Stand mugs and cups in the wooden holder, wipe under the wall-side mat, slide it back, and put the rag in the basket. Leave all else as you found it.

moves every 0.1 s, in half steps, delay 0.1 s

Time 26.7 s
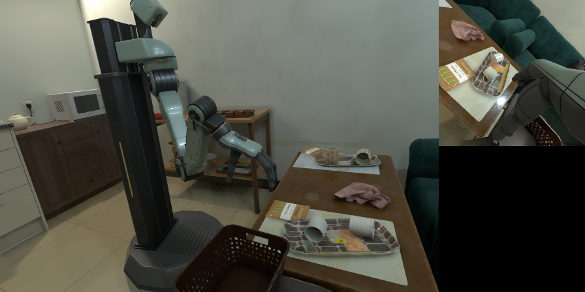C517 R515585425500600500596500473115t519487648i527625649m505626650r484626645e460592480

hold
Rm500498500
Ri497500500m500477498r500488501
Ri495500500m501448482r500451492
Ri493500499m502437455r502431465
Rm502456451r503443438
Rm502482466r504475447
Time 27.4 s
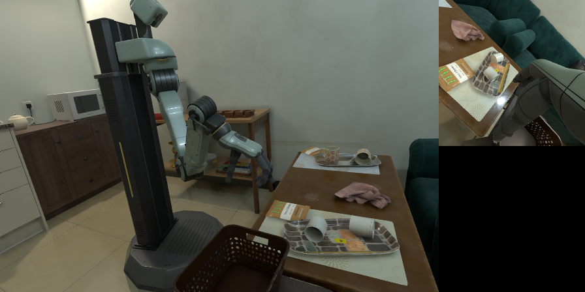C517 R515585425500600500596500473086t519487647i521622649m506561617r484561622e460592480

Rm501496487r501495472
Rm500498492r500500492
Rm500500494
Rm500500496 B500500504
B500500513
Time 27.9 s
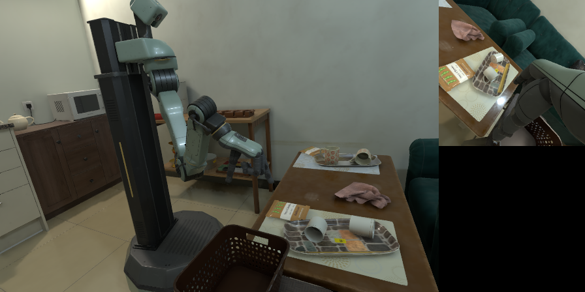C517 R515585425500600500596500473080t520487647i520621650m508552590r487548580e460592480

B500500525
R502500502 B500500537
B500500547
R502500502 B500500554
B500500558
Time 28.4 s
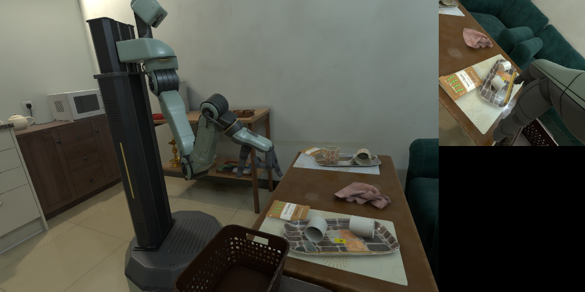C517 R529585439500600500599500486080t520487647i520621650m508553590r487548580e468592487

B500500558
B500500557
B500500552
B500500544
B500500534
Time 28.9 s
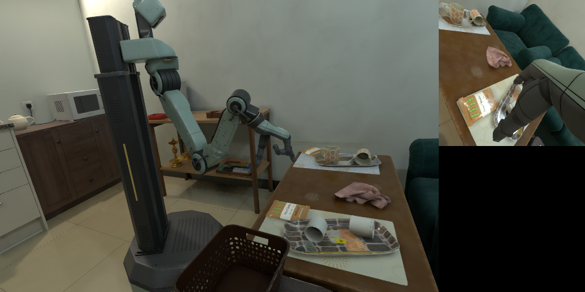C517 R547585465500600500600500507080t520487647i520621650m508553590r487548580e477592499

B500500523
R498500498 B500500511
B504500502
B514500499
B525500499
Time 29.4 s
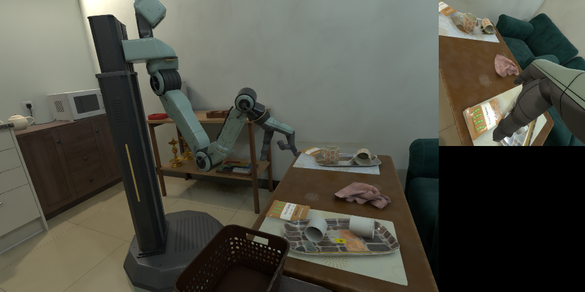C517 R551585472500600500599500513080t520487647i520621650m508553590r487548580e481592502

B535500500
B543500500
B550500500
B554500500
R502500500 B557500500
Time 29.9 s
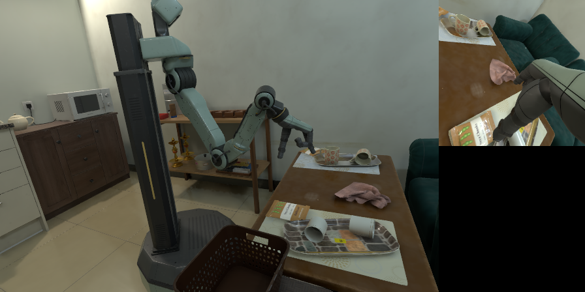C517 R574585475500600500599500513080t520487647i520621650m508553590r487548580e505592505

B556500500
B554500500
B549500500
B542500500
B533500500
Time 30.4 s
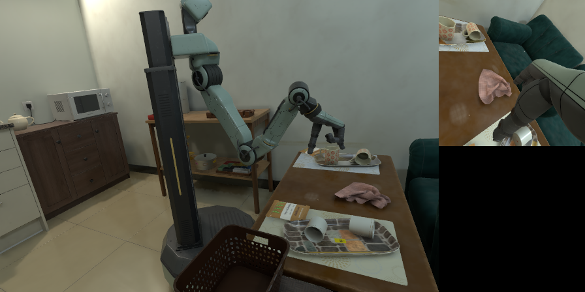C517 R603585479500600500599500513080t520487647i520621650m508553590r487548580e533592508

B523500500
B513500500
B504500497
B500500486
B499500471
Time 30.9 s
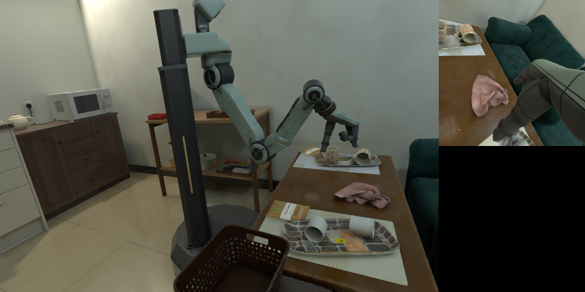C517 R612585479500600500599500512080t520487647i520621650m508553590r487548580e539592508

R498500498 B500500458
B500500451
R498500498 B500500449
B500500452
B500500461
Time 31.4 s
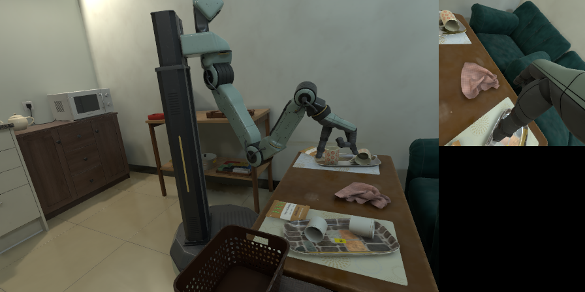C517 R598585457500600500600500495080t520487647i520621650m508553590r487548580e532592498

R502500500 B500500475
B500500490
R502500504
hold
hold
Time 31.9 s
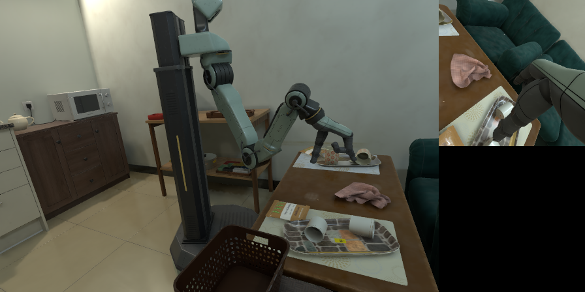C517 R593585450500600500599500489080t520487647i520621650m508553590r487548580e529592496

hold
R502504496500510500500t500502500i500499500
R507510491498520500500t500505501i500496500
R509516489498528502500t500508501i500494500
R510518487498532502500t500509501i500494499
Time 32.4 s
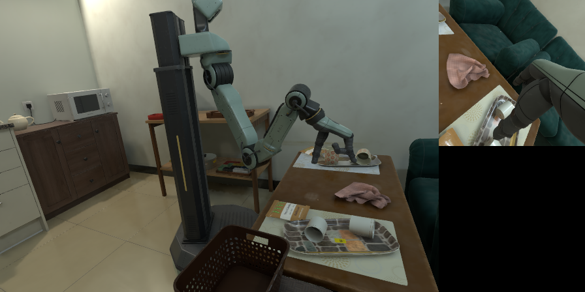C517 R594587449500600499598500479073t520491648i520614652m508553590r487548580e529593498

R512520485496536500500t500510500
R512520483496536500500t500505500
R512518483498536502500t500504500i500503499
R512518485498536502500t500501500i500502500
R512520485496536502500t500508501i500493501m500500499r500500498
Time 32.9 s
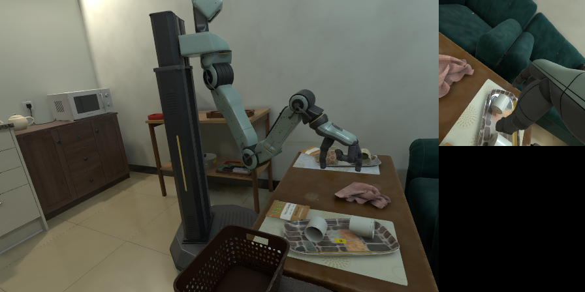C517 R597592444498600498585500447061t520502649i520610650m508553590r487548580e530595504

R512522485496536502500t500501500i499500500m500500501r500500499
R514520485498536502500t500502500i499500500m500500501
R514518483498536502500t500513500i501489500m500500498r500500498
R512520483498534504500t501526498i502474499m500499496r500500496
R512520483498534504500t500496499i500505499m500500501r500500501
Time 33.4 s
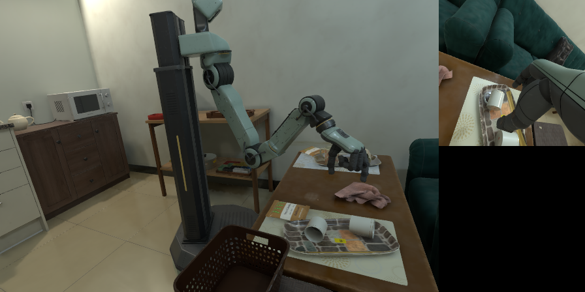C517 R600598440496600497562501421044t520513649i520600651m508553588r487549578e534596508

R512520483498536502500t499489500i499510500m500500502
R514520485498536502500t499495500i499503499
R512520485498536504500t500501500i500496499
R512520483498536504500t500499500i500501500
R512520483498536502500t500492500i500509500
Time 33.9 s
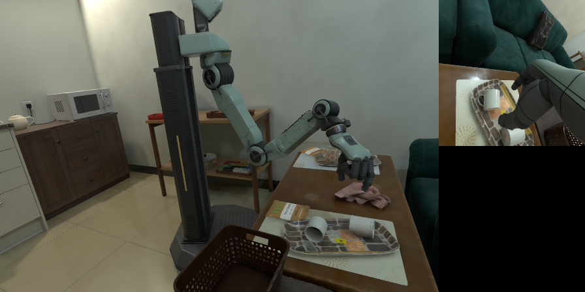C517 R603603435492600498531501405044t520512649i519599650m508552589r487549579e539593508

R514520483498536502500t500492500i500508500
R514520482500536502500
R512522483500534504500
R512520483500534504500
R512520483500536502500
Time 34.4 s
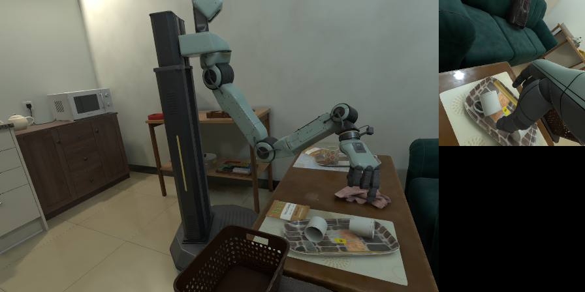C517 R607609431489599501498501400057t520504649i519608650m508552589r487549579e547588506

R512520481500536502500
R512520481500534502500
R514520483500534502500
R514520483500536502500
R512520481500536502500
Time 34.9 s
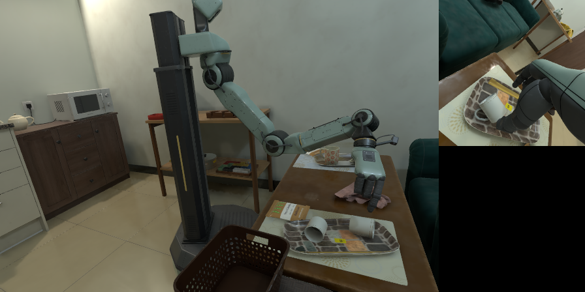C517 R610615426488599505464501407057t520504649i519608650m508552589r487549579e557578500

R510518481500534502500
R510516485502528502500
R507512489502522502500
R503506494500512500500
hold
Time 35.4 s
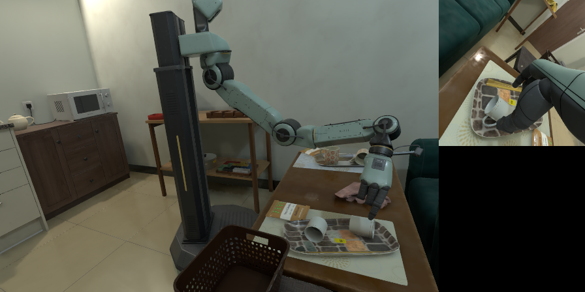C517 R613620422488599509440500420057t520504649i519608650m508552589r487549579e565567494

R500498500500500500500
hold
hold
R500528504496498502500
R497556508491498505500
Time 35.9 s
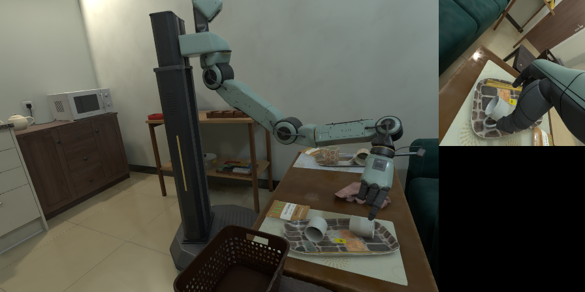C517 R613620422488599509440500420057t520504649i519608650m508552589r487549579e565568494

R495566507
R496558504t500501500i500499500
R494546501498500500500t500502500i500498500
R496534500t500504500i500496500m500500497r500500498
R500524500t500502500i500498500m500501500r500500501
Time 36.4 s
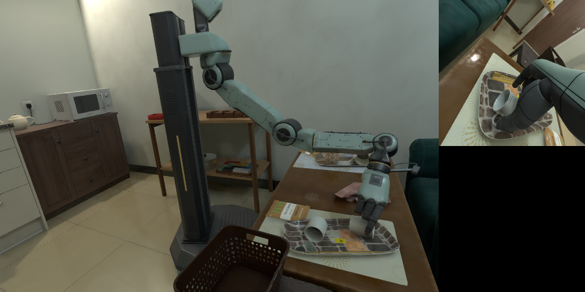C517 R611634423485599505440495420056t520504649i519607650m508552589r487549579e564569496

R500516500t500504500i500496500m500500501r500500501
Rm500500501r500500501
Rt499500500i500499500m500500501
R500500500t500502500i500498500
Rt500506500i500495500
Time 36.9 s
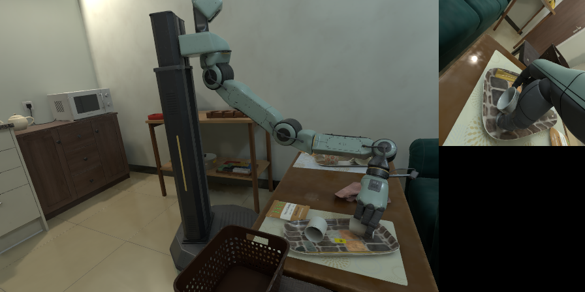C517 R611638423486599505440495420050t519508649i519602650m508553590r487549580e564569496

Rt500509500i500491500
Rt500511500i500490500
Rt500511500i500489500
Rt500499500i500499500
Rt501501499i501497499m500500497r500500498
Rm500499496r500500496
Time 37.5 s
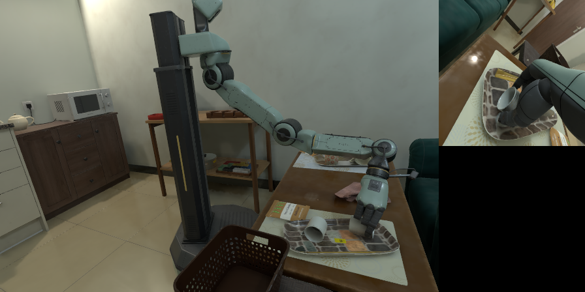C517 R611638423486599505440495420038t519516649i519594650m508553590r487549580e564569496

Rt500505500i500495500
Ri500496500m500500496r500500497
Rr500501497
R500498500m500501497
R500490500
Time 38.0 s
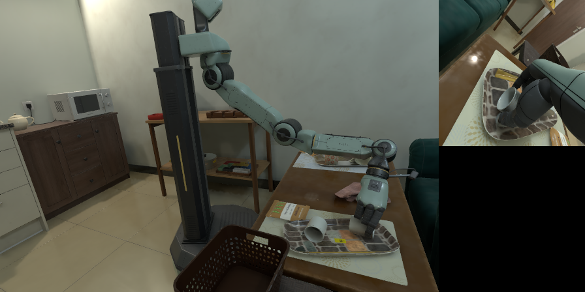C517 R611638423486599505440495420037t519516649i519593650m508553584r487549574e564569496

R500480502
R496474504
R491472507
R483474512
R480474514
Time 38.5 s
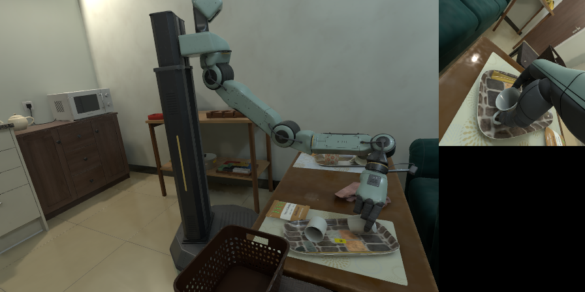C517 R610633424486599505440495420037t519517649i519593650m508553582r487550573e561574498

R483474512
R487472511
R491470507
R496466504
R498460502
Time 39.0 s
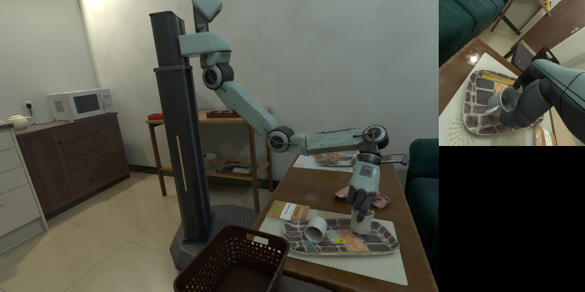C517 R606625427486599505440495420037t519517649i519593650m508553582r487550573e558577500

R498460500
R500474500
hold
hold
hold
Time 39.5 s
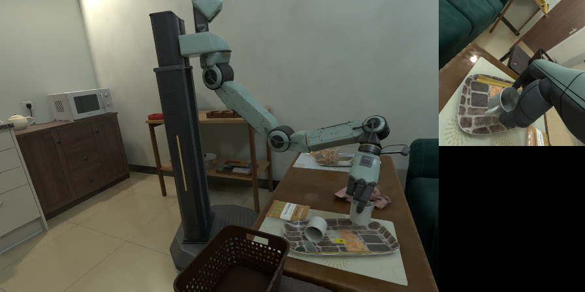C517 R606619427486599505440495420037t519517649i519593650m508553582r487550573e559577499

R500494500t501505499i501494499
R500490500t501509499i501491499m500500498r500501498
Rt501511499i501490499m500500496r500501497
Ri501490499r500501497
Rm500500497r500501497
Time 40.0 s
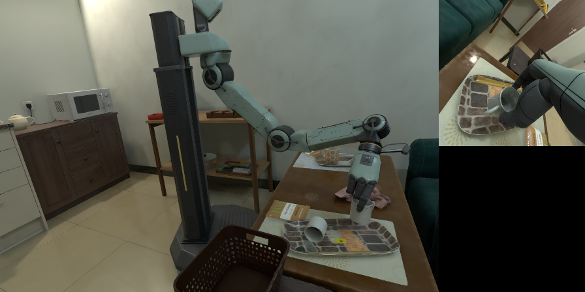C517 R606617427486599505440495420036t520517649i520592650m508553579r487551571e559576499

Ri501489499m500501497r500501497
R500498500
R500492500e500492500
R500480500e500482500
R500466500e500470500
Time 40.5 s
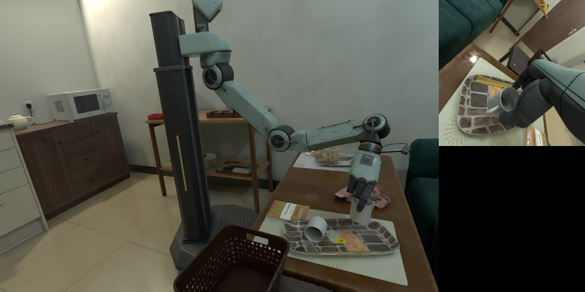C517 R606616427485599505440495420037t520517649i520592650m508554576r487552568e559575499

R500456500e500462500
R500450500e500458498
R500456500e500460500
R500460500e500462500
R500464500e498462500
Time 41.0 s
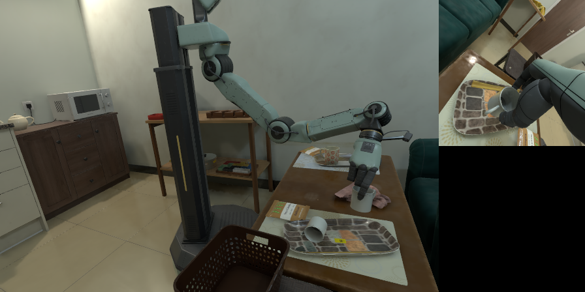C517 R606604427486599505440495420037t520517649i520592650m508554576r487552568e559564499

R500462500e498460500
R500456500e500460500
R500460500e500462500
R500462500e498462500
R500464500e498462500
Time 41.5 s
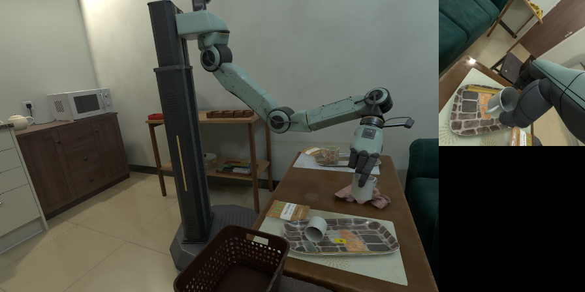C517 R606594427486599505440495420037t520517649i520592650m508554576r487552568e559553499

R500460500e500462500
R500462502e500462500
R500462500e498462500
R500466500e498462500
R500472500e498464502
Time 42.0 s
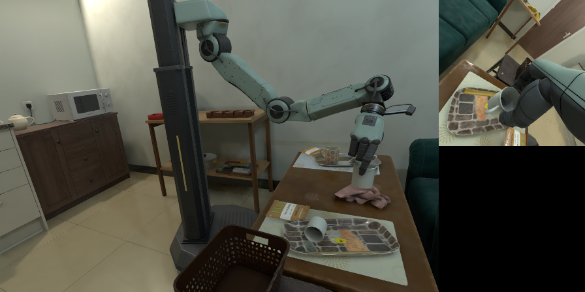C517 R606583427486599505440495420037t520517649i520592650m508554576r487552568e559543499

Re498478502
hold
hold
R500496500
hold
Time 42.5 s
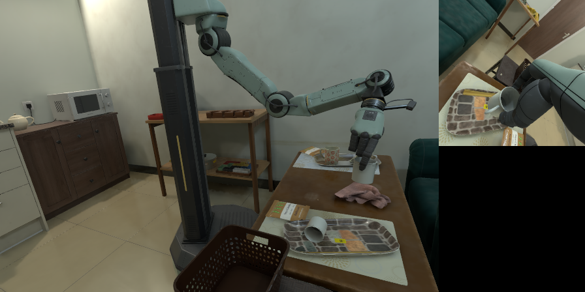C517 R606581427486599505440495420037t520517649i520592650m508554576r487552568e559540499

hold
R498502518500492500500
R497510542500480500500t499511499
R494516566498470500500
R492516584498464500500
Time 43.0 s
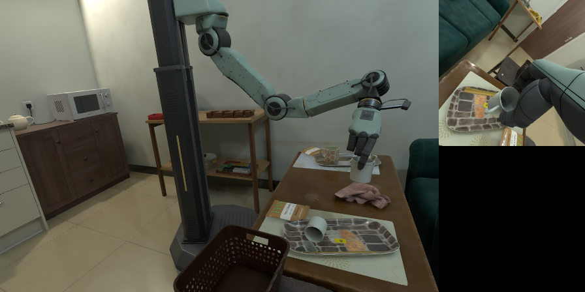C517 R605582433485599503449495414037t519517649i520592650m508554576r487552568e554548507

R491516596498460500500
R490512602498458500500
R490510606500456500500
R489508610500456498500
R489504613500458498500
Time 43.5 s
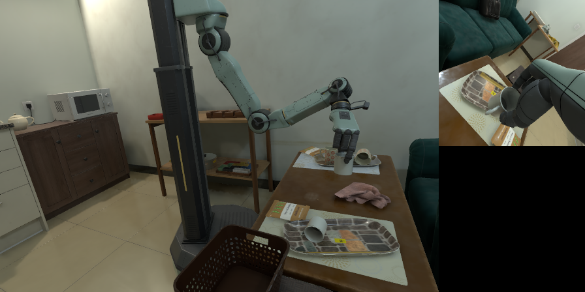C517 R603586460486599495486493401037t519517649i520592650m508554576r487552568e535563527

R489500613500458500500
R489498615502456500500
R489496617502456500500
R489492617502456498500t502511499
R491490618502456498500
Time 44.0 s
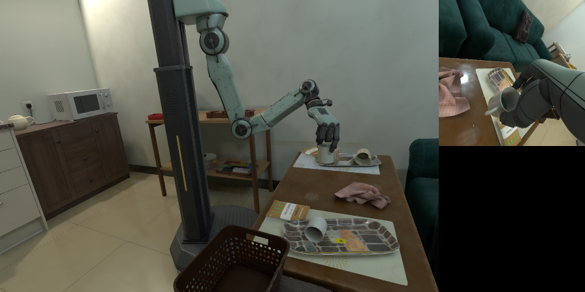C517 R600586488490599490524492403037t519517649i520592650m508554576r487552568e519569537

R491488618502456500500
R489488617502458500500
R489486617504458498500
R489484617504456498500
R489482615504458500500
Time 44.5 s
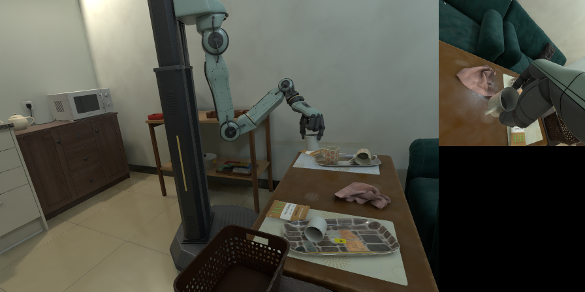C517 R597582524497599486564491424037t520517649i520592650m508554576r487552568e502571542

R489480617504458500500
R489480617504458500500
R487480615504458500500
R487478617504456500500
R485478617504456502500
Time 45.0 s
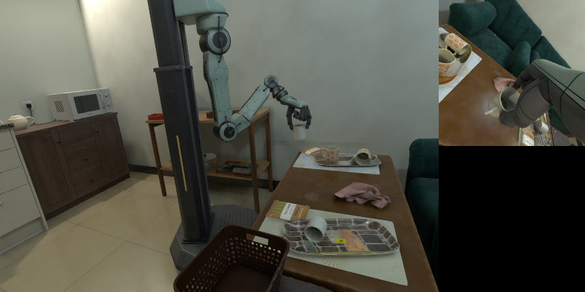C517 R593576556503599487589491455037t520517649i520592650m508554576r487552568e500571542

R485476617504458502500
R483476617504456502500
R481476615504456502500
R479476614504456502500
R479474616504456502500
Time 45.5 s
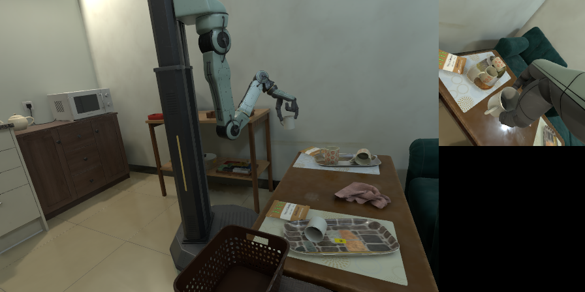C517 R587569587507599490600493495037t520517649i520592650m508554576r487552568e506571548

R477474616504456502500
R473476614504456502500
R469476613504456502500
R467474611504456502500t499511499i501490499
R463474609504456504500
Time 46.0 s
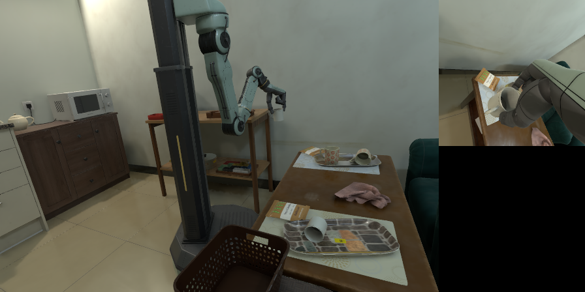C517 R580563618509599494593494536037t520517649i520592650m508554576r487552568e512568560

R460476606504456504500
R456476606502454504500
R452476601502454504500
R448476599502456504500
R443476594502456504500
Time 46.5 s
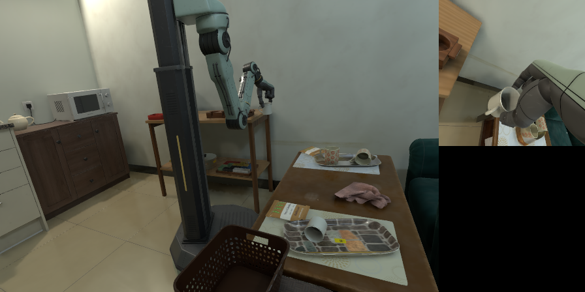C517 R567556646508600497570496571037t519517649i520592650m508554576r487552568e517564575

R439476590502456504500
R434476585502456504500
R428476580502456504500
R423478576502456504500t502511499
R418478569500456504500
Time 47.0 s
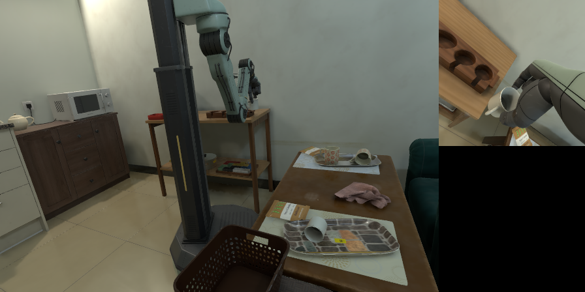C517 R549550669506600500535498594037t519517649i520592650m508554576r487552568e517558588

R413476560500456504500
R405476552500456504500
R409478542500460504500
R422482529498466502500
R448486518498478502500
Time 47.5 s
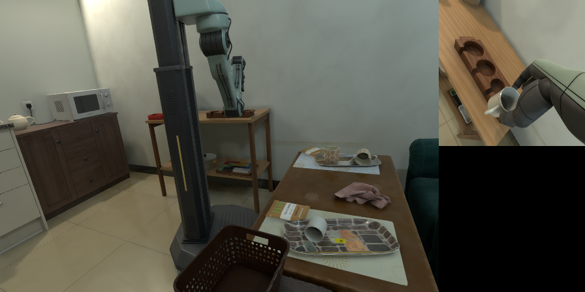C517 R524545683505600500496500600037t520517649i520592650m508554576r487552568e513552599

R479492508
R498498502502498502500
R502498500
hold
R500498500500500502500
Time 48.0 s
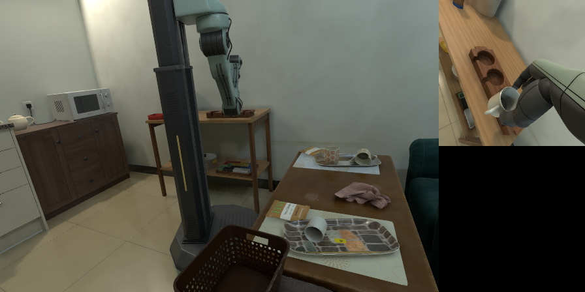C517 R519544684504600501489500599037t520517649i520592650m508554576r487552568e512551600

R502500504
R507506527500500500500
R514512554500500498500
R517514564500500496500
R515516564
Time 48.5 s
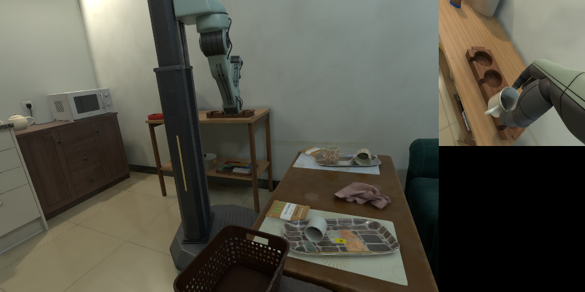C517 R522546692504600500489500599037t520517649i520592650m508554576r487552568e513548604

R514518556500500498500
R513522544
R507528527
R503532510
R500534502502500498500
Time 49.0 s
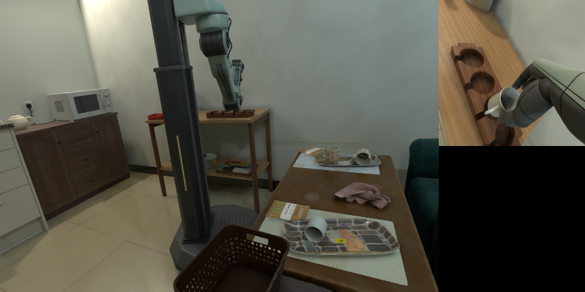C517 R524552704505600499489501599037t520517649i520592650m508554576r487552568e514545607

R500532498
R500532498
R502532500
R500532500
R500528498
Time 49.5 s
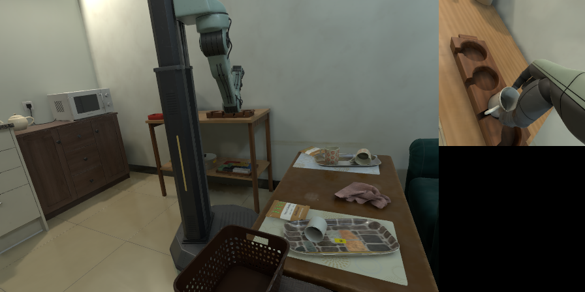C517 R525562704506600500489501599037t520517649i520592650m508554576r487552568e513549603

R500520500t499511499
R500512500
R500506500
hold
hold
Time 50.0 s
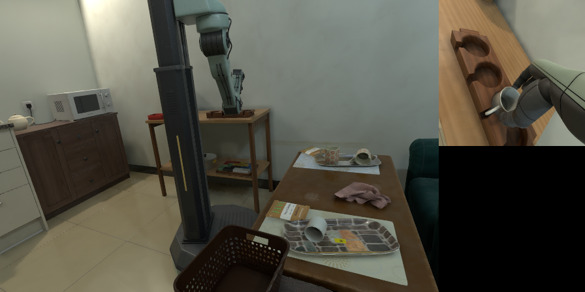C517 R525566704506600500489500599038t519517649i520593650m508554576r487552568e512550602

Rt501505500i501495500
Rt501500500i500499500
Rt500499500i500501500
hold
Rt500499500i500501500
Rt500499500i500501500
Rt500495500i500505500m500500501r500500501
Rt500493500i500508500m500499506r500498505
Ri500508500m500498509r500499506
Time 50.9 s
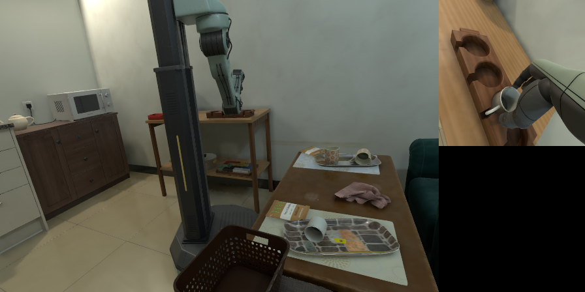C517 R525566704506600500489501599046t519511649i519599650m508554578r487551569e512550602

Rm500498509r500499506
Rt501499500m500500507r500499506
Rr500498505
R500492500r500499504
R498478500m500500501
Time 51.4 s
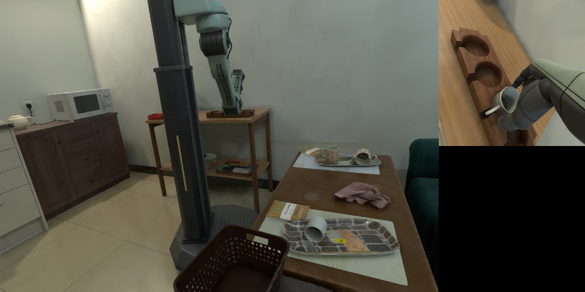C517 R525565704506600500489501599050t520509649i519604650m508553589r487548579e513550602

R498462500
R498454498
R500460500
R500480500
hold
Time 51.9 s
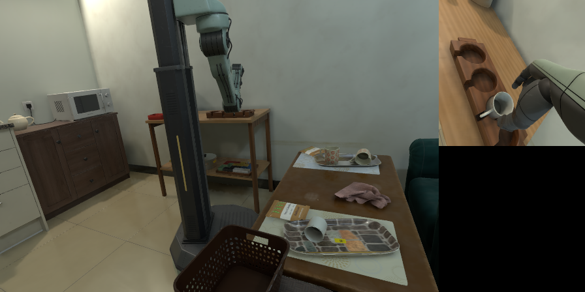C517 R524556704506600500489500599050t520509649i519604650m508552589r487549580e513547605

hold
R507492493500512504500
R519486478499526508500
R538488448501534512500
R558494418500538514500t500497500i500502500
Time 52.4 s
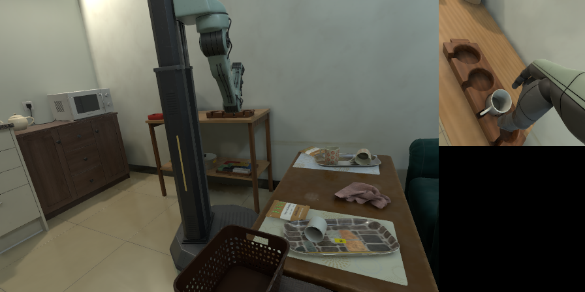C517 R528554698501600500505500600050t520509649i519604650m508552589r487549580e514549602

R566502403501536512500t500495500i500504500
R564508397501530510500i500504500
R561514392501526508500
R559518392501524506500
R557520392501522506500
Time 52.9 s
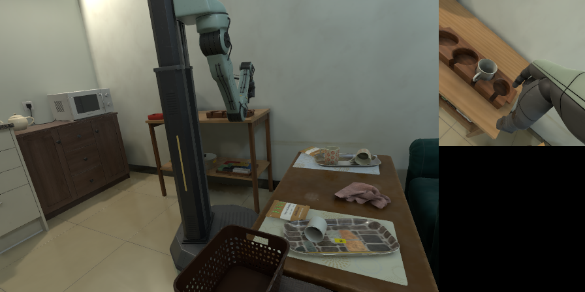C517 R545556670491600504533499594057t520504649i519608650m508552589r487549580e518560583

R555520390501522506500
R551522389499520506500
R549526389499518506500
R547526389502518504500
R545526386502518504500
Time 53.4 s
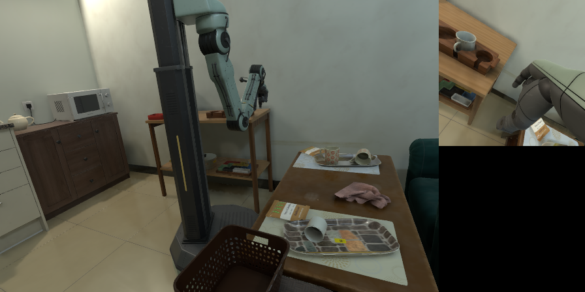C517 R559562640487599509551499586057t520504649i519608650m508552589r487549580e516568561

R541528386500518504500
R539530388500518504500
R537530389502518502500
R537528389502518502500
R532528393502516502500
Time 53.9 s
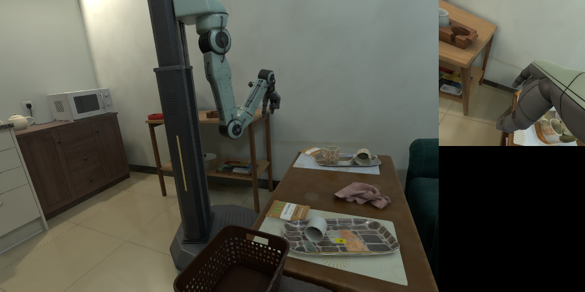C517 R569570610485598514565499576057t520504649i519608650m508552589r487549580e505571544

R530528399500516502500
R526528400500516502500
R524528400500514502500
R523528402500514502500
R521528404502516502500
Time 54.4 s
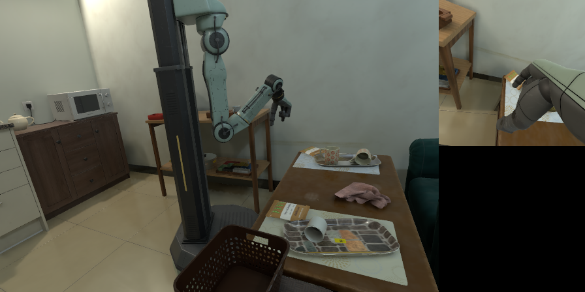C517 R576577583485597519576499565057t520504649i519608650m508552589r487549580e495571541

R519530402502516502500
R518530399500516502500
R516530397500516502500
R514530397502518502500
R512530395502518502500
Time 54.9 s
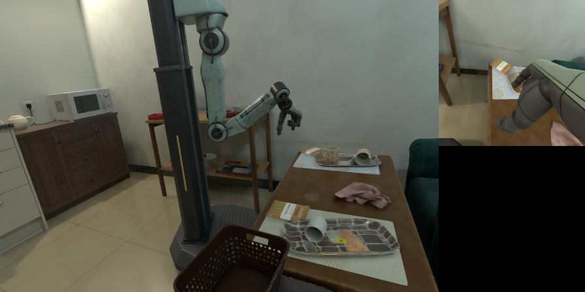C517 R581585555486596525585498552057t520504649i519608650m508552589r487549580e492571543

R509532390500518500500
R507534384500520500500
R506534380502522502500
R502534379502524502500
R496534379502524502500
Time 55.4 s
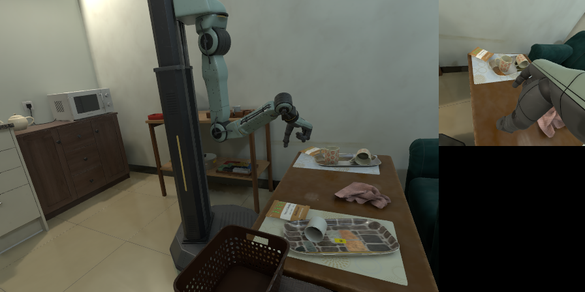C517 R582594524491595531594498534057t520504649i519608650m508552589r487549580e497571542

R492534380502524502500
R487534382502526500500
R483532381500528500500
R480532379500528500500
R477530381502530500500
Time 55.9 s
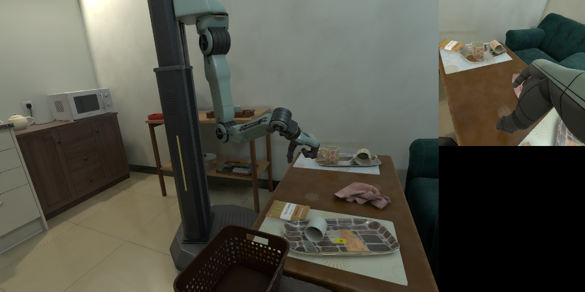C517 R579602492499593536600497509057t520504649i519608650m508552589r487549580e503571533

R474530380502532500500
R469530382502532500500
R465528383502532500500
R465528383500534500500
R467528383500534500500
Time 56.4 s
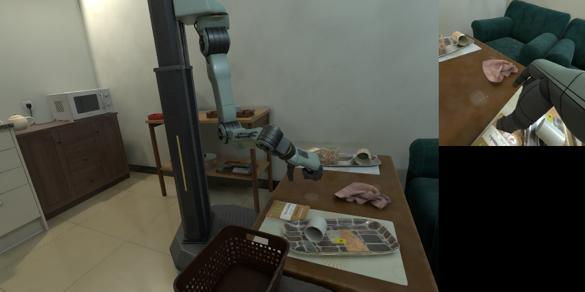C517 R571610460511591539598497478057t520504649i519608650m508552589r487549580e505569521

R469528382500534500500
R471528382500534500500
R475530382498532500500
R479528389498528500500
R485524406498522500500
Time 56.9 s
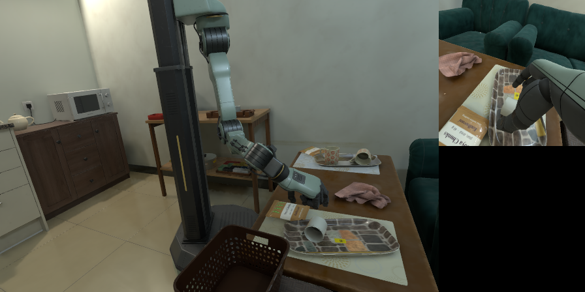C517 R564618429523590536587497451057t520504649i519608650m508552589r487549580e505564504

R492516433498516500500
R496508467
hold
hold
R506528505
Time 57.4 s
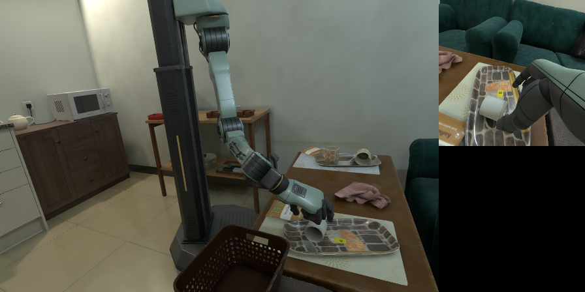C517 R563620420526590534583497445057t520504649i519608650m508552589r487549580e506561498

R509556509496502500500
R509562511
R507554511t500501500i500499500
R505544507t500502500
R503536506500500502500t500504500i500497500m500500497r500500497
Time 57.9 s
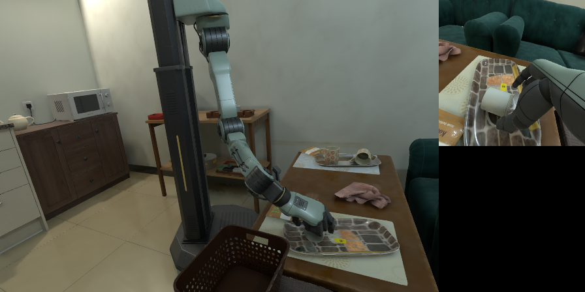C517 R565635423527591533583496444056t520505649i519608650m508552589r487549580e506561498

R504524504t500502500i500498500m500500501r500499500
R502514502t500504500i500496500m500500501r500500501
R502506500t500502500i500498500r500500501
Rt500503500i500497500m500500497r500501498
Rt500501500m500500501r500500501
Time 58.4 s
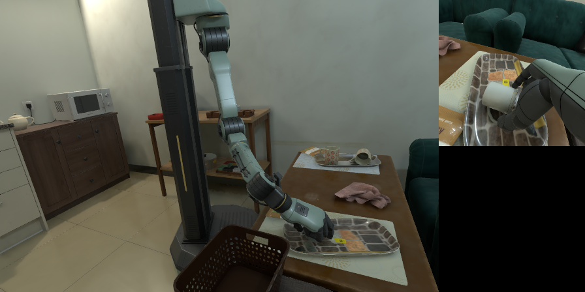C517 R565638423526591533583497444050t520509649i519604650m508552589r487548579e507561497

Rt500502500i500498500m500500501r500500501
Rt500503500i500497500m500500498r500500498
Rt500502500i500498500m500500501r499500500
Rt500504500i500495500m500500501r500500501
Rt500507500i500493500
Rt500510500i500490500
Rt500511500i500490500
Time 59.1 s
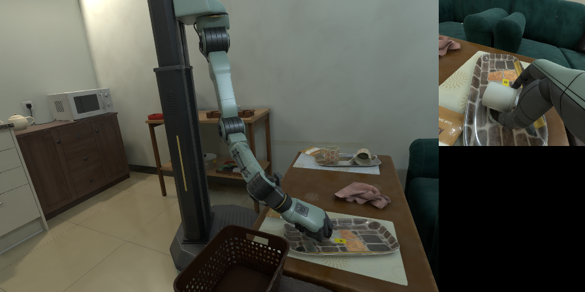C517 R565638423526591533583497444037t520517649i519594650m508552590r487549580e507561497

Rt500500499i500498500
Rt500502499i501497499m500500497r500500498
Rm500500496r500500496
Rt500505500i500495500m500500496
Rm500500497r500500497
Rm500500497r500501497
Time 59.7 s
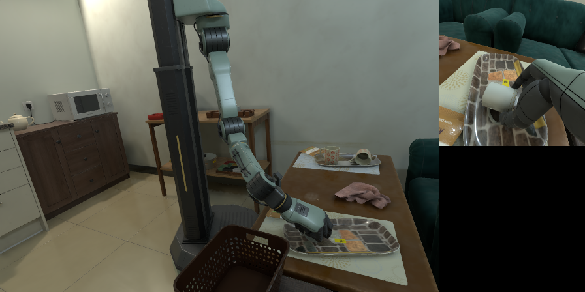C517 R565638423526591533583497444037t519517648i519594650m508552585r487549576e507561497

R500498500
R500490500
R500480502
R503474506
R507474511
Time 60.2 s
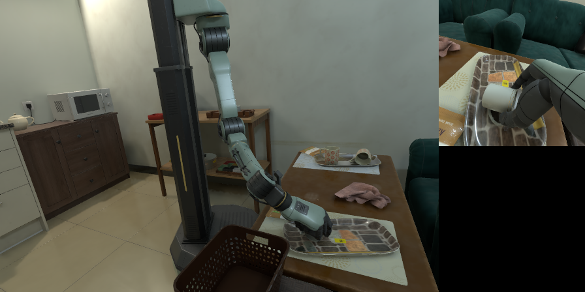C517 R565635423526591532583496444037t519516649i519593650m508552583r487550573e507562499

R510474515
R514474520
R512474519
R509472513
R505470509
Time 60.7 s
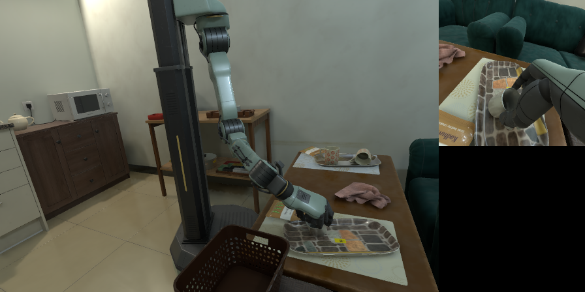C517 R568628428526591532583496444037t519517649i519593650m508552583r487550573e507564505

R503466506
R502460502
R502458500
R503470506504498496500
R505486509509498493500
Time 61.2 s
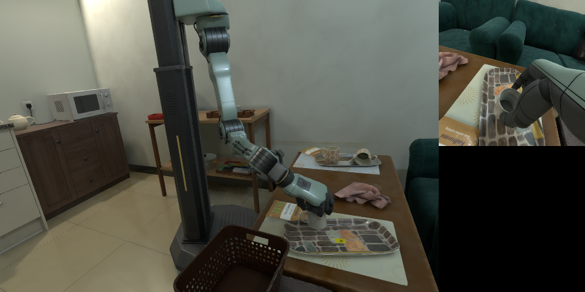C517 R569618429526591532583496444037t519517649i519593650m508552583r487550573e506565507

R505494507509500495500
hold
hold
hold
R503492529500496500500t501508500i501492499m500500499r500500499
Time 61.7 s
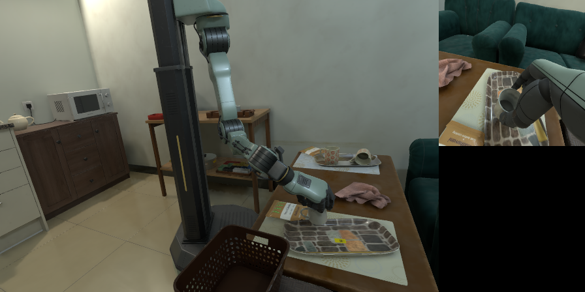C517 R570617430528589537583497444037t519517649i519593650m508552583r487550573e506565506

R509482559500492500500t501511499i501490498m500500497r500501497
R516474586500490502500i502489498m500500496
R519466601500486502500t501513499r500501497
R522462607500484502500t501512499i501489499m500501497r500501497
R524460607500484500500i501489499
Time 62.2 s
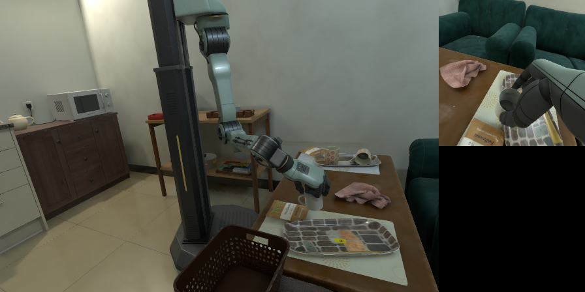C517 R573611451524589538588497452036t519518649i520592650m508553579r487551570e505569523

R526458606502484500500
R528458606502482502500m500501498
R528458606502482502500
R528458604502482500500
R530458604502482500500
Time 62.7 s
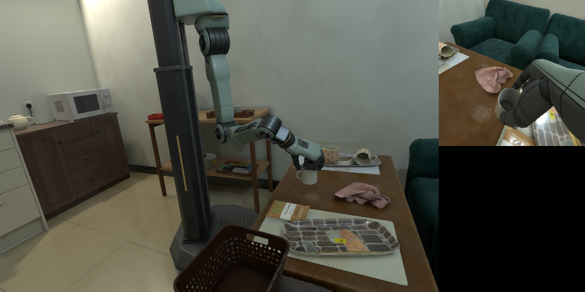C517 R580599480516590540594499466037t519518649i519593650m508554576r487551568e501571537

R530458606500482500500
R528460608500482500500
R526464608502482502500
R523468611502480502500
R523468611500480500500
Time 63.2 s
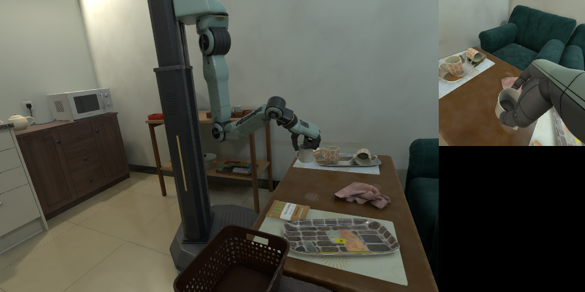C517 R587589510507591541598501483037t519518649i519593650m508554575r487551568e496571543

R519470613500482500500
R517474613500482500500
R513476610500482498500
R510478610500484500500
R505478611502484500500
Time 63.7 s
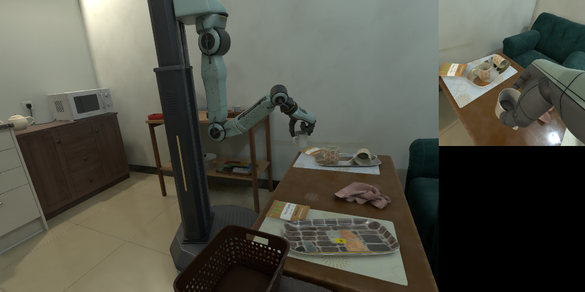C517 R591581540499592540600501500037t519518649i519593650m508554575r487551568e492571543

R503480611502484500500
R500480609500484500500
R496478606500484498500
R492476606500486498500
R488476607500486500500
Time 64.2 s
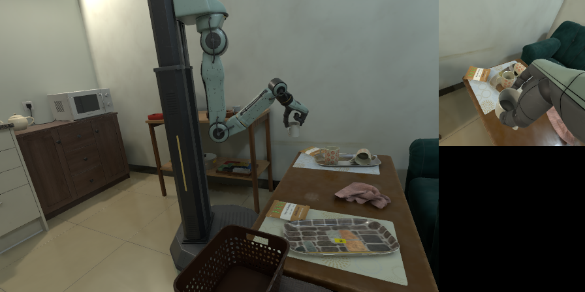C517 R591576570493592538599501514037t519518649i519593650m508554575r487551568e494571541

R486474607500486500500
R482472607500486498500
R478470608500486498500
R473468610500488500500
R471466609500488500500
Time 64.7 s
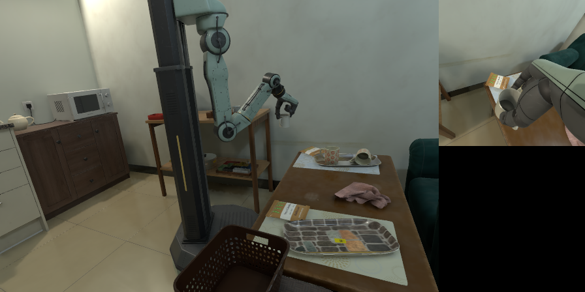C517 R585568599489593535596501527037t519518649i519593650m508554575r487551568e503571543

R467466609500488500500
R464466607500490500500
R460464606500490500500
R456466604500490498500t502512499
R454468603500492498500
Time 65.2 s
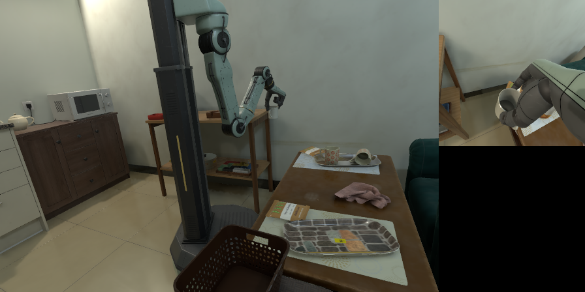C517 R575559629487594532593501536037t519518649i519593650m508554575r487551568e513569556

R454468603500494500500
R452472603500494500500
R450476603500492500500
R448478601
R448482601502496498500
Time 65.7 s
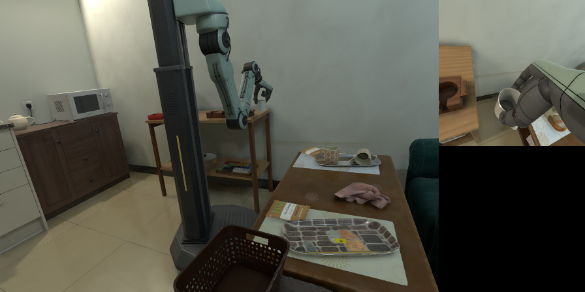C517 R561552657485594530591501541036t520518649i519593650m508554575r487551568e516563576

R446486602500494498500
R446490602
R446494602502496500500
R451498593502496498500
R461500576
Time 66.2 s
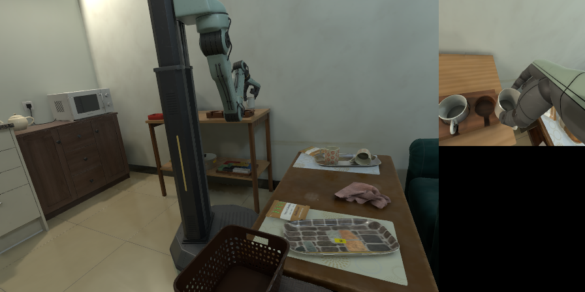C517 R546550685485595529589500545036t520518649i519593650m508554575r487551568e512556593

R472500551
R489500523
R500500504
hold
hold
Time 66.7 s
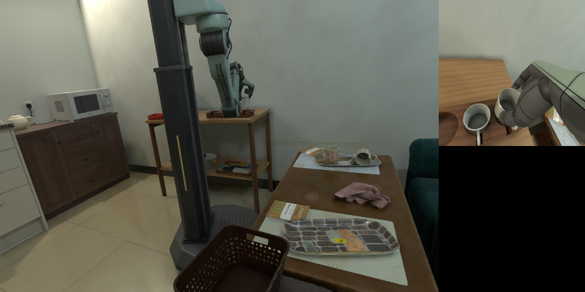C517 R541550695486595529589499545036t520518649i519593650m508554575r487551568e510554597

hold
hold
R502498498
hold
hold
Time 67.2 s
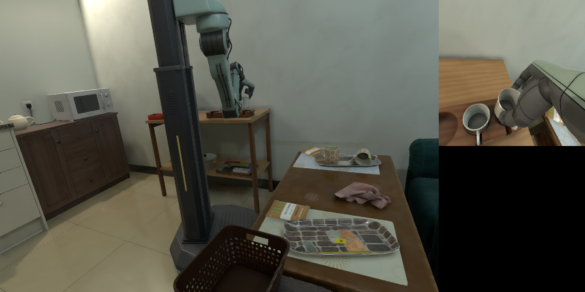C517 R541550695486594530589499545036t520518649i519593650m508554575r487551568e511554597

hold
R504520500496498500500
R506538501492498501500
R504538500
R502530500
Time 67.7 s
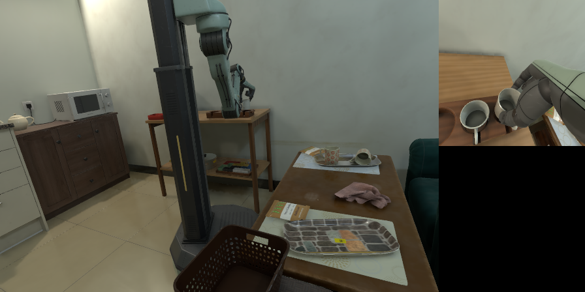C517 R542556695485595526589502546036t520518649i519593650m508554575r487551568e511555596

R500528498
R500530498
R502532498t500512499
R502528500
R500520500
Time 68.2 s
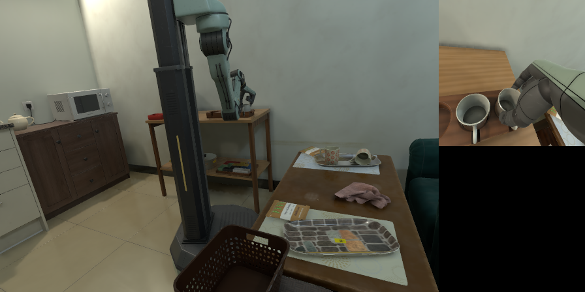C517 R543564695485595526589501546036t520518649i519593650m508554575r487551568e510557591

R498512498
R500506498
R500506500
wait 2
Rt500506499i501494499
Rt500499500i500499500
Ri500501500
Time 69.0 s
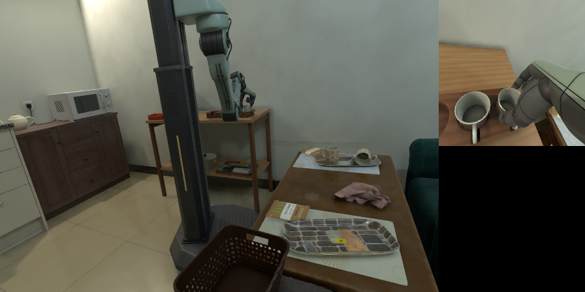C517 R542566695485595526589501546037t520517649i520593650m508554575r487551568e510558591

hold
Rt500499500i500501500
Ri500501500
Rt500495500i500505500m500500501r500500501
Rt500493500i500508500m500499506r500498505
Rt499493500i500508500m500499507r500499506
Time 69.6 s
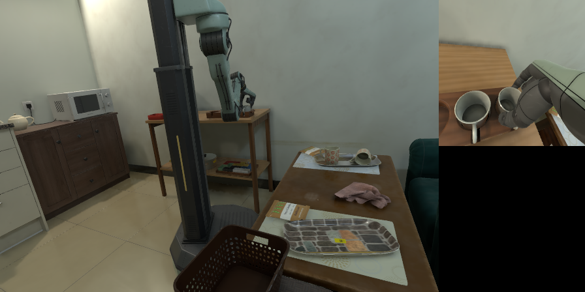C517 R542566695485595526589501546044t520513649i519598650m508554576r487551569e510558591

Ri500504500m500500507r500499507
Rt500499500m500500507r500499506
Rm500499506r500498505
R500492498m500499504r500499503
R500476498m500500502
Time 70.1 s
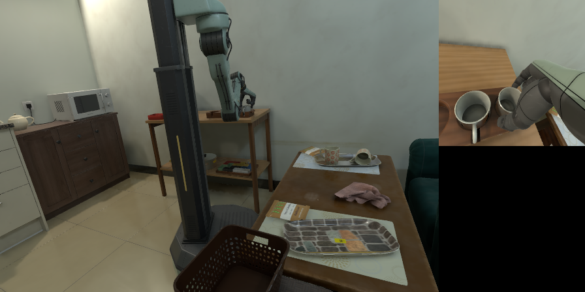C517 R542566695485595526589501546050t520508649i519604650m508553588r487548579e510558591

R502462496m500500501
R502454496
R507460491500508500500
R516472482504522502500
R530488469506532505500
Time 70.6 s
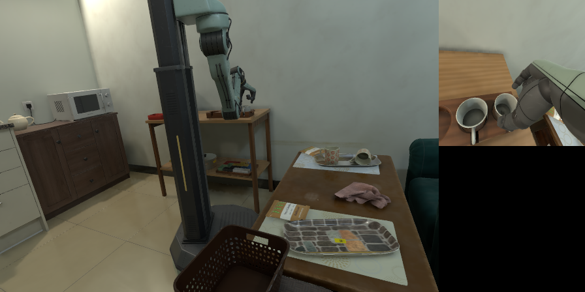C517 R544556693486595528591501542050t520509649i519604650m508552589r487548579e511555594

R545498455506536505500
R559506444506536505500t500496500i500504500
R566512437507536505500t500492500i500508500
R572516432508536503500t500490500i500510500
R576516430506534503500t500492500i500508500
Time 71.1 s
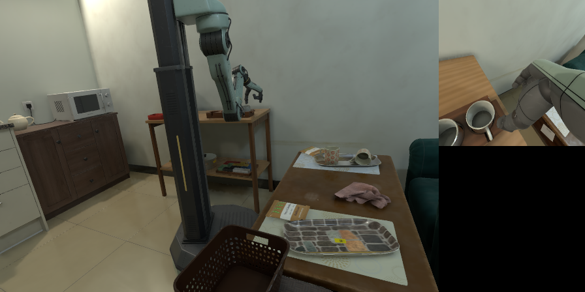C517 R559557679493592538599504509059t520503649i519610650m508552589r487548579e513560586

R576518430506530503500
R577522428506526501500
R577522428506524499500
R576524430504520500500
R576524430504518500500
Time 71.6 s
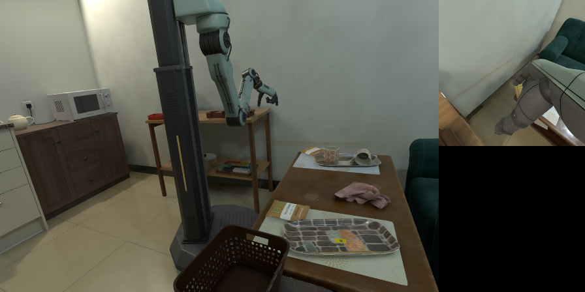C517 R581562660502590544598506484068t520497649i519616650m508552589r487548579e517564574

R576524430504516498500
R576526432504514498500
R576526432502512498500
R576526430502512498500
R576526430502510498500
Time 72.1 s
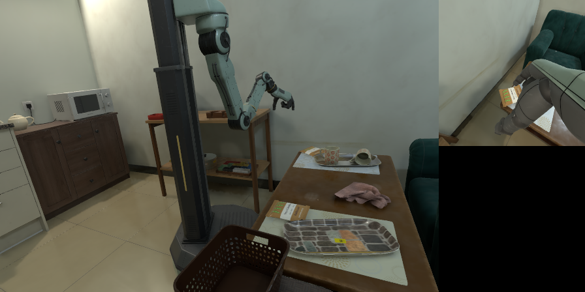C517 R602569641508588547595507471068t520497649i519616650m508552589r487548579e520566564

R574526430502510500500
R574526430502510500500
R576526430502510498500
R576528430500510498500
R576526432502508498500
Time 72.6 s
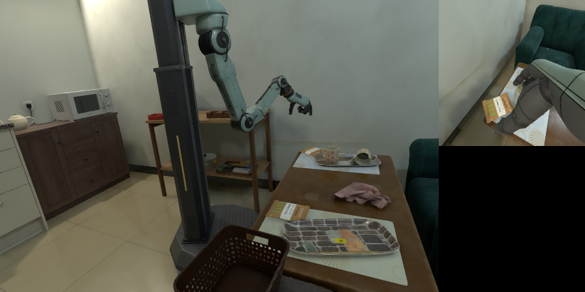C517 R624577621512587549593508463068t520497649i519616650m508552589r487548579e525566558

R576526432502508498500
R576526430500508498500
R576526430500508498500
R576526432502508498500
R576526432502508498500
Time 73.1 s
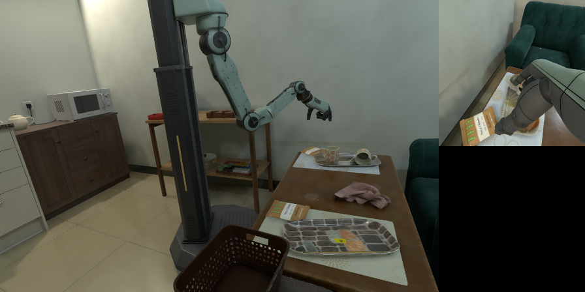C517 R645584602515586549590509457068t520497649i519616650m508552589r487548579e533564554

R578526431500508498500
R576528432500506498500
R576526432500506498500
R576524432500508498500
R578526432500508498500
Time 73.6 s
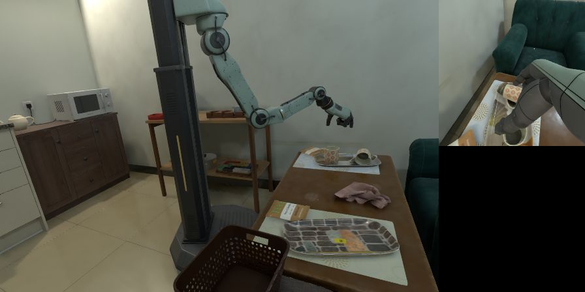C517 R666592583518585550587509452068t520497649i519616650m508552589r487548579e546559549

R578526431500506498500
R570524438500506498500
R556518450500506498500
R538512468
R517504488
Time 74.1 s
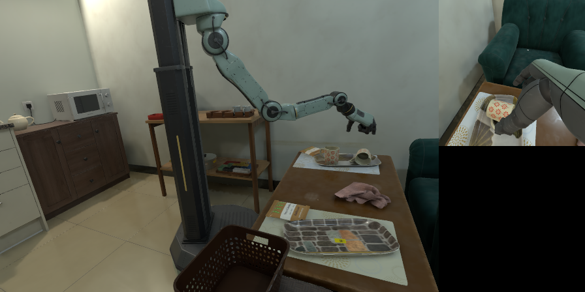C517 R684598566521584550585510448068t520497649i519616650m508552589r487548579e559551545

hold
hold
hold
hold
hold
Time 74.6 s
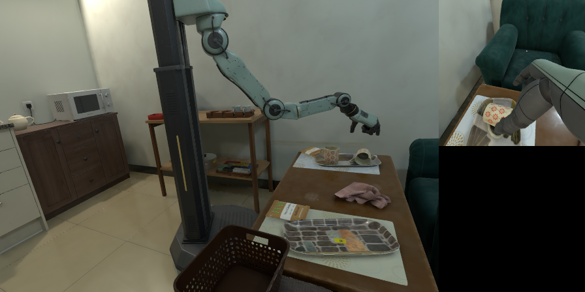C517 R686599566522584549585509447068t520497649i519616650m508552589r487548579e559551545

R500508500e500508500
R500524500e500524500
R500540500e500538500
R500550500e500542500
R500550500e500542500
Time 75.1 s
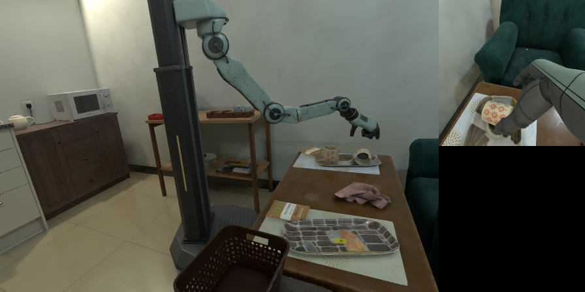C517 R686607566522584549585509447068t520497649i519616650m508552589r487548579e559558545

R500542500e500542500
R500540500e500542500
R500540500e500542500
R500532500e500542500
R500516500e500530500
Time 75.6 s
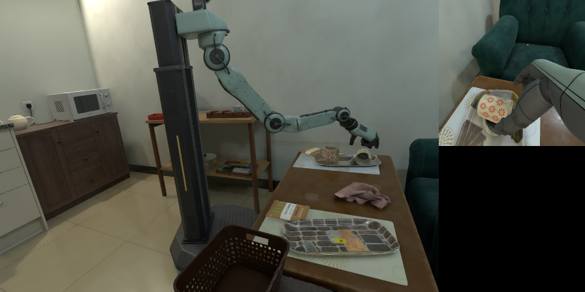C517 R686618566522584549585509447068t520497649i519616650m508552589r487548579e559570545

hold
hold
hold
hold
R499534506500502498500
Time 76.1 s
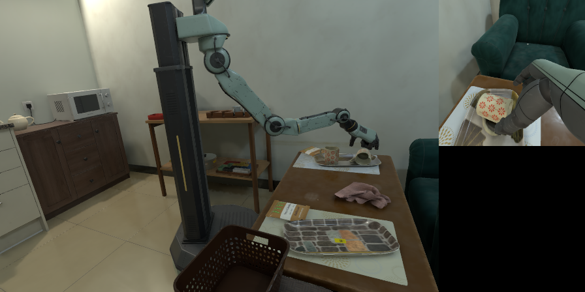C517 R686618566522584549585509447068t520497649i519616650m508552589r487548579e559571545

R501566510500504496500
R503572512
R504558515i500499500
R505544513
R503534508t500505501i500495501m500500498r500500498
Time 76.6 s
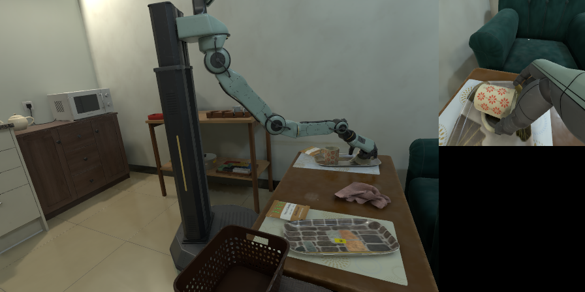C517 R687634569524584549584508446068t520497649i519615650m508552589r487548579e561569547

R503524506t500501500i500498500m500500501r500500501
R502516504t500502499i500497499m500500501r500500501
Ri500498499
Rt500503500
Rt500504501i500496501
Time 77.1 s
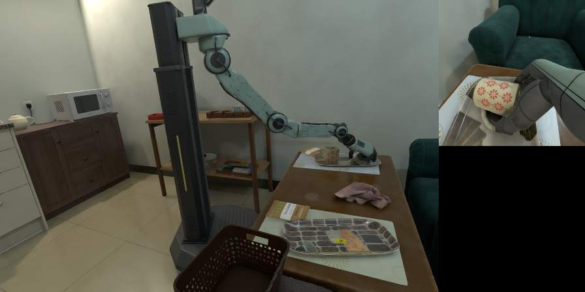C517 R687638570524584549584507446062t520500649i519610650m508552590r487548580e563568547

Rt500502500i500497500
Rt500504500i500494500
Rt500507500i500493500
Rt500509500i500491500
Rt500510500i500501500
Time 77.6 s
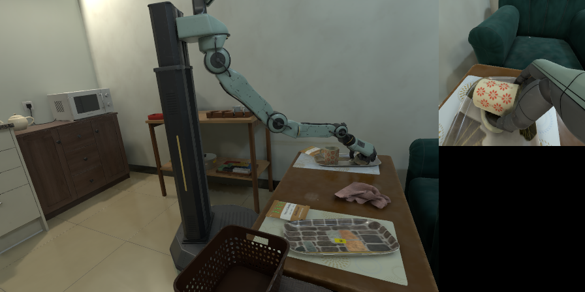C517 R687638570524584549584507446049t520508649i519602650m508552590r487548580e563568547

Rt499498500i501500500
Rt500501500i501495500m500500499r500500499
Rt501504500i501489500m500499496r500500496
Rt500507500
Rt500509500i500491500m500500496r500500496
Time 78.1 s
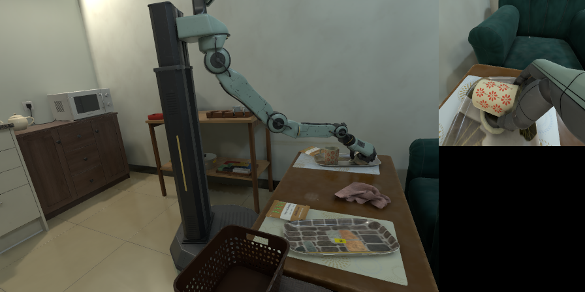C517 R687638570524584549584508446048t520509649i520600650m508552586r487548577e563568547

Rt500510500m500500496r500500497
Rm500500496r500500497
Rm500500496r500500497
Rm500500496r500501497
hold
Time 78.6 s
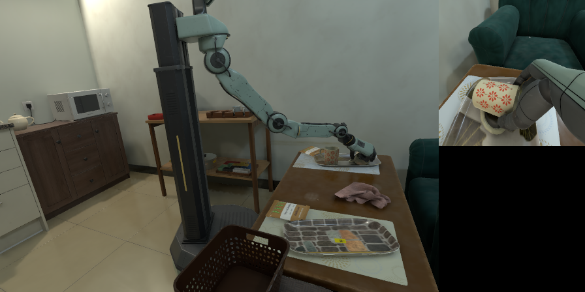C517 R687638570524584549584507446048t519509649i519600650m508552580r487549572e563568547

Rm500501497r500501497
R500498500
R502488502
R504478504m500501498r500502498
R507470509
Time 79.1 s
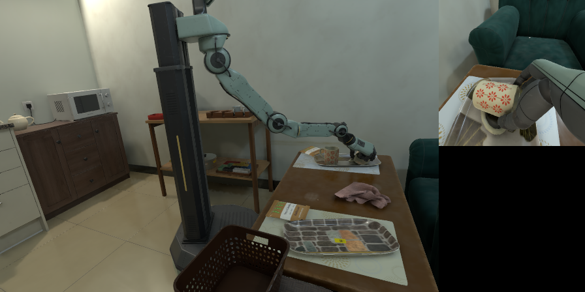C517 R687636570524584549584507446048t519509649i519600650m508553577r487550568e562568547

R509468513
R512468517
R514472522
R515472524
R515472524
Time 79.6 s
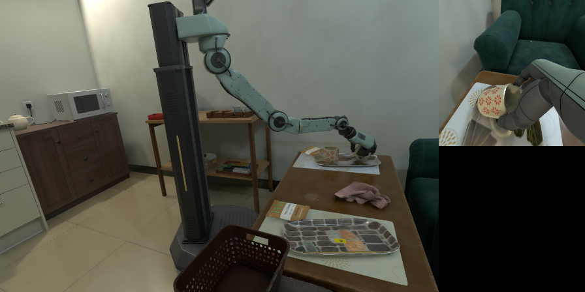C517 R691628575524584549584507446048t519509649i519600650m508554575r487552567e565566550

R512462517
R507452511
R504440504
R502438500
R500460500
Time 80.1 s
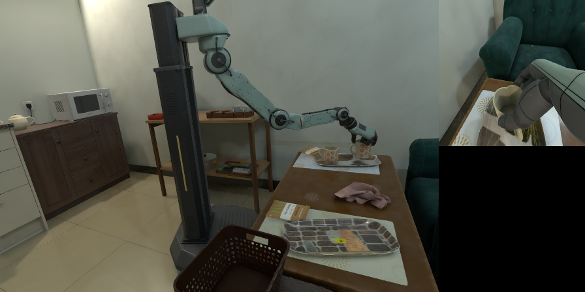C517 R693615578524584549584507446048t519510649i519600650m508554575r487552567e566565551

R500486500
hold
hold
R486480517500498500500t501510499i501489499
R472462537500494500500t502515499i502485499
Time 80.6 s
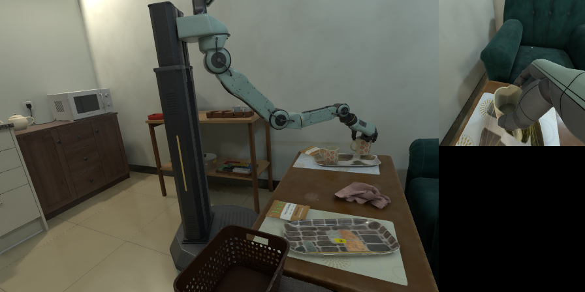C517 R692612580524584549584508446048t518510649i519600650m508554575r487552567e565566551

R459450556500492498500
R450444567500490498500t502517499i502483499
R444440570500488500500
R441440572500488500500
R437444571500488500500
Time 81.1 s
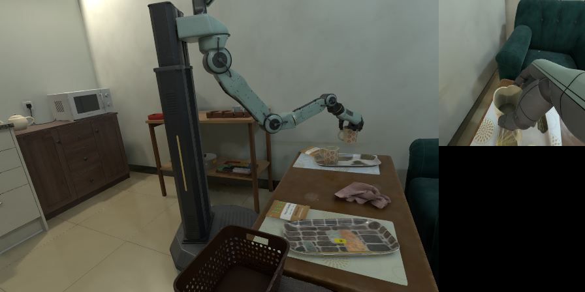C517 R678597597521584551589506454047t519510649i520599650m508554575r487552567e557571557

R435444571500486500500
R434446569500486500500
R432448567500488500500
R430452566500486500500
R430452568500486500500
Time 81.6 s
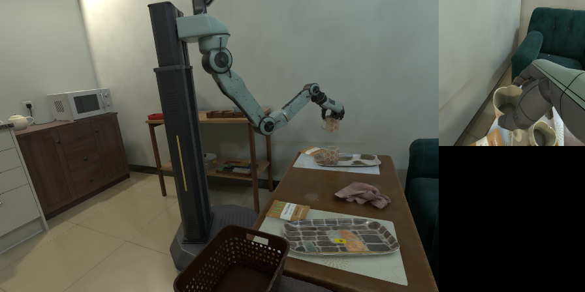C517 R659583616516584552593504464047t519510649i520599650m508554575r487552567e550575563

R428452568500486500500
R426454568502486500500
R426456568502486500500
R426456568500484500500
R426458568500484500500
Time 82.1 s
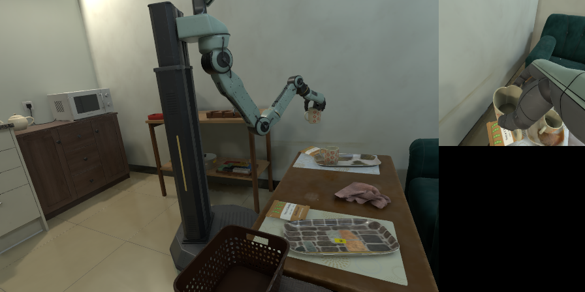C517 R639570634511584554597503476047t519510649i520599650m508554575r487552567e544575570

R424458568500486500500
R424460566500486500500
R422460566500484500500
R424460566500484500500
R424460566500484500500
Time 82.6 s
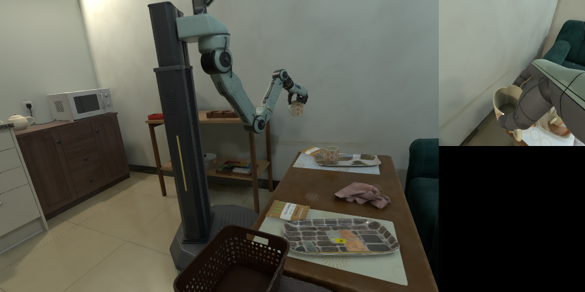C517 R618560653504584554599502489047t519510649i520599650m508554575r487552567e540574579

R422460566500484502500
R422460566500484500500
R422462564500486500500
R422464562500486500500
R420464563500484500500
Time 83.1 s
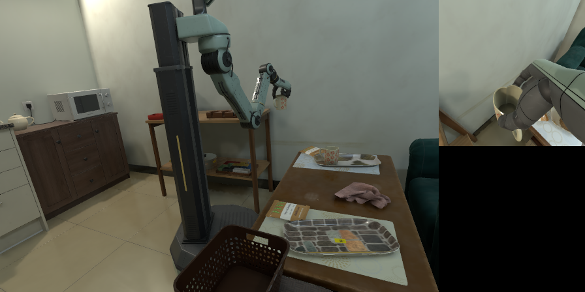C517 R598551669498584554600501502047t519510649i520599650m508554575r487552567e536571589

R420464563500484500500
R418466561500484502500
R419466559500486500500
R417468559500486500500
R415472559500486500500
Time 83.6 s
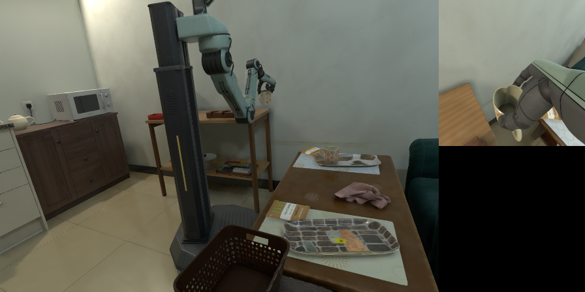C517 R573541688490585553599501517047t519510649i520599650m508554575r487552567e528564603

R411474556500486500500
R409478552500486500500
R409482552500486500500
R408486550500488502500
R406490548500490502500
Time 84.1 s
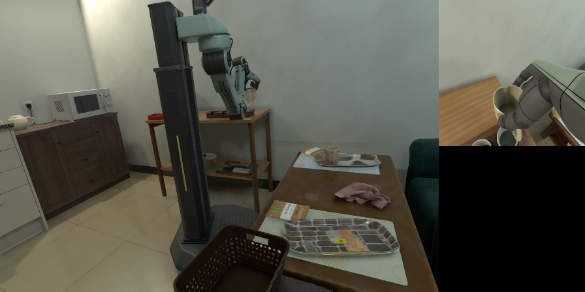C517 R548536703484585550596501529047t519510649i520599650m508554575r487552567e517559613

R404494545500488500500t503517499i501484498
R402500543500488500500
R401502541500490500500
R399508539500492500500
R401512537500492500500
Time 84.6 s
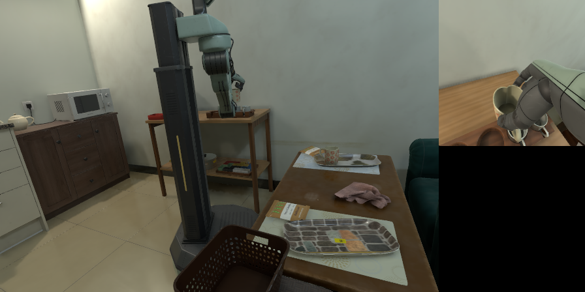C517 R520536715480585548593501538047t520510649i520599650m508554575r487552567e502556618

R401516535500492500500
R402518533500492500500
R400522531500492500500
R404524529500494500500
R419522523500494502500t500517499
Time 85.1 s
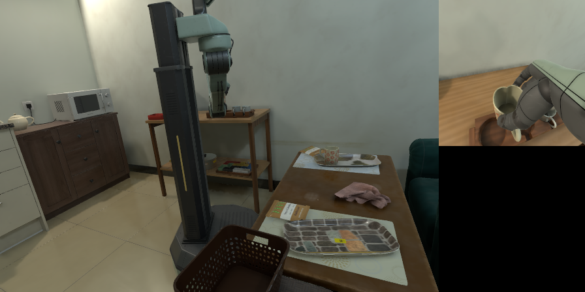C517 R493543724477586546590501544047t521510649i520599650m508554575r487552567e488554619

R438516517
R467508508
hold
hold
hold
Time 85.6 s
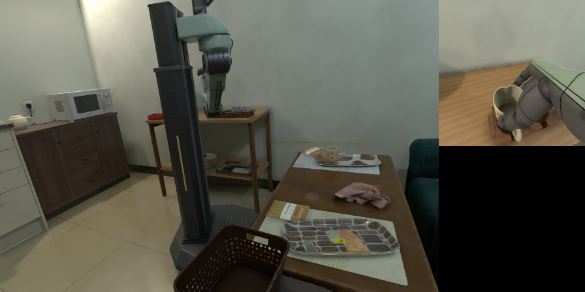C517 R484545726476586545589501545047t519510649i520599650m508554575r487552567e484554619

hold
hold
R500516496494500497500
R502532496490500497500
R502534498
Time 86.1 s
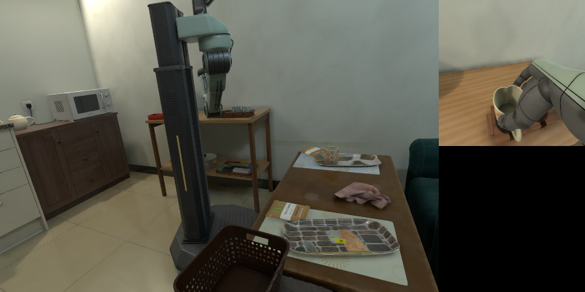C517 R484549726477588542589502545047t519510649i520599650m508554575r487552567e484554619

R500528498498500500500
R500528498
R500530498
R500530500
R500528500
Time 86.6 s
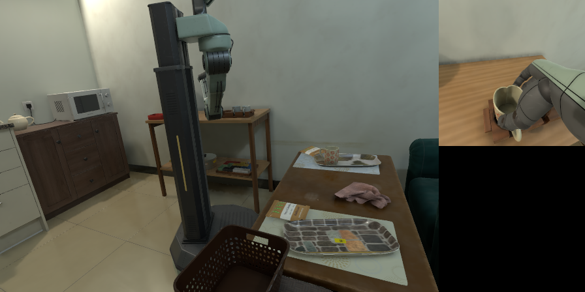C517 R484558726477588541589502545047t519510649i520599650m508554575r487552567e485558615

R500520498
R500512498
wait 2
R500508500t500513499i501488499
Rt500504500i500496500
Rt500499500i500501500
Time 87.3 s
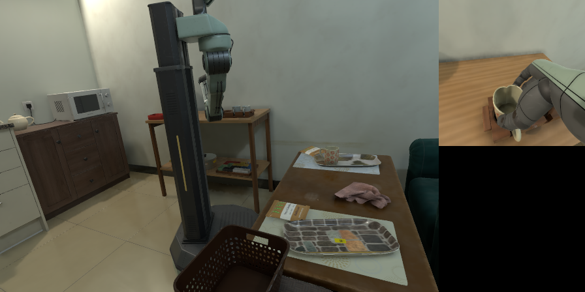C517 R484560726477588542589502545047t521510649i520599650m508554575r487552567e485559614

hold
Rt500499500i500501500
hold
Rt500497500i500503500
Rt499494500i500508500m500499504r500499504
Rt499492500i500510500m500499507r500498506
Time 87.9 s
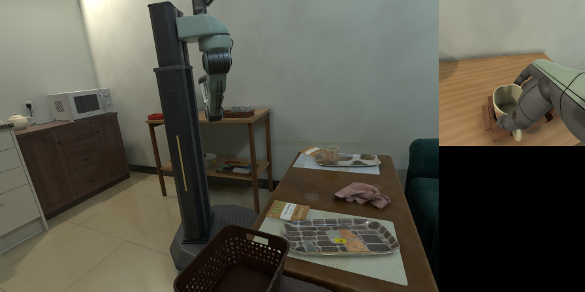C517 R484561726477588541589502545053t521507649i520603650m508554576r487552567e485559614

Rt499495500m500501508r500499506
Rm500500507r500499506
Rm500500506r500499506
R500496498m500499505
R500484496r500499503
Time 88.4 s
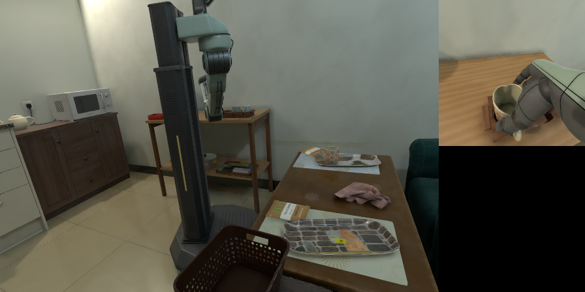C517 R485561726477588541589502545063t520500649i520612650m508553587r487549578e485559614

R502470496
R503458494
R509454489
R539460472500496498500
R570474454498494496500
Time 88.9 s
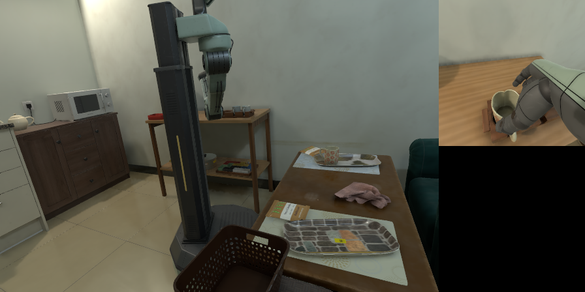C517 R486552723477588541589502546063t520500649i520612650m508552589r487548580e487557616

R587486444498496496500
R589494442t500499500i500501500
R589500442498498498500t500496500i500504500
R589502442498500496500
R591502442
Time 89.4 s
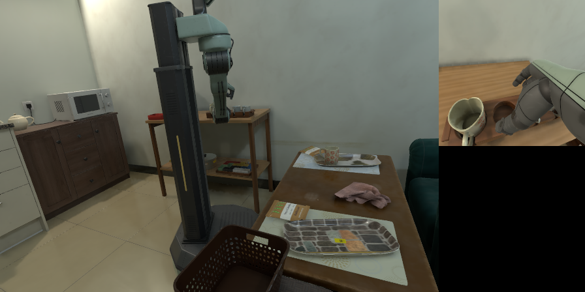C517 R510549708478589540587499549067t520497649i520615650m508552589r487548580e499565609

R589504442498500498500
R589508442498502498500
R587508442498502498500
R587508442496502498500
R589510442
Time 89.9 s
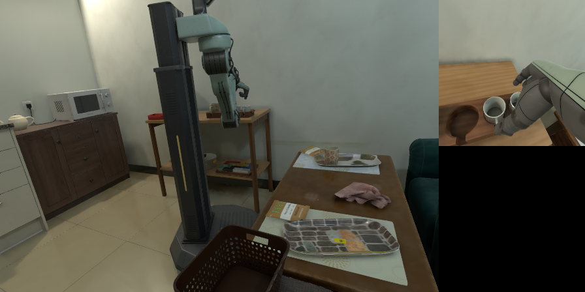C517 R535551692481590540588498548069t520496649i520616650m508552589r487548580e512571600

R587512444498504498500
R587514442498504498500
R585514441498504498500
R585516439496504498500
R585518441496506498500
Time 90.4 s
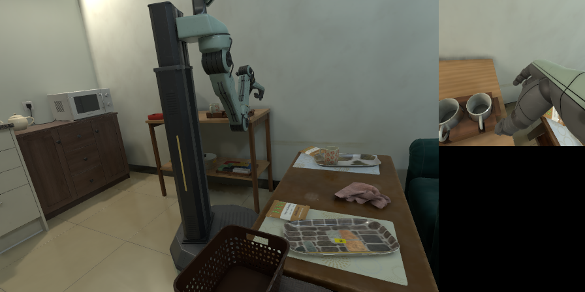C517 R559554675483591539589497545069t520496649i520616650m508552589r487548580e523575590

R585520441498506498500
R583522441498506496500
R583524439496508496500
R582526439494508497500
R582528439494508497500
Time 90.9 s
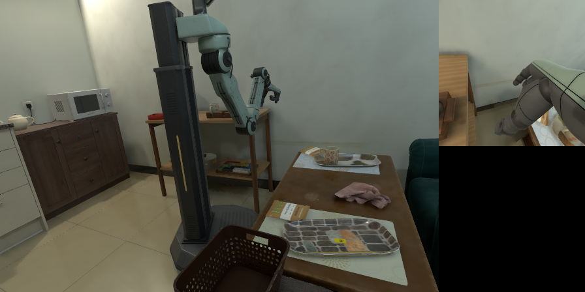C517 R583560659488592537592496540069t520496649i520616650m508552589r487548580e531578579

R580532439496510496500
R576538438494512495500
R572542438492516497500
R570544438492518497500
R566548437491520495500
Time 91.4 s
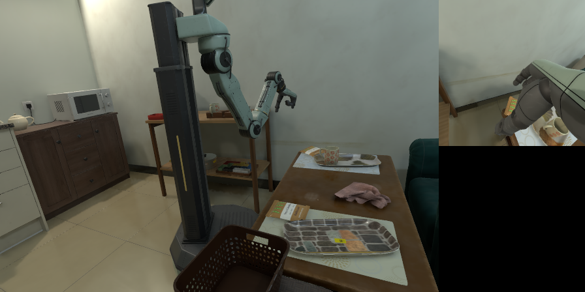C517 R604571641493594533595496530069t520496649i520616650m508552589r487548580e534580570

R562552437488522497500
R560552434486526496500
R558550432484528496500
R560546430482526498500
R564540431484524500500
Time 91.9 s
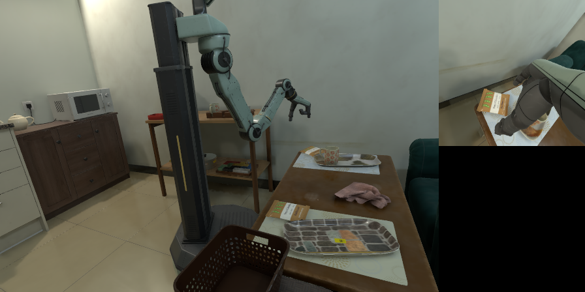C517 R622585623502598522600496508069t520496649i520616650m508552589r487548580e534582564

R568536431486522500500
R568536431486518500500
R568538431488516501500
R566538431488516501500
R564544433488514503500
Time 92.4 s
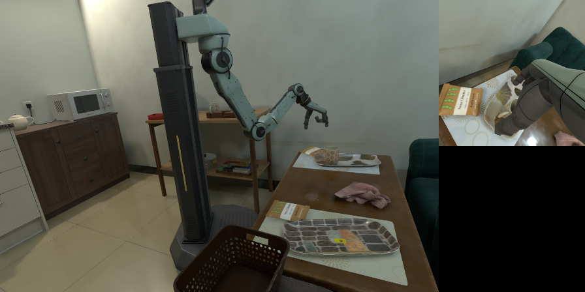C517 R641596603503600509600498490069t520496649i520616650m508552589r487548580e541579562

R562546435490512503500
R551544445492510501500
R535536458492508499500
R519520478
hold
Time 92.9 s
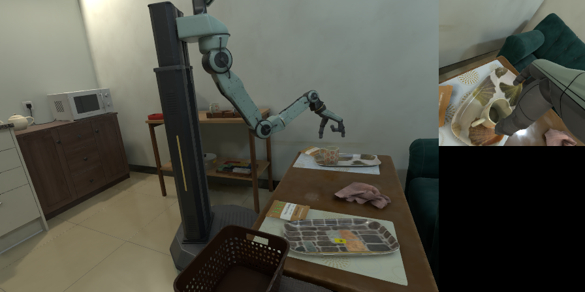C517 R654607587500600500598500481069t520496649i520616650m508552589r487548580e547577559

hold
hold
hold
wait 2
R498498500
hold
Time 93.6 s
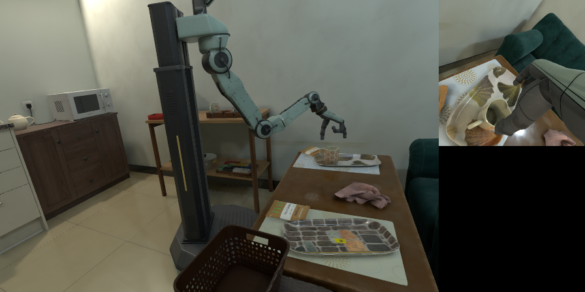C517 R654607587501600500598499481069t520496649i520616650m508552589r487548580e546577559

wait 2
Ri500501500m500500501
Rt500498500i503503501m499501514
Rt500495499i507506500m498512537
Rt500492499i508507499m499546554
Rt500493499i508506499m501562543
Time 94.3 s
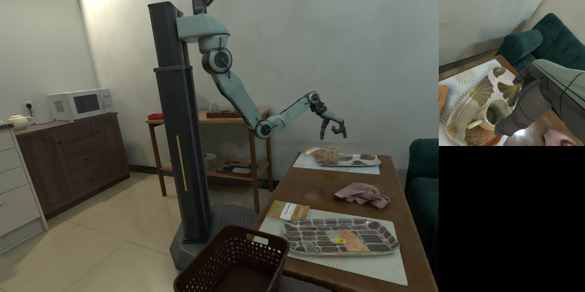C517 R654607587501600500598499481078t519493648i525621650m507558619r487548580e546577559

Rm502551518
Rm502529502
Rm501514499
Rm500508500
hold
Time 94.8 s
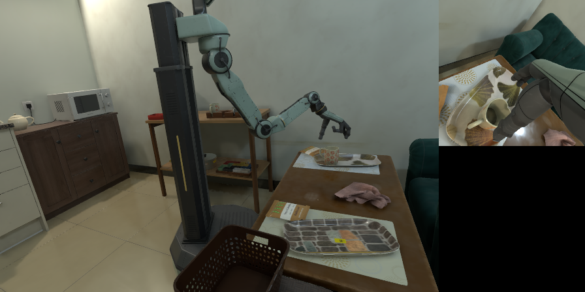C517 R654607587501600500598499481115t519487647i531626649m508624650r487548580e546577559

hold
R492516499500502500500t500508501i500496501m500495500
R484532496t500509501i500495501
R483538494502502500500i500495501m500495500
R485538494i500495500m500495500
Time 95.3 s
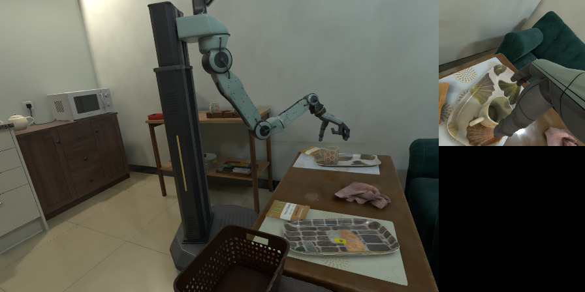C517 R652612587501600500598499480107t520495649i531621650m508621650r487548580e543579558

R491544495m500495500
R496552498t500502500i500497499m500495500
R500548500t500504501i500501500m500499500
R500536502t500512501i500497501m500496500r500500498
R500524500t500503500i500496500r499500500
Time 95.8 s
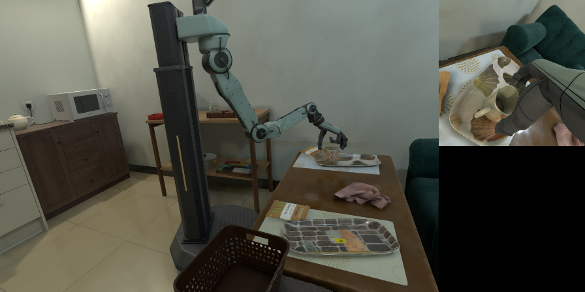C517 R650624586501600501598499480098t520499649i531617650m508615650r487548580e540581557

R500516500t500501499m500495500r500500501
Ri500498499r500500501
Rt500504500i500499500m500498500
R500500500t500513501i500494501m500494500r500500497
Rt500503500i500496500m500497500r500501500
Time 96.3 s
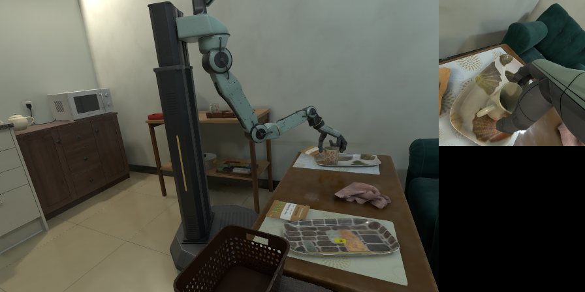C517 R650627586501600501598499480087t520505649i531611650m508610650r487548580e539581557

Rt500503500i500494500m500495500r500500501
Rt500503499i500494499m500494500
Rt500508500i500491500m500491500
Rt500510500i500490500m501500500
Rt500505500i500498500m500498500
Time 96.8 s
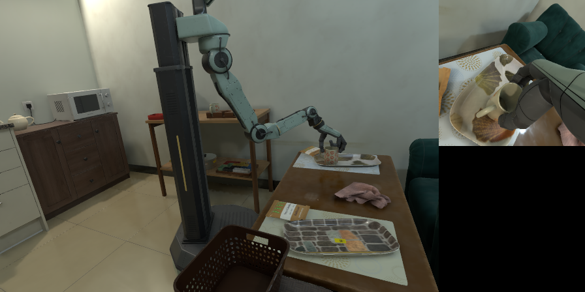C517 R650627586501600501598499480070t520512649i531601650m508601650r487548580e539581557

Rt501515499i499494500m500493499r500500497
Rt502524497i499489499m500488498r500500496
Rt502525497i499487500m500487498
Rt502526496i499485499m500486497r500500497
Rr500500497
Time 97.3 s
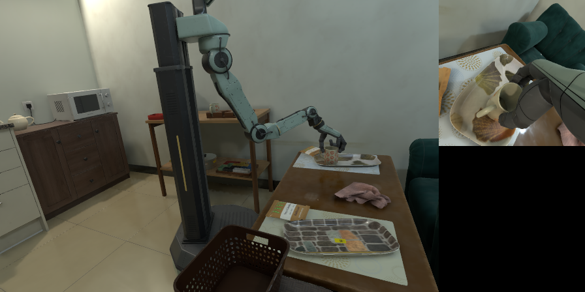C517 R650627586501600501598499480068t520514649i531601650m508601650r487548576e539581557

Rm500486498r500500497
Rr500501497
Rr500501497
R498498500
R498488500i498486499r500501497
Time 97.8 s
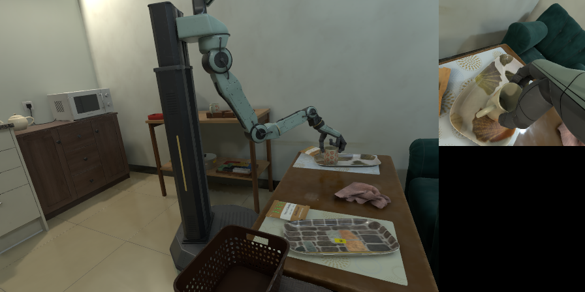C517 R650627586501600501598499480068t520514649i531601650m508601650r487549571e539581557

R500474500
R502454500
R500436502500498500500r500502499
R490420517500486500500
R480410536500474500500
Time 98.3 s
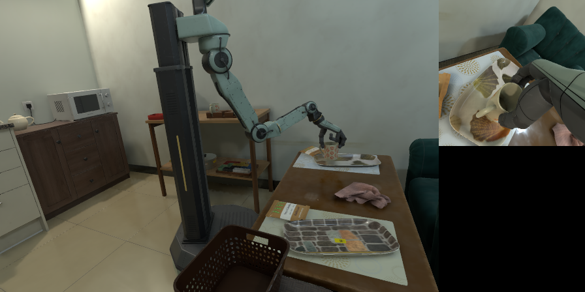C517 R650616587501600501598499482068t520514649i531601650m508601650r487551568e541581557

R470408551500472500500
R465414562500474500500
R460422570500476502500
R458426572500478502500
R453430575500478500500
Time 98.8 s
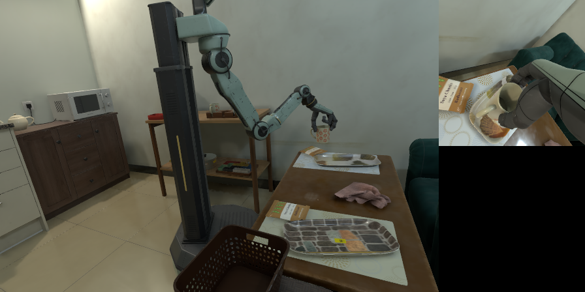C517 R640593602502600501600498506068t520514649i531601650m508601650r487552568e543578563

R451436579500476500500
R450440581502476502500
R448444583502476502500
R448448585500474500500
R446452586500474500500
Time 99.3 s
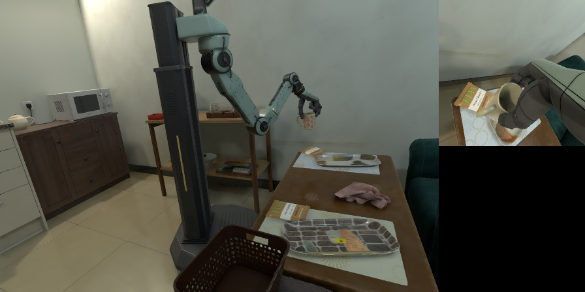C517 R627576624502600502596498528068t520514649i531601650m508601650r487552568e544574574

R444456586502472502500
R444460586502470502500
R444464588500468500500
R443468590500466500500
R443470590502464500500
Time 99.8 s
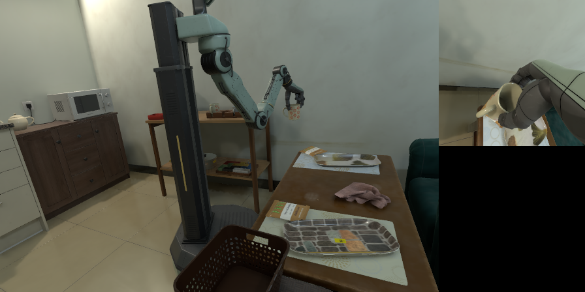C517 R611565649501600501584498554068t520514649i531601650m508601650r487552568e544569586

R444468588502464500500
R444464588500462502500
R446458586500462502500
R446452584502466500500
R444448580502468500500
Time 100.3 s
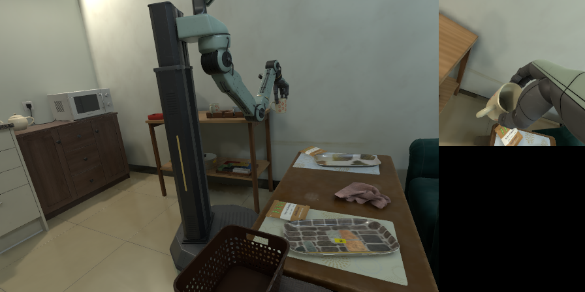C517 R596556673500600501560499580068t520514649i531601650m508601650r487552568e544559600

R443444578502468500500
R441444574502470500500
R437444571502470500500
R432446569500472500500
R426448564500474500500
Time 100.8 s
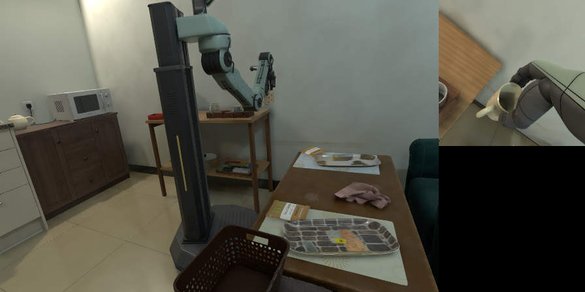C517 R579541694500600501534499594068t520514649i531601650m508601650r487552568e542545615

R421452559502474502500
R415458555502474502500
R410466550500476500500
R402478545500478500500
R397488538502478500500
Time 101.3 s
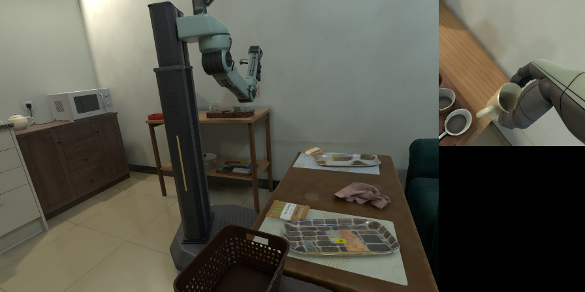C517 R556530710500600500511500599068t520514649i531601650m508601650r487552568e533535625

R394502528500478500500
R395512520500480500500
R396526512500482500500
R397536504500482500500
R401544499500484502500
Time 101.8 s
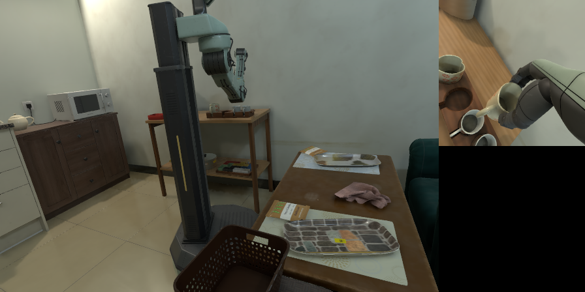C517 R527534716500600500491500600068t520514649i531601650m508601650r487552568e518539628

R406548493500486502500
R423546489500488500500
R443536489500490500500
R470518495
R492504497
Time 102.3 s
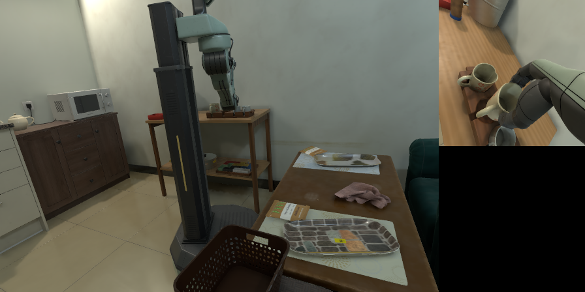C517 R505546714500600500480500598068t520514649i531601650m508601650r487552568e508548624

hold
hold
R500498500
hold
R500506500
R500520500502500502500
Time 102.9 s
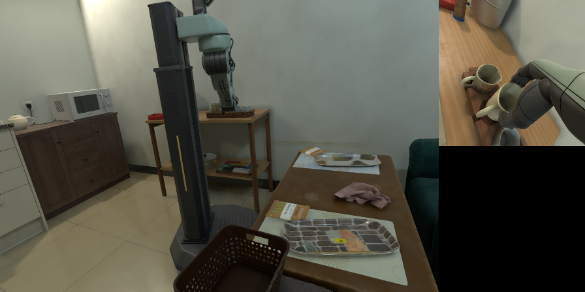C517 R505546714500600500480500598068t520514649i531601650m508601650r487552568e508548624

R500530500
R500530500
R500528500
R498530498t500527496i499486499
R500530498
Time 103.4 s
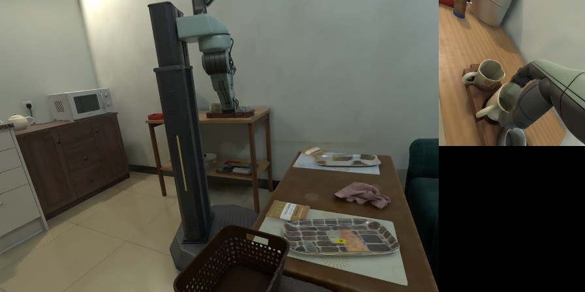C517 R505555715499600501480499598068t520514649i531601650m508601650r487552568e508553620

R500528500
R500524500
R500516498
R500508498
hold
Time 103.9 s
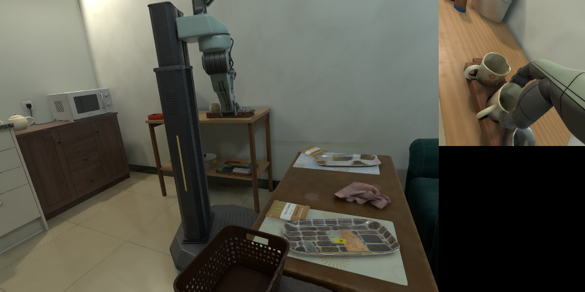C517 R505561715499600501480499598068t519514649i531601650m508601650r487552568e508556618

hold
R500506500t501513499i499493500m500493499
Rt501500500i500500501m500499500
Rt500499500i500501500m500501500
hold
Rt500499500i500501499m500501500
Ri500501500m500501500
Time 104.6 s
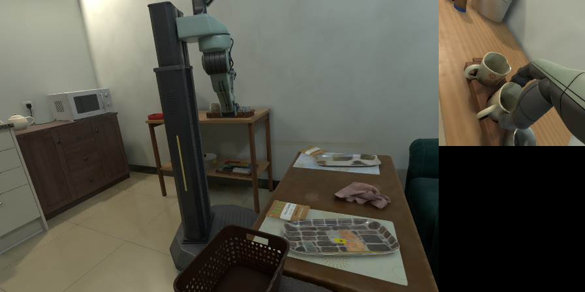C517 R505562715499600501480499598072t519512649i532603650m508603650r487552568e508556617

Rt500495500i500505500m500505500r500500501
Rt500491500i499508500m500509500r500498505
Rt500490500i499508500m500509500r500499506
Rm500504500r500499506
Rt501497500i500501500r500499506
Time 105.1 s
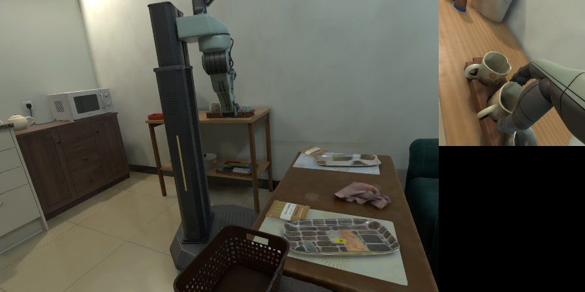C517 R505562715499600501480499598092t519501649i531612650m508613650r487551574e508556617

Rm500499500r500498505
R500492500i500499500
R500478500r500499502
R500462498
R500452498
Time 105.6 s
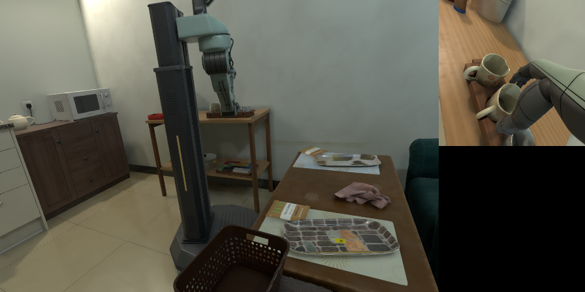C517 R505557714499600501480499598092t520500649i531611650m508612650r487548580e508554619

R513456495502512500500
R536466488504532502500
R563480473504544502500
R591494458504546502500
R605506446504542500500t500498500i500502500m500502500
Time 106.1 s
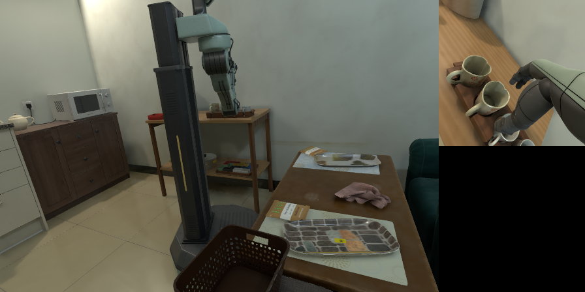C517 R518550709498600505509496599092t520500649i531611650m508612650r487548580e512556617

R608514438502538500500
R603520431500534500500
R597524429500530498500
R595528422500528498500
R592530418498526500500
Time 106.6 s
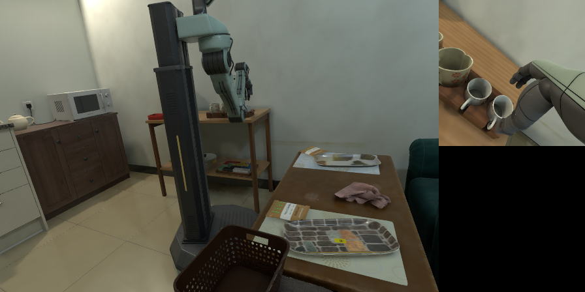C517 R546555690500600508540493591096t520498649i531613650m508614650r487548580e521566604

R586532415498526500500
R582532413500526498500
R577532410500524498500
R575532406498524500500
R571534404498524500500
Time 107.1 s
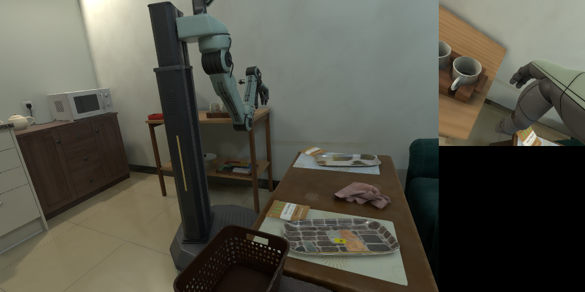C517 R569563666501600508561493579096t520498649i531613650m508614650r487548580e526575588

R568534401498524498500
R564532399498524498500
R560530396498522500500
R556530394498522500500
R553530391496524500500
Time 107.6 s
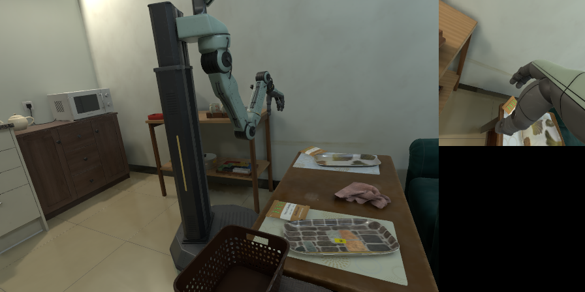C517 R586572637503600508577493563096t520498649i531613650m508614650r487548580e526583570

R551526389496522500500
R549524389498522500500
R545522386498522500500
R543520386498522500500
R541518386496522502500
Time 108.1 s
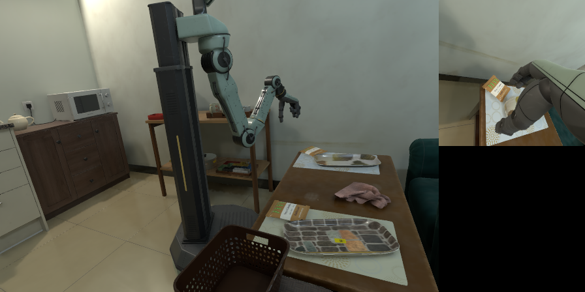C517 R599578606504600506589493546096t520498649i531613650m508614650r487548580e523587555

R540514384496522502500
R540512384498522500500
R540510384498520500500
R538508382496520502500
R538506382496520502500
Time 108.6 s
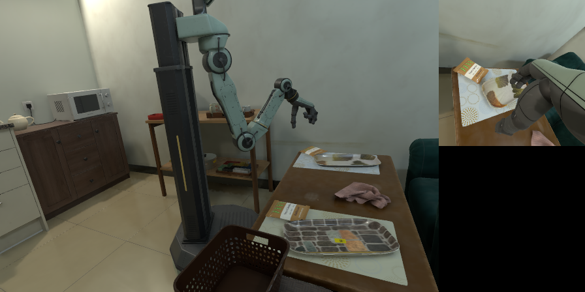C517 R609581577504600504596495529096t520498649i531613650m508614650r487548580e522588548

R538504384496520502500
R538502382496520502500
R540502382498518502500
R540500382498518502500
R540500382496518502500
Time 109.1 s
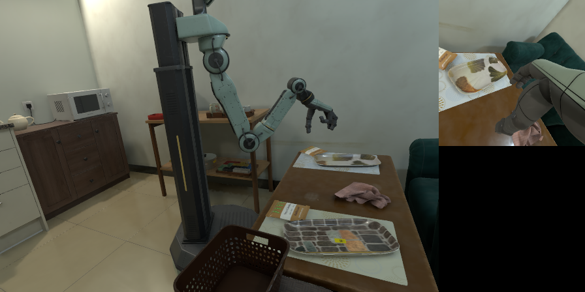C517 R620582541502600503600498509096t520498649i531613650m508614650r487548580e529586538

R542500382496516500500
R544500384498516500500
R544500384498516502500
R545500384498516502500
R547500385498514502500
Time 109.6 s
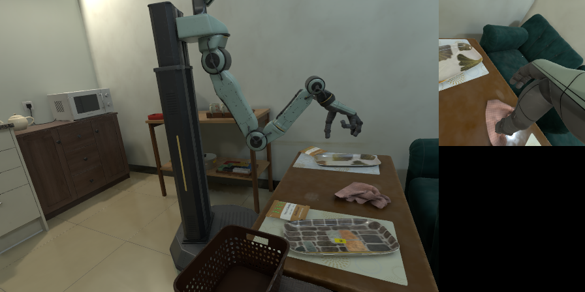C517 R632583508500600502600500494096t520498649i531613650m508614650r487548580e540581526

R544500394496512500500
R536502414498510500500
R525502444498508500500
hold
R502498498
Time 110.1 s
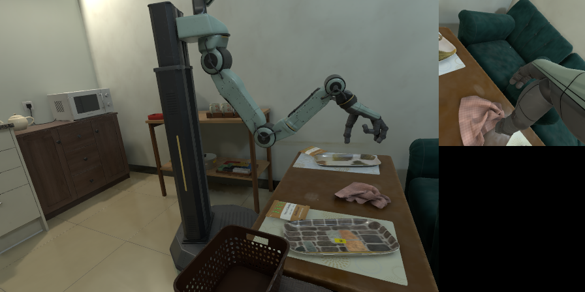C517 R639583489499600501599501486096t520498649i531613650m508614650r487548580e546576518

R502498502
hold
R500504500
R500512500e500512500
R500524500e502526500
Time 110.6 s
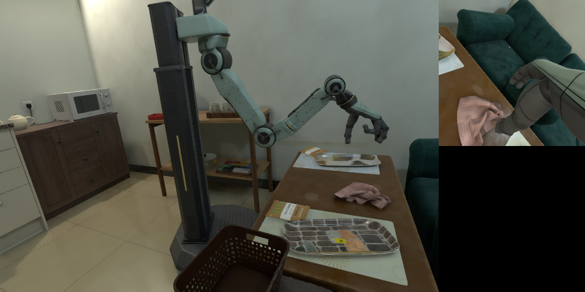C517 R640584489500600500599500486096t520498649i531613650m508614650r487548580e546577518

R500534500e502536500
R500544500e498542502
R500550502e496544502
R500548502e498544502
R500542500e500542500
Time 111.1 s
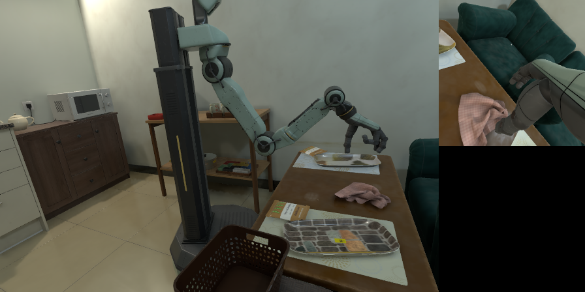C517 R640596489500600500599500486096t520498649i531613650m508614650r487548580e546589518

R500540500e500540500
R500540500e500540500
R500540500e500540500
R500540500e500540500
R500540500e500540500
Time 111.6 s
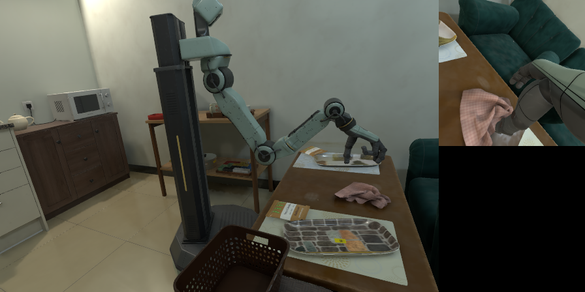C517 R640608489500600500599500486096t520498649i531613650m508614650r487548580e546600518

R500538500e500540500
R500538500e500540500
R500540500e500540500
R500540500e500540500
R500538500e502540498
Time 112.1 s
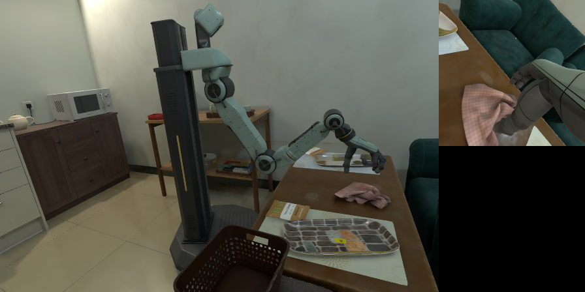C517 R640619489500600500599500486096t520498649i531613650m508614650r487548580e546611518

R500528500e506538497
R500516500e506526497
hold
hold
hold
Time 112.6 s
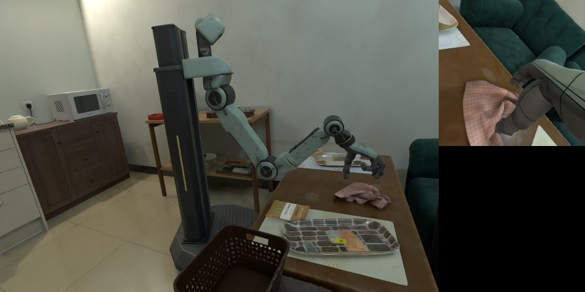C517 R640623489500600500599500486096t520498649i531613650m508614650r487548580e547616518

hold
hold
R500526500
R500552500
R500562500
R500560500t500502500i500499500m500499500
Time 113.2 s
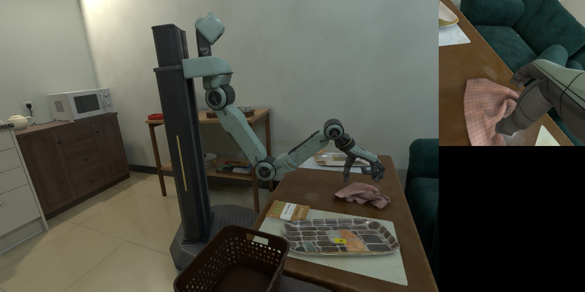C517 R640630489500600500599500486096t520498649i531613650m508614650r487548580e543619520

R500556500t500504501
R498550500t500513501i500494501m500494500r500500497
R500536500t500502500i500497500m500497500r500500501
R500524500t500501499i500496500m500496500r500500501
R500510500t500500499m500495500
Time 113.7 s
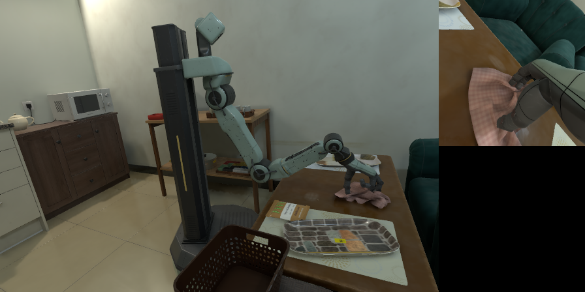C517 R640643489500600500599500486084t520506649i531609650m508609650r487548579e539621522

Rt500503500i500496500
R500502500500498500500t500505500m500495500
Rt500505500i500496500m500495500
R500502500i500496500m500495500
Rt500504500i500496500m500495500
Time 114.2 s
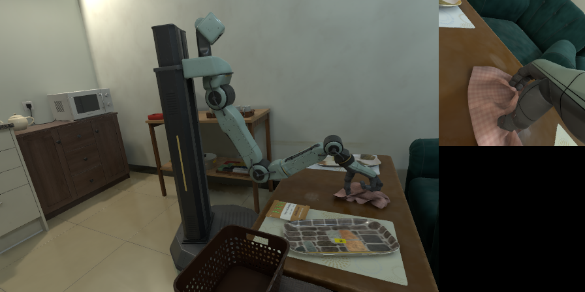C517 R640644489500600500599500487074t520510649i531604650m508603650r487548580e538621522

Rt500504500i500496500m500495500
Rt500504500i500496500m500495500
R500504500t500504500i500496500m500495500
Rt500504500i500495500m500495500
Rt500504500i500495500m500495500
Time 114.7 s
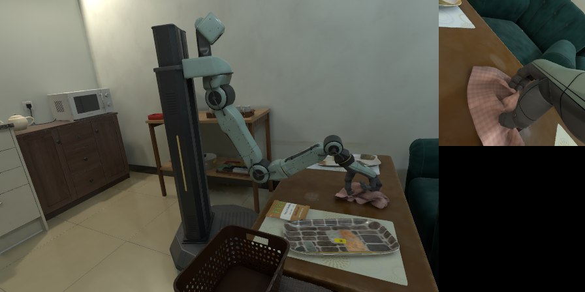C517 R640644489500600500599500487062t520516649i531597650m508596650r487548580e538621522

Rt500504500i500495500m500495500
Rt500504500i500495500m500495500
Rt500504500i500494500m500496500
R498504500t500504500i500494500m500496501
Rt500504500i500494500m500496501
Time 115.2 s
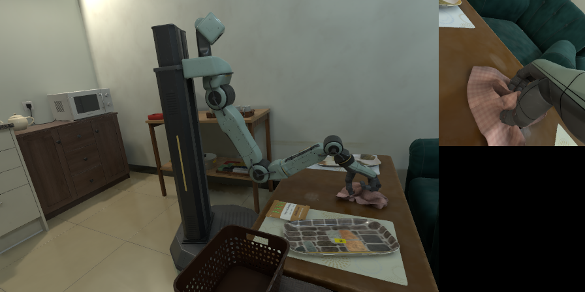C517 R640644489500600500599500487048t520521649i531588650m508589649r487548580e538621522

Rt500504500i500494500m500496500
Rt500504500i500494500m500495500
R500506500t500504500i500494500m500495500
Rt500504500i500494500
Rt500505500i500494500m500496501
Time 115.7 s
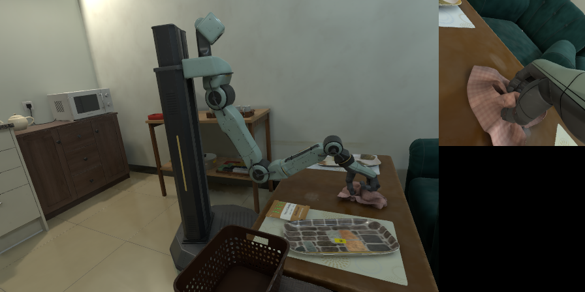C517 R640644489501600500599499487034t520527649i531579650m508582649r487548580e538621522

Rt500505500i500493500m500496501
R498504502t499505500i500493500m500496501
R498500502t499505500i500493499m500495500
R500498500t500505500i500493499m500495500
R500494500t500505500i500494500m500495500
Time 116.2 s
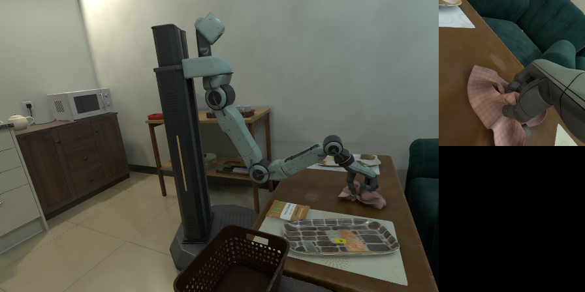C517 R640644489500600500599500487018t519534649i531568650m508576650r487548580e538621522

R500484500t500505500i500495500m500495500
R500472500t500506500i500494500m500495500
R500454500t500506500i500494499m500495500
R500440500t500506500m500495500
R500426500t500506500m500495500
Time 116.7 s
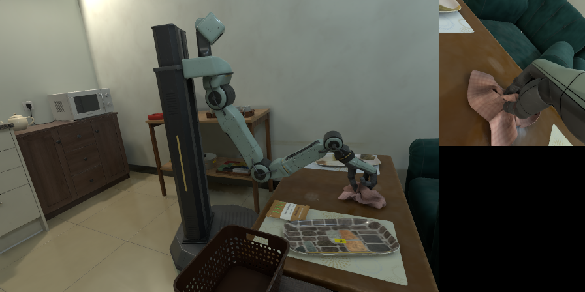C517 R640636489500600500599500487003t519542649i531560650m508568650r487548580e542619520

R500420500t500508500m500495500
R500448500t501509499m500494500
Rt501504498m500494499
R500500500t502514496i498496499m500495497r500500499
Rt503529489i496489495m499489493r500500497
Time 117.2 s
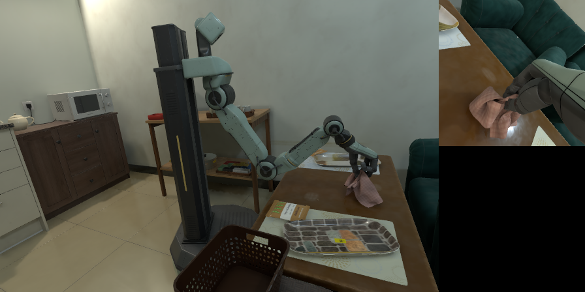C517 R640623489500600500599500487000t519543650i531560650m508563651r487548580e546616518

Rt505542482i494483492m498483490r500500496
Rt506545479i494480491m497481489r500500496
Ri493482492r500500497
Ri491485493r500500497
Ri493481491m496480488r500500497
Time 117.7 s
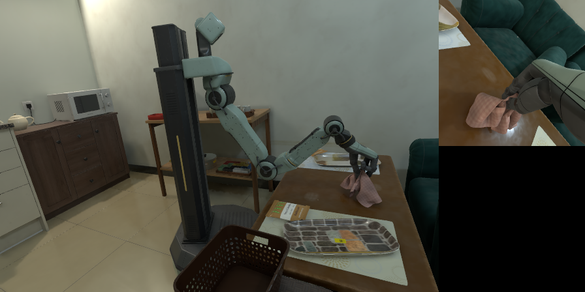C517 R640623489500600500599500487000t518547650i532560650m510564651r487548574e546616518

Ri492482491r500501497
Rt506543479i491483492r500501497
Ri494480491r500501497
Rt507543479r500501497
Ri494479490r500501498
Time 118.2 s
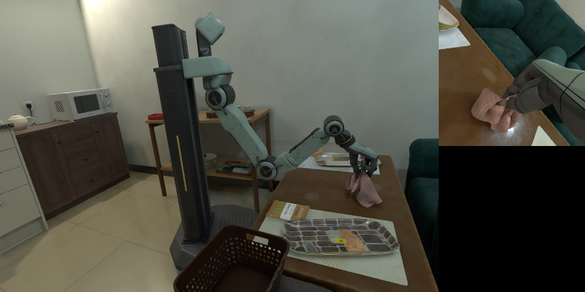C517 R640623489500600500599500487000t518547650i530561650m510565650r487550569e546616518

Rr500502499
R501498506
R508484539498502498500r500501499
R516470574498504498500
R518464591498504498500
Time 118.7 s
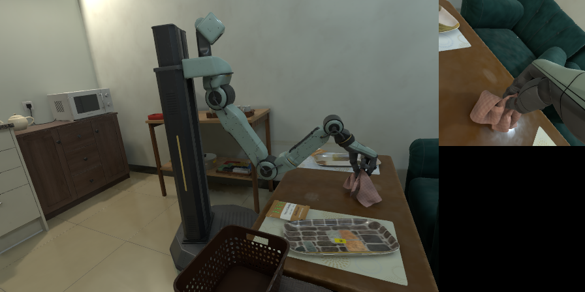C517 R641621494501600500599499486000t518548650i531560650m510565651r487552567e548616521

R518464591500502498500
R518468591500502496500
R518476593500502496500
R518486593500504498500
R518492591500504498500
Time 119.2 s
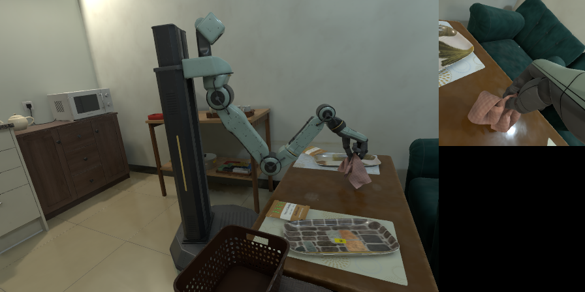C517 R646613520504600499598496483000t518548650i531560650m510565651r487552567e552616533

R518502591500502496500
R518512593500502496500
R518520591500502496500
R518524591500502496500
R518526593498504496500
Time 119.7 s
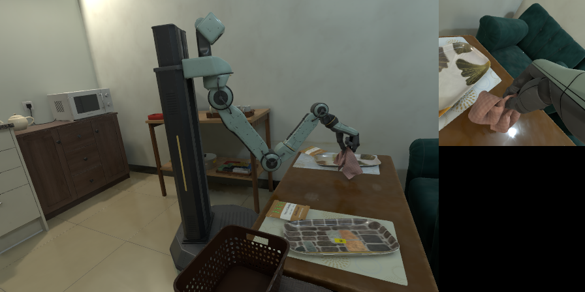C517 R651615545507600499598493480000t518548650i531560650m510565651r487552567e552616545

R514532588
R499560560500502498500
R483590526
R477598509
R481590508
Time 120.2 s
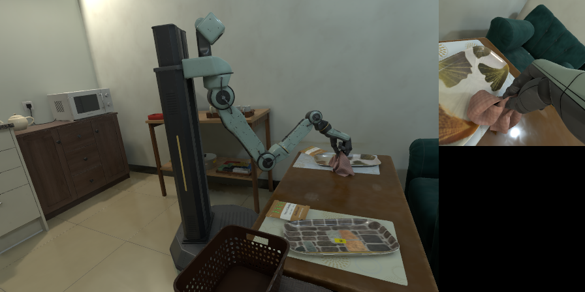C517 R651632561508600498597492478000t518548650i531560650m510565651r487552567e542621550

R487572507
R494552503
R494544501
R496530500
R491524489m496478489
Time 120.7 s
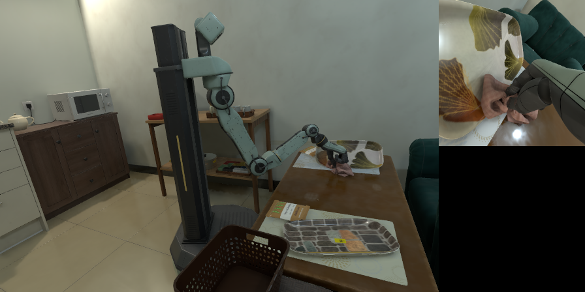C517 R649643562510599498597490478000t518548650i531560650m510565650r487552567e536624549

R483524472
R470524446
R459524423
R454524412
R452524412
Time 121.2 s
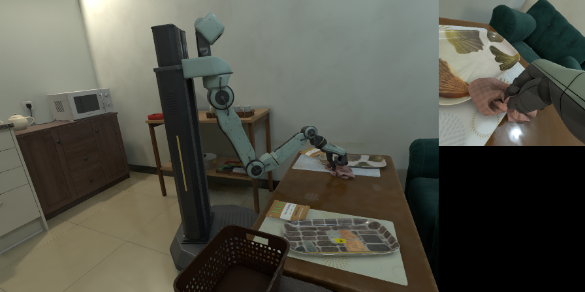C517 R643643551511599499597489478000t518548649i531561650m509565651r487552567e529627544

R452524412
R452524412
R452524412
R452524414
R452524414
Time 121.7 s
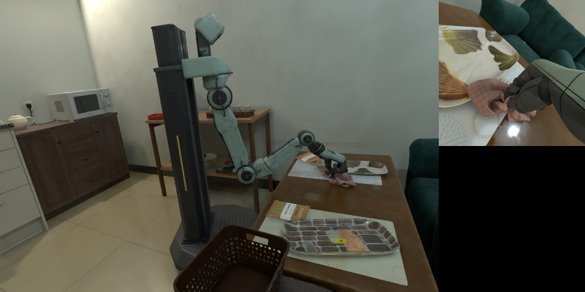C517 R631643529511599499597489478000t518548649i531561650m509565651r487552567e518629539

R452524414
R453524416
R453524416
R452522414
R452522414
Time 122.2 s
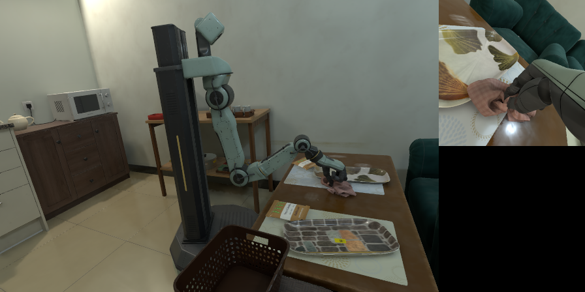C517 R620643507511599499597489478000t518548649i531561650m509565651r487552567e512630535

R452524414
R452522414
R453522414
R455522418
R462522431
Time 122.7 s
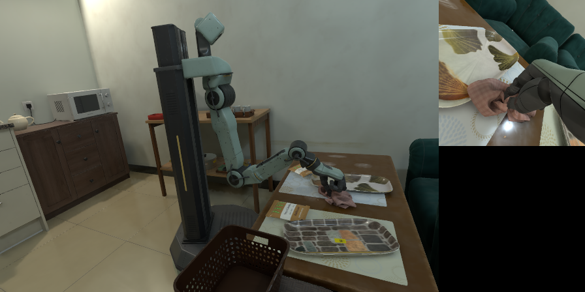C517 R609643485510599499597490478000t518548649i531561650m509565651r487552567e511630531

R469522450
R481522472
hold
hold
hold
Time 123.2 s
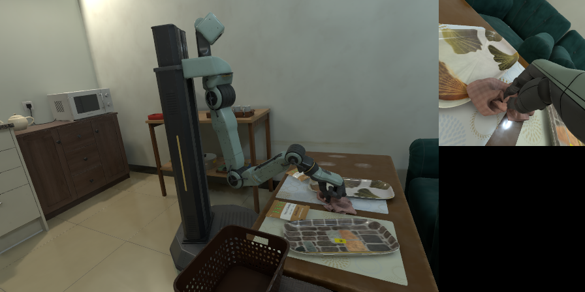C517 R604643477510599498597490478000t518548649i531561650m509565651r487552567e511630530

hold
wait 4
R494508495
R494492495
R496464496
R498436498
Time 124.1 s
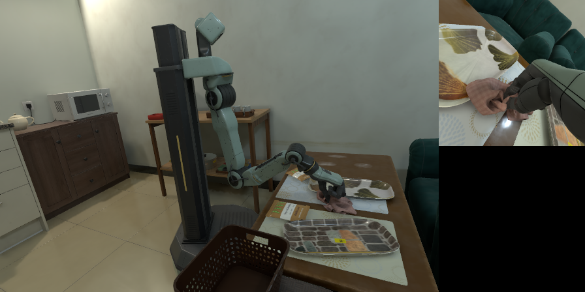C517 R603640477509600498597491478000t518548650i531560650m509565651r487552567e513630528

R500418498
R504412504
R515424530
R528442558
R536458573
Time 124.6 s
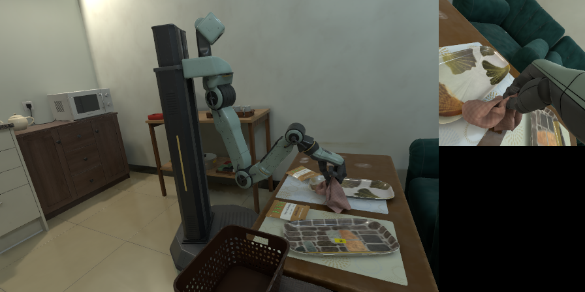C517 R607620483509600498597491478000t518548650i531560650m509565651r487552567e523627522

R538470575500498500500
R541482583
R546490594500496500500
R547498596
R544502590502496500500
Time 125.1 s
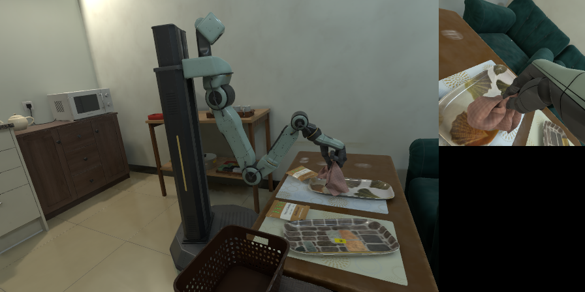C517 R618615507508600497598491480000t518548650i531560650m509565651r487552567e531625529

R542502587
R544502588500496498500
R544504590500496498500
R544502590502496498500
R542502589502496500500
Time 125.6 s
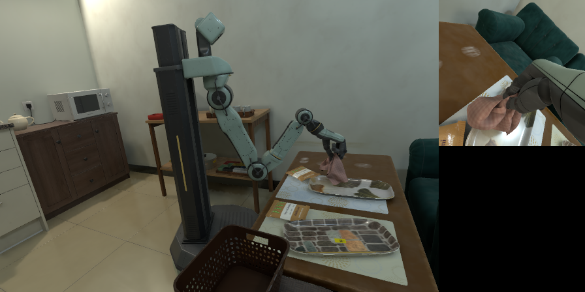C517 R631616532509600498598491483000t518548650i531560650m509565651r487552567e537624538

R542504587500496500500
R544504590500496498500
R544506590
R543512585
R541518581500498500500
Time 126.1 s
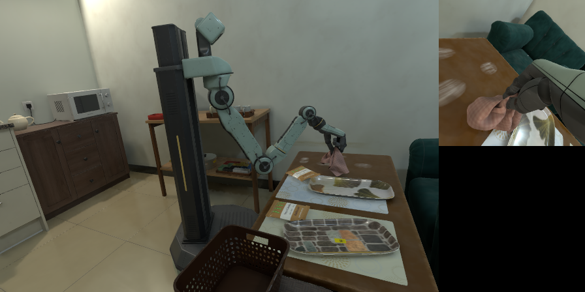C517 R643618556508600498599491485000t518548650i531560650m509565651r487552567e544620548

R537526577
R534532570502498498500
R532538568
R531546566
R514564552
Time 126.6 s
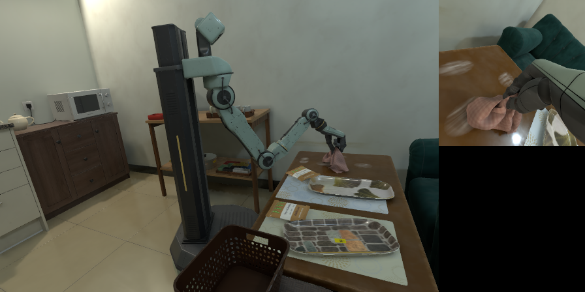C517 R652627576508600498599492486000t518548650i531560650m509565651r487552567e547618556

R498580536
R491578525
R489562525
R483538542
R471520557
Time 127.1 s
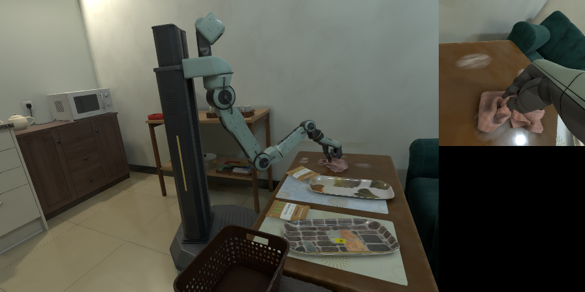C517 R650643586509600499599491486000t518548650i531560650m509565651r487552567e540621557

R450514549
R433514524
R440514483
R462514449
R505514438
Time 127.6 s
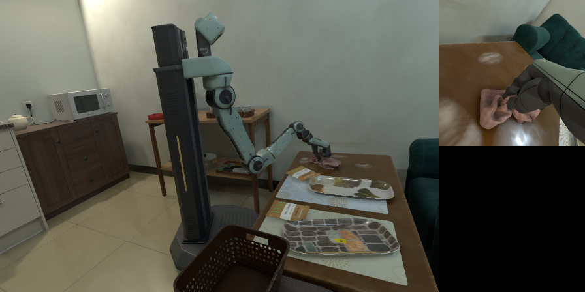C517 R638643588510599499599490486000t518548650i531560650m509565651r487552567e530625556

R544514447
R565514475
R566514504
R541514511
R516514504
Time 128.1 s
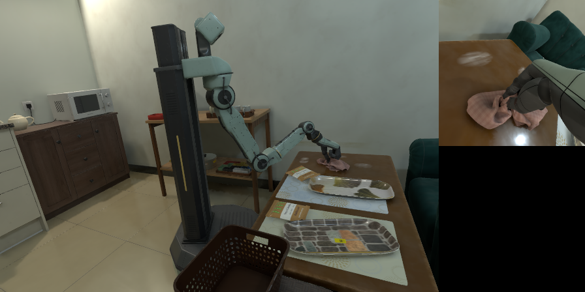C517 R651643584509600499599491486000t518548650i531560650m509565651r487552567e540621556

hold
R500514500
hold
R498514504
R487514529
R470514555
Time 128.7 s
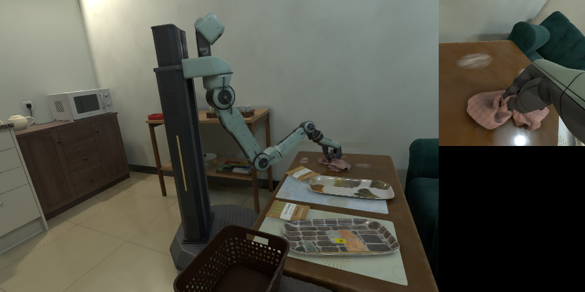C517 R651643585509600499599491486000t518548650i531560650m509565651r487552567e540621557

R446514552
R427514536
R418514527
R417514525
R414514526
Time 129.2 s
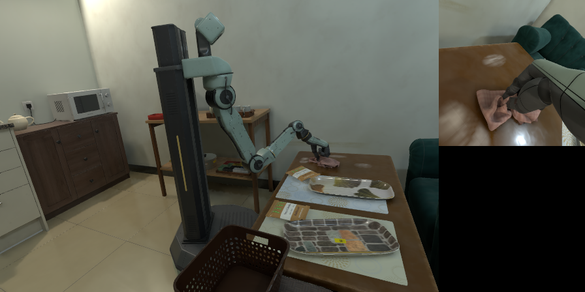C517 R635643596510599499599490486000t518548650i531560650m509565651r487552567e528625558

R416514527
R416514527
R422514529
R448514546
R480514566
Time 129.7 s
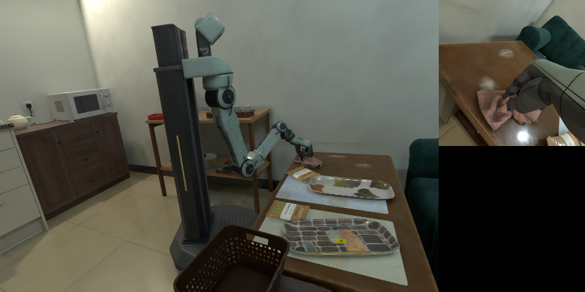C517 R614643605510599499598490486000t518548650i531560650m509565651r487552567e518628557

R514514572
R537514567
R556514541
R561514509
R538514466
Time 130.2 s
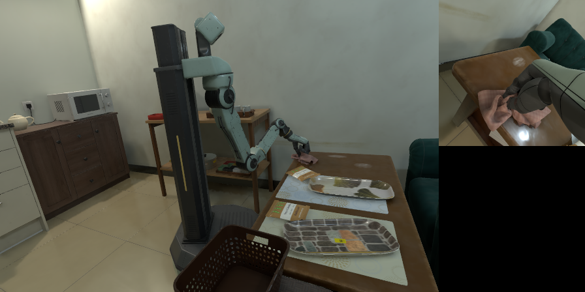C517 R622643620509600498599491486000t518547650i531560650m509565651r487552567e529623568

R502514434
R471514422
R451514432
R441514469
R443514508
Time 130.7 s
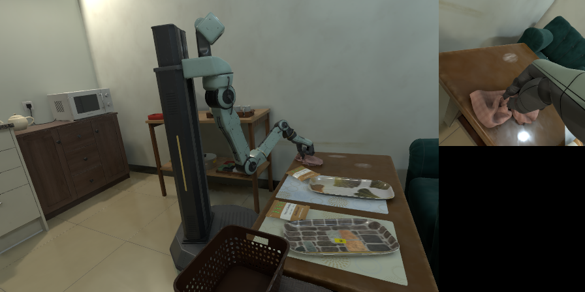C517 R618643605510600500599490486000t518548650i531560650m509565651r487552567e520628558

R473514543
R509514565
R538514569
R556514557
R571514530
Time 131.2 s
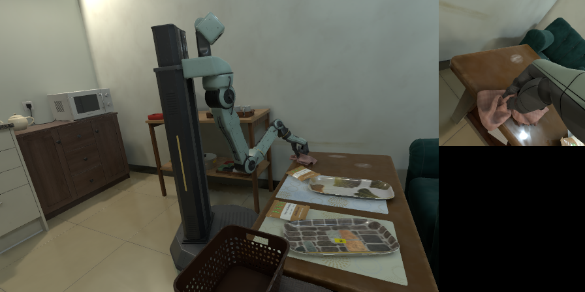C517 R618643619509600499599491486000t518548650i531560650m509565651r487552567e526624567

R581514509
R587514498
R587514494
R585514494
R586514492
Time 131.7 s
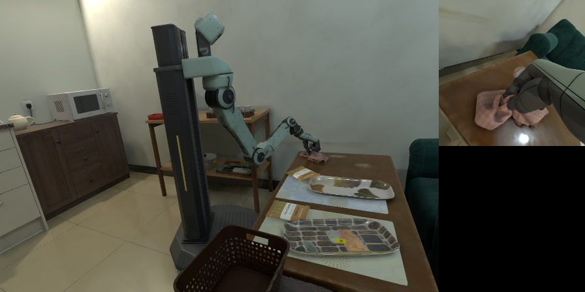C517 R640643622508600499599491486000t518547650i531560650m509565651r487552567e541616573

R586514492
R587514492
R585514494
R586514492
R582514483
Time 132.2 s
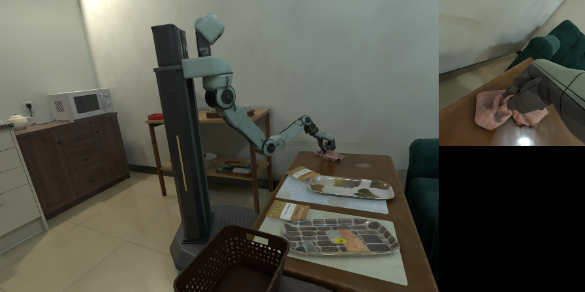C517 R663643621508600499599492487000t518547650i531560650m509565651r487552567e558604577

R576514472
R556514452
R529514437
R484514448
R447514470
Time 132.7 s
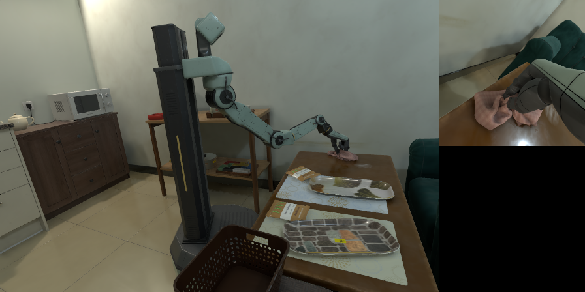C517 R677643611509600499599491486000t518548650i531560650m509565651r487552567e564601573

R453514487
R481514494
hold
hold
hold
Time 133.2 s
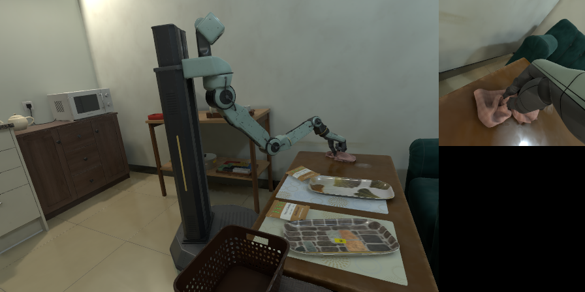C517 R670643609510600499599490486000t518548650i531560650m509565651r487552567e559606571

R472514519
R451514541
R476514552
R521514549
R554514520
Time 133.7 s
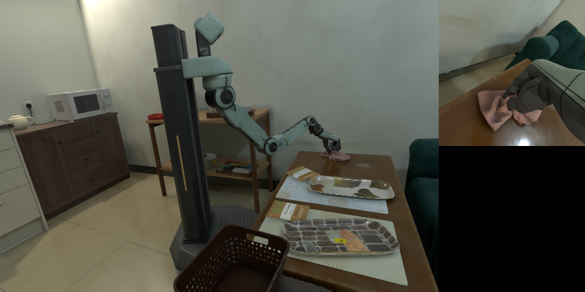C517 R666643618510600499599490486000t518548650i531560650m509565651r487552567e556607574

R566514483
R556514448
R536514428
R520514414
R509514408
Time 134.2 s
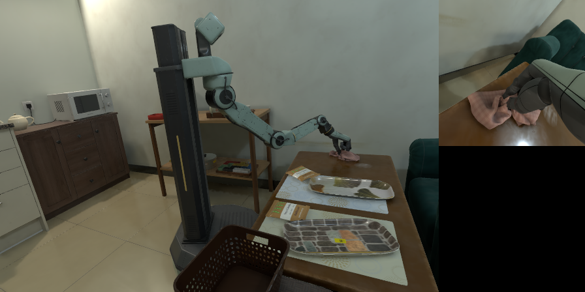C517 R679643607509600499599491487000t518548650i531560650m509565651r487552567e566599572

R503514406
R501514407
R500514409
R500514409
R501514407
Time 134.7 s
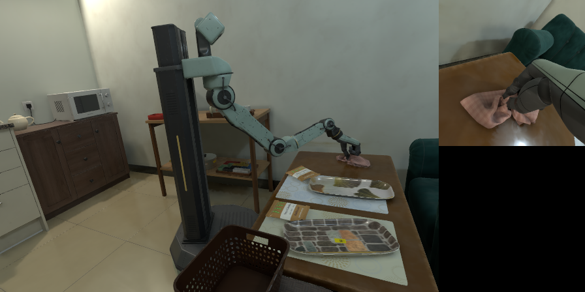C517 R680643586510600499599490487000t518548650i531560650m509565651r487552567e564605562

R502514410
R510514415
R523514422
R547514443
R564512471
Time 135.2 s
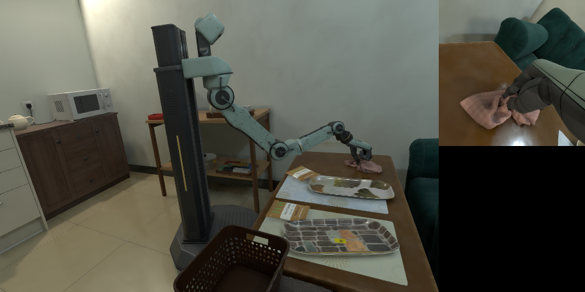C517 R686643564509600499599491487000t518547650i531560650m509565651r487552567e567604551

R555512514
R531514550
R489514561
R454514549
R434514513
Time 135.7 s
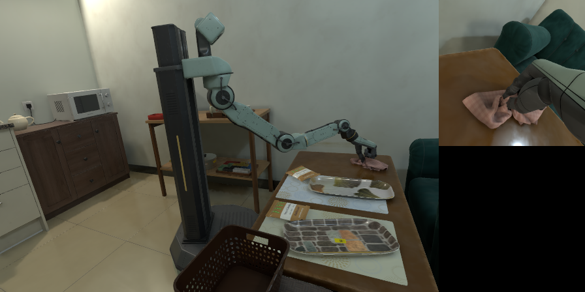C517 R690643574509600499599491486000t518548650i531560650m509565651r487552567e570600557

R436514477
R470514444
R502510432
R508496449
R497476473
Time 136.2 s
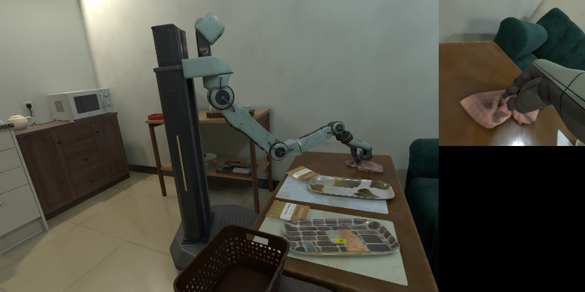C517 R683643564509600499599491487000t518548650i531560650m509565651r487552567e564607551

R488442483
R482416480
R473414475
R465424470
R454442463500500500500
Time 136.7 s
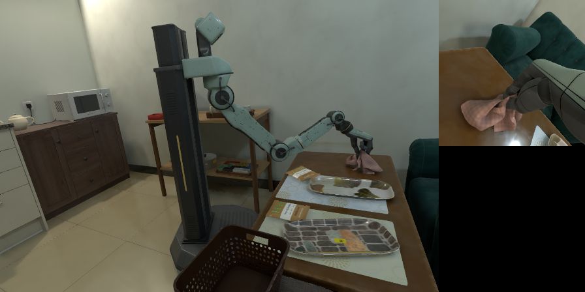C517 R677624558509600499599491486000t518548650i531560650m509565651r487552567e564607549

R443460451498500498500
R432480442498500496500
R425494437498500496500
R423502435498500496500
R423502435500500496500
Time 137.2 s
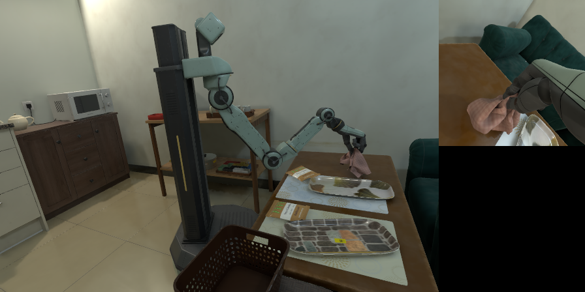C517 R659619543514599498598485486000t518548650i531560650m509565651r487552567e551617542

R423504435500500496500
R428504439498500496500
R456502463
R485500486
hold
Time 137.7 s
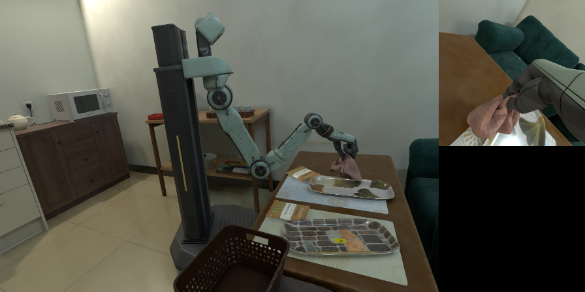C517 R645619531518598498597482486000t518548650i531560650m509565651r487552567e539623537

hold
hold
hold
hold
hold
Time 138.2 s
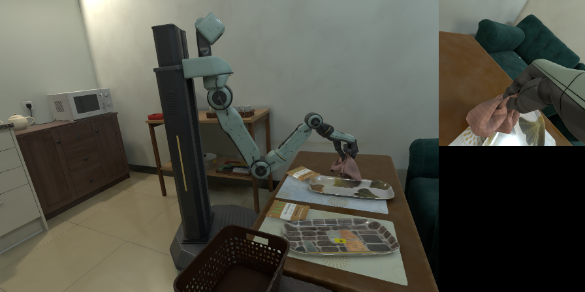C517 R645619531517598498598483486000t518548650i531560650m509565651r487552567e539623537

hold
hold
hold
hold
hold
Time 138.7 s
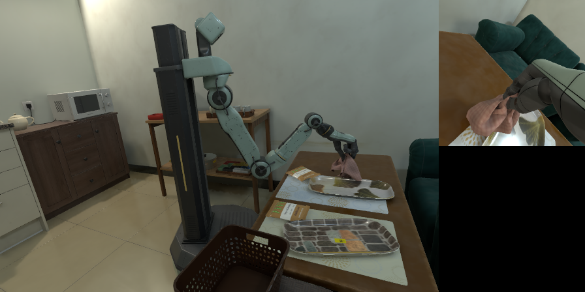C517 R645619531517598498598483486000t518548650i531560650m509565651r487552567e539623537

hold
hold
hold
hold
hold
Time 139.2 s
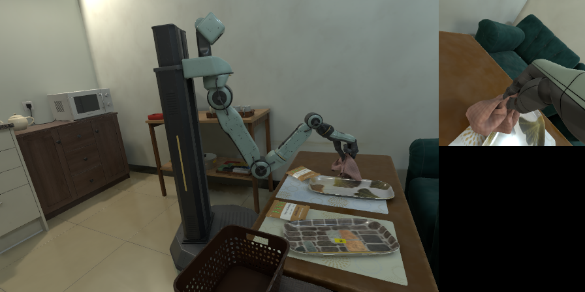C517 R645619531517598498598483486000t518548650i531560650m509565651r487552567e539623537

hold
R496516498501500510500
R494534499502500518500
R490550503
R485562506502500504500
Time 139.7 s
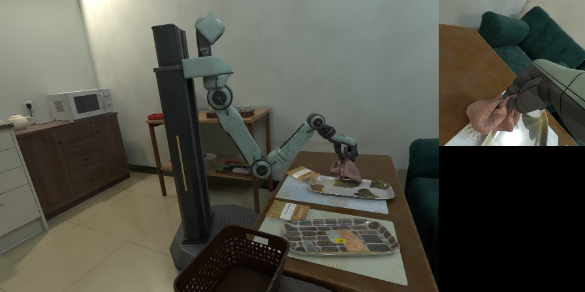C517 R643626531509600498599491486000t518548650i531560650m509565651r487552567e539623537

R481576510
R483582510
R487572507
R494550503
R498530500
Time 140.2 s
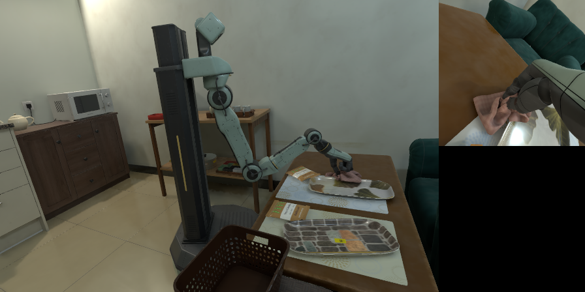C517 R640643533509600499599491486000t518548650i531560650m509565651r487552567e527627539

R498526502
R503526512
R511526527
R524524553
R534524576
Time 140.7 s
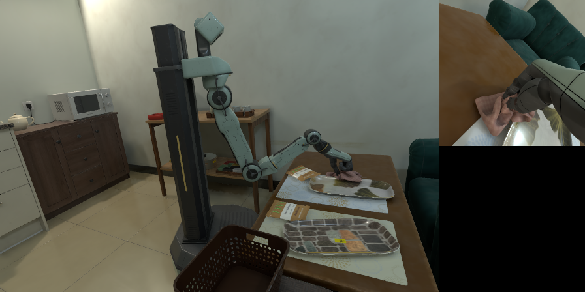C517 R643643538510600498599490486000t517547650i531560650m509565651r487552567e530627540

R539524585
R538524587
R538524587
R538524587
R538524587
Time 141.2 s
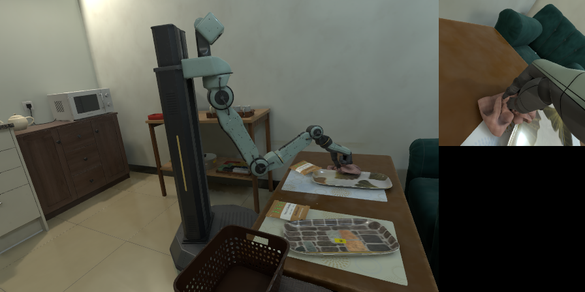C517 R653643560509600498599490486000t517548650i531560650m509565651r487552567e540622548

R536524587
R536524587
R538524587
R538524587
R537524585
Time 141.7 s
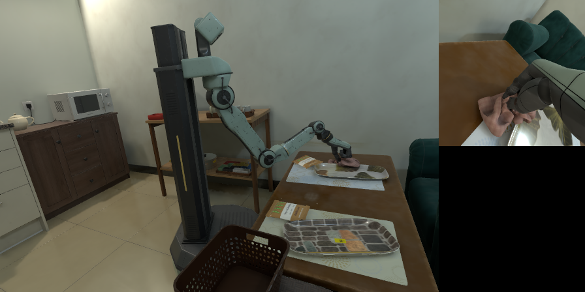C517 R664643582509600498599491486000t517547650i531560650m509565651r487552567e551615558

R536524587
R536524587
R538524587
R539524585
R537524585
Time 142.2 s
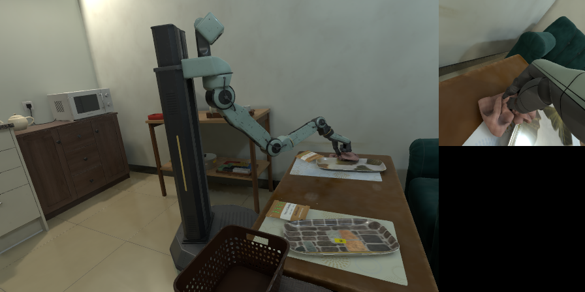C517 R675643604509600498599491486000t517547650i531560650m509565651r487552567e563603570

R535524583
R528524568
R518522550
R509510529
R501494512
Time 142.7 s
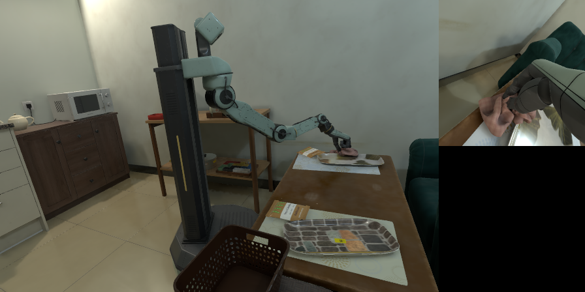C517 R682643620509600498599491486000t517547650i531560650m509565651r487552567e571590580

R500470504
R500444500
R502418498
R502408496
R500408498
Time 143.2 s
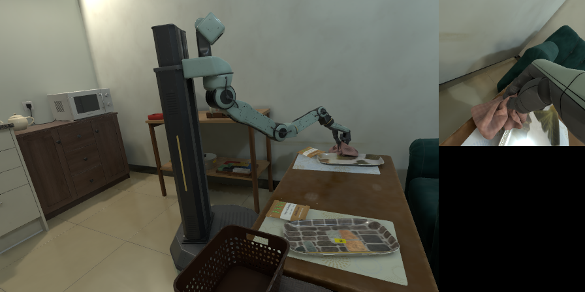C517 R682627620509600499599491486000t518547650i531560650m509565651r487552567e572589580

R500418500
R500450500
R500484500
hold
hold
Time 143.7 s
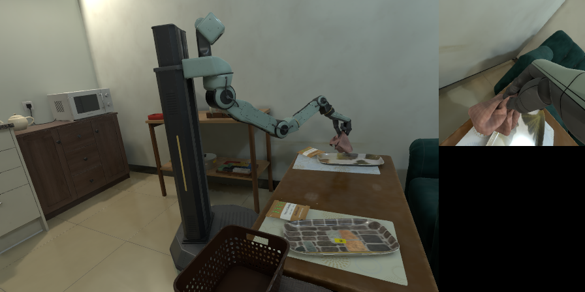C517 R682616620509600499599491486000t518547650i531560650m509565651r487552567e574585581

R500500502
hold
hold
hold
hold
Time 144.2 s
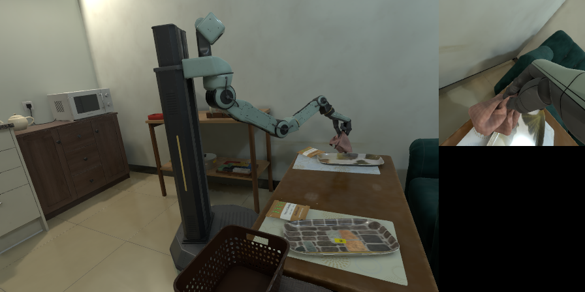C517 R682616620508600499599491486000t518547650i531560650m509565651r487552567e574585581

hold
hold
hold
hold
hold
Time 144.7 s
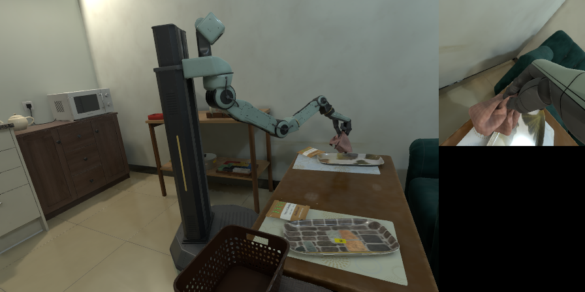C517 R682616620509600499599491486000t518547650i531560650m509565651r487552567e574585581

R469494488
R440488475498502498500
R429486470498502496500
R423486467498502498500
R418488464498504500500
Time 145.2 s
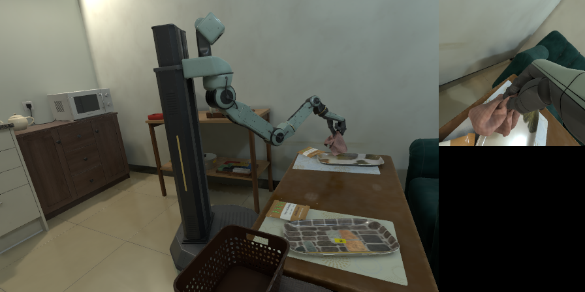C517 R668613614511599498598488485000t518547650i531560650m509565651r487552567e564599578

R413490466498504500500
R411494466498504500500
R412500464498504500500
R414506462498502498500
R412514462498502498500
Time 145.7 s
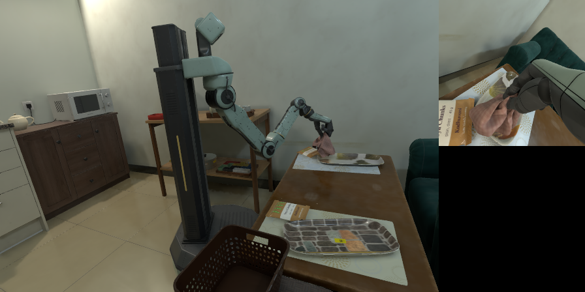C517 R644611604515599498597485482000t518547650i531560650m509565651r487552567e548613571

R412520464498504500500
R414524464498504500500
R414528464498504500500
R414530464498504500500
R423542471
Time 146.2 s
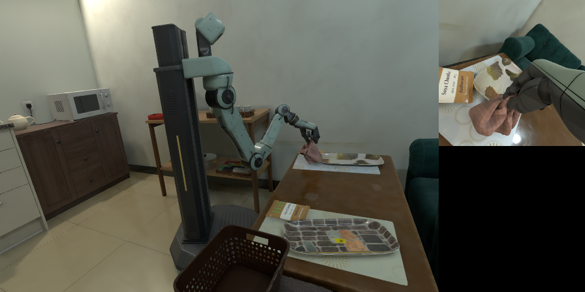C517 R620618594517598497596482479000t518547650i531560650m509565651r487552567e528625562

R447570492500502500500
R467594506
R477598511
R483586508
R489566505
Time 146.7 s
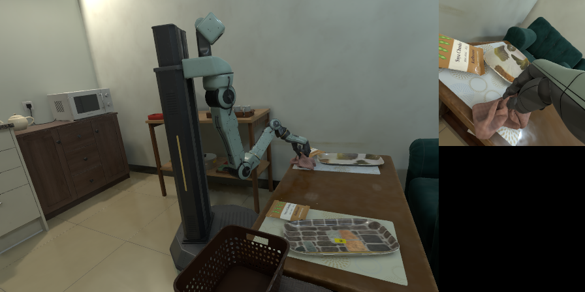C517 R611640594517598496596482478000t518547650i531560650m509565651r487552567e512630552

R494544503
R498526500
R502528504
R508528517
R515526530
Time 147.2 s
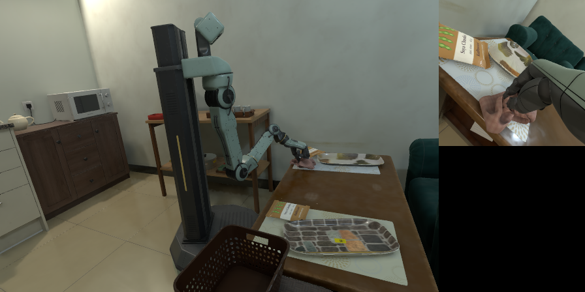C517 R611643596518598496596481478000t517548650i531560650m509565651r487552567e511630551

R520526539
R520520537
R512508521
R505490509
R502464502
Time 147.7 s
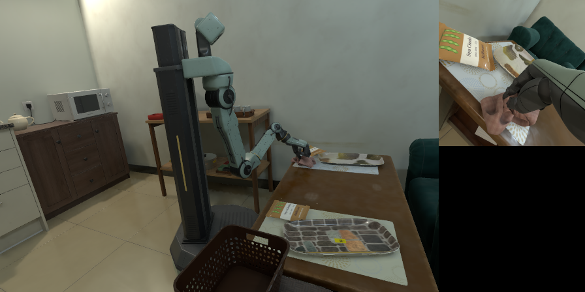C517 R614642602517598496596483478000t517548650i531560650m509565651r487552567e516629556

R500436500
R500414500500500500500
R500408498
R502410498
R500428498
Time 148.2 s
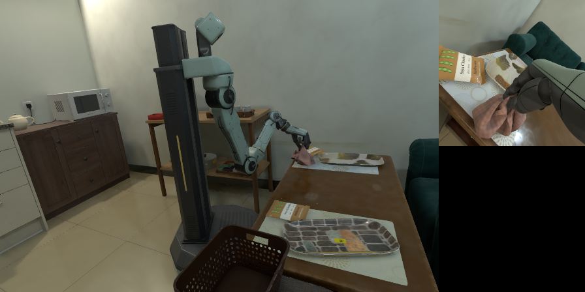C517 R614621602517598496596482478000t518548650i531560650m509565651r487552567e525625564

R500462500
hold
hold
R500500500
R500500502
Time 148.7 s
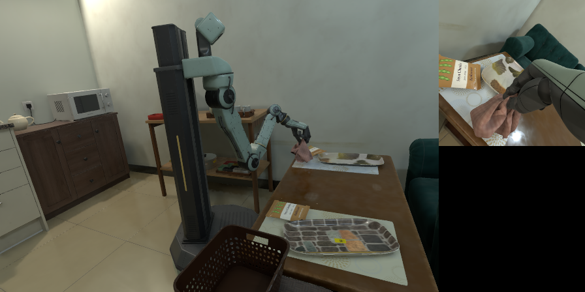C517 R614616602517598496596483478000t518548650i531560650m509565651r487552567e527624566

hold
hold
hold
hold
hold
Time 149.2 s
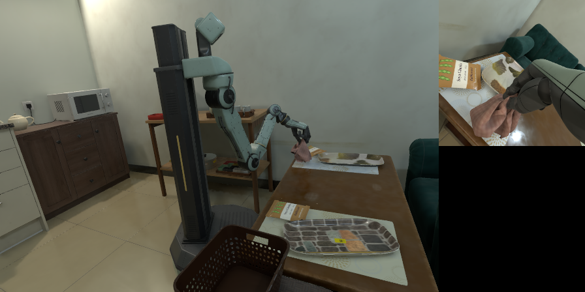C517 R614616603517598496596483478000t518548650i531560650m509565651r487552567e527624566

hold
hold
hold
hold
hold
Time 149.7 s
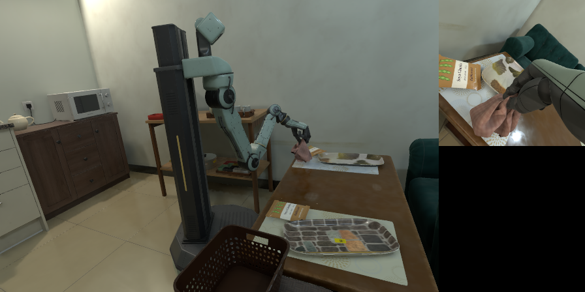C517 R614616603517598496596483478000t518548650i531560650m509565651r487552567e527624566

hold
hold
hold
hold
hold
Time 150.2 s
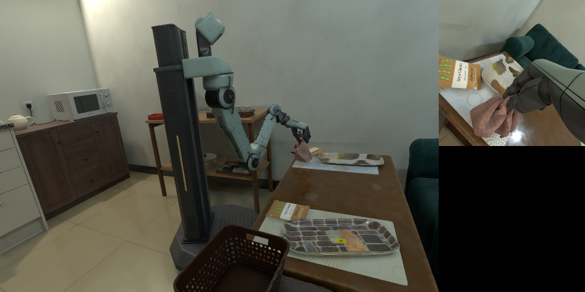C517 R614616603517598496596483478000t518548650i531560650m509565651r487552567e527624566

hold
hold
hold
hold
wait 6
R505492472500502500500
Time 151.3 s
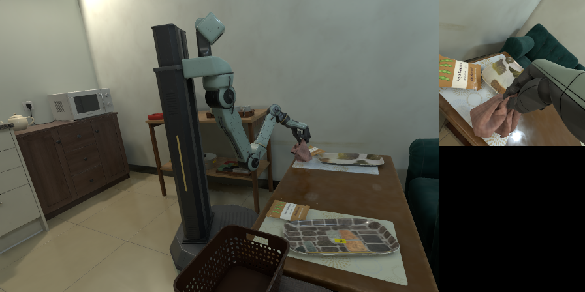C517 R614616603517598496596483478000t518548650i531560650m509565651r487552567e527624566

R509482443500504500500
R512478417500506500500
R513476401500506500500
R514478395498508500500
R512482393498510498500
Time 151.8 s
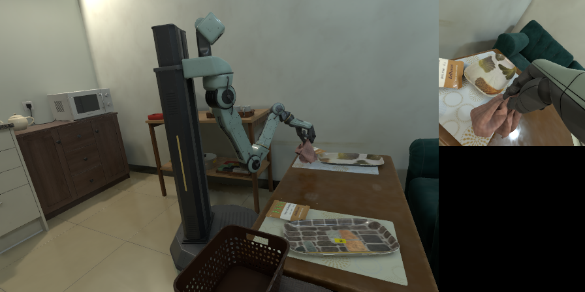C517 R617611583517598496595483474000t518548650i531560650m509565651r487552567e530625559

R511486390498510498500
R507488390498510500500
R504492392498510500500
R502494392498510498500
R498498391498512498500
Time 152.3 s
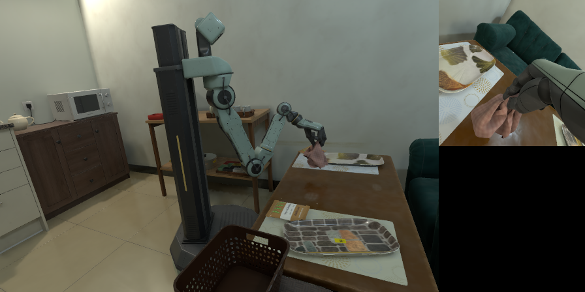C517 R619608552517598494592482466000t517548650i531560650m509565651r487552567e530626548

R494500391498512500500
R492502390498512500500
R488504390498512500500
R484504391498512500500
R482504391498514500500
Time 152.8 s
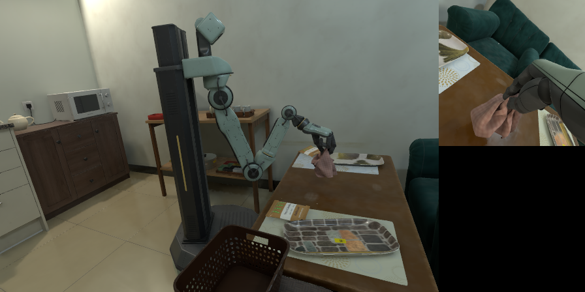C517 R617608522517598491588481456000t517548650i531560650m509565651r487552567e528627538

R480502393498514500500
R478502393498512500500
R474500392498512500500
R470498394498514500500
R468494396498514500500
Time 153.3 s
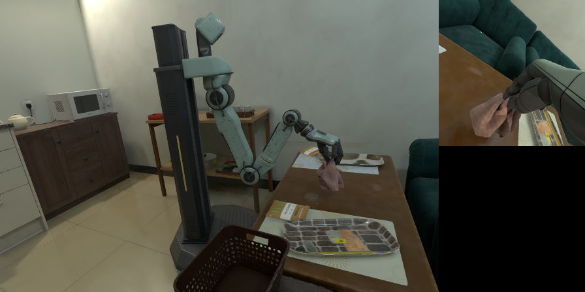C517 R611609492516598489582481446000t517548650i531560650m509565651r487552567e526627529

R465492397498514500500
R464490397500514502500
R461488399500514502500
R459484401500514500500
R457482402498514500500
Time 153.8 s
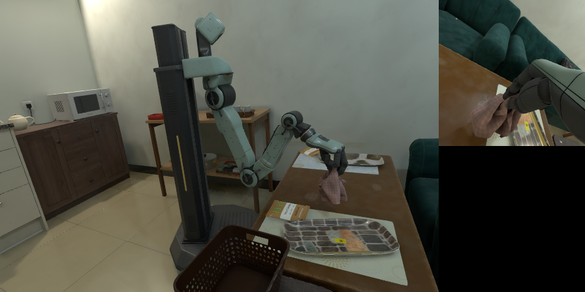C517 R600606463514598488575482436000t517548650i531560650m509565651r487552567e527624516

R455480402498514502500
R453478404500514502500
R448476405500514502500
R446474409500514502500
R444472411500516500500
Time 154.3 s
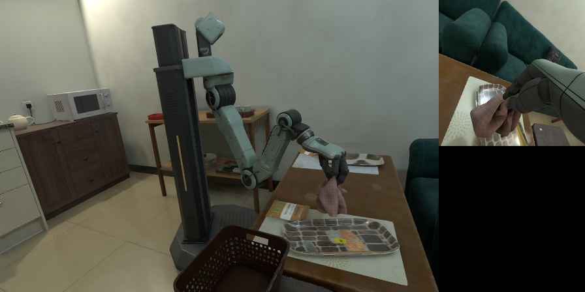C517 R587600436511598487566483427000t517548650i531560650m509565651r487552567e527619501

R442472411500514500500
R438472412500514502500
R435472416500516502500
R433474420500516502500
R429474421500514502500
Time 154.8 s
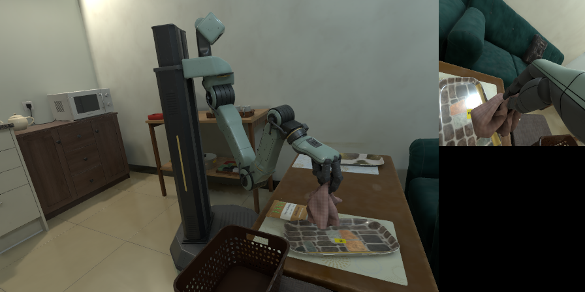C517 R570593412509599487555484418000t517548650i531560650m509565651r487552567e523611485

R424476425502514502500
R422478429502516502500
R415480434502516502500
R413484438500516500500
R408488443500516500500
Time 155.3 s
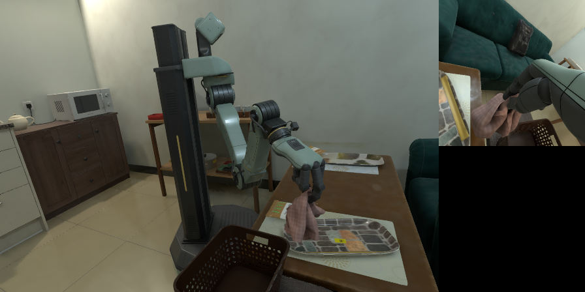C517 R547587392506599488543487411000t517548650i531560650m509565651r487552567e514603472

R405492449502516502500
R401496454502516502500
R398502460502516502500
R395508466502516502500
R399512472502516500500
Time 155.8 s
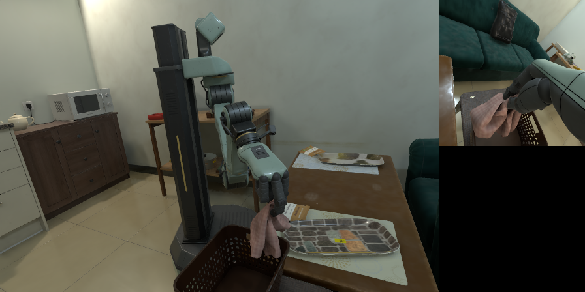C517 R520586379503599490530489405000t517548650i531560650m509565651r487552567e500599466

R414512480502512500500
R433510486502510502500
R464506494
R490502499
hold
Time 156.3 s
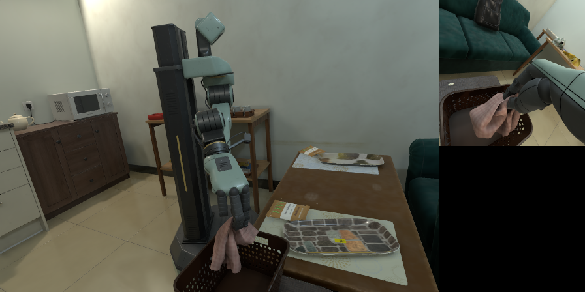C517 R502589375502600492521491403000t517548650i531560650m509565651r487552567e493598466

hold
hold
hold
hold
hold
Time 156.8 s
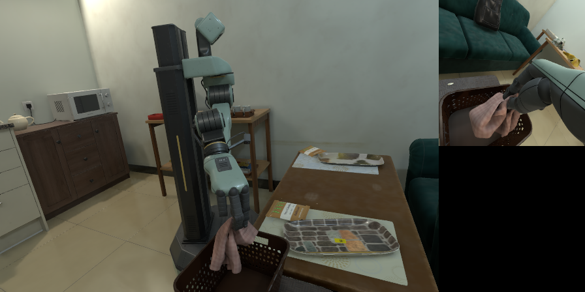C517 R502589375502600491521491403000t517548650i531560650m509565651r487552567e494598466

hold
hold
hold
hold
hold
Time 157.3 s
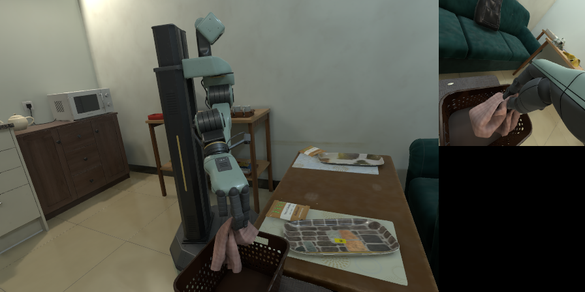C517 R502589375502600491521491403000t517548650i531560650m509565651r487552567e494598466

hold
hold
hold
hold
hold
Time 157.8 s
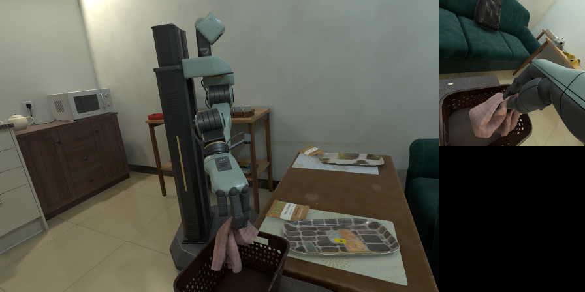C517 R502589375502600491521491403000t517548650i531560650m509565651r487552567e494598466

hold
R494520497
R489542495
R487552494
R487556494
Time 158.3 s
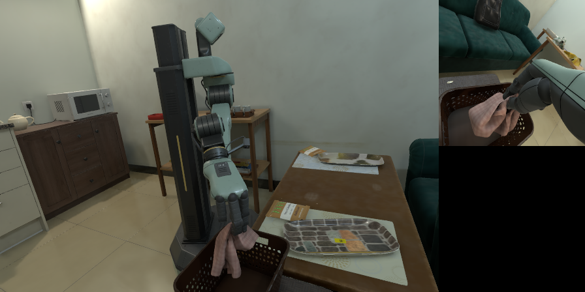C517 R501595375502600492521492403000t517548650i531560650m509565651r487552567e493602469

R492574497
R498590498
R500598500
R500594500
R500584502
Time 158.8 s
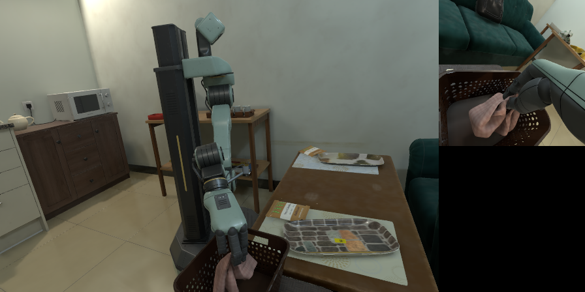C517 R499618374502600492521492403000t517548650i531560650m509565651r487552567e493611479

R500572502t507542479i494481491m497479488
R500552500t505526489i497494497m498492494r500499503
R500534500t502492499i501518502m500516499r500497507
R502520500t502469500i500535500m500525500r500499509
R502510500t502462500i501535499m500531500r500499507
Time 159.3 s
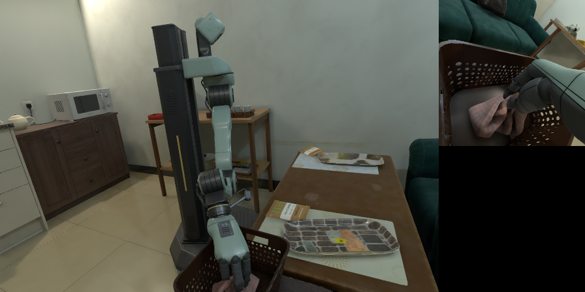C517 R499633374502600492521492403006t519547648i531570651m508573649r487549572e494615485

R500502500t500473500i499521498r500499506
Rt500490499m500509500
R500496500m500502500
hold
R500496500
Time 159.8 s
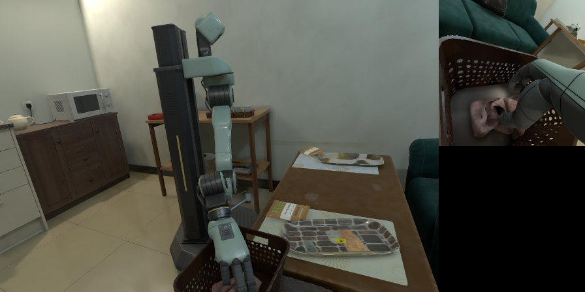C517 R499633374502600491521491403066t519513649i531599650m508599650r487548580e494615485

R500496500
R500494500
R500492500
R500490500
R500490500
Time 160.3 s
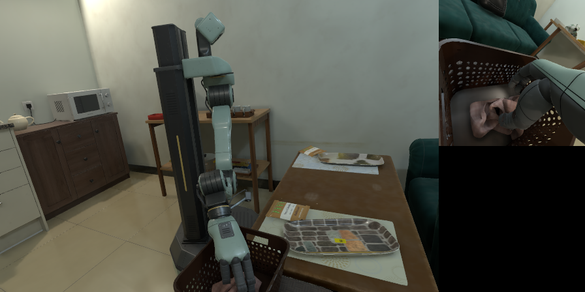C517 R499632374502600491521491403066t519513648i531599650m508599650r487548580e494614484

R500494500
hold
R500500502
hold
R500496500
R500478500
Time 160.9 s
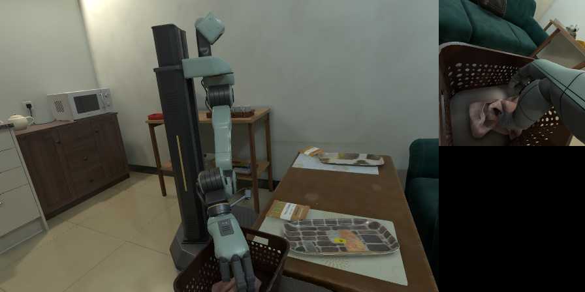C517 R499631374502600491521491403066t519513648i531599650m508599650r487548580e494614484

R500454500
R500426500
R500404500
R500396500
R500394500
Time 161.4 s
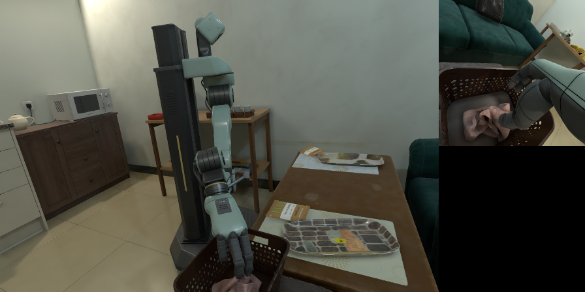C517 R499610374502600491521491403066t519513648i531599650m508599650r487548580e493607475

R500396500
R500410500
R500446500
R500482500
hold
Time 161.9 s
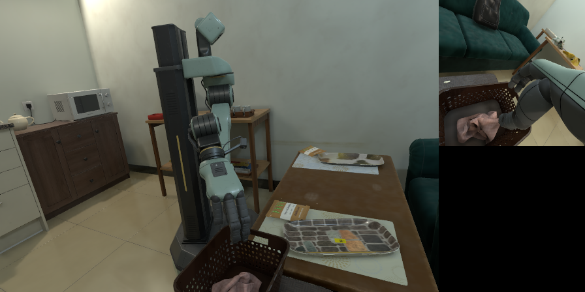C517 R499591374502600491521491403066t519513648i531599650m508599650r487548580e492599466

hold
hold
hold
hold
hold
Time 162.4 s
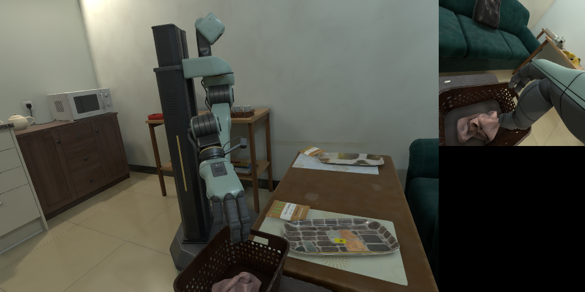C517 R499591374502600491521491403066t519513648i531599650m508599650r487548580e492599466

hold
hold
hold
hold
hold
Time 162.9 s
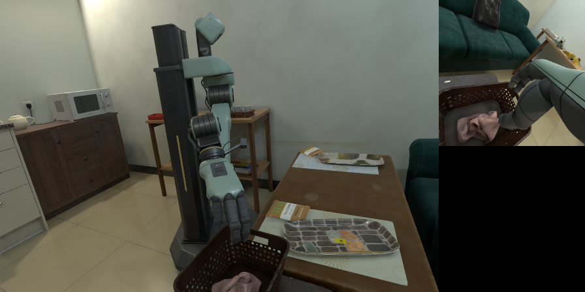C517 R499591374502600491521491403066t519513648i531599650m508599650r487548580e492599466

done
